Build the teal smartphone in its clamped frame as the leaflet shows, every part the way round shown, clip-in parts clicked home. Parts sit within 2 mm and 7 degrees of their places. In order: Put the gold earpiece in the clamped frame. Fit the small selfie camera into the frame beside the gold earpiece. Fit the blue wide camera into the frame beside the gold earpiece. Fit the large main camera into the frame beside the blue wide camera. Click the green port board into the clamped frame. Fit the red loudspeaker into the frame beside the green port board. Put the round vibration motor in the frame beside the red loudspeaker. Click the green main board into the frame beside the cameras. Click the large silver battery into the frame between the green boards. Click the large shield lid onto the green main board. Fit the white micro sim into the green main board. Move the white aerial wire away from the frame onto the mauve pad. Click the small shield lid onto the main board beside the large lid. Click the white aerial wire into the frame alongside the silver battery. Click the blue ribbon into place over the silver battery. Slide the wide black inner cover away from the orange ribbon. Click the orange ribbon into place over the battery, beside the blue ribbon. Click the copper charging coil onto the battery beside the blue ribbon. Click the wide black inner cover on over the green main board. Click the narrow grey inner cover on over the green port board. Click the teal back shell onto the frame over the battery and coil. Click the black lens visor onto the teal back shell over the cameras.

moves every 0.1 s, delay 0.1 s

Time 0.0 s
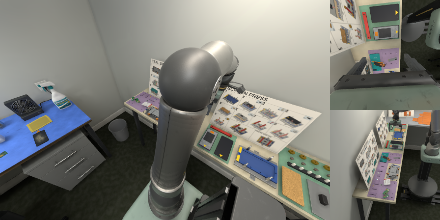C543 R564603363500600500440500420110e512524292

hold
R499500500
R498500500 B500499498
R496500501500499500500 B500498496
R495500501500498500500 B500498494
R493500501500498500500 B500497492
R491500500500498500500 B500496490
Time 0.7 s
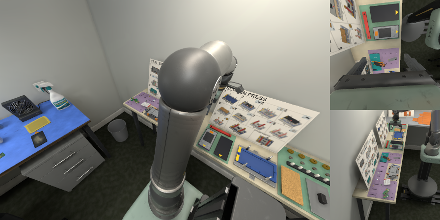C543 R563603363500600500442500419110e511524291

R490500501500498500500 B500496488
R489500500500498500500 B500495487
R487500500500497500500 B500494485
R486500501500496500500 B500494484
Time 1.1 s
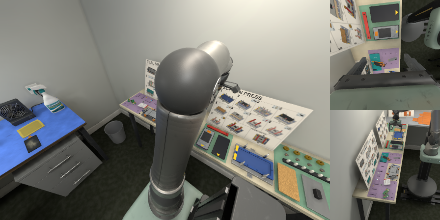C543 R559603363500600500444500417110e510523289

R484500500500496500500 B501494482
R484500499500496500500 B501493481
R483500499500496500500 B500492480
R483500498500496500500 B501492479
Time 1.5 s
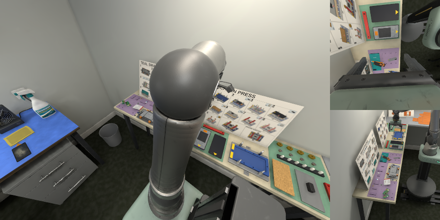C543 R552603363500600500449500414110e509523286

R481500499500496500500 B501492478
R481500499500496500500 B501491477
R482500497500495501500 B502491477
R480500497499495500500 B501491477
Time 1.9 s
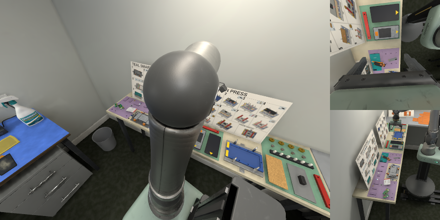C543 R544603362500600500455501411110e507523282

R481500496500495500500 B501491477
R482500496500495500500 B502491476
R481500496500496500500 B502492476
R483500495500496500500 B502492477
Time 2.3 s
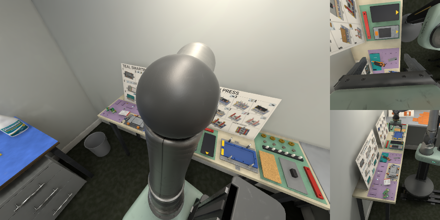C543 R535603361500600500462500408110e506522278

R482499495500495500500 B502492478
R484500496500495501500 B503492478
R484500495500496501500 B503492478
R485500495499496500500 B502492480
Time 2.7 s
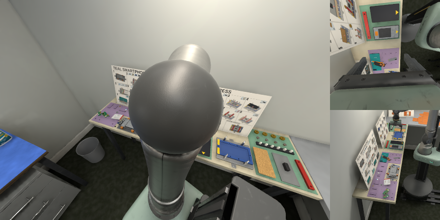C543 R528603358500600500468500405110e505522273

R487500494499496500500 B502493481
R487500495500497500500 B502494482
R488500496500497500500 B502494483
R491500497500497500500 B502496485
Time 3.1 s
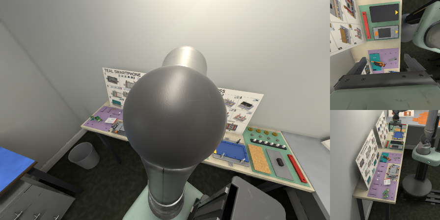C543 R521603356500600500474500403110e504522270

R492500500500497500500 B501499487
R492500500 B500500488
R494500500500498500500 B499500490
R495500501500498500500 B500500492
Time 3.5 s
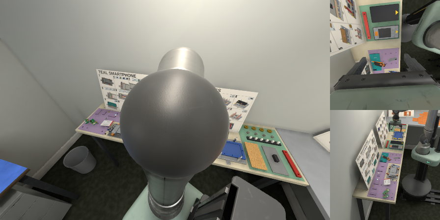C543 R517603355500600500478500403110e504522269

R497500500 B501501494
R497500501500499500500 B500500496
B499500498
R500500500
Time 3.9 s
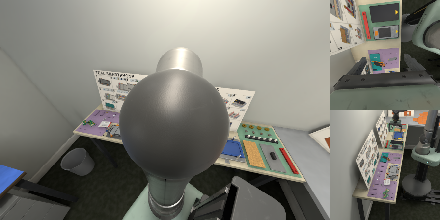C543 R516603356500600500480500402110e504522269

hold
hold
hold
hold
R490504503500504500460
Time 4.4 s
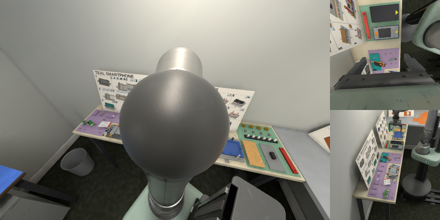C543 R516603356500600500480500402110e504522269

R478507507501508500460
R470510511501510500460
R466512512502512500460
R459514514502515500460
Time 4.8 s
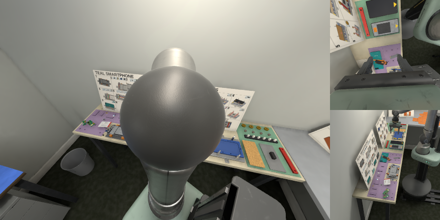C543 R508606358500600501470501405065e504522271

R453515516502517500483
R448518519502518500500
R444519520503520501500
R442520520503521501500
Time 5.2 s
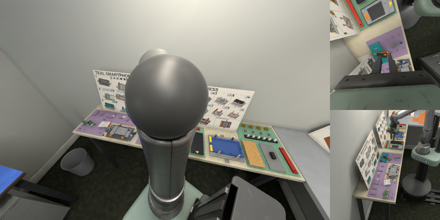C543 R487613365501600503447504415018e502522280

R442520520503521501500
R442520520503521502500
R442520520503521502500
R442521520503521502500
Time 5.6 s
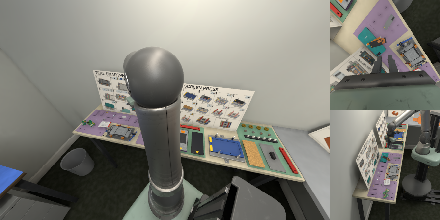C543 R458623375502600507420506440018e494526300

R442521521503521502500
R442521521504521502500
R442522521504521502500
R442522520503521502500e464526531
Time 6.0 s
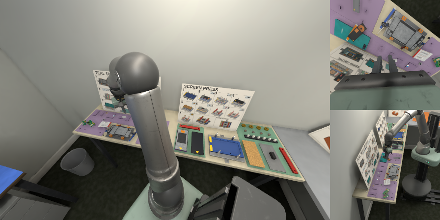C543 R436631382502599511407506465018e484532312

R443521521503521503500
R445521521504520503500
R448520519504518502500
R456517516503516502500
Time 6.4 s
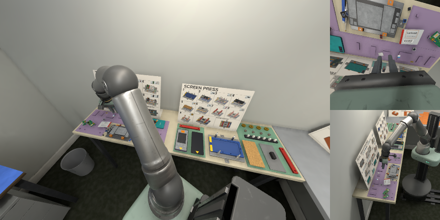C543 R407642392503599514400503499018e462548326

R464514514502513503500
R473510511502510502500
R481508508502507501500
R490504504
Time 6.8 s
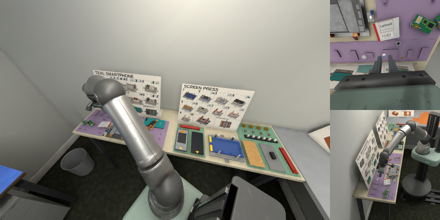C543 R393648397504599516402501518018e452558329

hold
hold
hold
hold
R494501509500503500500
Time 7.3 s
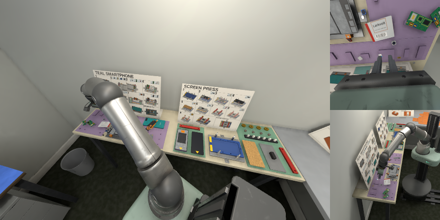C543 R391648397503598517402500519018e451559330

R488503518500507500500
R482506525500509500500
R480507528500509500500
R480513527500509500500
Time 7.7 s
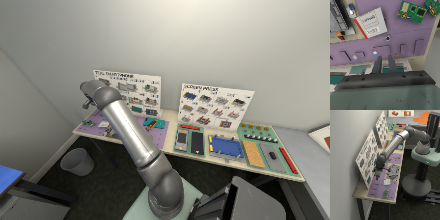C543 R386649404505598517404500528018e446568334

R484519522501507500500
R491520512501504500500
R497518504
R499510501
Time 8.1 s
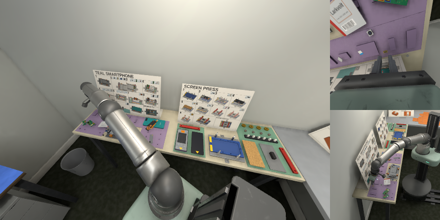C543 R379657413507598516407501538018e439590340

hold
hold
hold
R501503501495500502500
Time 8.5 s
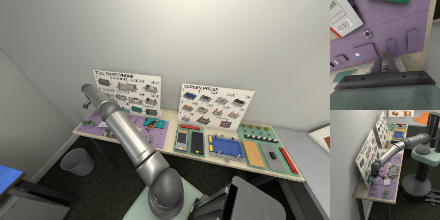C543 R379659413507598516407500538018e439591340

R501506501491500504500
R501508502
R500507500498500501500
R500506500
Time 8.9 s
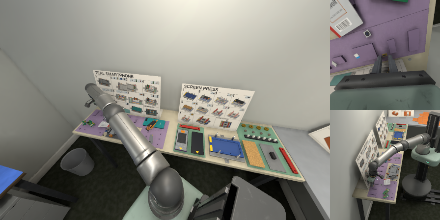C543 R379661413503600508407500538018e440597344

R501506501
hold
hold
hold
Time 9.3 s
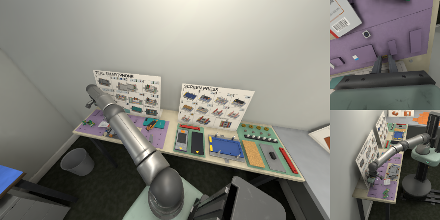C543 R380663414503600508407500538018e440598344

R499500500500500500497
R499500500500500500496
R500500500
R501500500500500500497
hold
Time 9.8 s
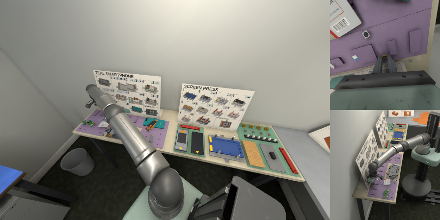C543 R379663414503600508407500538014e440598344

R500500500
hold
hold
R500490500
R500480499
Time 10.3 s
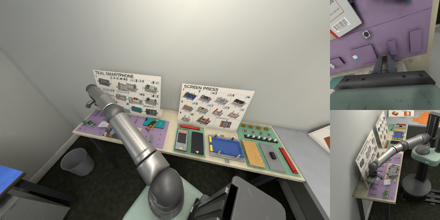C543 R380663414503600508407500538014e440598344

R502473495500496500500
R504475490499490500500
R509482482499481500500
R513492474499472500500
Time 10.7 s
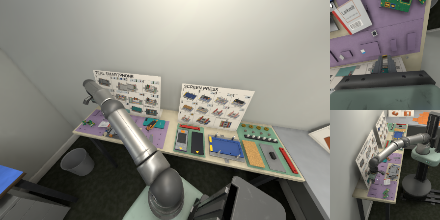C543 R382652409502600508403500522014e444583341

R516496467498466500500e526448489
R518499464498462500500
R519500462499460500500
R519500461499459500500
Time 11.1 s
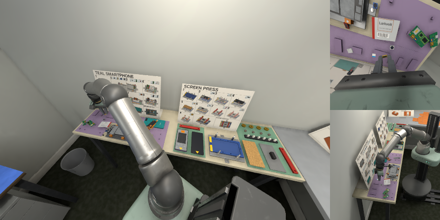C543 R388651396498600506404500474014e452566337

R519501462499459500500
R519501462500460500500
R518500463500462501500
R517500465500464501500
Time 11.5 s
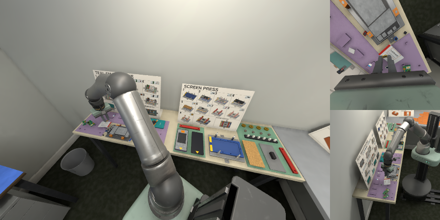C543 R397651379494600504437500422014e464551332

R515503471500469501500
R511507477500475501500e516493500
R507512486500484500500e508499504
R503514493500493500500e501503504
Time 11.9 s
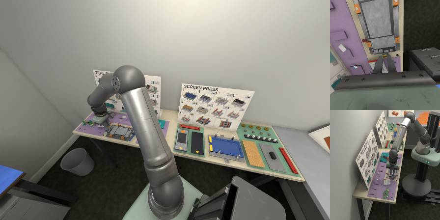C543 R403653368491600502476500403014e473545329

R500510497500498500500
hold
hold
R500502500500500500500
R500504500
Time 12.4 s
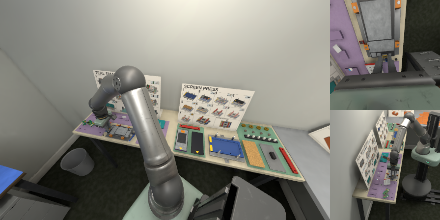C543 R403657366491600502479500402014e473546331

R500505500
R500504500
hold
hold
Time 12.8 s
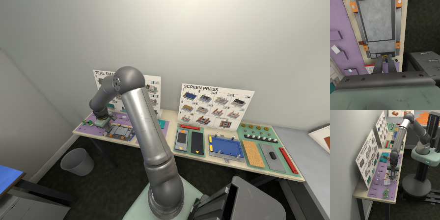C543 R403658366491600502479500402014e473546331

hold
R500500500500500500506
hold
hold
hold
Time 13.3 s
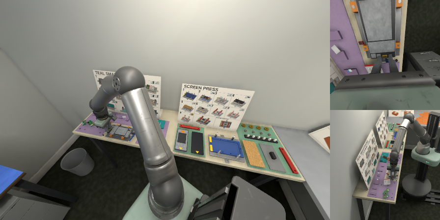C543 R403658366491600502479500402020e473546331

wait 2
R500496500
R500493500
R501495500499500498500
R503499500499500495480
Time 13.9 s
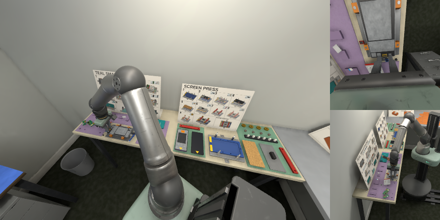C543 R403656366492600502479500402020e473546331

R503501499499500494500
R503501499499500495500
R502502500499500497500
R501503500
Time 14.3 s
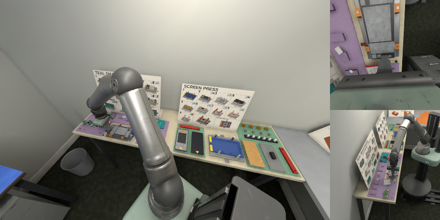C543 R404657366499600500479500402000e471547331

R500504500
R500504500
hold
hold
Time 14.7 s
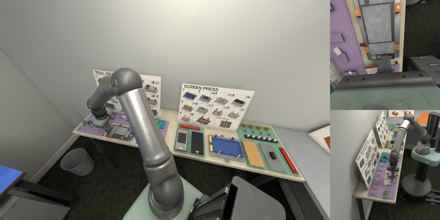C543 R404658366500600500479500402000e470548331

R499490499500498500500
R496481497500494501512
R488482491500486503500
R480491485500478505500
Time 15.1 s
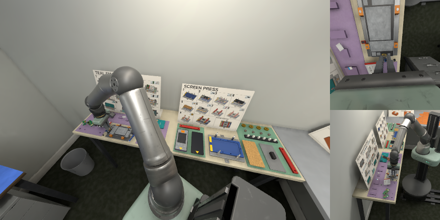C543 R403653365498600500486500401012e471546330

R479503484500476505500
R482513486500479504500
R489519492500487503500
R496518497
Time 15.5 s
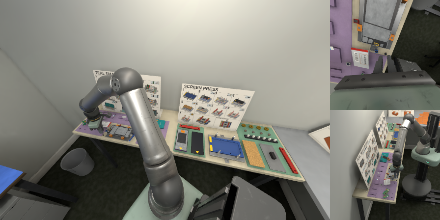C543 R395656358492600498520500402012e470549332

R500511500
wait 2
R500500500
R500501500
R500506500
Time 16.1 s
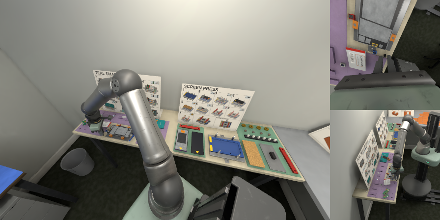C543 R394659358491600498520500402012e470550333

R499512500
R499512500
R499508500
R500504500
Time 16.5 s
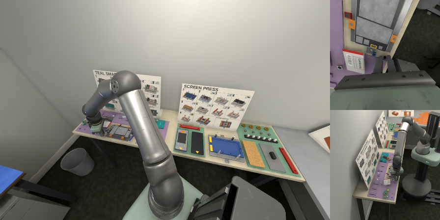C543 R394664358491600498520500402012e468552335

hold
hold
R500502500500499500497
hold
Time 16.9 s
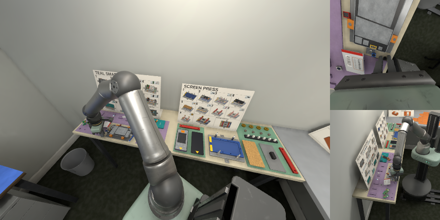C543 R394664358491600498520500402012e468552334

R500501500500500500497
hold
hold
hold
R500490499
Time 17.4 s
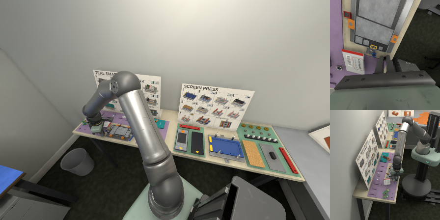C543 R394664358491600499521500402007e468552334

R500478499499501500500
R501471501499506500500e510489493
R502473502500512499500e507488490
R504482501500522498500
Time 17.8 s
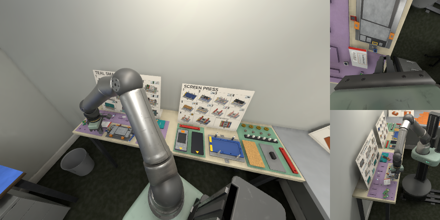C543 R394653359491600499511500401007e471547331

R506492502499533498500
R506499503499540498500
R507500503499543498500
R508500502500545498500
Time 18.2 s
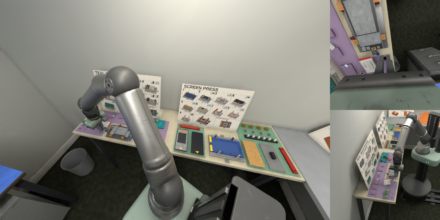C543 R397651359494600501463499407007e469544326

R508499503501545499500
R507500503501545499500
R508500503501545499500
R507500503502543500500e495497490
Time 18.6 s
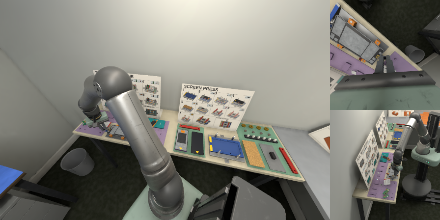C543 R401651361499600505408501460007e465541318

R507501502502540501500
R506503503502534501500
R504506502502527500500
R503511501501518500500
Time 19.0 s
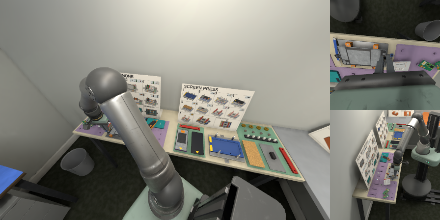C543 R403652362501600508401500512007e462541314

R502514500500509500500
R501509500500503500500
R500503500
hold
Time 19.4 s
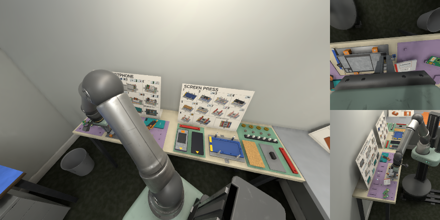C543 R404656362502600508402500520007e460542315

hold
R500502500
R500504500
R500505500
R500504500
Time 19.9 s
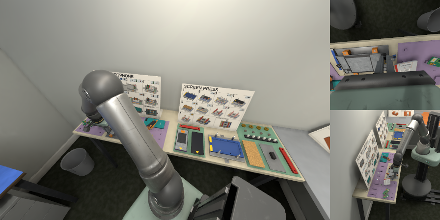C543 R404658362502600508402500520007e460543315

hold
R500501500
hold
hold
R500500500500501500506
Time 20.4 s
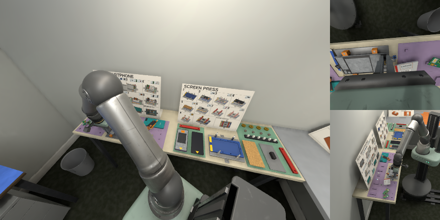C543 R404658362502600509402500520007e459543315

hold
hold
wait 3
R500496500
R500492500499500501500
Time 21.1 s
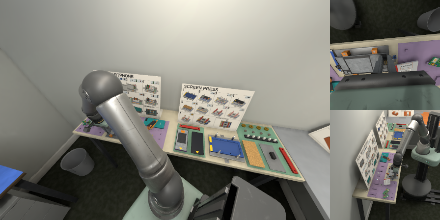C543 R404658362502600508402500521013e459543315

R500494500495500502500
R500499500492500502487
R500503500494499501500
R500504500
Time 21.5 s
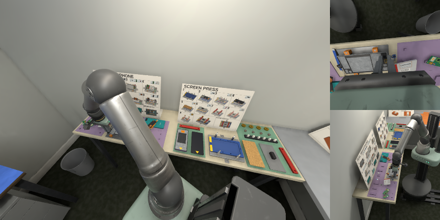C543 R404656362500600502402500521000e462543318

R500504500
R500504500
hold
hold
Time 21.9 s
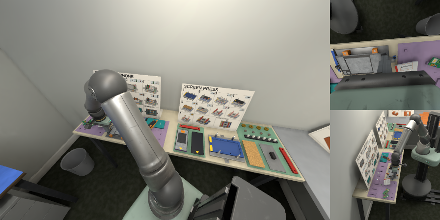C543 R404658362500600500402500520000e461544319

R499493500
R498485501500499500517
R491483506500495500500
R485489510500492500500
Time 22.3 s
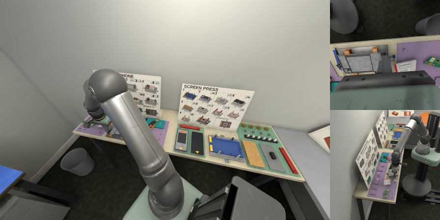C543 R403654363500600500402500518016e462543318

R484502511500491500500
R488514509500492500500
R493517505
R497514501500499500500
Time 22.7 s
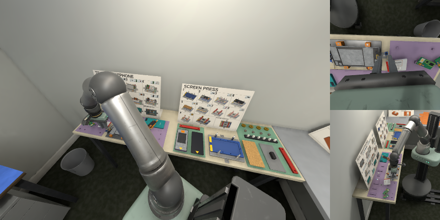C543 R397655367500600500400500507017e459547322

R500508499
R500503500
hold
hold
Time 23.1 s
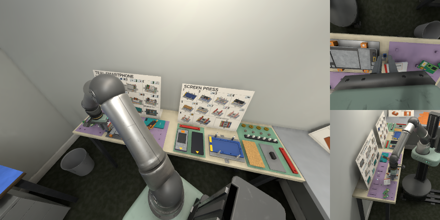C543 R397659367500600500400500506017e457549323

R500506500500501500500
R500512500500503500500
R500512500
R500508500
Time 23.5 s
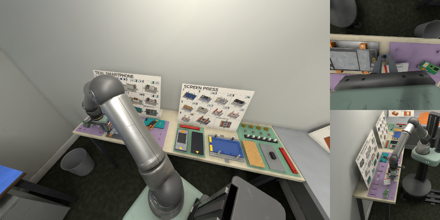C543 R397661367500600500400500508017e456550324

hold
hold
R500502500500500500497
R500502500500500500496
hold
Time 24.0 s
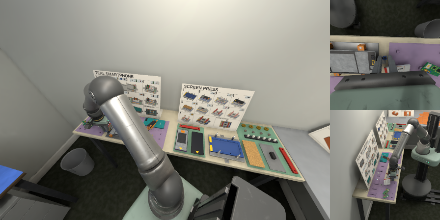C543 R397663367501600500400501509014e455551324

R499502501500500501497
hold
R498502501500500500497
hold
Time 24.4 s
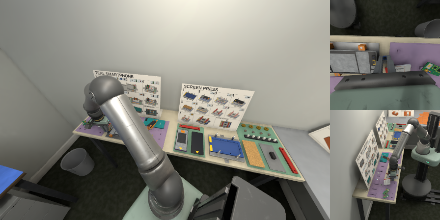C543 R397663367500600500400500509011e455551324

hold
R500502500
hold
hold
R500491500
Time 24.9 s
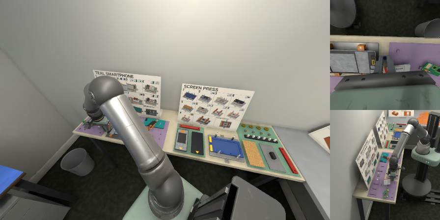C543 R397663367501600500400500509011e455551324

R501480500
R504472502500501501500
R510474504500503500500
R519486507500507500500
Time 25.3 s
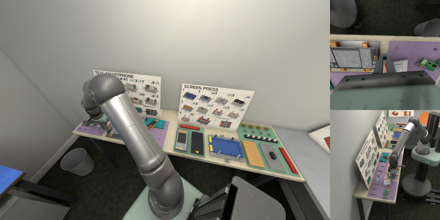C543 R397656367500600500400500509010e458548322

R524500508500509500500
R518510506500506500500
R508513503500503500500
R503509501
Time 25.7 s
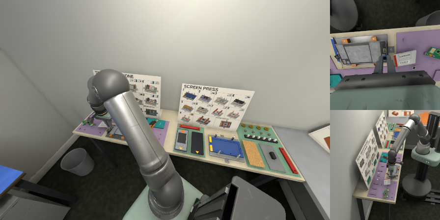C543 R406655370500600500402500520010e462545322

hold
hold
hold
R499502500
R499504500
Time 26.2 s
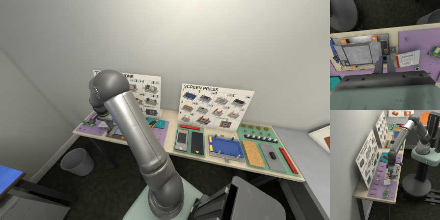C543 R406656370500600500402500521010e462545322

R500505500
R501504500
R500502500
R500501500
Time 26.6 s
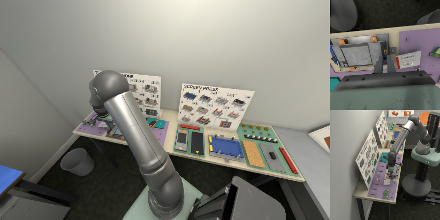C543 R406658370500600500402500520010e461546322

hold
hold
R500500500500500500506
hold
hold
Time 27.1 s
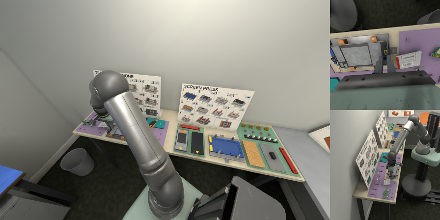C543 R406658370500600500402500520017e461546322

hold
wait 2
R500496500e504499501
R500492500
R500494500
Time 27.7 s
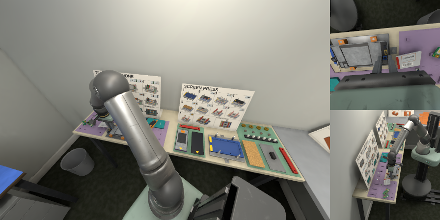C543 R406657370500600500402500520016e463545322

R499499499500500500484
R499502499
R500504499
R500505500
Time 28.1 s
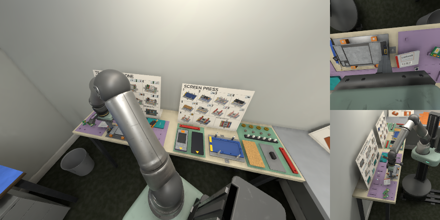C543 R406656370500600500402500520000e463545322

R500504500
hold
hold
R499492502
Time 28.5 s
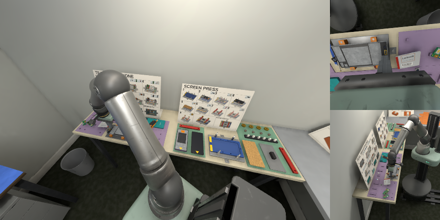C543 R406657370500600500402500520000e462546323

R496483504500499500520
R488483511500496500500
R480490519500494500500
R473496526500493500500
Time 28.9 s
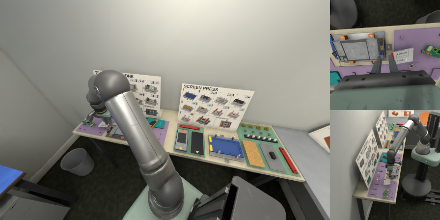C543 R401651375500600500401500515020e461548324

R469499529500491500500
R467501532500490500500
R467502532500491500500
R472508526500492500500
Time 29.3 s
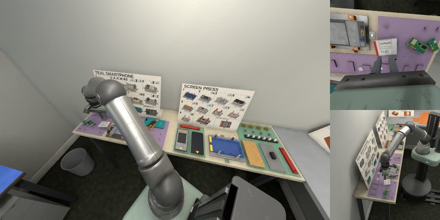C543 R389651387500600500400500503020e454558331

R480515519501494500500
R490516511501497501500
R497515503
R500509500
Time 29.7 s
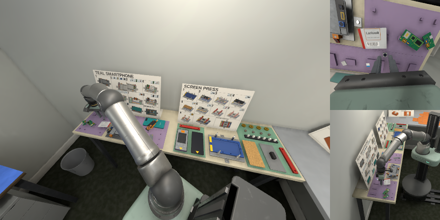C543 R381657394500600500400500496020e447572337

R500503500
R500500500
hold
R500501500
R500506500
R500512500
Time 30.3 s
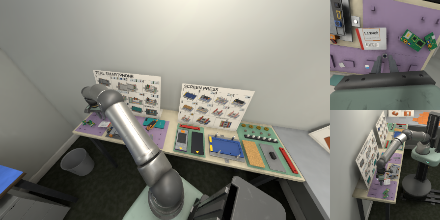C543 R381659394500600500400500496020e447573337

R500511500
R500507500
R500503500
hold
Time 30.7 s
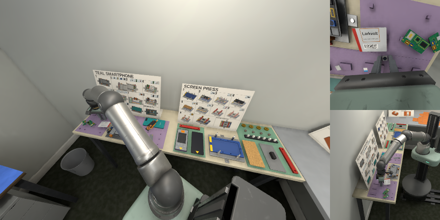C543 R381663394500600500400500496020e446574338

hold
R500500500500500500497
R500500500500500500496
R500500500500500500497
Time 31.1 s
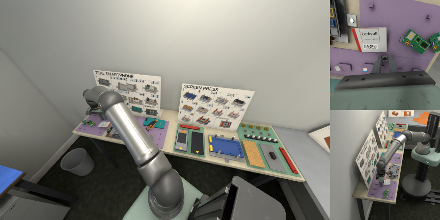C543 R381663394500600500400500496017e446574338

hold
R500500500500500500497
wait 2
R500490500
R501480500
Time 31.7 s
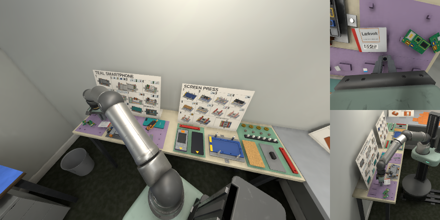C543 R381663394500600500400500496014e446574338

R505474497500502500500
R511475492500503500500
R522482483500506500500e519467489
R532492475500509500500e524462485
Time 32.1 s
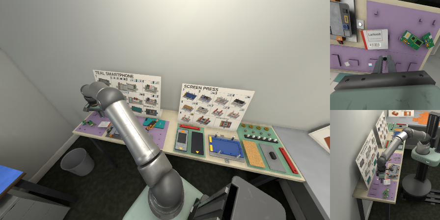C543 R385652391500600501400500500014e452563334

R537497471499510500500e524462481
R537500470499510499500e523466480
R533503474500509499500
R526507479500507500500
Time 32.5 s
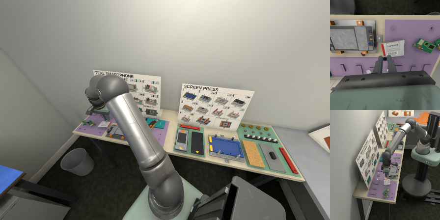C543 R401652379500600500401500515014e461548326

R516511487499504500500
R508513494499502500500
R503509498
R501503500
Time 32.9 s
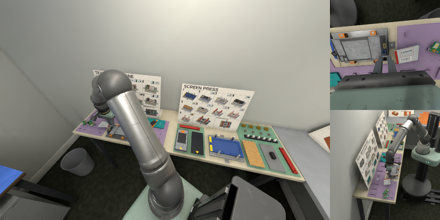C543 R407656374500600500402500520014e463546324

hold
hold
R500502500
R500504500
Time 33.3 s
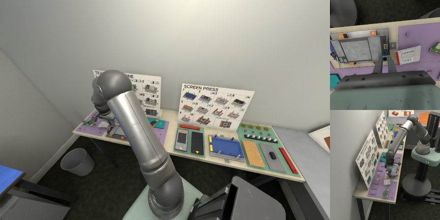C543 R407657374500600500402500520014e463546325

R500505500
R500504500
hold
R500501500
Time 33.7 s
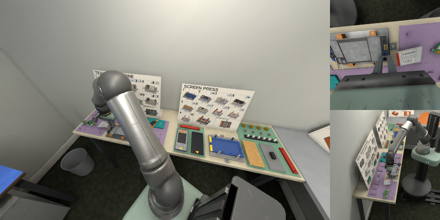C543 R407658374500600500402500520014e463547325

hold
hold
R500500500500500499506
hold
hold
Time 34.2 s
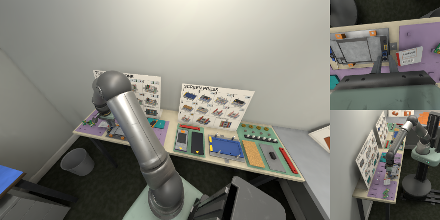C543 R407659374500600500402501520020e462547325

hold
R500495500
R500491500
R500493500
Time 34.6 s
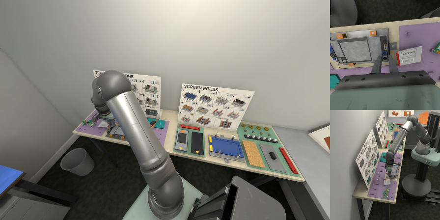C543 R407657374500600500402500520020e462547325

hold
hold
R500500500500500500481
hold
hold
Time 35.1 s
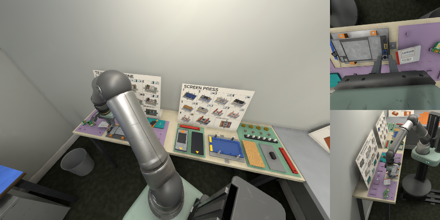C543 R407656374500600500402500520018e463546324

hold
R500501500
R500503500
R500504500
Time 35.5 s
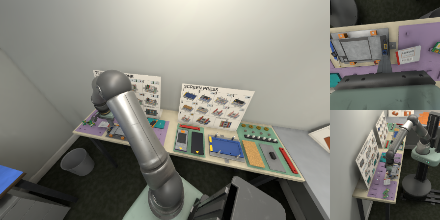C543 R407656374500600500402500520000e463547324

R500504500
R500503500
hold
hold
R497492500500501501500
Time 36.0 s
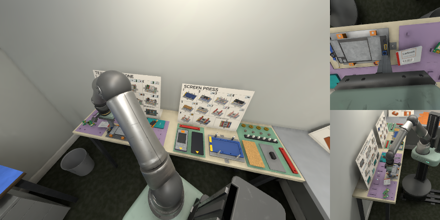C543 R407658374500600500402500520000e462547325

R493483501500503501540
R483483503499507502540
R472489505498511503540
R464495507497514504524
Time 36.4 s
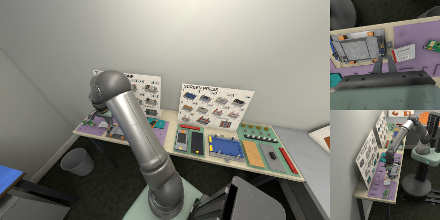C543 R402652375498600499404498528040e461548324

R458498507496516504500
R452500508495518505500
R448500509494520505500
R448500510494521505500
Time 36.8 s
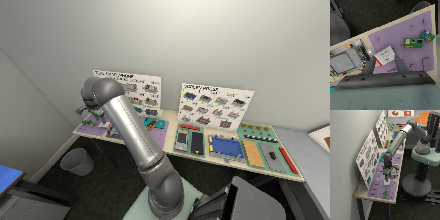C543 R385651378492599494413495548055e453556328

R447501510494520505500
R449501510494519504500
R452503509494518504500
R460507507494515504500
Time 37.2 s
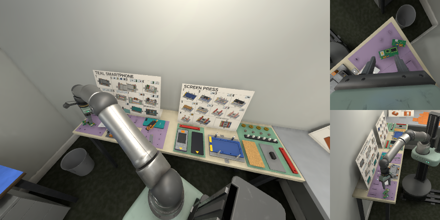C543 R359651382482598488435498576055e437581333

R470511506495512503500
R482514504498507502500
R493515501
R499509501500500500500
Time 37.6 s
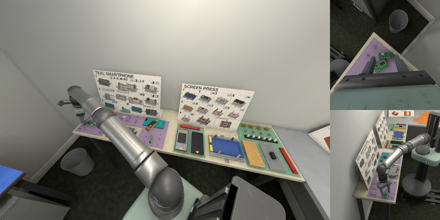C543 R348656384477596485447500585055e432598335

hold
hold
R500499500
hold
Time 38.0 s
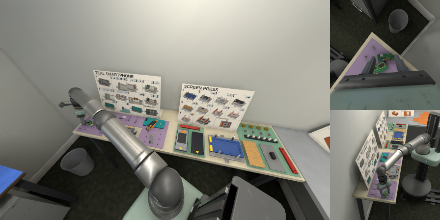C543 R348657384477596485446500584055e431600336

hold
R499506499
R497511498500501501500
R497511498
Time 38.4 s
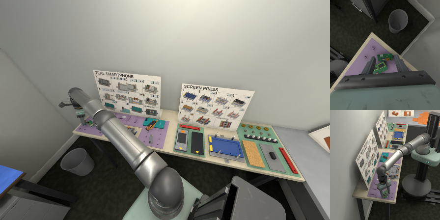C543 R348659384477596485447500585055e431600335

R498506499
hold
R500501500
hold
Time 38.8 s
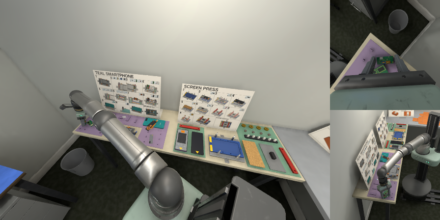C543 R347662383476596485447500585055e431600335

hold
R500500500500500500497
R500500500500500500496
R500500500500500500497
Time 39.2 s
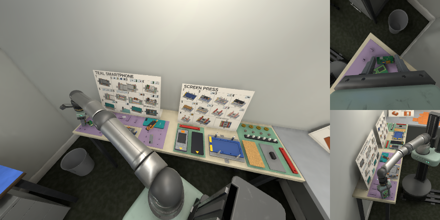C543 R347662383476596485447500585052e431600335

hold
R500500500500500500497
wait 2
R500488500
R502477500501498499500
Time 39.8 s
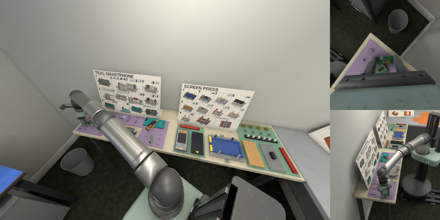C543 R347661383476596485447500585049e431600335

R511475497503492499500
R523480493504483499500
R538485489506474498500
R547495486507466497500e529442494
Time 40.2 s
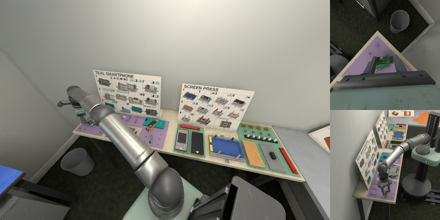C543 R354651381480597486432497573049e437580333

R554499484507460496500
R559500483506457496500
R560500482504455495500
R561500483503455495500
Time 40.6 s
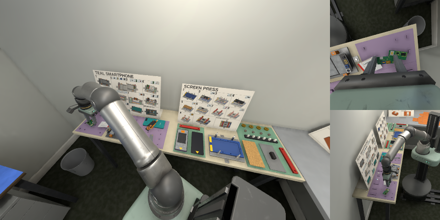C543 R375651375491599488404495528049e449563331

R561501483502455494500
R562500482500455494500
R561500482498455494500
R561500483496455493500
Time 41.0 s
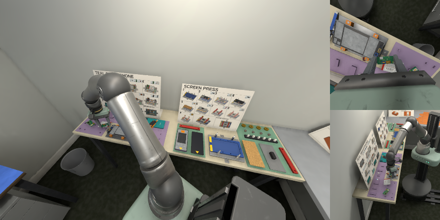C543 R406651367508599491412503453049e466545325

R558500484495457493500e529483494
R554501485494460493500
R547504487494466494500
R537507489494473495500
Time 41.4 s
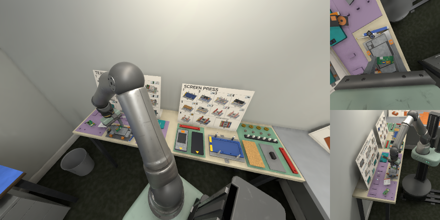C543 R430651360522597494458504409049e477538322

R524512494496483497500
R512514497498492498500
R504510499499497499500
hold
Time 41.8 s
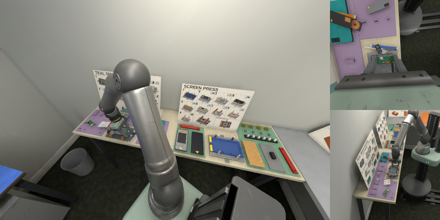C543 R440656357527596495480500402049e479539323

hold
hold
hold
R500502500
R500503500
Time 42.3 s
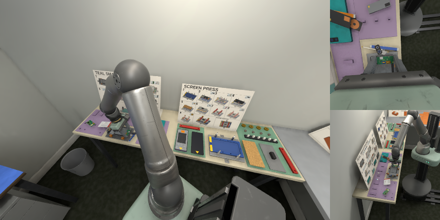C543 R439656358527596495480500402049e479539323

R500503500
R500503500
hold
hold
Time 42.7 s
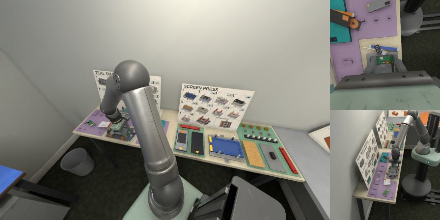C543 R439658358527596495480500402049e478539323

R500500500
hold
R500500500500500500506
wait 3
R500496500
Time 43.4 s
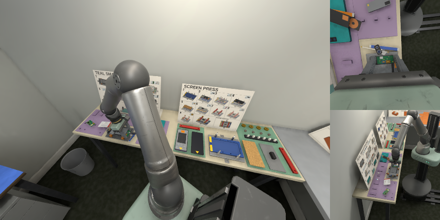C543 R439658358527596495480500402055e478539323

R499493500500500501460
R498495499501500507460
R497500497503500514463
R497502496504500517500
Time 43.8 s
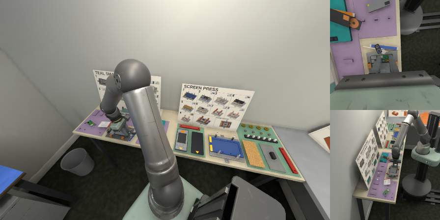C543 R439656357519598496480500402015e482536320

R496502496504500517500
R497503498502500511500
R500505499
R500506500
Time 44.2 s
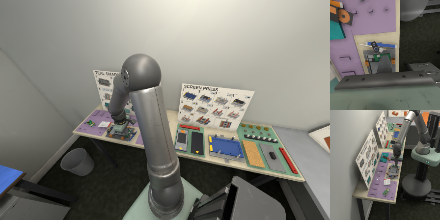C543 R437657356500600500480500402000e487533317

R500506500
R500507500
R500509500
hold
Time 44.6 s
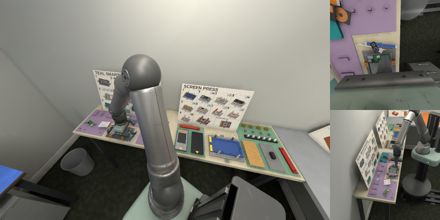C543 R437659356500600500480500402000e487534318

hold
R500495500499501500500
R499482502499503500514
R495478507497511500500
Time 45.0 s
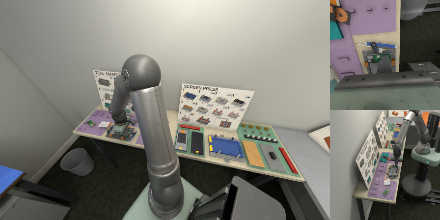C543 R438657356500600499478499402000e488533316

R491485512495519500500
R487493517493526500500
R486497519491531500500
R484499522489534498500
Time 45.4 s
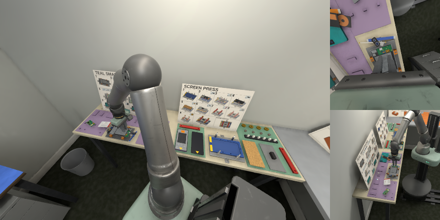C543 R434651361499600493454493412014e487534319

R483500524489537496500
R481500524488538495500e487522527
R482501524488538494500e487524527
R483502524488536492500
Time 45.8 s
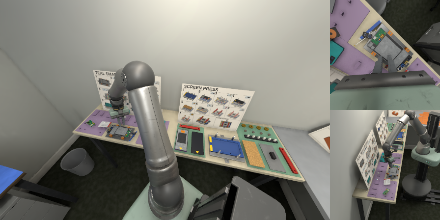C543 R426650371496597477414485452014e481543330

R484503521489533492500
R487509516491526493500
R492516512494518494500
R495519506497510497500
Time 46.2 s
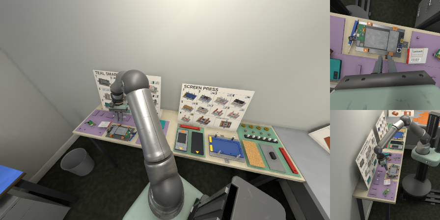C543 R419653381493593463400494504014e472556341

R499517502
R500509500
hold
R500500500
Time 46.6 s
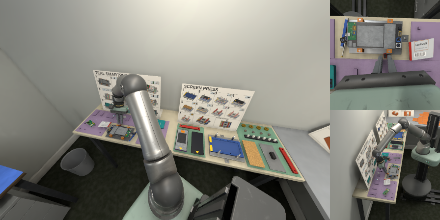C543 R418659382492592462401496510014e471559343

hold
R500501500
R499506497501500501500
R499511495501500502500
R499510495501500502500
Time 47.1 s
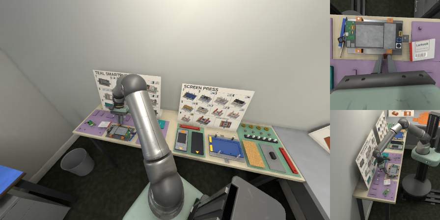C543 R418661381491592463401494509014e471558343

R500507497
R499504498
R499504498
hold
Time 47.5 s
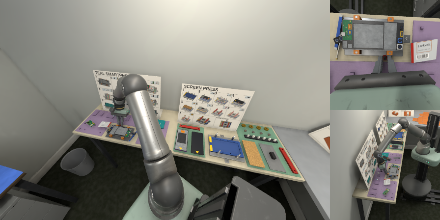C543 R418663380490593464401493510014e472558343

hold
R501493501
R502486504
R501487504
hold
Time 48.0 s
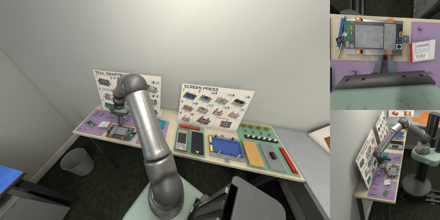C543 R418660381490593464401493509014e472558343

R500500501
hold
hold
hold
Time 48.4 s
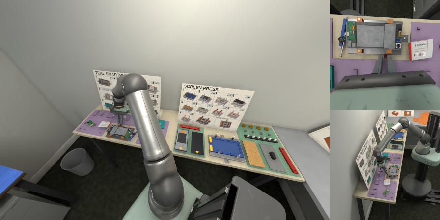C543 R418659381490593464401493509014e472557343

R500494500500502499500
R500489500500504498503
R500492501499507497500
R500501502499509495500
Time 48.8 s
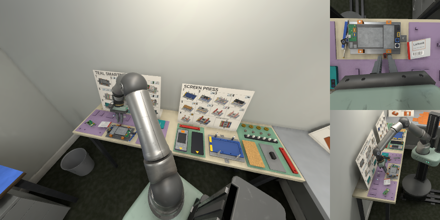C543 R418656382490593464401495514017e472556342

R500508501499507496500
R500509500
R501506500500501500500
R500502500
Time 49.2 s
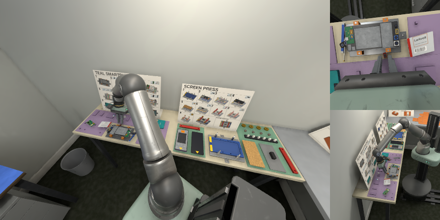C543 R418659382491593464402499522017e471558342

hold
hold
R499506497500500499500
R499511495499500499500
R499511496
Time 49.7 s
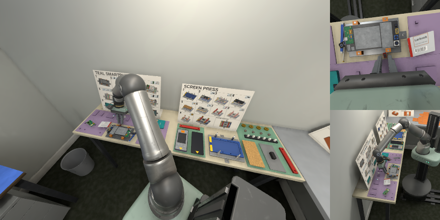C543 R418660381492593464402500522017e470558342

R499508497
R499504498
hold
hold
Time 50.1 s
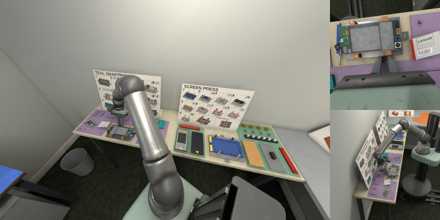C543 R418664380492593463402500522017e469559343

R500500500500500500497
hold
R500500500500500500497
hold
R500500500500500500497
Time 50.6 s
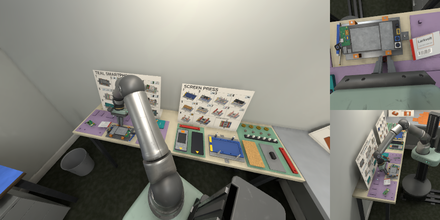C543 R418664380492593463402500522012e469559343

hold
hold
hold
R500491500
R501481500
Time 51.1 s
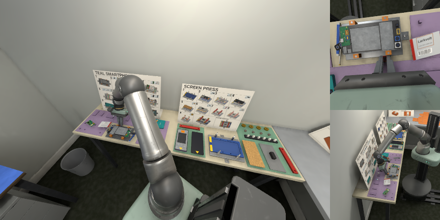C543 R418663380492592463402500522010e470559342

R503475498502500500500
R507475496504500499500
R518481489510500497500
R530489483517499496500
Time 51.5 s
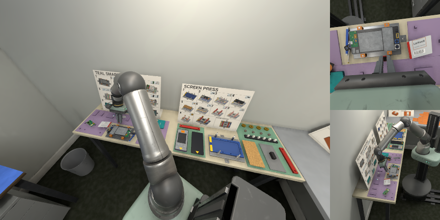C543 R419654379492594466403500522010e472553338

R536495478520499496500
R537499479521499495500
R532504482518499495500
R525509485514499496500
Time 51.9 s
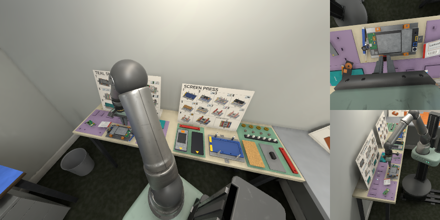C543 R436651370499600498402500521010e479534314

R515513492508499498500
R506513496504500499500
R502509499
hold
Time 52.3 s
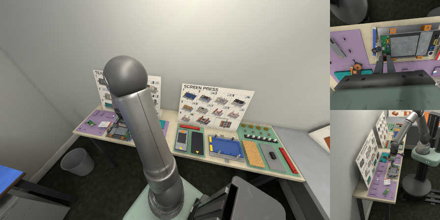C543 R441656367501600508402500520010e478533311

hold
hold
R500502500e502501503
R500504500
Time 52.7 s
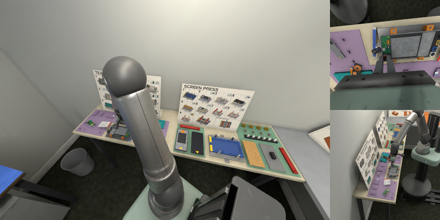C543 R442657367502600509402500521010e478533311

R500504501
R499503500
hold
hold
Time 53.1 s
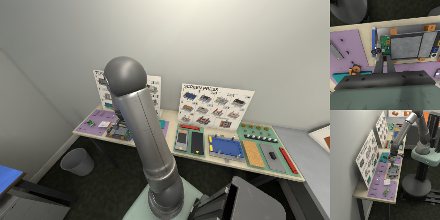C543 R441658367502600509402500520010e478534313

R500500500500500500506
hold
hold
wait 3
R500496500
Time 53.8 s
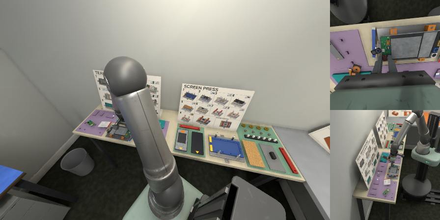C543 R441658367502600509402500520016e478534313

R500492500499500500500
R500494500495500501500
R500499501492500502485
R501503501494500502500
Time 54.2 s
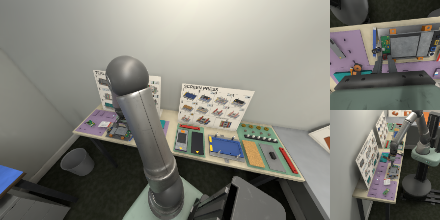C543 R441656367501600504402500521016e479533313

R501504500
R500504500
R500503500
R499502499
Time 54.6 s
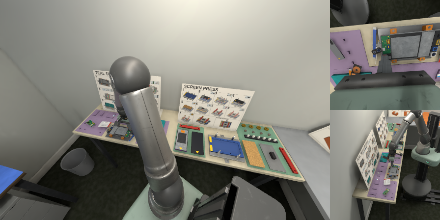C543 R442658367500600500402500520000e480534316

R499502498
R499502497
hold
hold
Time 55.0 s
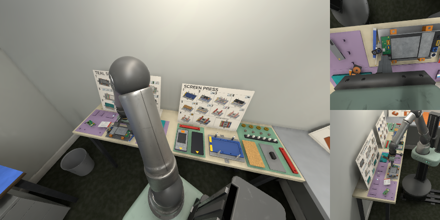C543 R441658366500600500402500520000e480534315

R500501500
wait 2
R498490501500498499500
R495480503501494499514
R487482508503485499500
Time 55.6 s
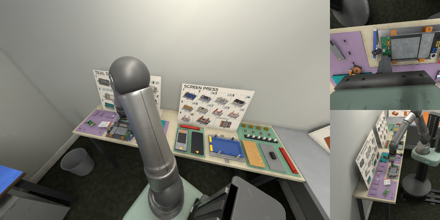C543 R441656366500600500402500519000e480534315

R480490513505476499500
R473496518507469498500
R470497521508465496500
R465498523509460494500
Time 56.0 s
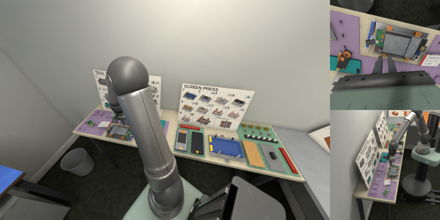C543 R433651372501600508401502486014e478534315

R463499525509457492500
R462499526509456490500
R462499526509456489500e483517516
R462499525509457488500e483518516
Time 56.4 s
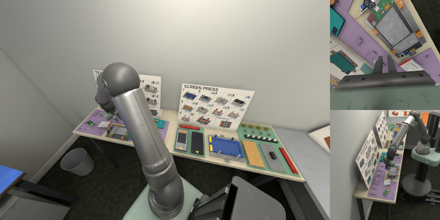C543 R417650382503598522430518430014e470540321

R463500526509458486500
R462500525509458484500
R462499525508458482500
R462499526508459480500
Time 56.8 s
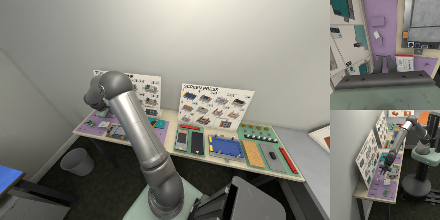C543 R400650393504593537493537407014e462549327

R462499526508460479500
R462500525508461478500
R462501525508461477500
R463502524508463476500
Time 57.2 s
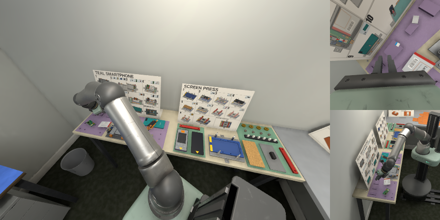C543 R381649406506585552566536434014e448566333

R466502523507467476500
R470503520506472478500
R476504517505477482500
R483504513504483486500
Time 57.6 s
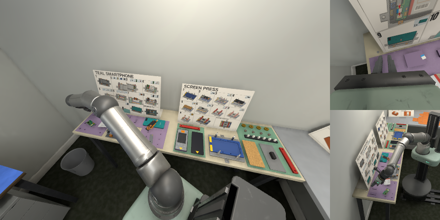C543 R367651415507578563596511475014e437583335

R488505510503489490500
R494510511502494495500
R499515513
R501517515
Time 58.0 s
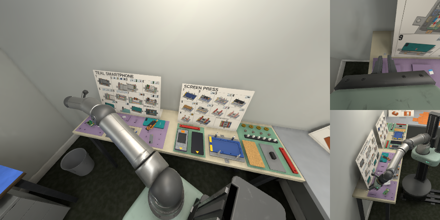C543 R362653420507575566599499490014e434591335

R501516514
R501510508
hold
hold
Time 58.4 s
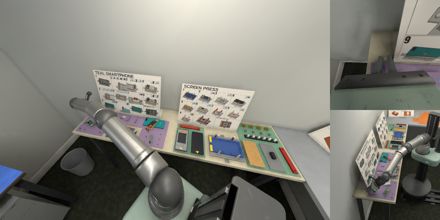C543 R363660425507574566600500490014e433599337

hold
R501504504
R501508507
R501509507
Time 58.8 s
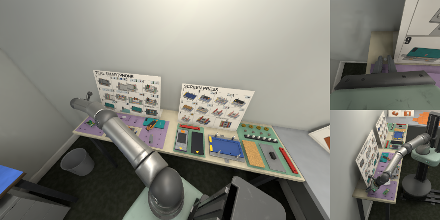C543 R363661426507574567600500490014e433600337

R500506505
R500503503
hold
hold
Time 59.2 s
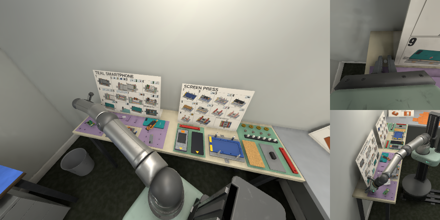C543 R363663428507574567600500490014e432605337

R500501500500500500497
hold
R500501500500500500497
hold
hold
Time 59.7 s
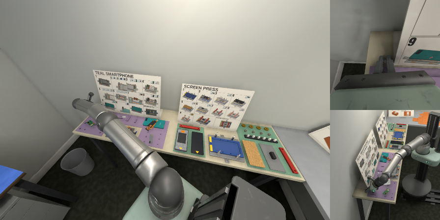C543 R363663428507574567600500490009e432604337

hold
R500496496
R499490492
R499486489
R498486488
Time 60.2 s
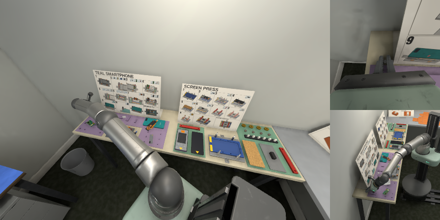C543 R363661426507574567600500490009e433601337

R498484486
R500483485499501500500
R506485486497505502500
R514489488494510505500e512480503
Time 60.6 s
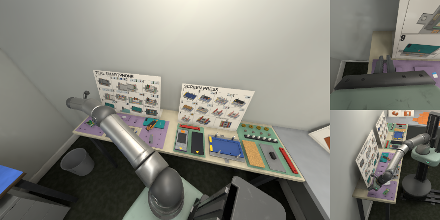C543 R363653419507575566599500489009e434589335

R522493486492516508500e516478506
R528495482490520509500
R532497477489525509500
R538499474488529509500
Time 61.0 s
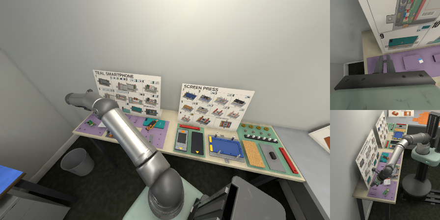C543 R371650413512582555594508467009e440581336

R543500470487534507500
R546499468486538506500
R546500467487540503500
R548500468489540500500
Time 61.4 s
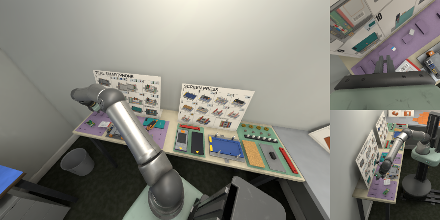C543 R392650399525593526559507420009e452567338

R547501468490540496500e521487504
R548500467491541493500
R548500467493540490500
R547500467494539487500
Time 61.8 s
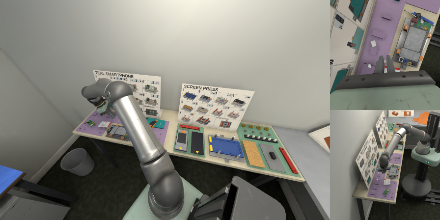C543 R411650387536593498510494401009e458563339

R545501469495537485500
R542503471495533484500
R536503475497528484500
R529505480498522485500
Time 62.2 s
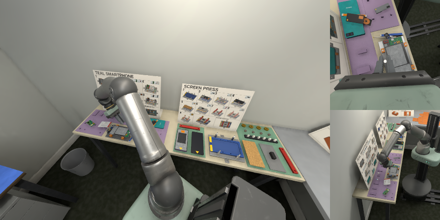C543 R430651373546583469455492411009e463558338

R520509486498515489500
R512512492499509494500
R506508497499504497500
R502503499
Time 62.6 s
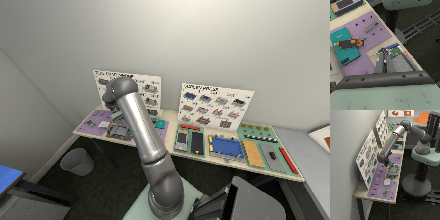C543 R440654367550575456434499425009e464559339

R500501500500500500500
hold
hold
R500502500
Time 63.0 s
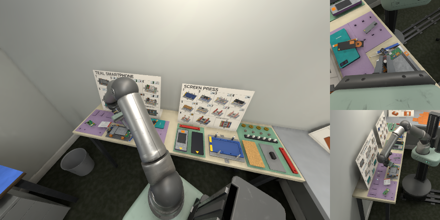C543 R440655366550574455433500425009e463560340

R500504500
R500504500
R500503500
hold
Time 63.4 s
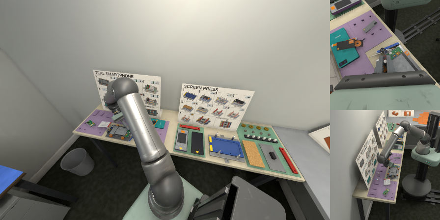C543 R440656366550574455433500425009e463560340

hold
hold
R500500500500500500506
hold
hold
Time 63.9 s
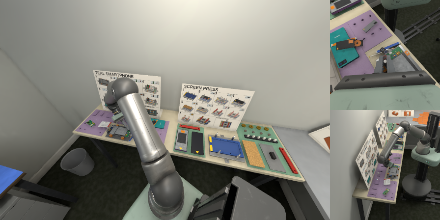C543 R440657366550574455433500425013e463561340

hold
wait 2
R500497500
R500494500501499501500
R498496501505493509500
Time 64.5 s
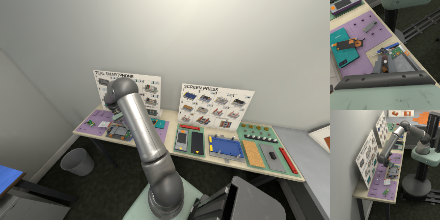C543 R440656366550574456434500425015e463560340

R497500502509487518485
R497501502511484521500
R496502502511484521500e527470480
R496502502511484521500e529473481
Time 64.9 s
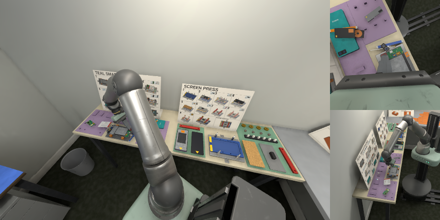C543 R439656367535590475450495413000e470550334

R497501502511484522500
R497501502511484522500
R497502502511485520500
R498502501507491512500
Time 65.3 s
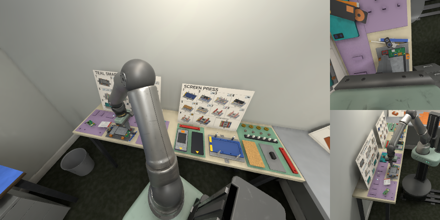C543 R437657368504600498477499403000e485537324

R499503500502497505500
R499504501
R500504500
hold
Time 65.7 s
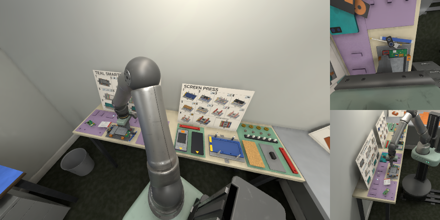C543 R437658368499600500480500402000e486537323

R500501500
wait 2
R498491500500499500500
R494481501500497500540
R483482504500493500540
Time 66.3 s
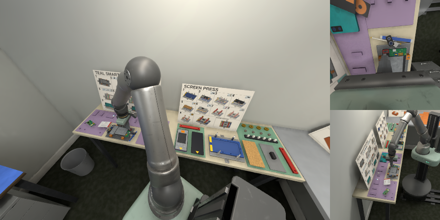C543 R437655368500600500481500402000e486537323

R470489507500487499540
R460496508500482499536
R454499509500479500500
R449500511500477500500
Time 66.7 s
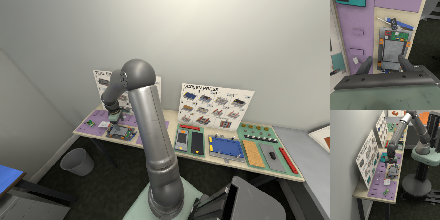C543 R422651371500600500503500400076e482539325

R444500511500475501500
R443500511500475501500
R443500511500475500500
R442501511500474500500
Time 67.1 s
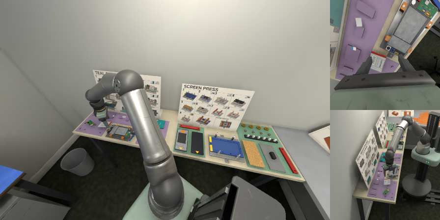C543 R395651376500600499544499410076e467555337

R442501511500474501500
R445500512501476501500
R449501511501477501500
R457506508500481501500
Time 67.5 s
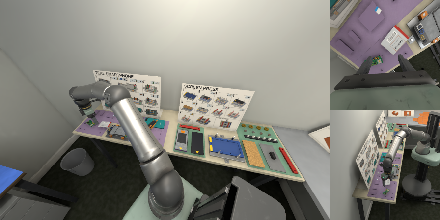C543 R373651380500600499572499430076e453569340

R467510507500485501500
R481514505501491500500
R492515502
R499510501
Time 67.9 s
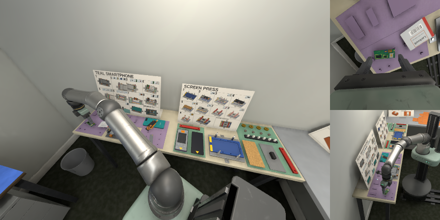C543 R361656382500600499584499446076e440587339

hold
R500500500
hold
R500501500
R500506501
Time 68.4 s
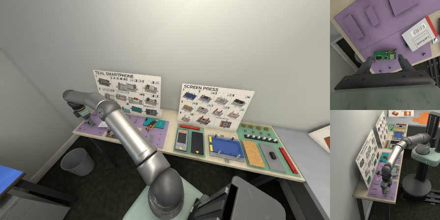C543 R361658383500600499584500445076e439588339

R501512501
R501512500
R500508500
R500504500
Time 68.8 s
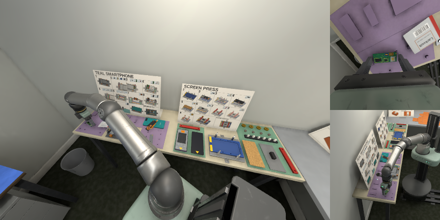C543 R361661383500600499584500445076e439589340

hold
hold
R500501500501500500497
hold
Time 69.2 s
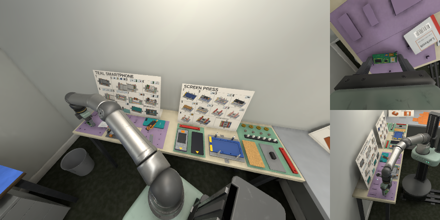C543 R361662383500600500584500445076e439589340

R500501500500500500497
hold
R499501500500500501497
hold
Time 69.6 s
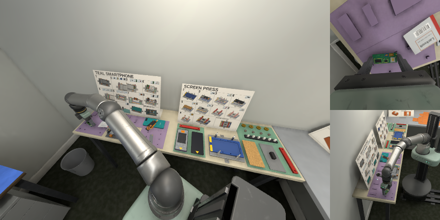C543 R361662383501600500584500445070e439589340

hold
R499489501500500500496
R501477500500501500508
R511473496500507500500
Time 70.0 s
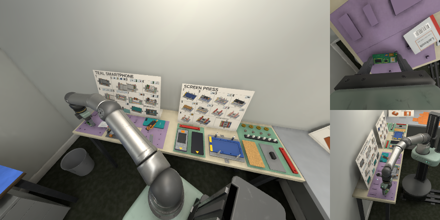C543 R361661383500600500584500445070e439588340

R523478492500515500500e526463504
R536486488500524500500
R546495484499531500500
R554499481499536500500
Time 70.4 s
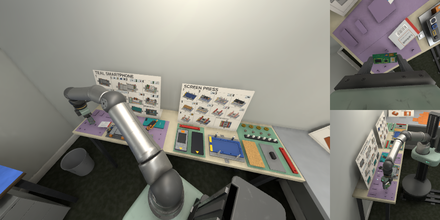C543 R370651380500600501569501428070e450573340

R558500480499539500500
R558500480499539500500
R555500482499537499500
R546503484499531499500
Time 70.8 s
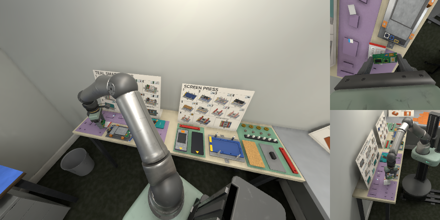C543 R395651372499600501519501402070e467551333

R536507487499524499500
R522513493500515499500
R510515497500507500500
R503511499
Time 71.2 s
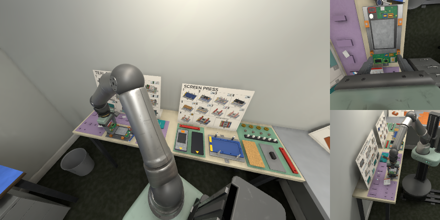C543 R411655366500600500481500402070e473543327

hold
hold
hold
R500501500
R500503500
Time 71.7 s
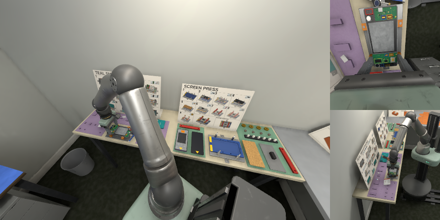C543 R412657366500600500480500402070e473544327

R500504500
R500503500
hold
hold
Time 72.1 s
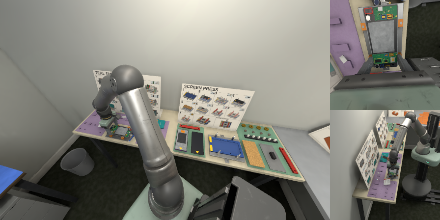C543 R412658366500600500480500402070e472544328

hold
R500500500500500500510
R499500500500500500506
hold
hold
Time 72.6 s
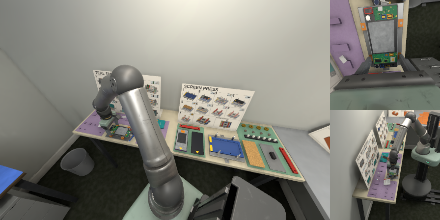C543 R412658366500600500480500402076e472544328

hold
hold
R501496500
R501493500500500500460
R500495500500500500460
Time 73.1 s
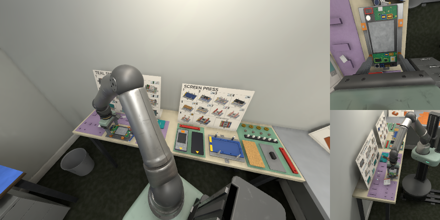C543 R412657366500600500480500402076e473543327

R500499500500500500460
R500500500500500500460
R500500500500500500464
hold
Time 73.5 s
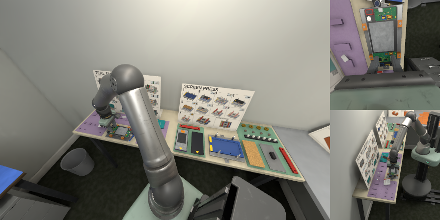C543 R412656366500600500480500402036e473543327

hold
hold
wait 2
R501500500
R501501499
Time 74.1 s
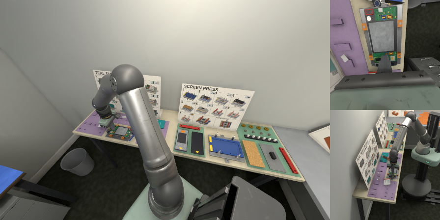C543 R412656366500600500480500402000e473543327

hold
R500502500
R501504500
R500506500
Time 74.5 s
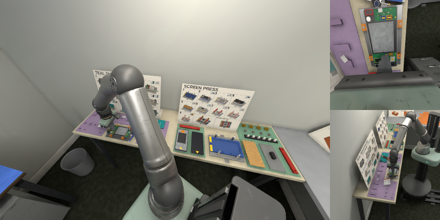C543 R412658366500600500480500402000e473544327

R500507500
R500507500
R500509500
hold
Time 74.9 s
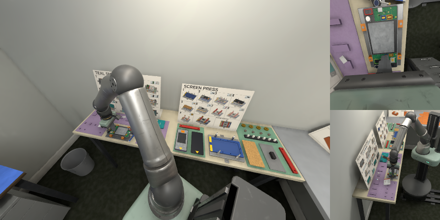C543 R412658366500600500480500402000e472544328

hold
R499494501499502500500
R497481502499505500540
R492477505499513500540
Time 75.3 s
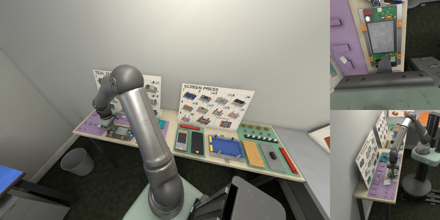C543 R412656366500600499478499403000e473544327

R487485509497523500540
R482494513495530500540
R480497514495535499539
R477499515494540498500e482518512
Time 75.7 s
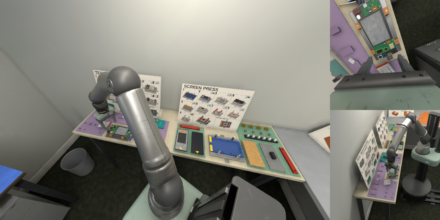C543 R406650371499600494443495418082e470545327

R475500517494543498500
R476501518494542497500
R476502515494539496500
R480506513494533496500
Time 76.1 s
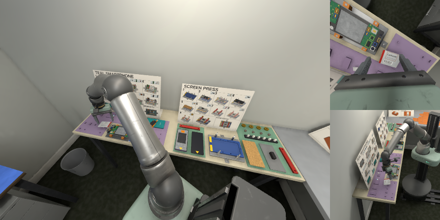C543 R395650378498599486405493469082e461554332

R485510510495526497500
R491515506498516498500
R497516503499506499500
R499510500500501500500
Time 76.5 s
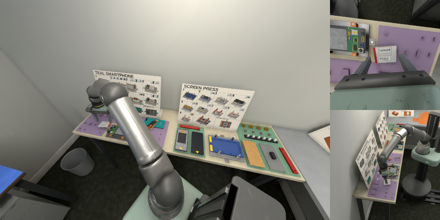C543 R389656381497598481400497502082e453564336

R500504500
hold
hold
R500506499500500501500
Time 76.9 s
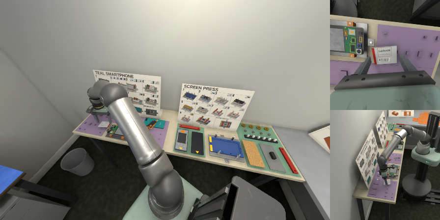C543 R389657381497598481400497502082e453564336

R499512498
R499511498
R500507498
hold
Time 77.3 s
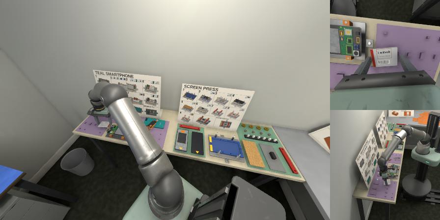C543 R389661380496598481400496502082e452565337

R500501500
hold
hold
R500501500
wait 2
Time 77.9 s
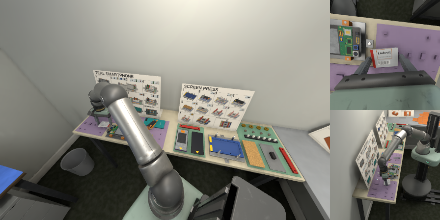C543 R389662380496598481400496502082e452565337

hold
R500500500500500500497
R500500500500500500496
hold
R500500500500500500497
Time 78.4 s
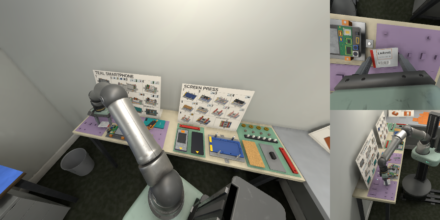C543 R389662380496598481400496502078e452566337

hold
R500500500500500501497
hold
R500500500500500500500
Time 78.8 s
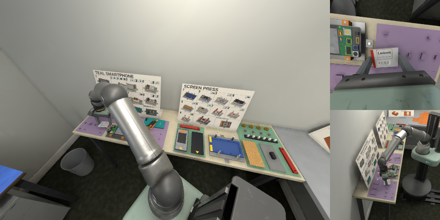C543 R389662380495598481400495502076e452565337

R500501500500500500496
R500500500500500500508
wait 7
R500489500
R500479499500499500500
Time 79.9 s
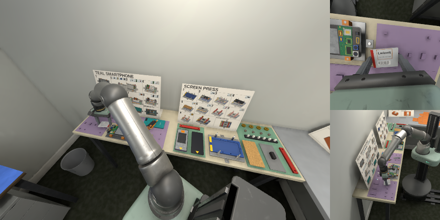C543 R389662380495598481400496502076e453565337

R503474498501493501500
R506477497502485502500
R511485495502475504500
R515494494503467505500
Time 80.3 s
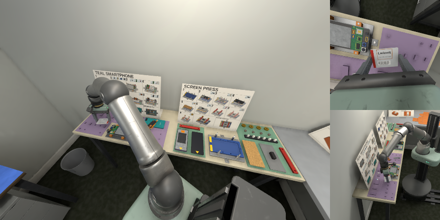C543 R391651379496598483401493485076e455560334

R517499493504462505500
R518499491504459506500e522486501
R519500491504458505500
R520500492504457505500
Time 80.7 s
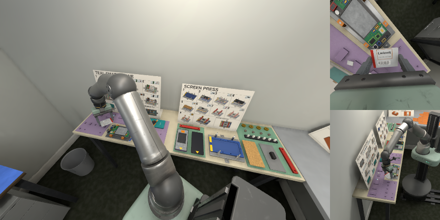C543 R400651376497599487433488426076e466552334

R519501490504456504500
R519500491504457504500
R518500491503457504500
R519500491503457503500
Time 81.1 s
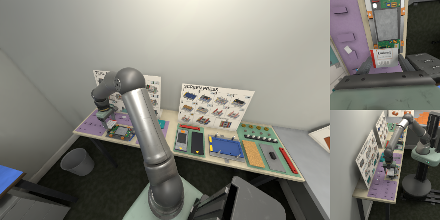C543 R407651372497600491486490401076e473548333

R519499492504457502500
R519499491503457502500e521493499
R519500491503456502500e522494500
R519501491503457501500e520494499
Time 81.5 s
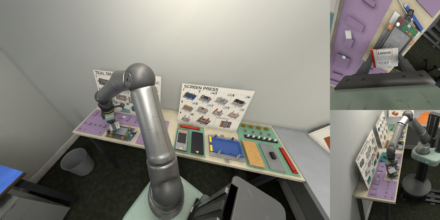C543 R416651368499600494551496414076e481544333

R517501491503459501500
R516501493503461500500
R515503494502467500500
R511507494501474500500
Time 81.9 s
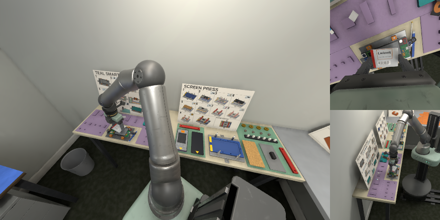C543 R423651365500600499591500459076e489542332

R507512497501484500500
R503515498500493500500
R501510499500497500500
hold
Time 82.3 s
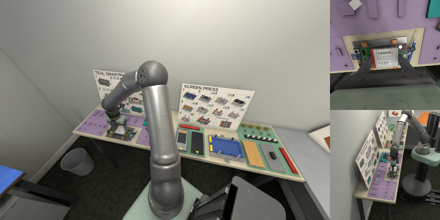C543 R426657363500600500598500480076e492543334

hold
hold
R500502501
R500503501
R499503500
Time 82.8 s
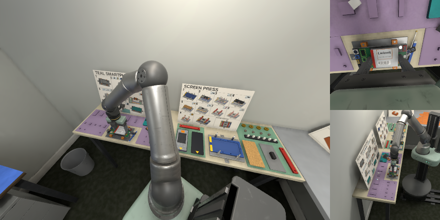C543 R426657364500600500598500480076e491543334

R500503499
R500502500
hold
hold
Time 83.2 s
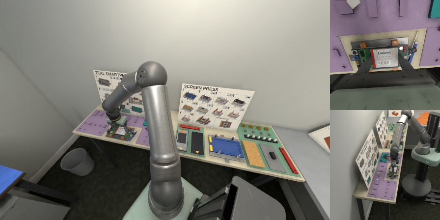C543 R426658364500600500598500480076e491544335

hold
R500500500500500500510
R500500500500500500506
hold
hold
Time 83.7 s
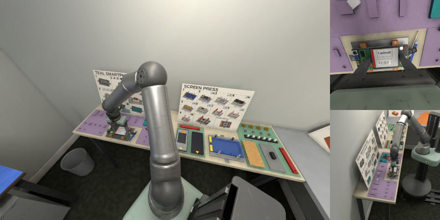C543 R426658364500600500598500480084e491544335

hold
hold
R500495500
R500491500500500500460
R500494500500500500460
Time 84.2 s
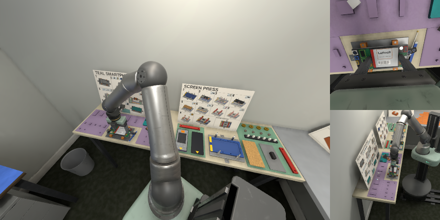C543 R426658363500600500598500480082e491544334

R500499500500500500460
hold
hold
hold
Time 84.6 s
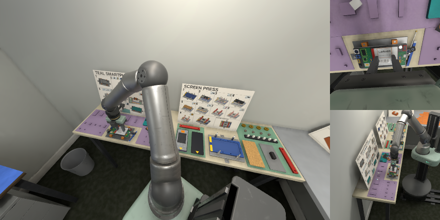C543 R426656363500600500598500480037e492543334

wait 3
R500502500
R500505500
R500506500
R500506500
R500507500
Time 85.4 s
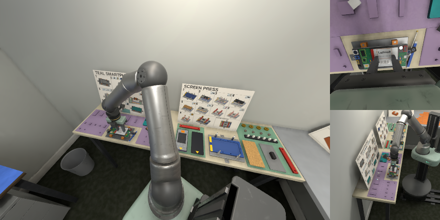C543 R426658364500600500598500480037e491543334

R500509500
R500510500
hold
hold
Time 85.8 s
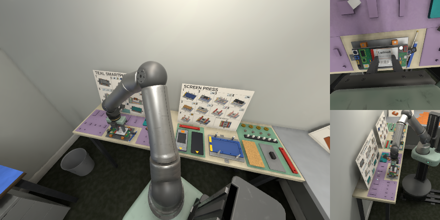C543 R426658364500600500598500480037e491544335

R500494503500502501500
R499482508500506501484
R497479518501515504500
R495488528502523506500
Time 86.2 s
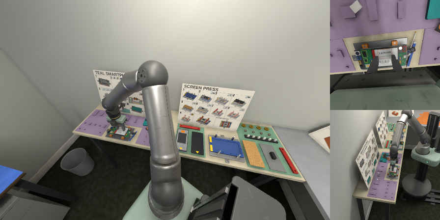C543 R426654365499600500597501476031e492542333

R494496537501530508500
R492498543500535509500
R492499546499537511500
R492501546499537511500
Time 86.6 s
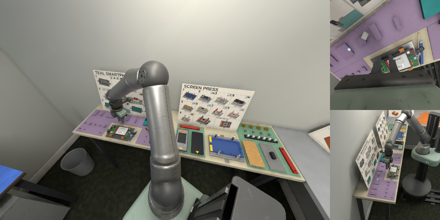C543 R423651381489599504577511437021e492544335

R495506541498533510500
R495511531498525508500
R497515518499514505500
R498516506500505502500
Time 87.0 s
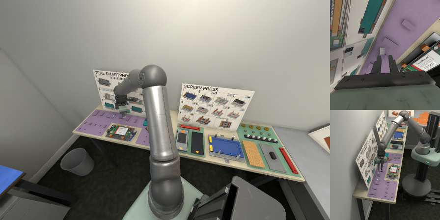C543 R420654399477597509533517407021e490551342

R500511501500501501500
hold
hold
hold
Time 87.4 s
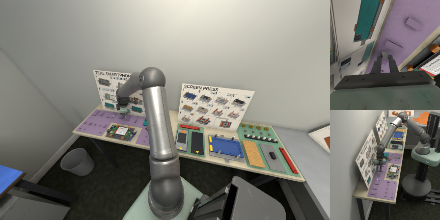C543 R419658400476597510531517406021e490552343

R498506501500499500500
R497512501
R497512501500499501500
R498508501
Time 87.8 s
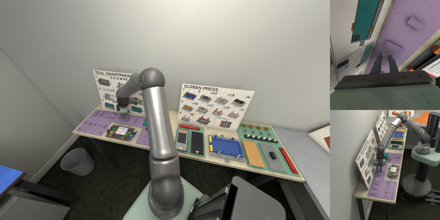C543 R419661400475596509532517407021e489554345

hold
R499501500
hold
hold
R499501500500500500497
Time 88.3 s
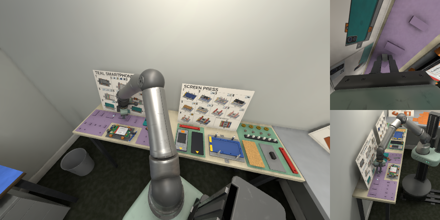C543 R418662400475596509532517407021e489554345

hold
R500501500500500500497
hold
hold
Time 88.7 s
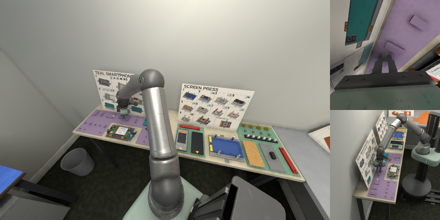C543 R418662400475596509532517407016e489554345

hold
R500489499e505497498
R499477498500499499500
R498472492502492497500
R495477483503484494500
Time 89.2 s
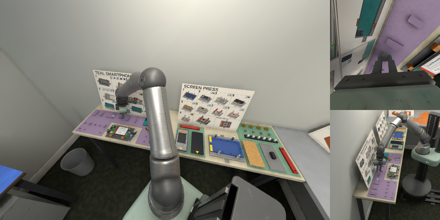C543 R418656399476597509534517408016e490552344

R494487474505475491500
R492496466506467488500
R490500461505462486500
R490500461503461486500
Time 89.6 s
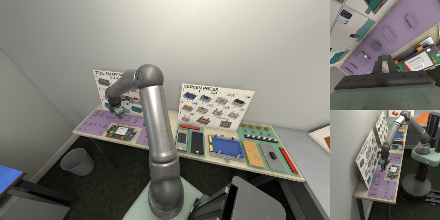C543 R415651387487599509571516432016e488547338

R491502466502466487500
R493505472501472489500
R495510481500481493500
R498513490500490497500
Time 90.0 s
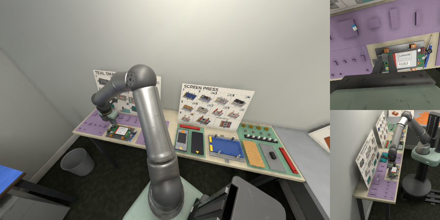C543 R412653373500600509597502474016e482547335

R500509496
hold
R500500500499500500500
hold
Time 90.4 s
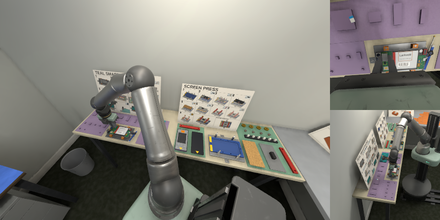C543 R411656371502600509598500480016e480548336

hold
R500502500
R500504500
R500504500
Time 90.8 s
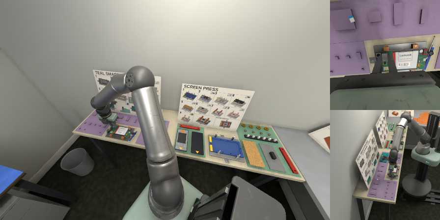C543 R411656371502600508598500480016e480548337

R500503500
hold
hold
hold
R500500500501500500506
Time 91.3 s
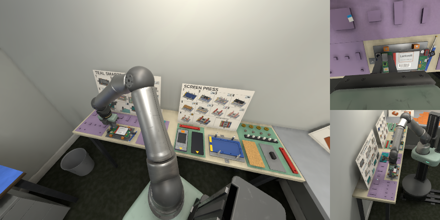C543 R411657371502600508598500480016e480549337

hold
hold
hold
hold
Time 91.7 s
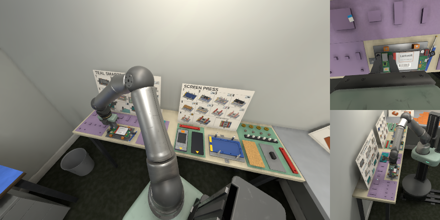C543 R411657371502600509598500480022e480548337

hold
R500497500
R500495500499500500478
R500496501495500501500
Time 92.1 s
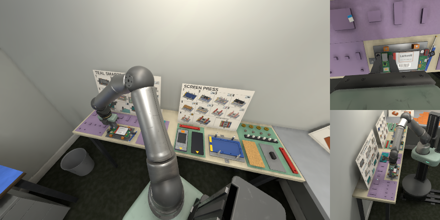C543 R411656371502600509598500480022e480548336

R501500502491500502500
R501504501
R500505500
R500506499
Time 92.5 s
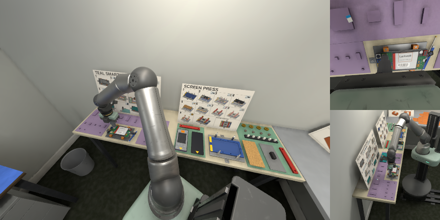C543 R412656371500600500598500480000e482551340

R501507501
R500507500
R500509500
hold
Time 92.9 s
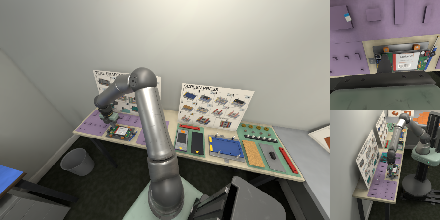C543 R411658371500600501598500480000e482551341

hold
R499494503499502500500
R497481507500506501500
R491479516501515503500
R485488527502524505500
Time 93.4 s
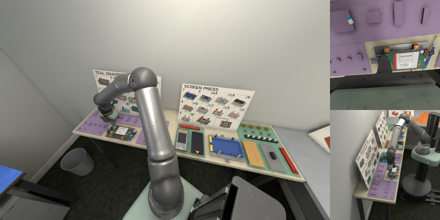C543 R411654373499600500597501476000e482550339

R480497536501531506500
R477498540501536508500
R475500543500538509500e485519513
R476501544499539509500
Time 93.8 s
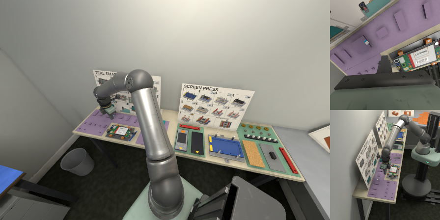C543 R403651387491600504576509436000e477554342

R480507538499533508500
R484512528499525507500
R491516516500514504500
R497517506500505502500
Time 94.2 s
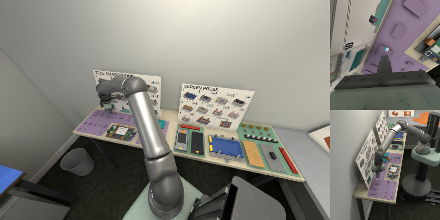C543 R393654403482598508534514407000e471564347

R500511500
R501504500
hold
hold
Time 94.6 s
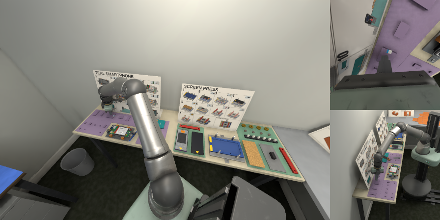C543 R393659405481598509530514406000e469566348

R504501501
R506503502
R505505502
R501507501
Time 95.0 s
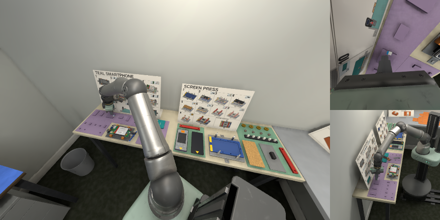C543 R394660405481598509530515406000e470566349

R500506500
R500504500
hold
R500502499
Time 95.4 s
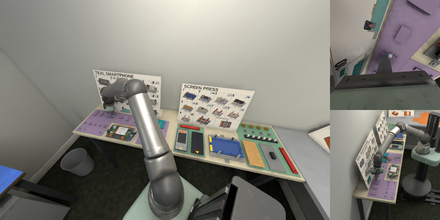C543 R394661406481598509530515406000e470567349

R500502498500504499500
R500502497500508499500
R499502496500509500500
R499502496500509500500
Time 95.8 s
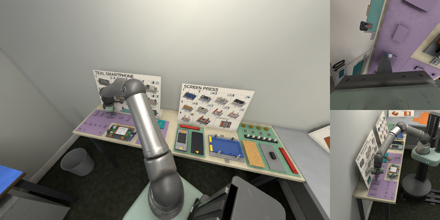C543 R394661405482598512521515403000e469565347

R498501495500509500500
R498502495499509500500
R498502496499509500500
R498502496500509500500
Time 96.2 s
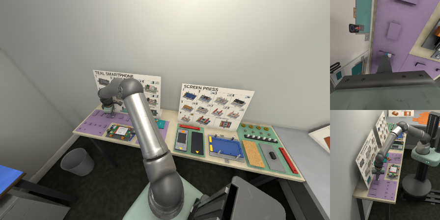C543 R394661404484598514507515401000e466564345

R498502496500509500500
R498502496499509501500
R499502496499510501500
R499501496500509500500
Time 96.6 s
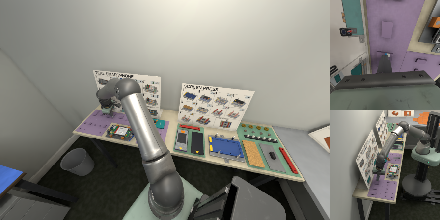C543 R394661403486598515495515401000e465562343

R499499497500505500500
R499496499
R499494503
R498493505
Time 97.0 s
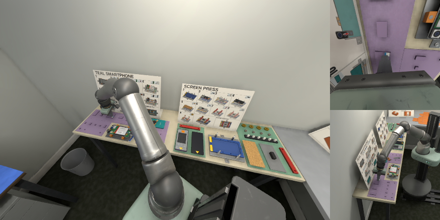C543 R394660402487598516489515402000e464561341

R498496503
R499498501
hold
hold
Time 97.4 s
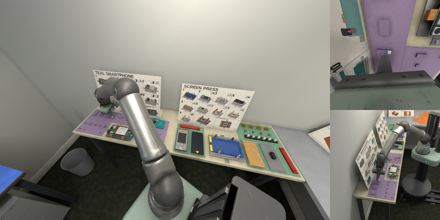C543 R393659403486598516489515402000e464562341

R502502500
R503503501
R503505501
R501506500
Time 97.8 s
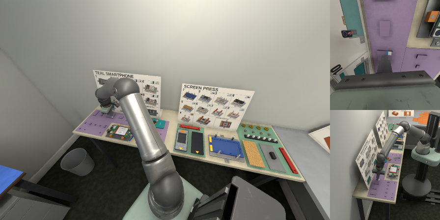C543 R394660403486598516489515402000e464561342

R500505500
R500504500
hold
R500502499
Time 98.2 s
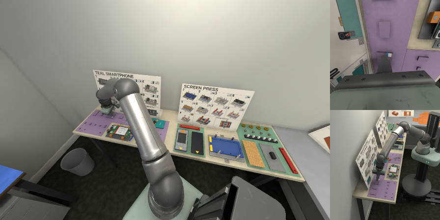C543 R394661403486598516489515402000e464562342

hold
R499502497
R499502496
R499502496
R499502496
R499501496
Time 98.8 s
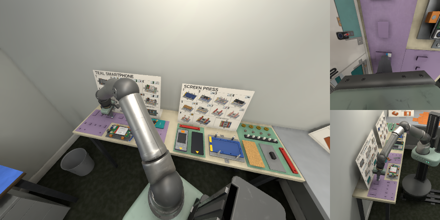C543 R394661402486598517489515402000e463562342

R499499497
R499496498
R498493500
R497493502
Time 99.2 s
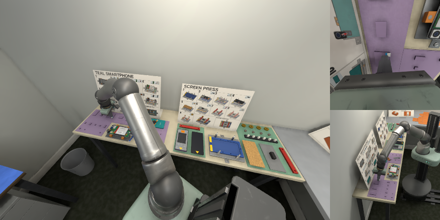C543 R393660401487598516489515402000e464561341

R497496502
hold
hold
hold
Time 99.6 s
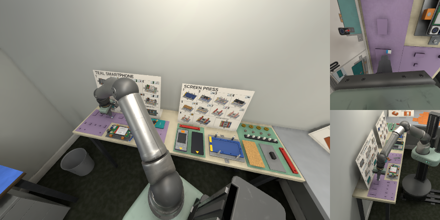C543 R392659402486598516489515402000e463561341

R502502500
R504503499
R503505500
R501506500
R501506500
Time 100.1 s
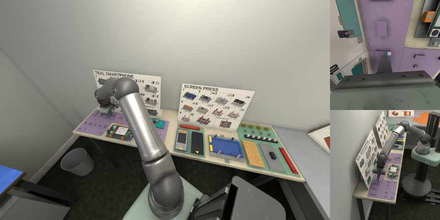C543 R393660401486598516489515402000e464561341

R501504500
hold
R500502500
R500502499
R500501498
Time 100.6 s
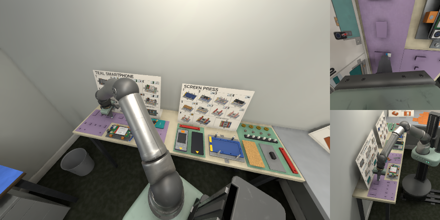C543 R393661401486598516489515402000e463561341

R500499498
R499496499
R497494500
R497493500
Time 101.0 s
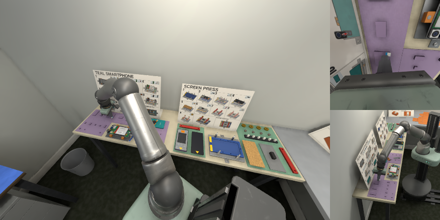C543 R393660401486598516489515402000e463561341

R498496500
hold
R499500500
hold
R500500500
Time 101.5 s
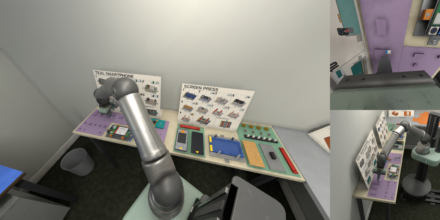C543 R392659401486598516489515402000e463561340

hold
R502501500
R504502501
R504504502
R502506501
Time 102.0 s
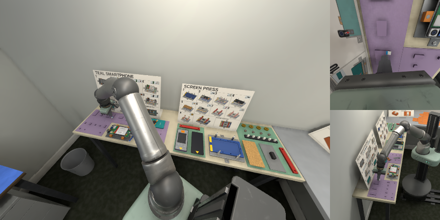C543 R393659401486598516489515402000e464560341

R500506500
R500504500
R500503500
hold
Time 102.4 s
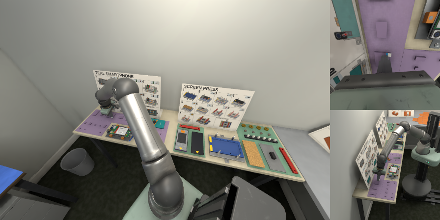C543 R394661401486598516489515402000e463561341

hold
R500501499
R500501497
R499502496
R499500497
R499498498
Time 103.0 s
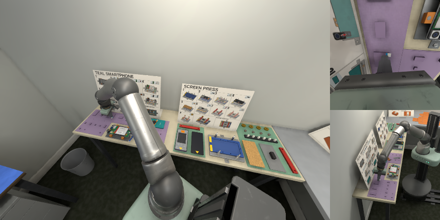C543 R394661401486598517489515402000e463561341

R498495499
R497493500
R497494501
hold
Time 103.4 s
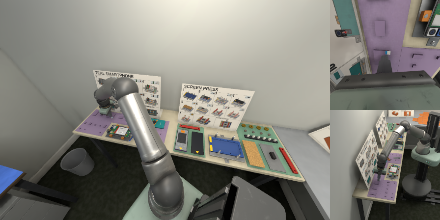C543 R393659400486598516489515402000e463560340

hold
hold
R502502500
R504503501
R504504501
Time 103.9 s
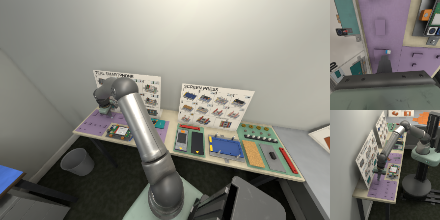C543 R393659400486598516489515402000e463560340

R502506500
R500506500
R500504500
R500502500
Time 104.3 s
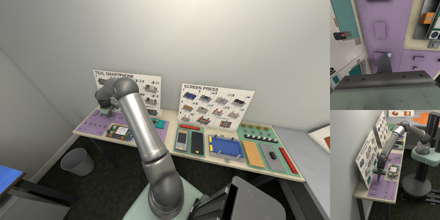C543 R394661401486598516489515402000e463561341

hold
R500502499
R499501498
R499499498
R499496499
R498494500
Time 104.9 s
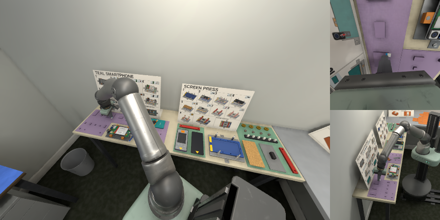C543 R394661400486598516489515402000e463561340

R497493500
R497496500
hold
hold
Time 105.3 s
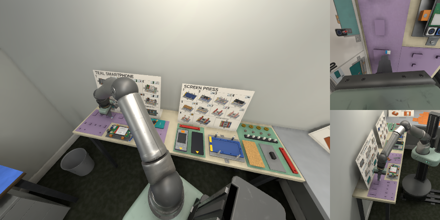C543 R393659400486598516489515402000e463560340

hold
R500494499499505500500
R501489499497511500519e502497498
R501490498496517501500
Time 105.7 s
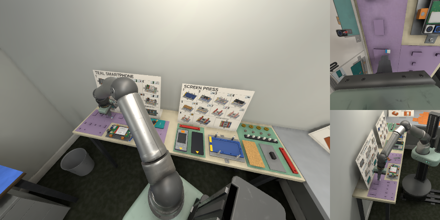C543 R393656400488598515481513403003e463559340

R502496498495522502500
R501498496495527502500
R502499497494531501500
R501500496493535501500
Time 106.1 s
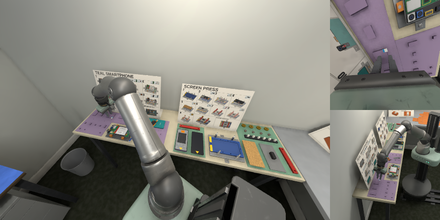C543 R393655399490599513449506414019e462559338

R502501495493538501500
R502500495494539500500
R502500495494539499500
R502500495494538499500
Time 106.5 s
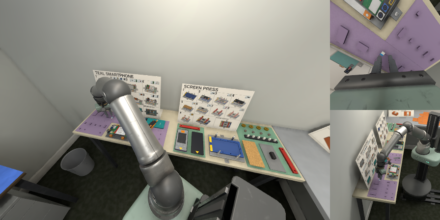C543 R394655397495600507410498457019e457560335

R502500496495536499500
R502502496497530499500
R501503497498525499500
R501506498498518499500
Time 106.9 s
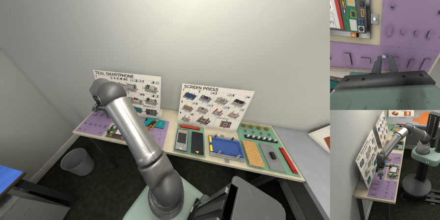C543 R395656395499600502401499510019e452561333

R501509499498511499500
hold
R500501500500501500500
R500500500
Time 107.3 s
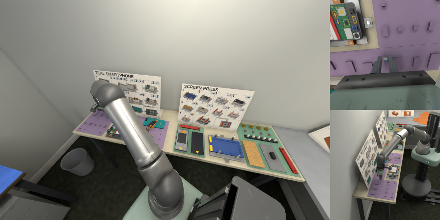C543 R395658394500600500402500520019e451563333

hold
R500501500
R499506499
R499512498
R500511498
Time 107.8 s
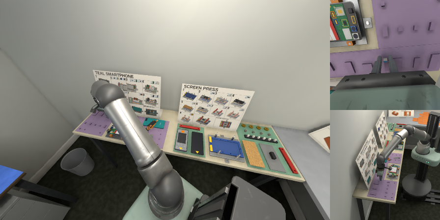C543 R395660394500600500402500520019e451563333

R500507500
R500503500
R500501500
R500499501
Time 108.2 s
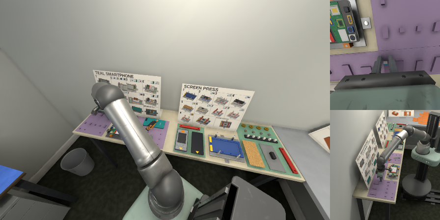C543 R395663394500600500402500520019e450564334

R500500503
hold
hold
hold
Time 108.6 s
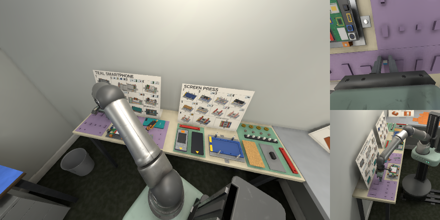C543 R395663394500600500402500520019e450565334

R500500500500500500497
R500500500500500500496
hold
R500500500500500500497
hold
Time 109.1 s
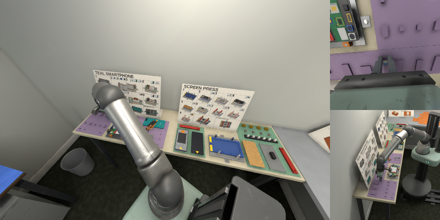C543 R395663394500600500402500520012e450565334

R500500500500500500497
hold
hold
R500500500500500500496
R500500500500500500508
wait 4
R500489500
R501479499500499500500
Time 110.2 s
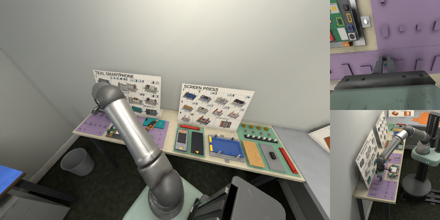C543 R395662394500600500402500520012e450565334

R503474495500494500500
R505477490500487500500
R509485482500476500500e516480493
R512494475500468499500e519479493
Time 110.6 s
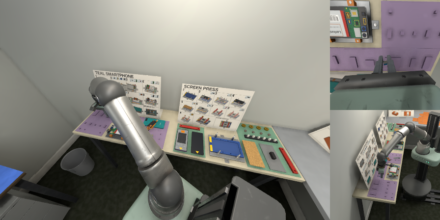C543 R397652391499600500400499506012e453559331

R514498471500462500500e520479491
R516500468500459500500
R517500467500458499500
R516500467499457499500
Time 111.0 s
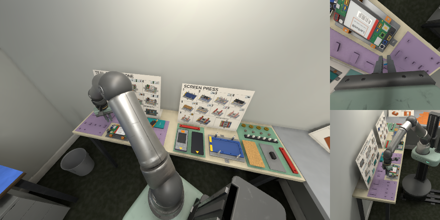C543 R403651378499600501414500449012e462549327

R515500469499459500500
R515500471500462500500
R512503475500467500500
R509507480500474499500
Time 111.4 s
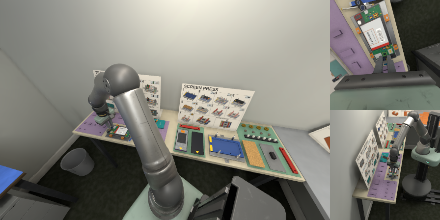C543 R410651365499600501459500409012e471541322

R506512488499484499500
R503514494499493500500
R501510499
hold
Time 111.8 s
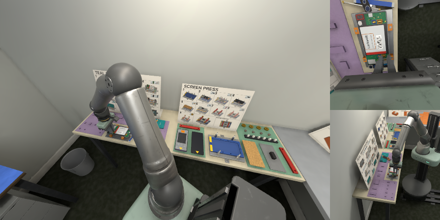C543 R412656360500600499479500402012e472541322

hold
hold
R500502500
R500504500
R500504500
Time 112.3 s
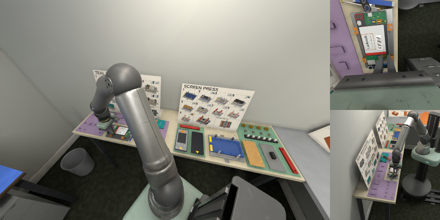C543 R412657360500600500479500402012e472541323

R501503500
R501502500
R500501500
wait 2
R500501500500499500510
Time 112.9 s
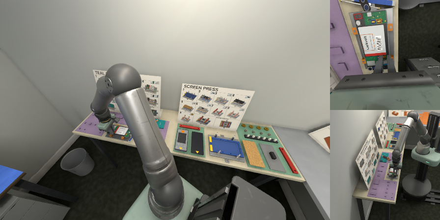C543 R412658360500600500479500402011e472541323

R500501500500499500506
hold
hold
hold
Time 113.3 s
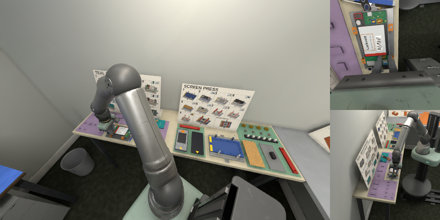C543 R413658360500600500480500402017e472542323

hold
R500496500
R499494501
R493496502
R487499502500500500483
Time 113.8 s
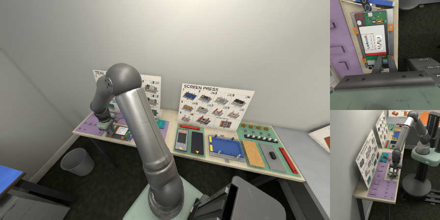C543 R412657360500600500480500402017e472541323

R490502502
R497503501
R500503500
R500503500
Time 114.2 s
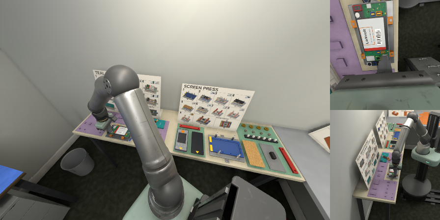C543 R409657361500600500480500402000e470543324

R501502500
hold
R501501499
R501501499
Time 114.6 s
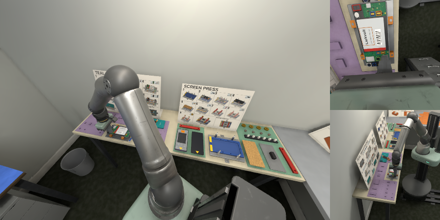C543 R409658361500600500480500402000e470543324

hold
hold
R501501500
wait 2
R503491500
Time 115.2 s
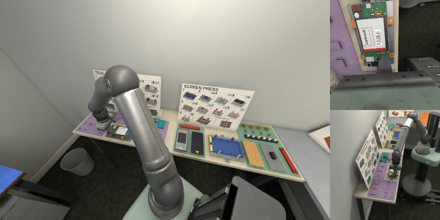C543 R409658361500600500480500402000e470543324

R507481500500499500523
R518481500500495500500
R530489500499492500500
R540495501498489501500
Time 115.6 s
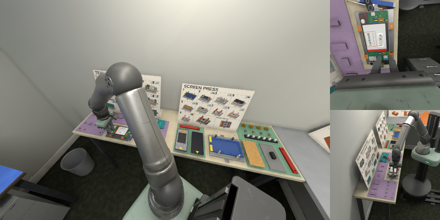C543 R415652361500600500485500401023e477538320

R546498501498487501500
R550500501498486500500
R551501501499486500500e529491494
R544506501499488501500
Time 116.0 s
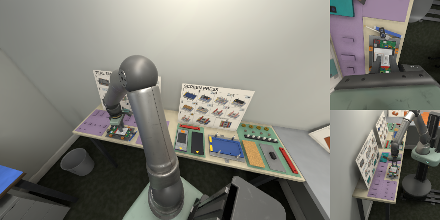C543 R436651361499600497505497400023e490533317

R533512500499491501500
R517516500499495500500
R506516500
R501510500
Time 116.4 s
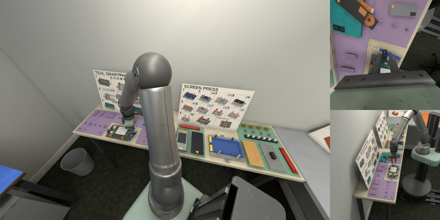C543 R447656362498600496516496401023e494533319

hold
hold
hold
R501506500500500498500
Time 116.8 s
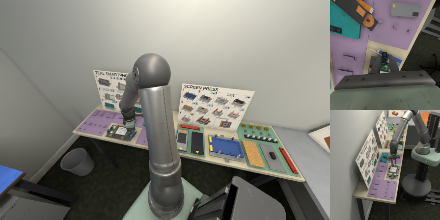C543 R448658362499600496516496401023e493534320

R501512500500499497500
R500512500
R500508500500500499500
R500504500
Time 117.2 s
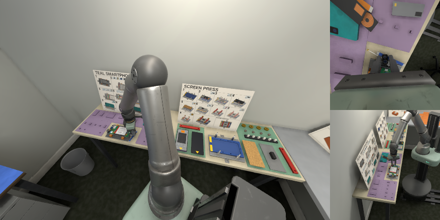C543 R448662362501600496517495402023e491536323

hold
hold
R500501500500500500497
hold
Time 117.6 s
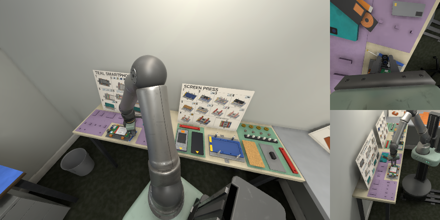C543 R448663362502600496517496401020e491536323

R500501500499500500497
hold
R500501500500500500497
hold
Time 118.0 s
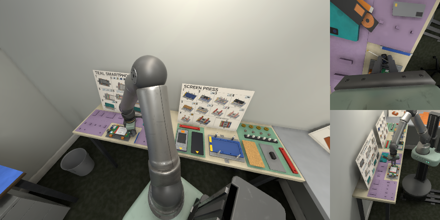C543 R448663362502600495517495401015e491536324

hold
R499500499
R499499499500500500513
R500499499
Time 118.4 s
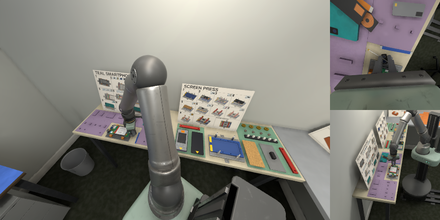C543 R448662362502600496517495401027e491536323

hold
hold
R499498500
R499492501
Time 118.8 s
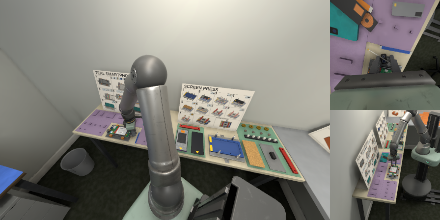C543 R448662361502600496516495401028e491536323

R500486501
R500490500
R500497500
hold
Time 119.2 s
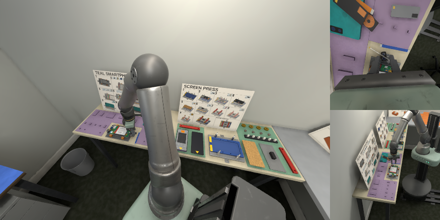C543 R448658362502600496517495401028e492534320

hold
R501495502500493500500
R501492504500486501482
R502494505500480501500
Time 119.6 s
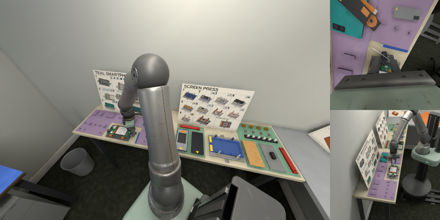C543 R448657362502600496524496403027e492534320

R503498507501474501500
R503499508501469502500
R504500509501466502500
R504502509501468502500
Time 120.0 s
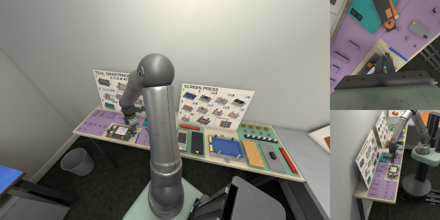C543 R450656366501600498567498426009e497535322

R503504507501473501500
R502508505501481501500
R500512503501489500500
R501508501
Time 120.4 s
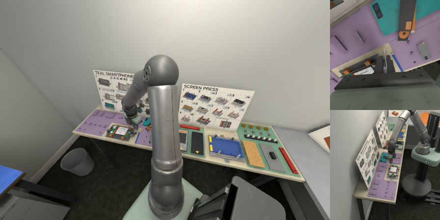C543 R451658368500600499585500448009e499536325

R500502500500499500500
R500500500
hold
R500501500
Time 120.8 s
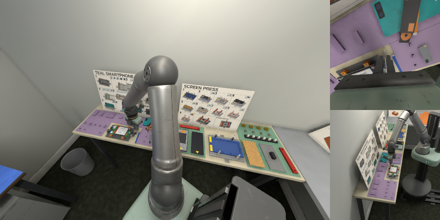C543 R451660368500600499587499450009e499537327

R500506500
R500511500499499500500
R500511500
R500507500
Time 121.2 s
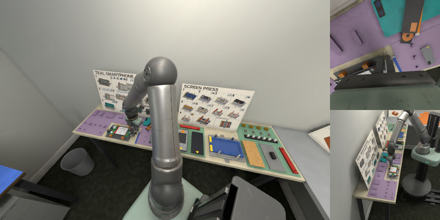C543 R451663368500600498587499451009e498539329

hold
hold
hold
R500500500500500501497
hold
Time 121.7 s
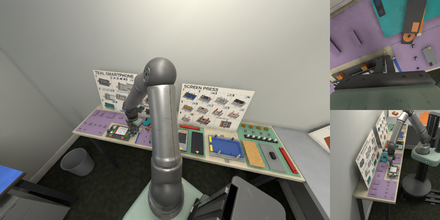C543 R451664368500600498587499451009e498539330

hold
R500500500500500499497
hold
hold
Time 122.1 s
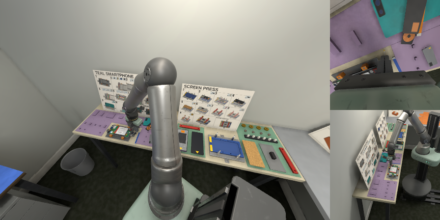C543 R451664368500600498587499451001e498539330

hold
hold
R500489500
R500478501500502500500
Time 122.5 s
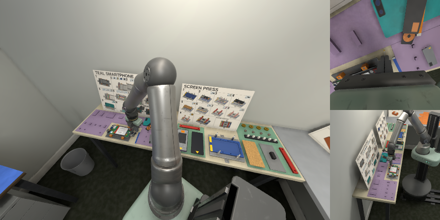C543 R451662368500600498587499451001e499539328

R498474504500508500500
R494476509500515499500
R492486516500525498500
R489495522500535497500
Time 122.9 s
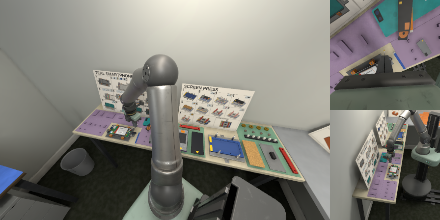C543 R449653372501600499577498437001e499536324

R487500526501541496500
R485500527502544496500e480512515
R486500526502544496500
R488502525502541496500
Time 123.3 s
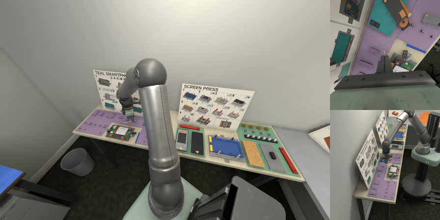C543 R443653383505600498524497403001e491540329

R489509519503532497500
R492516514503523498500
R496519507501512499500
R499518502
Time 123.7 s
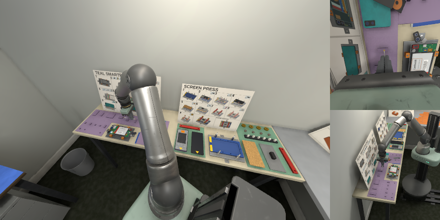C543 R439658390509600498481500402001e482546335

R500511501
R501504500
hold
hold
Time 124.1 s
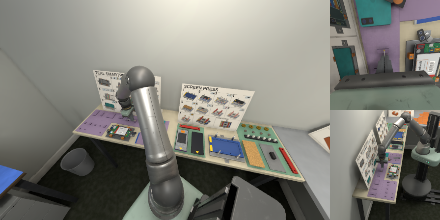C543 R439662390509600498480500402001e481548337

R500502500
R500504500
R500504500
hold
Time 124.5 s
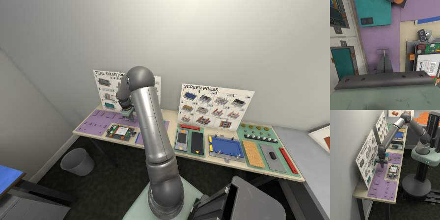C543 R439663390509600498480500402001e480549337

hold
R500501500500500500510
R500501500500500500508
hold
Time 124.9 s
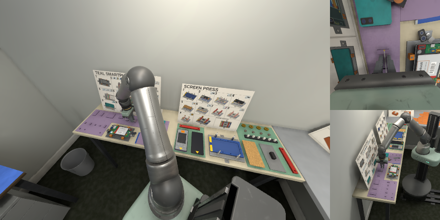C543 R439663390509600498480500402010e480549337

hold
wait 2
R500490500
R500480499500502500500
R502478492501509500500
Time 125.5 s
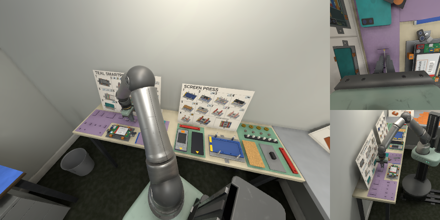C543 R439660390509600498480500402008e481548337

R504484484501517499492
R505490477501526499500
R506496472501532498500
R509499467501536497500
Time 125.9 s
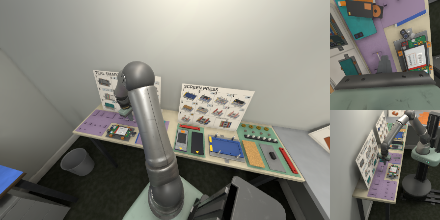C543 R441654383509600497450502413000e481542329

R509500464501539497500
R509500465502539497500
R508501467502537497500
R507504473501531498500
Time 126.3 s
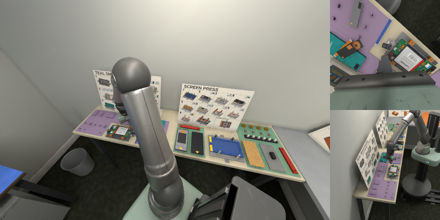C543 R445654367511599494411507455000e480536318

R506508479500524498500
R503512487500515498500
R501514494500506499500
R500510499
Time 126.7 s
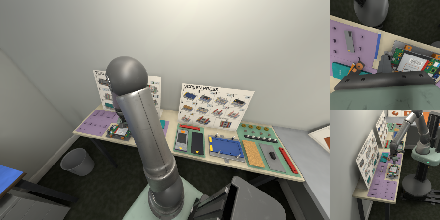C543 R447658359511599492402510485000e479534314

R500503500500500500500
hold
hold
R498502494500499500500
R496504489
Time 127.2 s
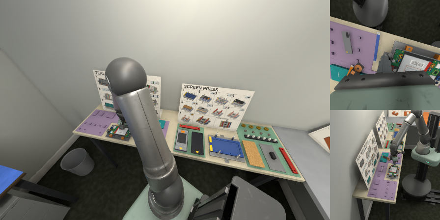C543 R447660359511599492402510485000e477535315

R496505491500499500500
R497506496
R499506498
R500504499
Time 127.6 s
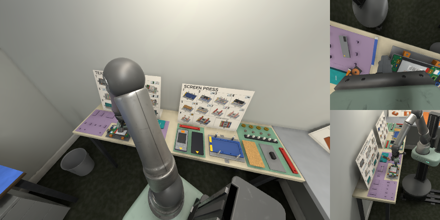C543 R445662356511599492402510484000e476535315

hold
R500501500500498500500
R500501499500491500500
R500501499500483500500
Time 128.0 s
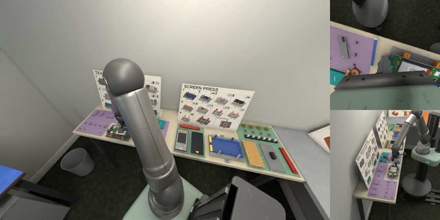C543 R445662356511599492402510483000e476535315

R501502498500479500500
R500502498500479500500e505500502
R500501498500479500500
R500501498499479500500
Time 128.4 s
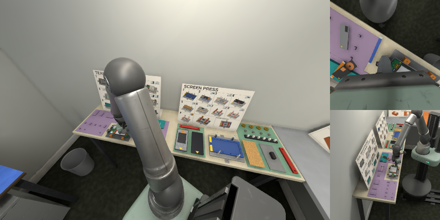C543 R445662355513599496411510456000e477535315

R500501497499479499500
R499502498500479499500
R499502498500479500500
R499501498500480500500
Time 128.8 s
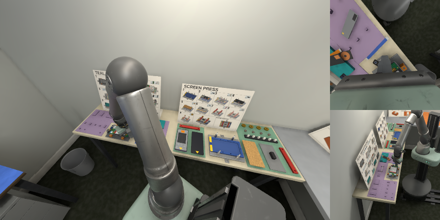C543 R445662354514599500429510430000e478534314

R500498499500487500500
R500496499499493501500
R499494499497485507500
R498493498496474513519
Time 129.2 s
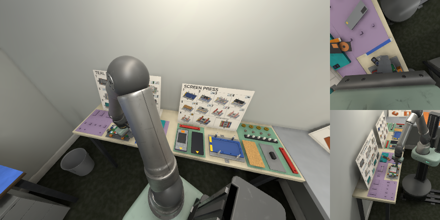C543 R445661354513599503445509417000e480533313

R498494498497474510500
R497496498499480504500
R497497499500489501500
hold
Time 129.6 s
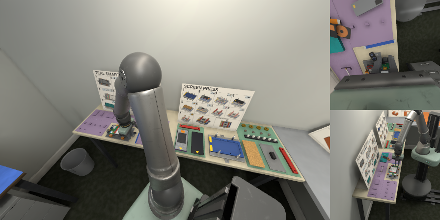C543 R444659353500600500479500402019e488531313

hold
hold
R500507501
R500512502
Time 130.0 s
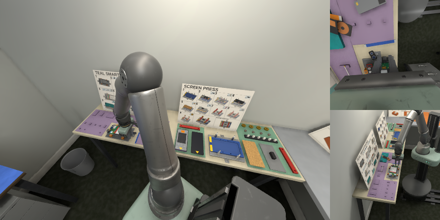C543 R444659353499600500479500402019e488531313

R500512502
R501508500
R500504500
hold
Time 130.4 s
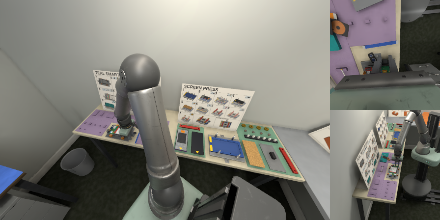C543 R444663354499600500479500402019e486533316

hold
R500502500500500500497
R500502500500500500496
hold
R500502500500500499497
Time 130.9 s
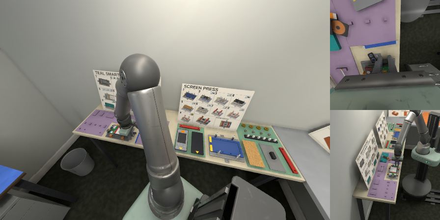C543 R444663354499600500480500402015e486533316

hold
R501502500500500500497
hold
hold
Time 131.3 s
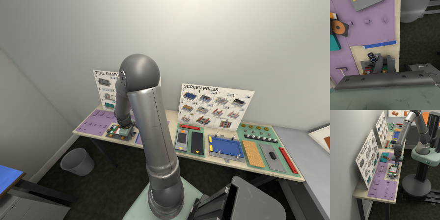C543 R444663353500600500480500402012e486533316

R500502500500500500496
R500502500500500500508
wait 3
R500500500
R501499500
R504499500
R506497499
R504489499
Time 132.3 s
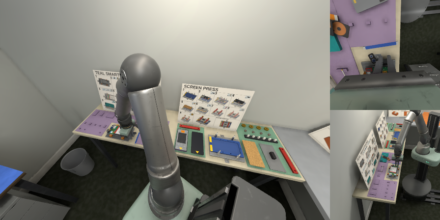C543 R445663353499600500480500402012e487533316

R501480499500501499500
R495475501500506499500
R489476503500513500500
R481485506500523500500
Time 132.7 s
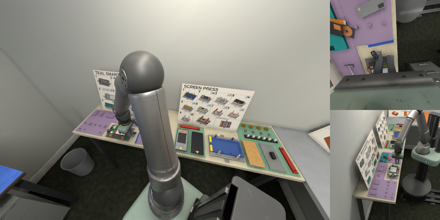C543 R443652354500600500470500405012e489529309

R474495508499532500500
R469500510499538500500
R467500511500541500500
R465500511501542500500
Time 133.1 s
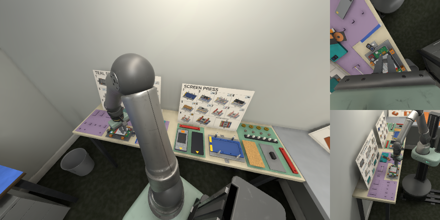C543 R432651357500600499429500429012e483532311

R466500510501542500500
R467500510501542501500
R469501509500539501500e479511507
R474503508500533500500e481511507
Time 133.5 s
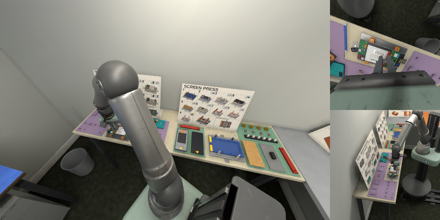C543 R416651362500600500400500492012e470537315

R479506507500526500500
R486511504501516501500
R494514502500508500500
R498509501500504500500
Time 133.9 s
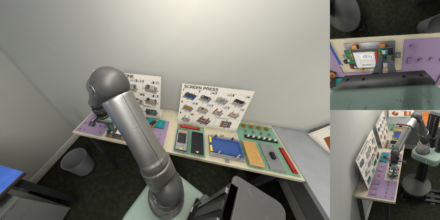C543 R409656364500600500402500519012e464542317

hold
hold
R500502500
R500504500
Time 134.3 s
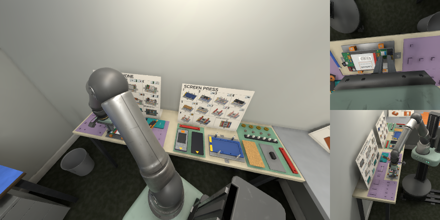C543 R409656364500600500402500521012e463542317

R500504500
R500502500
R500501500
hold
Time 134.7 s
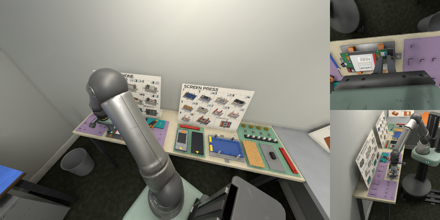C543 R409658364500600500402500521012e463542318

hold
R500500500500500500510
R500500500500500500506
hold
hold
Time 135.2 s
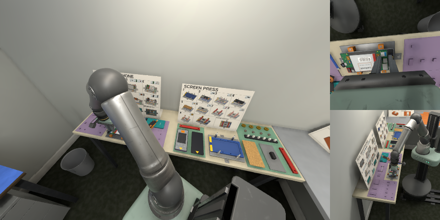C543 R409658364500600500402500521018e463543318

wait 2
R500497500
R501494500500500500482
R502495503
R503499506
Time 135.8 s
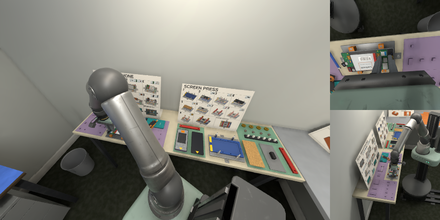C543 R409657364500600500402500521016e463542317

R502503505
R501505502
R500506500
R500506500
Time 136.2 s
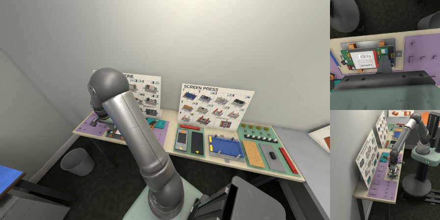C543 R410657366500600500402500521000e463543318

R500507500
R500509500
hold
hold
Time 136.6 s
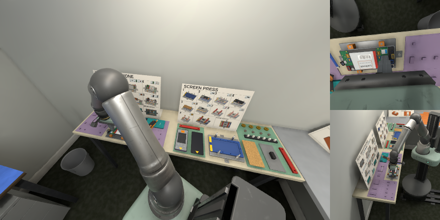C543 R410658366500600500402500521000e462543319

R501495501
R503483504500500500540
R510480511500500500540
R519487519500499500540
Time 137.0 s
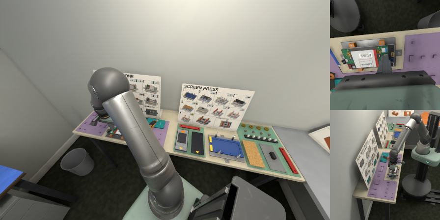C543 R411655367500600500402500521000e464542317

R525495527499499500540
R529497531499500500540
R531500534500500500533
R532501534
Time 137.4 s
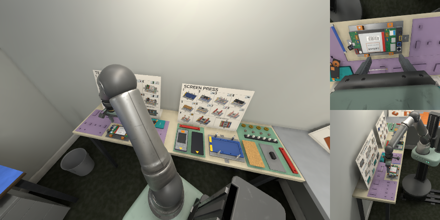C543 R421651378500600499402500520080e469541321

R527506529
R520511523
R512514513
R505515505
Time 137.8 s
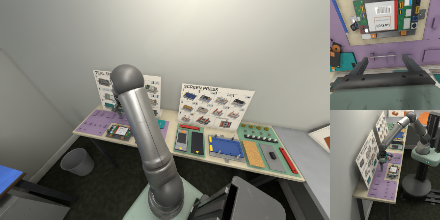C543 R433654391500600499402500520101e473544328

R500510500
hold
hold
hold
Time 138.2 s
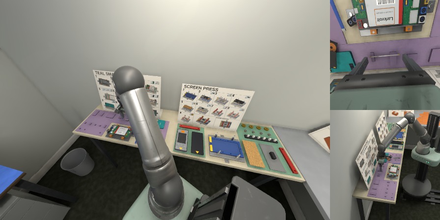C543 R434658392500600500402500520101e473546330

R500506500500500499500
R500511499501500499500
R499511499
R500507500
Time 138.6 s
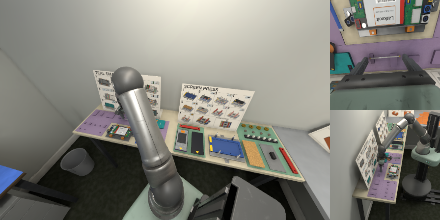C543 R434661391501600500402501520101e472547330

hold
hold
hold
R500500500500500500497
R500500500500500500496
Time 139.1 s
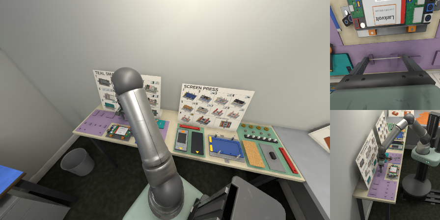C543 R434662392501600500402501520101e471547331

hold
R500500500500500500497
hold
R500500500500500500497
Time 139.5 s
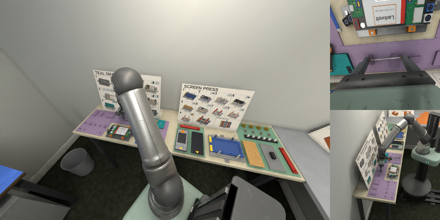C543 R434662392501600500402501520095e471547331

hold
hold
R500500500500500500496
R500500500500500500508
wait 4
R500489499
R500479498
R497475490e508487487
R494478480
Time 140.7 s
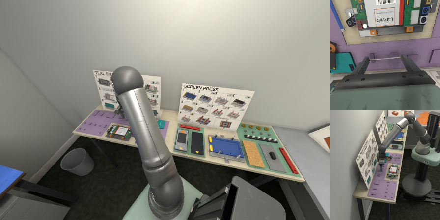C543 R434657391501600501402501520095e472545329

R491486466
R487495456
R486499451
R486500450499501501500
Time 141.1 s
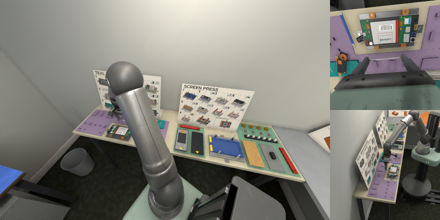C543 R430651377501600501402501520095e474538319

R488503456
R490507465
R493512478
R497514489
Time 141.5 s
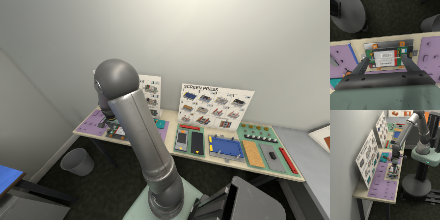C543 R425653358500600500402500521095e473534310

R499510497
R500503499
hold
hold
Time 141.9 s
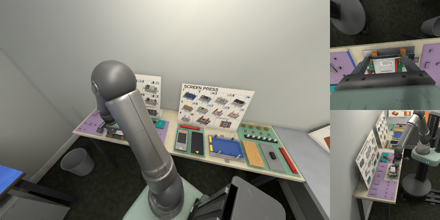C543 R424657355500600500402500521095e472535311

R500502500
R500504500
R500504500
R500503500
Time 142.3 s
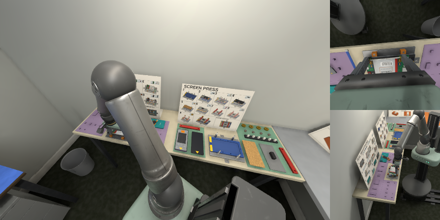C543 R424658355500600500402500521095e471535311

hold
hold
hold
R500500501500500500510
R500500501500500500506
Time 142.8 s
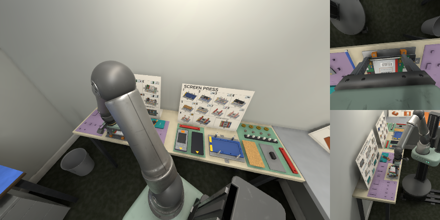C543 R424658355500600500402500521095e471536311

hold
hold
hold
hold
R500496500
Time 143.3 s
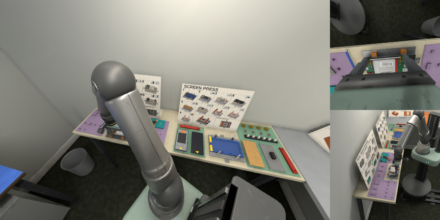C543 R424658355500600500402500521101e471536312

R500492499500500500478
hold
hold
R500503500
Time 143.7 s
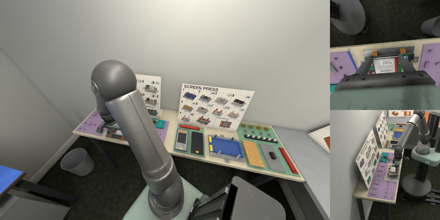C543 R424656355500600500402500521079e472535310

R500505500
R500506500
R500506500
R500507500
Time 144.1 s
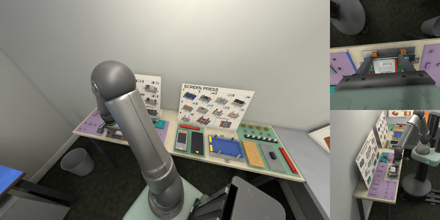C543 R424658355500600500402500521079e471535311

R500509500
R500509500
hold
hold
R502495500500501500500
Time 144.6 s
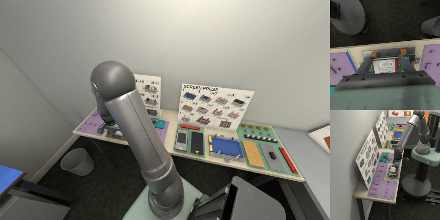C543 R424658355500600500402500521079e470536312

R504483500500504500526
R508480500500512500500
R513487500500521499500
R518494499500528499500
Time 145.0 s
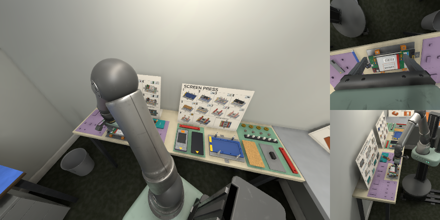C543 R428652355501600500408501538105e474532307

R522497498500532499500
R525500499500536498500
R526500499501539498500
R527500499501540498500
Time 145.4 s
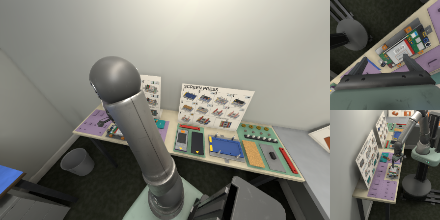C543 R437651355503600499435502576105e476531304

R526500498501540498500
R525501499501539498500
R524503499501536498500e506498498
R519510499501527498500
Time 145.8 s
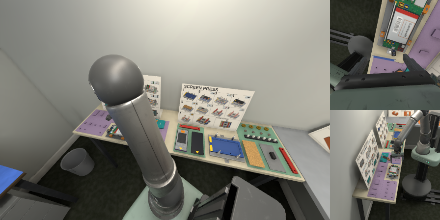C543 R449652354505600499496501600105e479529300

R513517499501518499500
R505519500500509499500
R502517500
R500511500500500500500
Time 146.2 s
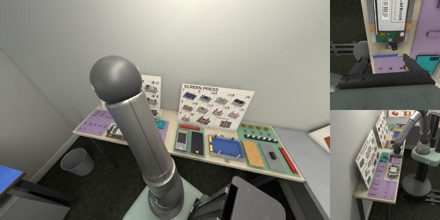C543 R453659354506600498513501599105e476531304

hold
hold
hold
R500506500
R500512500501500501500
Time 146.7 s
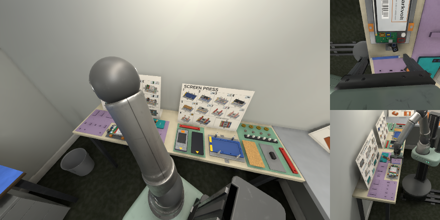C543 R453660354506600498513501599105e476531304

R500512500
R501508500
hold
hold
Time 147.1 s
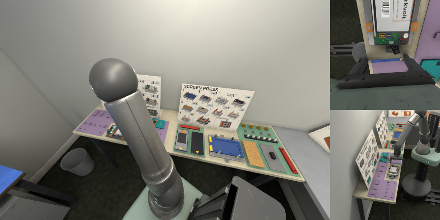C543 R453664354505600499513500599105e474533307

R500502499500500500497
hold
hold
R500502500500500500497
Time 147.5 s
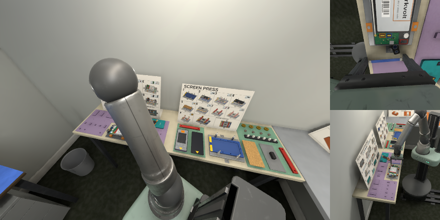C543 R453664354505600499513500599101e474533307

hold
R500501500500500500497
hold
hold
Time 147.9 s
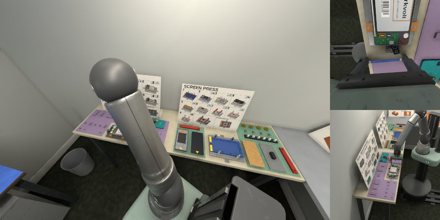C543 R453664354504600499513500599098e474533307

R500490500
R500479500500499500500
R499472500500496500500
R494472501499491500500
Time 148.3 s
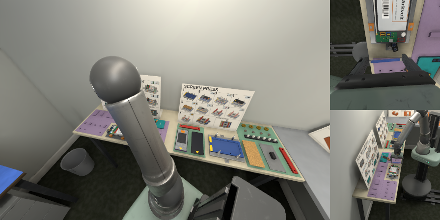C543 R453657354504600500511500599098e478530302

R487480503499481500500
R480490505499470501500
R476497506499463501500
R474500506499460501500
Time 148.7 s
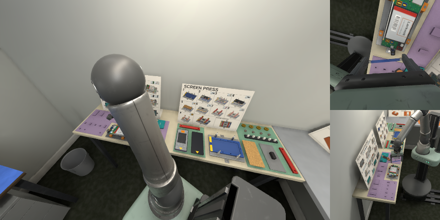C543 R445651356504600500469501595098e479529301

R473500507499458502500
R473500507499458502500
R475500506499460501500
R476502505500463501500
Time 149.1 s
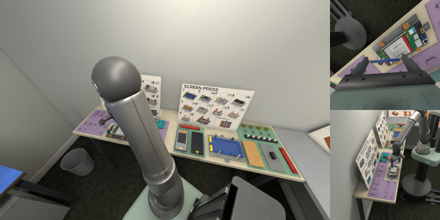C543 R433651358502600500419502558098e475532307

R479504505500468502500
R483507504500474501500
R490511502500484501500e496507513
R495513501500493501500e497506511
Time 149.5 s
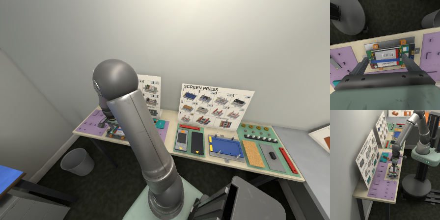C543 R426654360500600500403500523098e473535312

R499509501500497500500
R499503500500499500500
hold
hold
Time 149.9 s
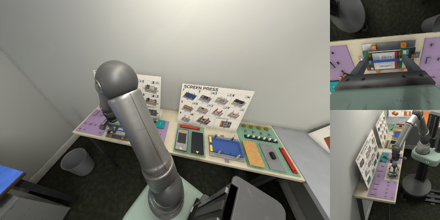C543 R425656360500600500402500520098e472536313

R500502500
R500504500
R500504500
R500503500
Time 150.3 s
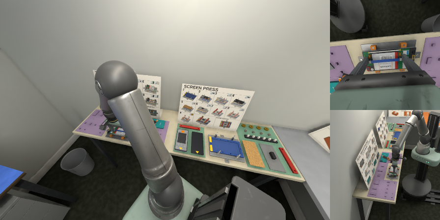C543 R425657360500600500402500520098e472536314

hold
hold
hold
R500500500500500500505
hold
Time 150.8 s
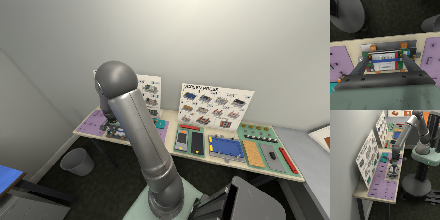C543 R425658360500600500402500520100e471537314

hold
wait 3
R500496500
R500493500500500500478
R501495503
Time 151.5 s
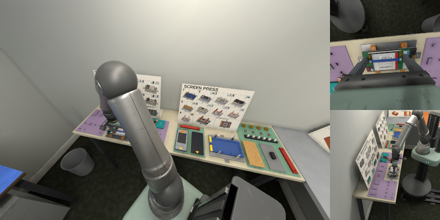C543 R425657360500600500402500520100e472536313

R502499507
R501503505
R500505502
R500506500
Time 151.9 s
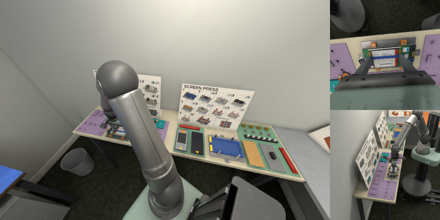C543 R426657362500600500402500521081e472537315

R500506500
R500507500
R500509500
R500509500
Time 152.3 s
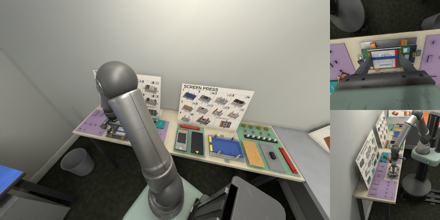C543 R425658362500600500402500521081e471537315

R500509500
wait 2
R503495501
R507482503500502500460
R519480507500505500460
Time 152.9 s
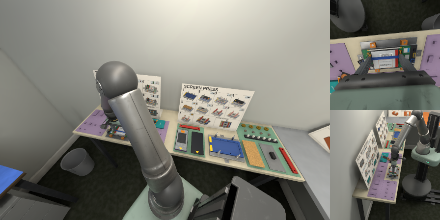C543 R426657362500600500402500521081e472537314

R530488511499507500474
R539496515498509499500
R545498517498511499500
R551500520498512499500
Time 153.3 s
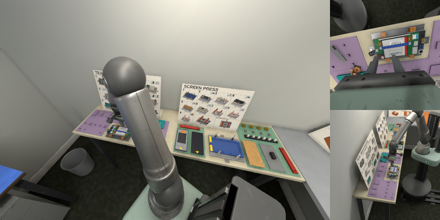C543 R441651368501600498405501532040e480533313

R555500522498513499500
R554500521498513499500
R551501519498512499500
R543504516498510498500
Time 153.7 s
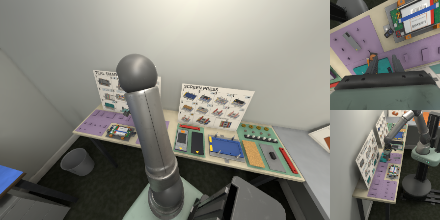C543 R464651377501600495414504550040e487533317

R534507513499508498500
R521512508500505499500
R510514504500503500500
R503510501
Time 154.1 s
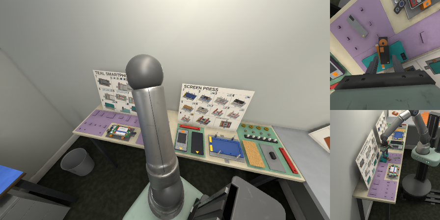C543 R476654382502600493419506559040e488535320

hold
R499500500
hold
hold
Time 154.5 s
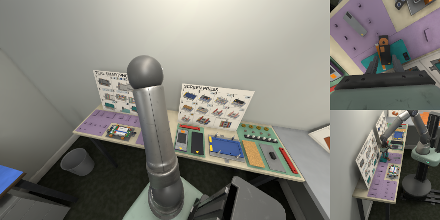C543 R477657382502600493420506559040e488536322

hold
R500506499502500502500
R500512499503499504500
R500512499502499503500
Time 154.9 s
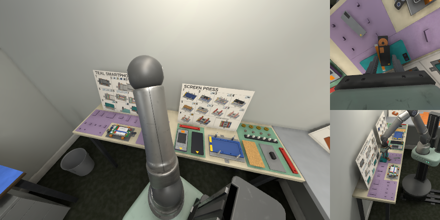C543 R477659382499600495419502559040e489536323

R500508500501500501500e505502504
R500504500
hold
hold
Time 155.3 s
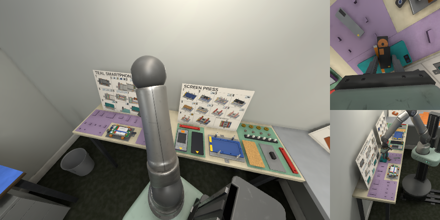C543 R477661382498600496419501559040e490536324

hold
R500501500500500500497
hold
R500501500500500500497
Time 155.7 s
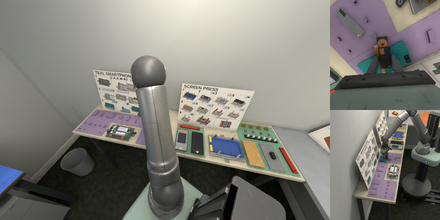C543 R477661382498600496419501559037e490536324

hold
R500501500500500501497
hold
R499501500500500500500
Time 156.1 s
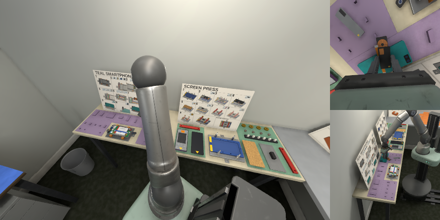C543 R477661382498600496419500559033e491536324

hold
hold
R500501500
hold
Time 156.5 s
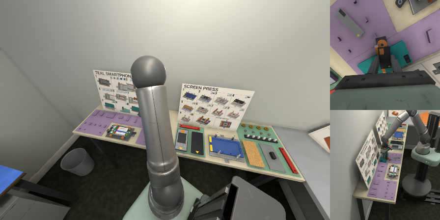C543 R477661382498600496419501559033e490536324

hold
R500499500
R500497500
R500493500
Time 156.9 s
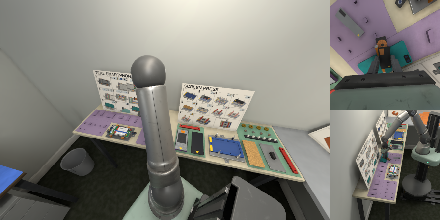C543 R477661382498600496419501559033e490536324

R500490500
R500493500
hold
hold
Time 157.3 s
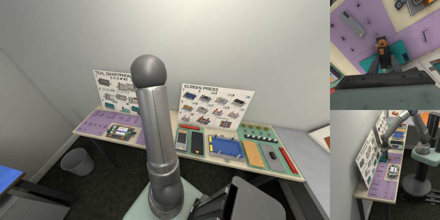C543 R477658382498600496419500559033e491535322

hold
hold
hold
hold
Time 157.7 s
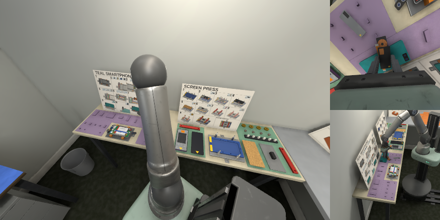C543 R477658382498600496419501559033e491535322

hold
R502500500500499500500
R511499500501496500500
R521498499502492499500
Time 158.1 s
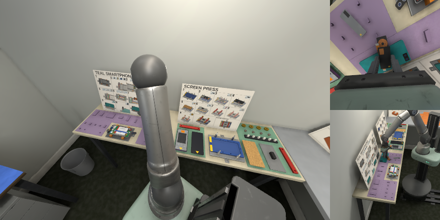C543 R479658382498600497418500557033e492535321

R529499499502489499500
R533501499502488499500
R527506499502490499500
R516509500501494499500
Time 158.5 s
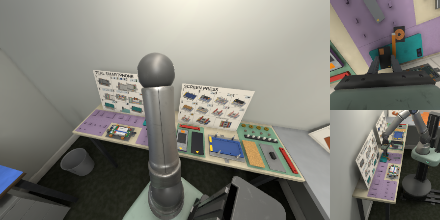C543 R491658382500600500410500544033e496534320

R507507500
R502502500500499500500
R500500500
hold
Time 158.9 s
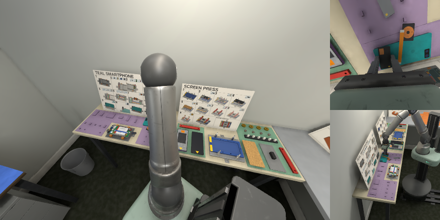C543 R494660382500600500408500540033e498534322

hold
R500502500
R500504500
R500504500
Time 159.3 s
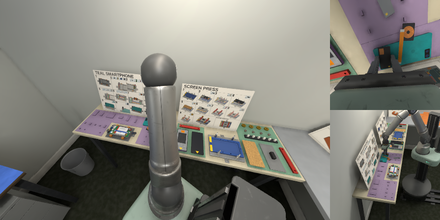C543 R494661382500600500408500540033e498534322

hold
hold
R500501499500500500507
hold
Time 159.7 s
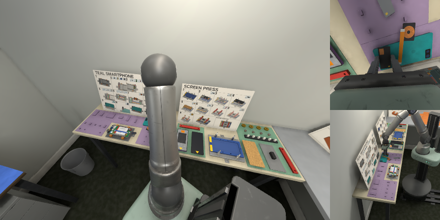C543 R494661382500600500408500540033e498535322

hold
hold
hold
hold
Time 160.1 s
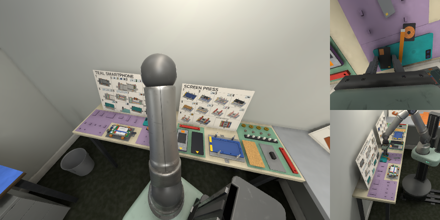C543 R494662382500600500408500540040e498535322

hold
hold
hold
hold
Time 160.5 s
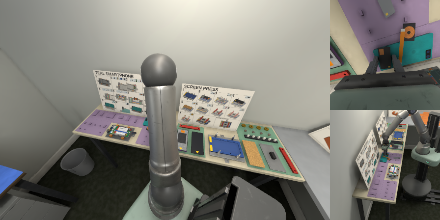C543 R494662382500600500408500540040e498535322

hold
hold
hold
hold
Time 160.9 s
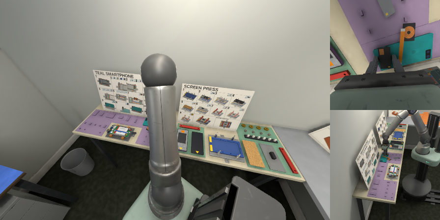C543 R494662382500600500408500540040e498535322

hold
hold
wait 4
R499491500500497500500
R498482500500493500500
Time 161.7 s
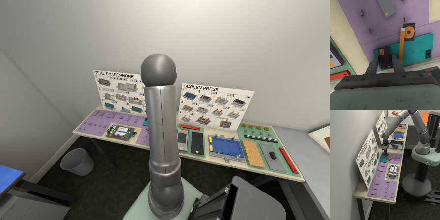C543 R494662382500600500408500540040e498535322

R495484499501485500500
R493492499501476501540
R492497499502469501540
R491499498502464500540
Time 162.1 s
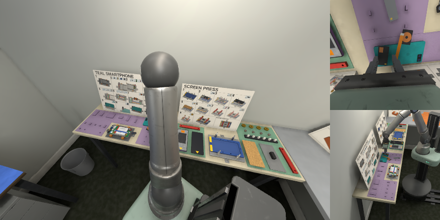C543 R491656381499600501401499512058e500532317

R488500498502459500530
R487500498503457500500
R488500498503458500500
R489500498503460499500
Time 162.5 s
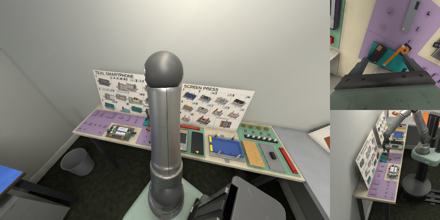C543 R487656380497600504409499459103e501532317

R491501499503465499500
R492501498502471499500
R494504499502479500500
R496506500501486500500
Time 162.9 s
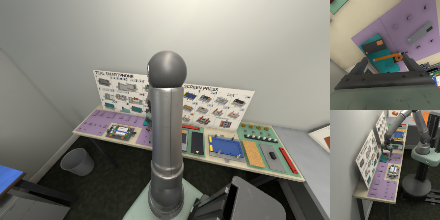C543 R482656380496600506447503415103e503532317

R498504500501493500500
hold
hold
hold
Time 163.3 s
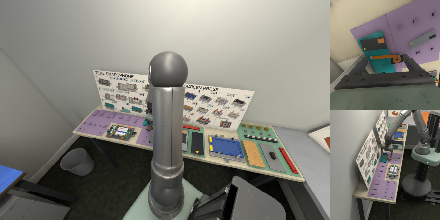C543 R481657380495600507455504411103e504532318

R500507500499500499500
R499512501
R499511501499500500500
R500506500
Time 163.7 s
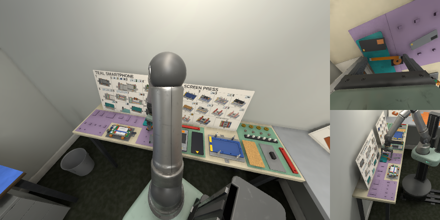C543 R481660380496600506455504411103e503533320

R500503500
hold
R500500500
hold
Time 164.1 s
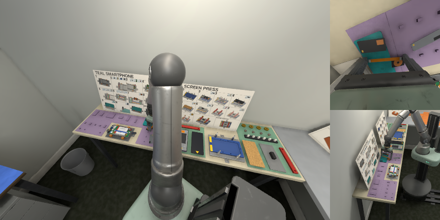C543 R481662380496600506455503411103e503534321

R500500500500500500497
hold
R500500500500500500497
hold
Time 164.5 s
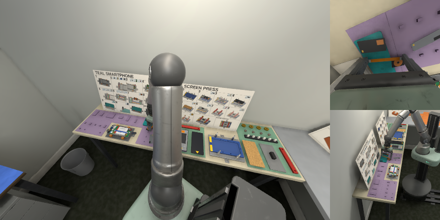C543 R481662380496600506455503411100e503534321

R500500500500500500497
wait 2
R500490500500500500496
R499480500500501500508
R492476497499506500500
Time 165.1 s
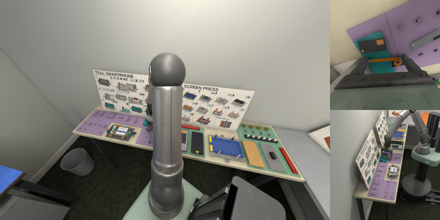C543 R481659380496600506455503411098e503532318

R482478493499512500500
R469486488498519500500
R460495484498526501500e484498495
R452499483498531501500e481500497
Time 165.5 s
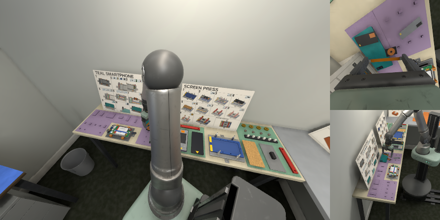C543 R471651376497600505435502424098e498530313

R448500480497534500500
R446500479497536500500
R447500480498536501500
R449500480498534500500
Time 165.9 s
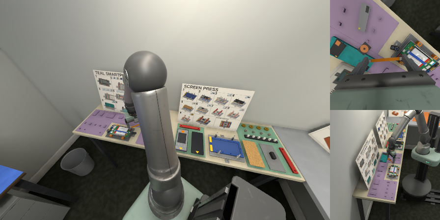C543 R451651368499600503408500460098e489531312

R452501482498532500500
R460504484499527500500
R468507487499521500500
R479511493499514500500
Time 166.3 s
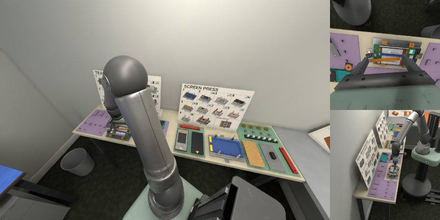C543 R430652360500600501400500507098e478533311

R491513497500507500500
R497509499
hold
R500500500
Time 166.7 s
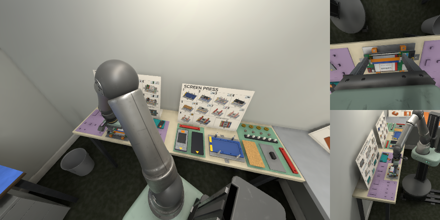C543 R425656358500600500402500520098e473535312

hold
hold
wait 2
R500502500
R500504500500501500500
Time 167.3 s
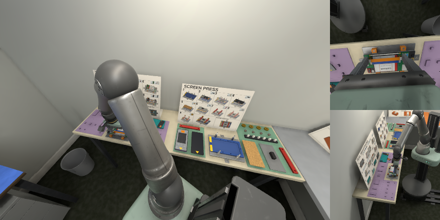C543 R425656358500600500402500520098e473535312

R500505500
R500504500
hold
hold
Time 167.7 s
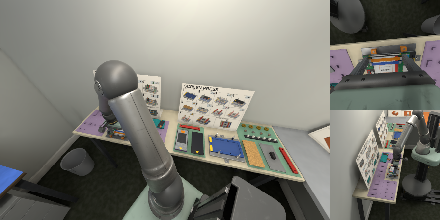C543 R425658358500600500402500521098e472536313

R500501500500500500510
R500501500500500500505
hold
hold
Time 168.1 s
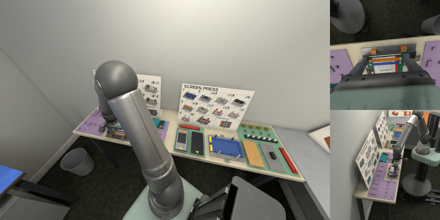C543 R424658358500600500402500521103e472536313

hold
hold
R500495500
R500492500500500500478
R501494502
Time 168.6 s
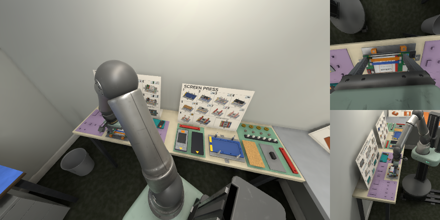C543 R425656358500600500402500521094e473535312

R501499503
R500503502
R500505501
R500505501
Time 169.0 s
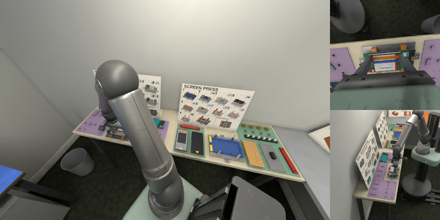C543 R425657358500600500402500521081e473536313

R500506500
R500508500
R500509500
R500509500
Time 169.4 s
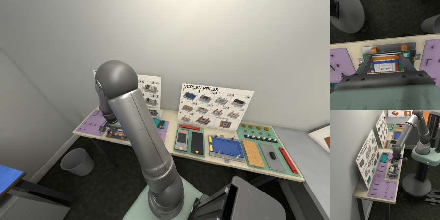C543 R425658359500600501402500521081e472536314

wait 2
R502495501
R506483502500501500460
R517480504501502500460
R528488507502504499470
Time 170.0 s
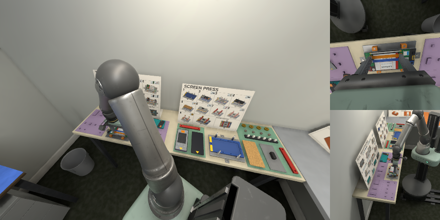C543 R427653359500600501402500522051e476533310

R537495511503506499500
R543498513504507500500
R550500514504507500500
R552500514505508499500
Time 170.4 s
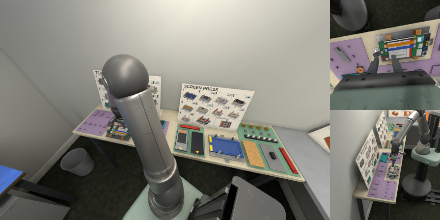C543 R442651363501600505404499529036e481531308

R551500514505508499500
R548502513504507499500
R539507512503506499500
R528513508503504500500
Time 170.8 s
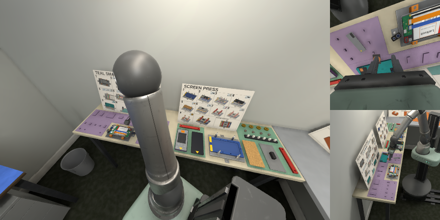C543 R464651370502599512408498540036e488528305

R516517504502502500500
R506516501e499505513
R500509501
R500503500
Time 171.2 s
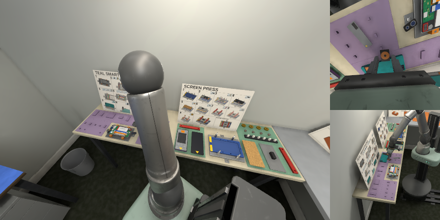C543 R472658372503599514410496543036e489530310

hold
hold
R500506501497499502500
R500512502495497504500
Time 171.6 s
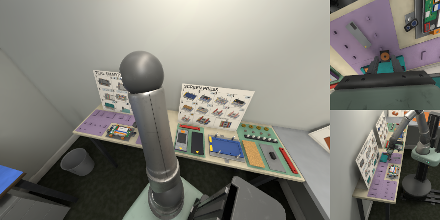C543 R472659372503599514410497543036e489530310

R501512503
R500508501499499501500
hold
hold
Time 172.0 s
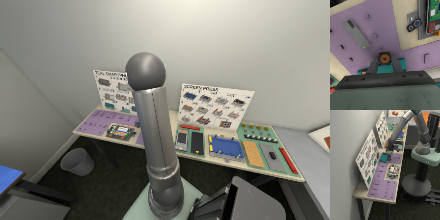C543 R472663373499600509409495541036e490532316

R500501500
hold
R500501500500500500497
hold
R500501500500500501497
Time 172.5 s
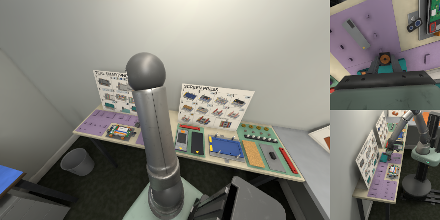C543 R472663373499600509409496541033e490532316

hold
R500501500500500500497
hold
hold
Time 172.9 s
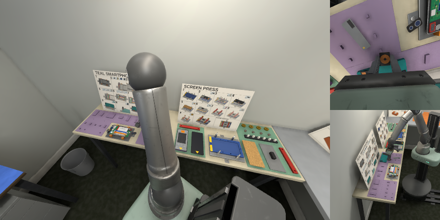C543 R472663373499600509409495541030e490532316

R500490500
R499480500500499500500
R496474499500496499500
R491475499500490498500
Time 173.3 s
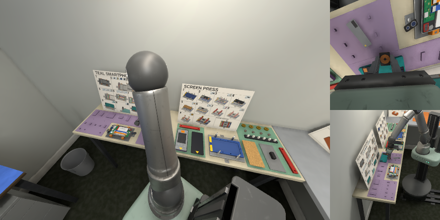C543 R472658373499600509408495540030e491531313

R482482499499480497500
R474492497498471496500
R468499496497464496500
R466500496497461496500
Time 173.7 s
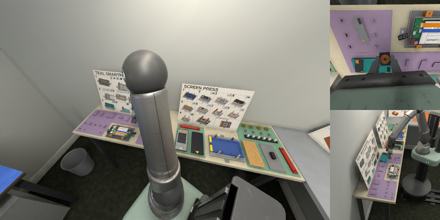C543 R461651371501600507400501498030e490530310

R465500496496460496500
R464500495496459496500
R464500495496459496500
R464500496496460497500
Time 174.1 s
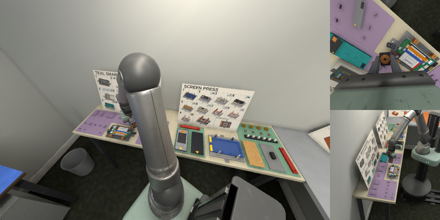C543 R447651369504600503416505446030e487532314

R466500496495462498500e493511517
R469501496495464498500e493511517
R473503497496469498500e492511516
R478506497497475499500
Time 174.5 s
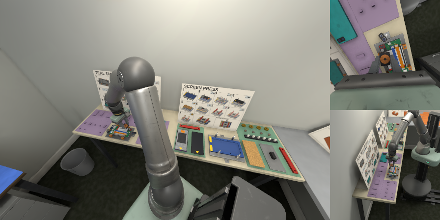C543 R432651368507600499459502409030e482536320

R487511499498484500500
R493513499499492500500
R497508500
R499502500
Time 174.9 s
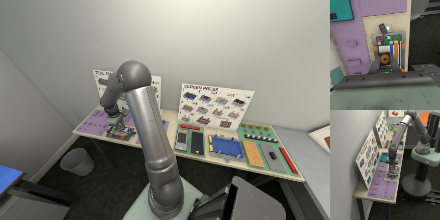C543 R427656367509600498480500402030e479540326

hold
hold
R500502500
R500503500
R500504500
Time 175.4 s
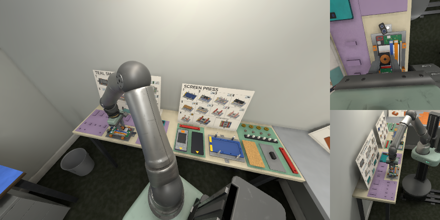C543 R427656367508600498479500402030e479541326

R501503500
R500502500
hold
hold
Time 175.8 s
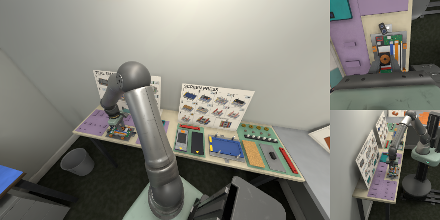C543 R427657367509600498479500402030e478541327

hold
R500500500500500500506
hold
hold
hold
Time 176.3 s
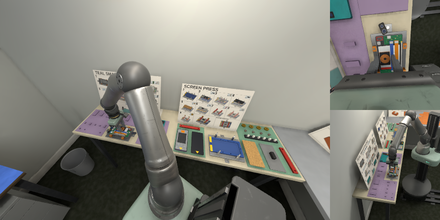C543 R427657367509600498479500402036e478541327

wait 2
R500496500
R500493500500500500465
R500495500501500502500
R499499500501500505500
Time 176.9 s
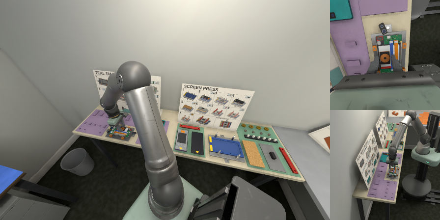C543 R427656367508600498479500402036e479541326

R499501500501500506500
R499502501501500505500
R499503500
R500504500500500501500
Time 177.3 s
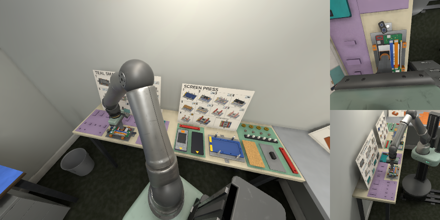C543 R426656367500600500479500402000e482539325

R500506500
R500507500
R500507500
R500509500
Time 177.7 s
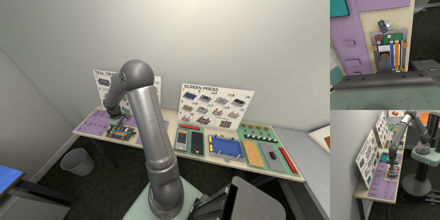C543 R426657367500600500479500402000e481540326

R500509499
hold
hold
R503495500500502500500
R508482501500506500540
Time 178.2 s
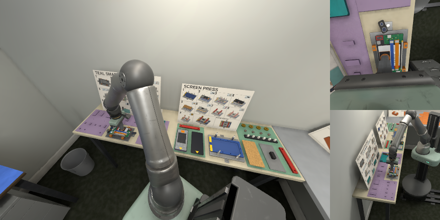C543 R426658367500600501479501402000e481540326

R520480504500515500500
R532488507500524500500
R541496509500531500500
R548498510500536500500
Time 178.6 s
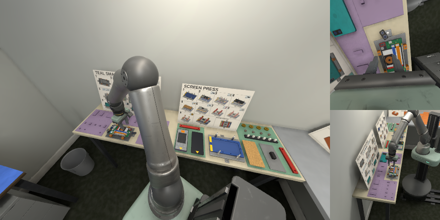C543 R435651369500600501458501409040e486535320

R554500512501541500500
R558500512501544500500
R559500512501545501500
R559500513501545501500
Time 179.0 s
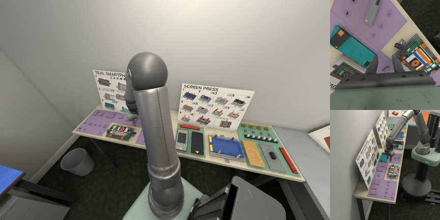C543 R458651374500600501413501450040e492532315

R557500512501543500500
R553501511500540500500
R545504509500534500500
R535508508501527500500
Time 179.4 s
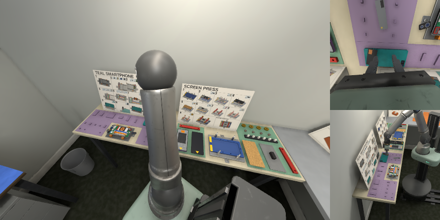C543 R483651380500600502401500514040e497530314

R521513505501516500500
R509516502500506500500e504505512
R502511500500502500500
hold
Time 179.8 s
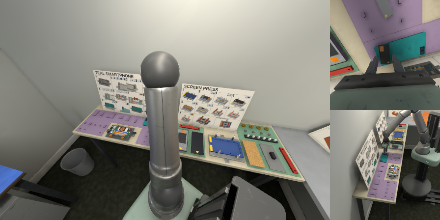C543 R494657382500600503409499541040e499533319

hold
hold
R500506500498499500500
R500511500497499501500
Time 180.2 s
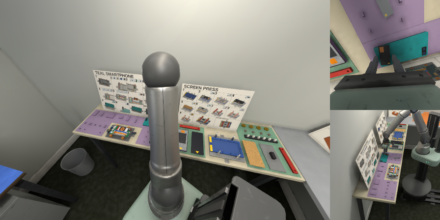C543 R494657382500600503409499541040e499533319

R500511500
R500507500
R500503500
R500501500
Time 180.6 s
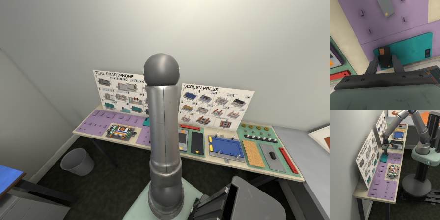C543 R494662382500600500409499541040e499535322

hold
hold
R500500500500500500497
R500500500500500500496
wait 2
R500500500500500500497
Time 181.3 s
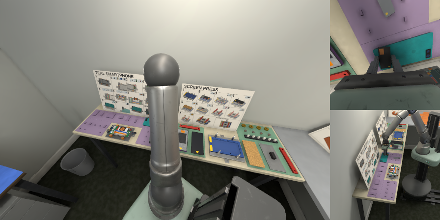C543 R494662382500600500409499540036e499535322

hold
R500500500500500500497
hold
hold
R500500500500500500496
R500500500500500500508
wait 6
R500489500
R499479500500499500500
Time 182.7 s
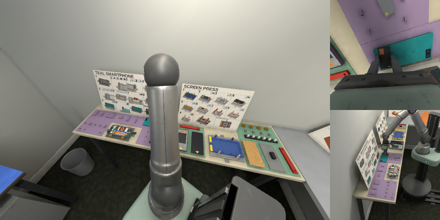C543 R494662382500600500409499540033e499535322

R493476498500492500500
R486480497499483500500
R477487496500474500500
R471495496500467500500
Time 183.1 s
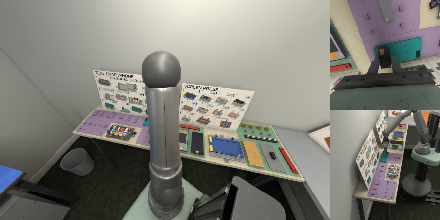C543 R491652381500600500404500528033e500531316

R467500494500461500500
R464501493500458500500
R463500493500456500500
R462500493500456500500
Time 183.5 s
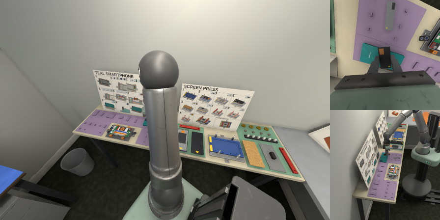C543 R476651378500600500404500471033e497531315

R463500493500457500500
R463500493500457500500e498504507
R463500494500456501500
R463500494500456501500
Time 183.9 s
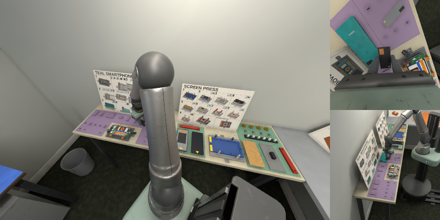C543 R460651375500600500444500417033e495532318

R462500493500456500500
R462500493501456500500
R463500493501457500500
R463500493500457500500
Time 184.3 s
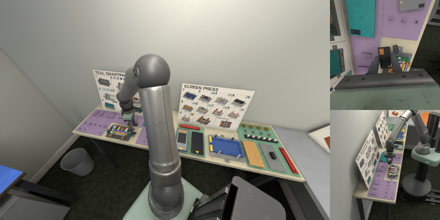C543 R443651372500600500508500400033e493535322

R463501493500456500500
R463500493500456501500
R464500493500458501500
R466501494500461500500
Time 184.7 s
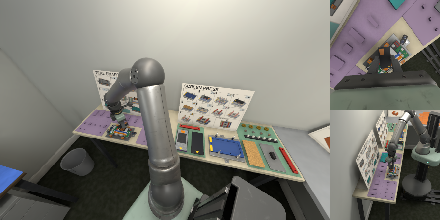C543 R427651369500600500569500427033e488540328

R471503495500467500500e491515517
R478505496500474500500e493514516
R486510497500483500500
R492513498500491501500
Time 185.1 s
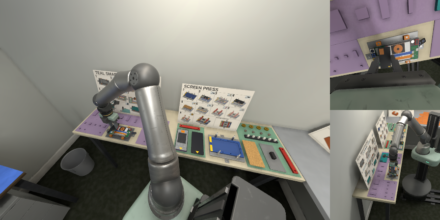C543 R414652366500600500596500471033e484546336

R497509500500496501500
hold
hold
hold
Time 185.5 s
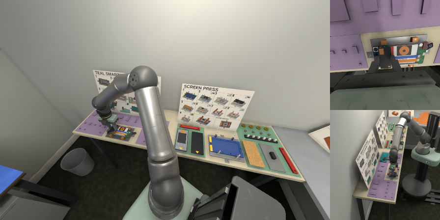C543 R412656366499600500598500480033e483549338

R500502500
R500503500
R500504500
R500503500
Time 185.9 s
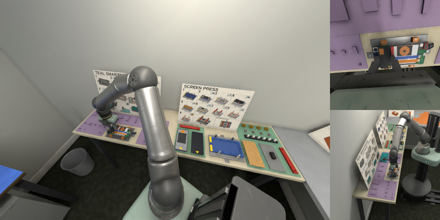C543 R412657366499600500598500479033e483549338

hold
hold
R500500499500500499510
R500500499500500499506
R500500500
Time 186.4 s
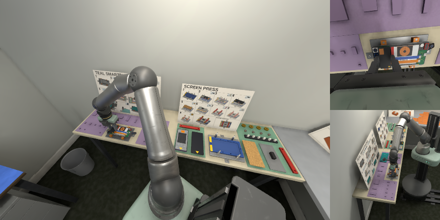C543 R412658366500600500598500479043e482549338

hold
hold
hold
R500496500
R500493500500500500471
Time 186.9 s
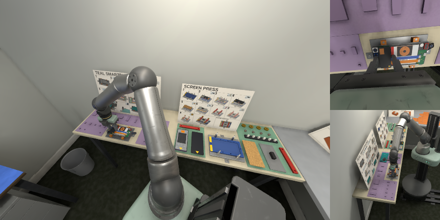C543 R412657366500600500598499479039e482549338

R500495500
hold
R500503501
R500505500
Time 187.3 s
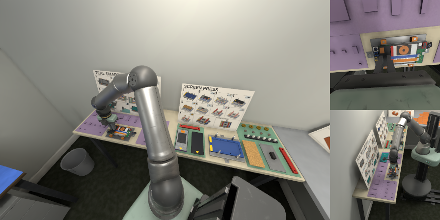C543 R412656366500600500598500479010e483548338

R500506500
R500506500
R500507500
R500509500
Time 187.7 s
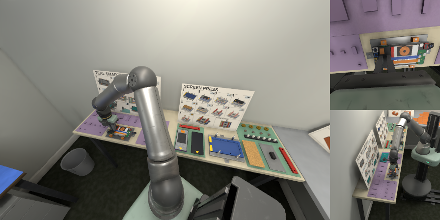C543 R412657366500600500598500479010e482549339

R500510500
hold
hold
R504495499500502500500
R510483498500505500540
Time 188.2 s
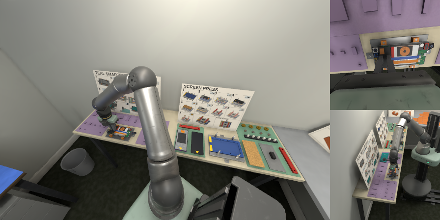C543 R412657366500600500598500479010e482548338

R521480494500512501540
R532489492500519500540
R542496491500524500526
R548498489500528500500
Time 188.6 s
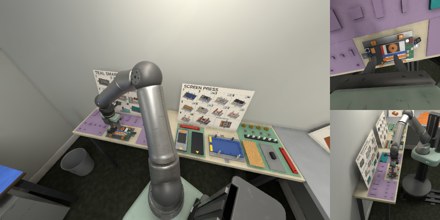C543 R421651364500600500593500462059e488542331

R554499487499531500500
R558500486499534500500
R560500486500535500500
R559500486500534500500
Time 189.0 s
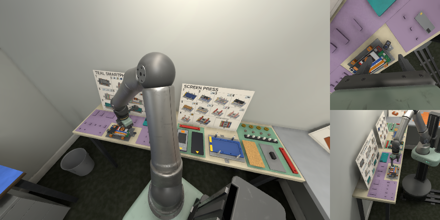C543 R447651358499600500560501420076e499530312

R557500487499533500500
R553502488499531500500
R543508490499525499500
R532514492499519499500
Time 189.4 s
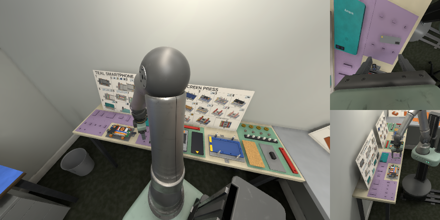C543 R469651353498600500520501402076e502526301

R517517496500510500500
R506517499
R501511500
hold
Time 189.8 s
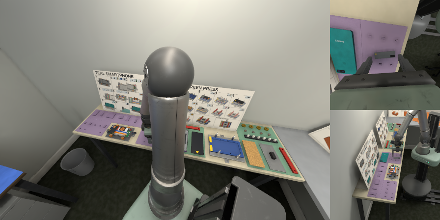C543 R478658351498600500502500400076e504526304

hold
R499500500
R499501500
R500506500500500499500
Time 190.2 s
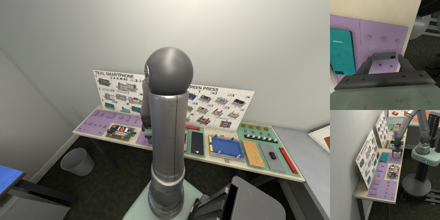C543 R478659351499600500502500400076e504527305

R500511500
R499511500
R500507500
R500503500
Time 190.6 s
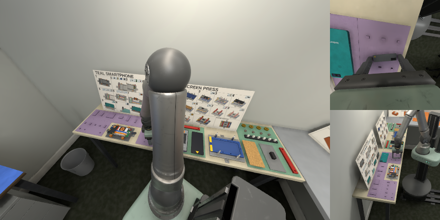C543 R478663351500600500502500400076e503528309

R500501500
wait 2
R500500500500500500497
R500500500500500500496
hold
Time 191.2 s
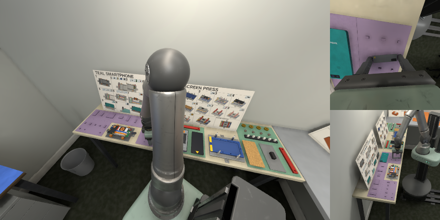C543 R478664351500600500502500400072e503529309

R500500500500500500497
hold
R500500500500500500497
hold
hold
R500500500500500500496
R500500500500500500508
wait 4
R500489500
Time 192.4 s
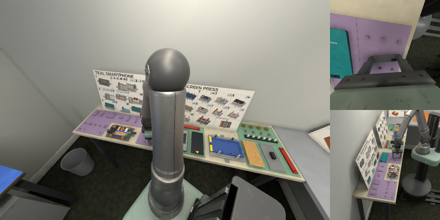C543 R478664351500600500502500400070e503529309

R500478500500501500500
R498473500500506500500
R494474502499512500500
R490483503499523500500
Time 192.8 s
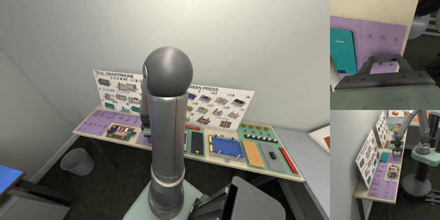C543 R478656351500600500498500400070e503526301

R487494503500533500500
R484499504500540500500
R482500504500543500500
R481500505500544500500e496503509
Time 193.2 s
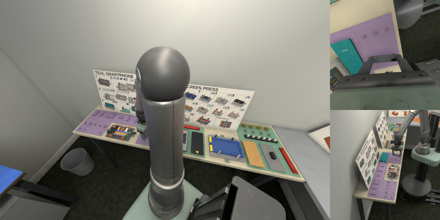C543 R471651353500600500446500416070e500525300

R482500505500545500500
R483500505500545500500
R482500504500545500500
R482500504500545501500
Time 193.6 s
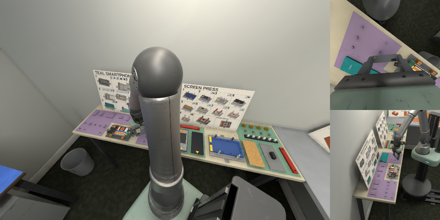C543 R463651355500600500405500469070e497527303

R482500504500545501500
R481500505500545500500
R481500505500545500500
R482500505500545500500
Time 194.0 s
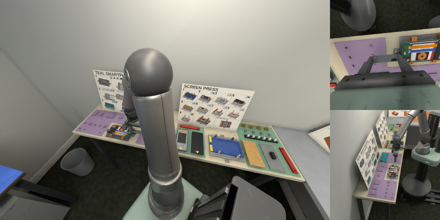C543 R456651356500600500404500529070e493528305

R482500504500545500500
R482500504500545500500
R482500505500545500500
R483500505501543500500e489503505
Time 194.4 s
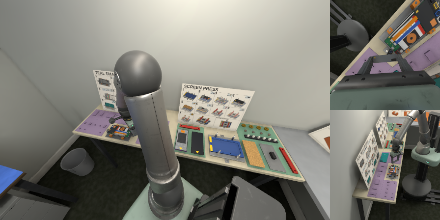C543 R448651358500600500445500583070e487529307

R484501504501540500500
R486503503500534500500
R488506502500528500500
R493511502500518500500
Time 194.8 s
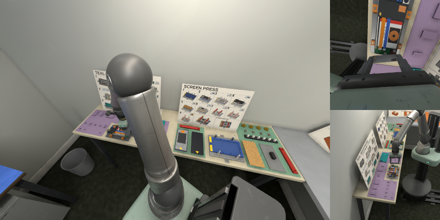C543 R441652360500600500502500600070e482531309

R496513501500509501500
R499509501
hold
hold
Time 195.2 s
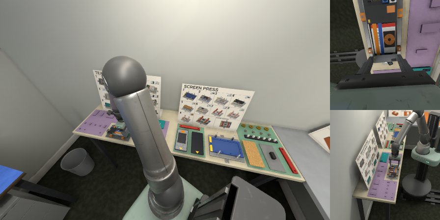C543 R439656360500600500520500598070e478533311

hold
R500502500
R500503500
R500503500
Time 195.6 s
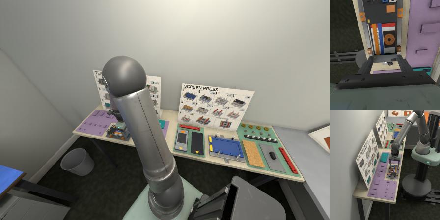C543 R439657361500600500520500598070e478533311

R500503499
R500502499500501499500
R500501500
R500500500500500500500
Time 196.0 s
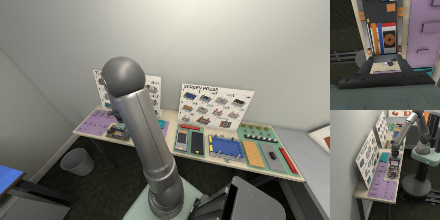C543 R439658360501600500521500598070e477533312

R500500500
R500500500500500500510
R500500500500500500506
hold
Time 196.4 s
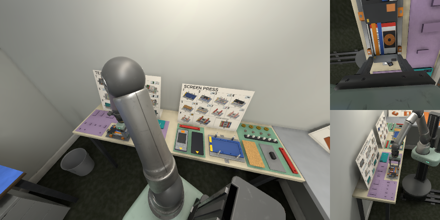C543 R439658360500600500521500598079e477533312

hold
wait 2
R500496500
R500492500500500500464
R500494500
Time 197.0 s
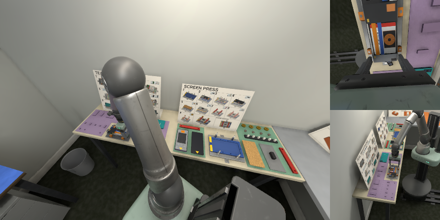C543 R439657360500600500521500598076e478533311

hold
R499500500
hold
hold
R500501500
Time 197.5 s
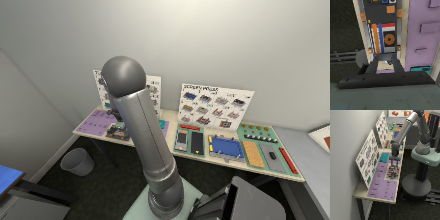C543 R438656360500600500521500598040e478533311

R500503500
R500504500
R500505500
R500507500
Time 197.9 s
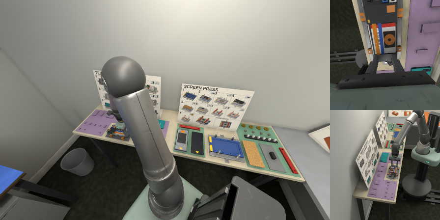C543 R438657360500600500521500598040e477533311

R500507500
R500509500
R500509500
hold
hold
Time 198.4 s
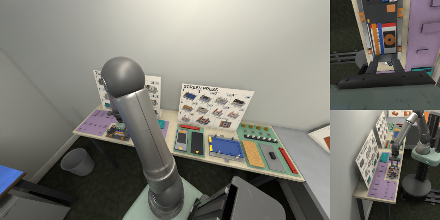C543 R438658361500600500521500598040e477533312

R502496502
R506484504500500500540
R516481509500500500540
R526488515500500500531
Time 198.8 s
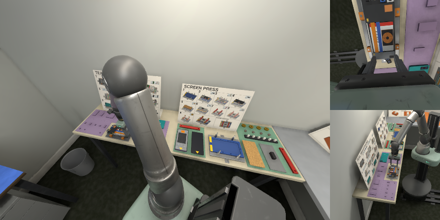C543 R442652363500600500520500598080e480532310

R534495521
R539498522
R543500525e517501510
R546501527
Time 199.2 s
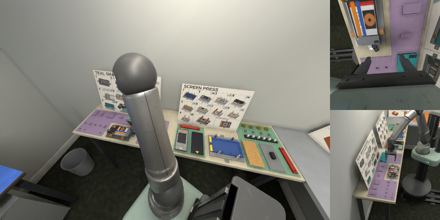C543 R459651373500600500520500598083e487531312

R547500527
R543501525
R535507520500500500500
R526514515
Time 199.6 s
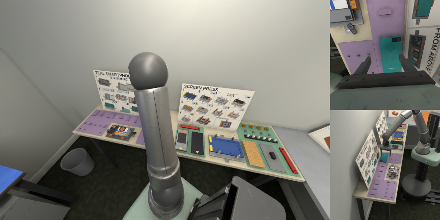C543 R475652383500600500520500598083e491532316

R514516509
R505516503
R500510499
hold
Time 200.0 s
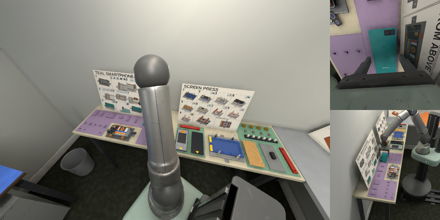C543 R481658386500600499520501598083e493535323

hold
hold
R500506500
R500511500
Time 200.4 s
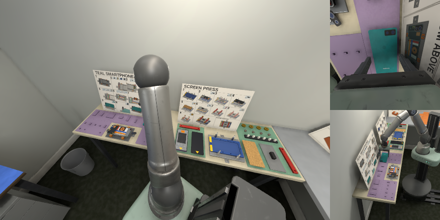C543 R481659386500600500520500598083e492536323

R499511500
R499507500
R500504500
hold
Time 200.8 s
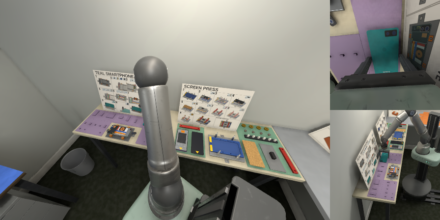C543 R480663385500600500520500598083e492537326

hold
hold
R500499500500500501497
hold
R500500500
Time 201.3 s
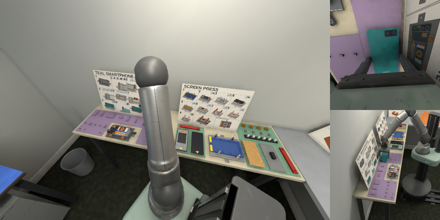C543 R481663385499600500520500598080e492537326

R500501500500500499497
hold
R500500500500500500497
hold
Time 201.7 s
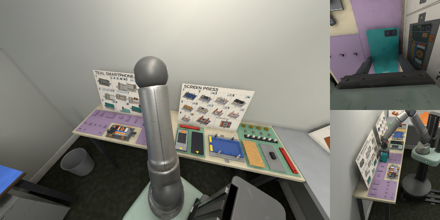C543 R481663385500600500520500598076e492537326

hold
R500490500
R498479500
R493474498
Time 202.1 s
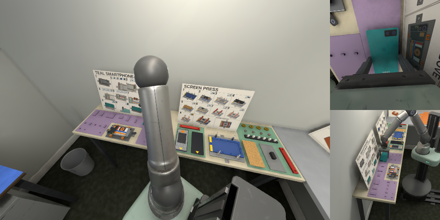C543 R481660385500600500520500598076e492537324

R485475495
R472484489
R459493485e490497490
R451499483e487499493
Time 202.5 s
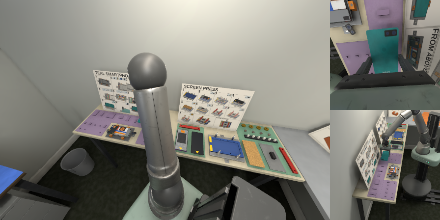C543 R471651382500600500520500598076e491533317

R447500481e483500494
R445500480
R445500480
R448500481
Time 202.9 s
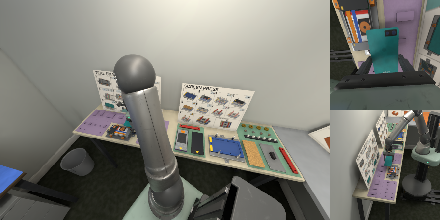C543 R445651372500600500520500598076e481533314

R451501483
R459502485
R466503488
R477507491500500500500
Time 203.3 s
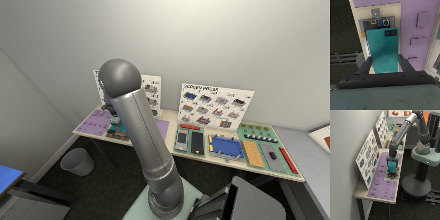C543 R426652365500600500520500598076e473536313

R486510495
R494507498
hold
hold
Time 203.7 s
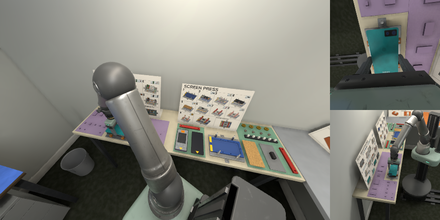C543 R422655364500600500521500598076e470537314

hold
R500505500500500500496
R500509500500500500490
R500508500
R501505500
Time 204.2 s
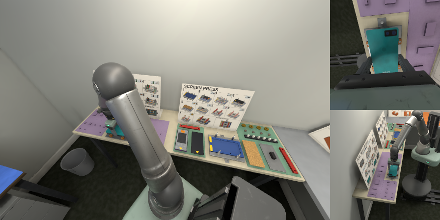C543 R422657364500600500520500598076e469538315

hold
R500501500
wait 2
R500503500
R500506500
R500508500
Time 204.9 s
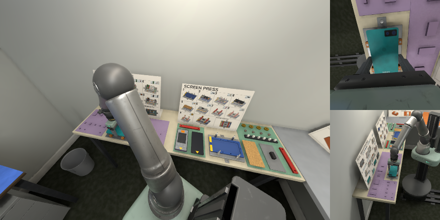C543 R422658364500600500520500598075e468538315

R500510500
R500511500
hold
hold
R500505500
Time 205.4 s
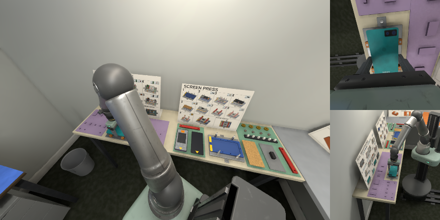C543 R422658364500600500520500598075e468539316

R500501500500500500510
R500500500500500500506e502500502
Re502499502
hold
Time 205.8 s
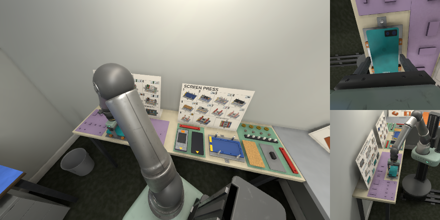C543 R423658364500600500520500598081e469538316

hold
hold
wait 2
R502490500500499500500
R507480500500497500460
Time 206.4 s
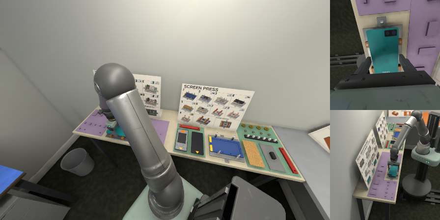C543 R423658364500600500520500598081e469538316

R519482499500493500460
R532490498500488500460
R543496498500483500500
R548500498500481500500
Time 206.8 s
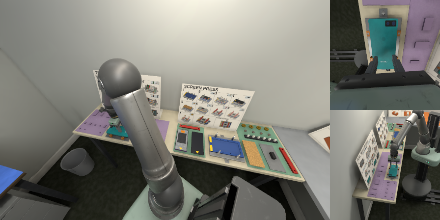C543 R431652363500600500510500600036e476534312

R542508498500484500500
R531514499500488500500
R517518500500493499500
R506518500
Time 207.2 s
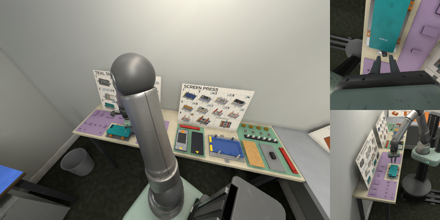C543 R449654363499600500485500599024e484531311

R501511500
R500504500
hold
hold
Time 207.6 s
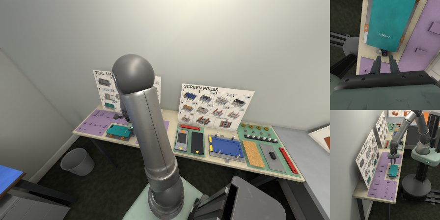C543 R450660363500600500483500599024e483533313

R500506500500501500500
R499511500
R499511500
R500508499
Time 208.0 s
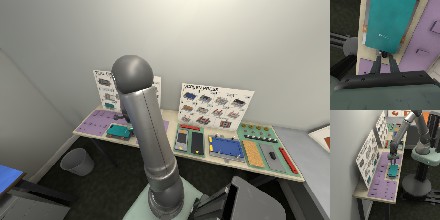C543 R450662363500600500484500599024e482534315

R500505500
hold
R500502500
hold
R500502500500500500497
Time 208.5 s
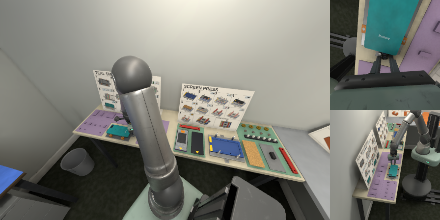C543 R450664363500600500484500599024e481534316

R500502500500500500496
hold
R500502502501500500497
Re503501502
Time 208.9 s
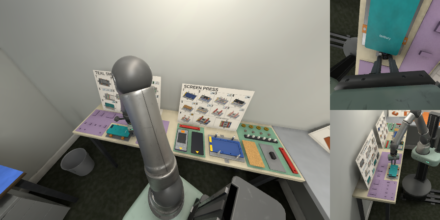C543 R450664363500600500484500599018e481534316

R500502501500500500497
hold
hold
R500500501
R501499501
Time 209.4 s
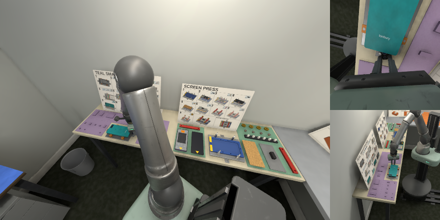C543 R450664363500600499484501599017e482534317

R504499501
R507497502
R506489502
R502479500
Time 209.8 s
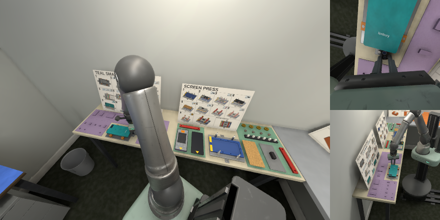C543 R452663363500600500484500599017e483534316

R498474500500495500500
R495475501500488500500
R492483501500477500500
R488493501499467501500
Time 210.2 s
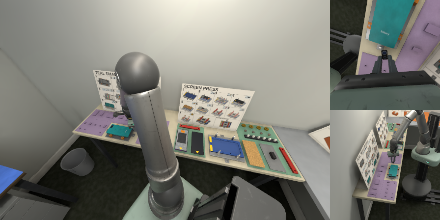C543 R451652364500600500471500596017e487530310

R485499502499461501500
R485500503499458501500
R484500502499456502500
R484500502499456502500e504505514
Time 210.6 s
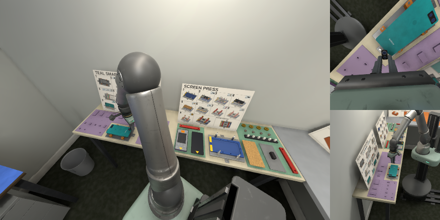C543 R445651364499600498427501568017e487531313

R484500502500456502500e504506515
R484501503500456503500e503506514
R483500502500456503500e503507514
R483500502500456502500
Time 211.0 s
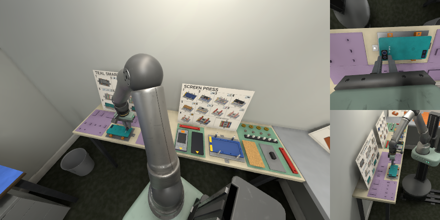C543 R437651365497600496400497498017e489535320

R484500502500457503500
R484500502500457503500
R484500502500456503500
R484501502501456504500
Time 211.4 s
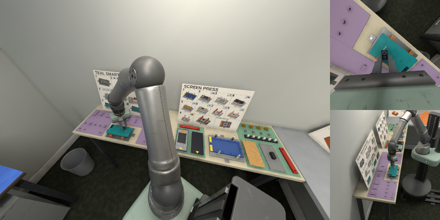C543 R430651366496600494423494436017e489538327

R484501502501456504500e506512519
R484500502501456504500
R484500503501457504500
R484500502501457504500
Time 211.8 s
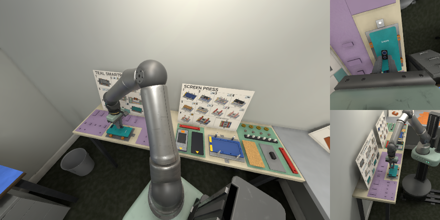C543 R423651367495600493473491404017e491543333

R484500502501456505500
R484500502502456505500e504518520
R484500502502457505500
R484501502502457505500
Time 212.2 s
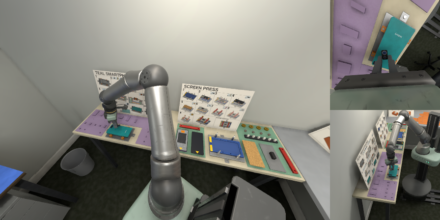C543 R416651368494599491539494408017e493549341

R485501502502458505500
R486500502501461505500
R488501502501467505500
R490504501502473504500
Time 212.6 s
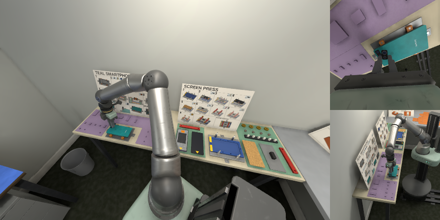C543 R410651369493599489586500449017e493557349

R493508501501481503500
R495510500500489502500
R498507500501495501500
hold
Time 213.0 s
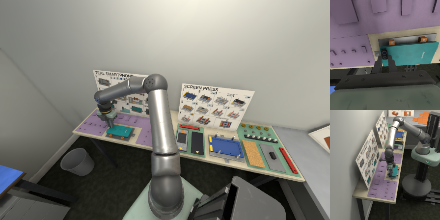C543 R406654369492599487597505478017e492563353

R500500500500500500500
hold
hold
R500501500
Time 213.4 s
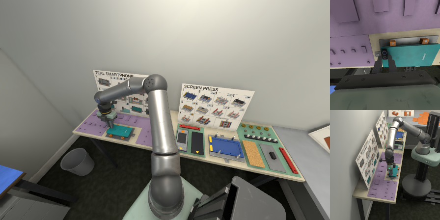C543 R406655369492599488598505479017e492563353

R500503500
R500504500
R500503500
R500502500
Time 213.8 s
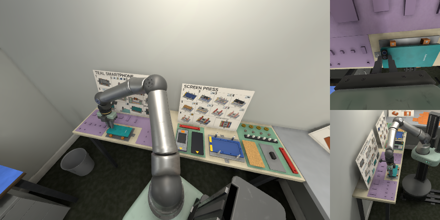C543 R406656369492599488598506479017e491564353

hold
hold
hold
R500500500500500500506
hold
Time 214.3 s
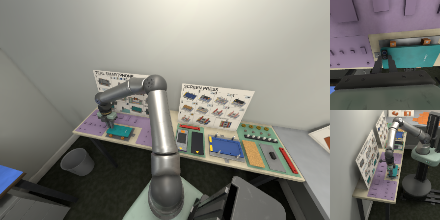C543 R406656369492599488598505479017e491564353

hold
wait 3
R500496500
R500493501501500499478e501499499
R501496506507500495500
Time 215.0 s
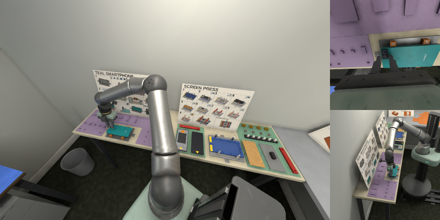C543 R406655369492599488598505479023e491563353

R502501510511500492500
R501503507508500495500
R501504503503500498500
R500506500
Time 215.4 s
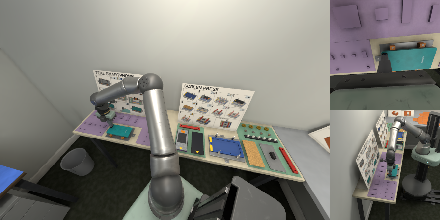C543 R407655372500600499598500480000e487561350

R499506499
R500507500
R500509500
R500509500
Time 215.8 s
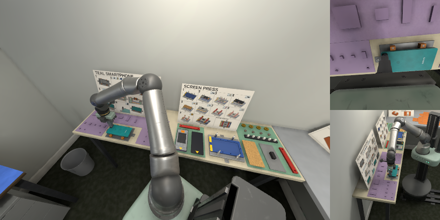C543 R406656372500600500598500480000e486561351

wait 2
R500498500
R500486500500500500540
R500474500500500500540
R500469500500500500540
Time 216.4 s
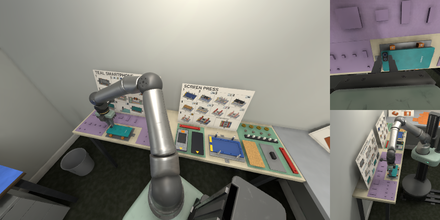C543 R407652372500600500598500480034e487560349

R499467500500500500520
R500467499e506490493
R500472500
R500480501
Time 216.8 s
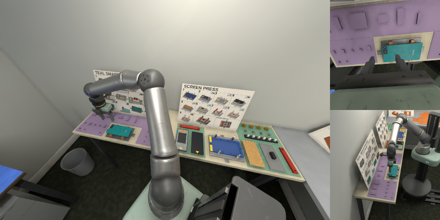C543 R407638372500600500598500480060e489555346

R500489500
R500496500
hold
hold
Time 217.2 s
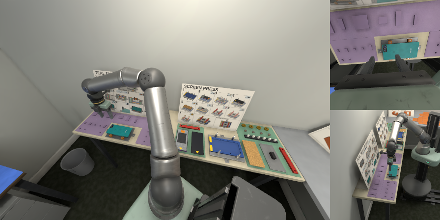C543 R407634372500600500598500480060e490553344

hold
hold
hold
hold
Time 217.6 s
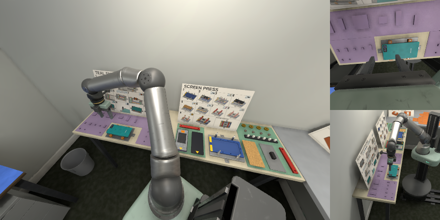C543 R407634372500600500598500480060e490553344

hold
hold
hold
hold
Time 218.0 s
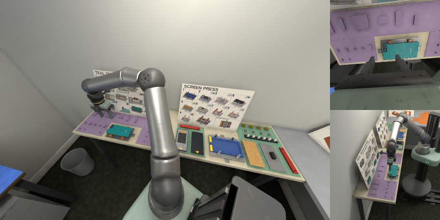C543 R407634372500600500598500480060e490553344

done
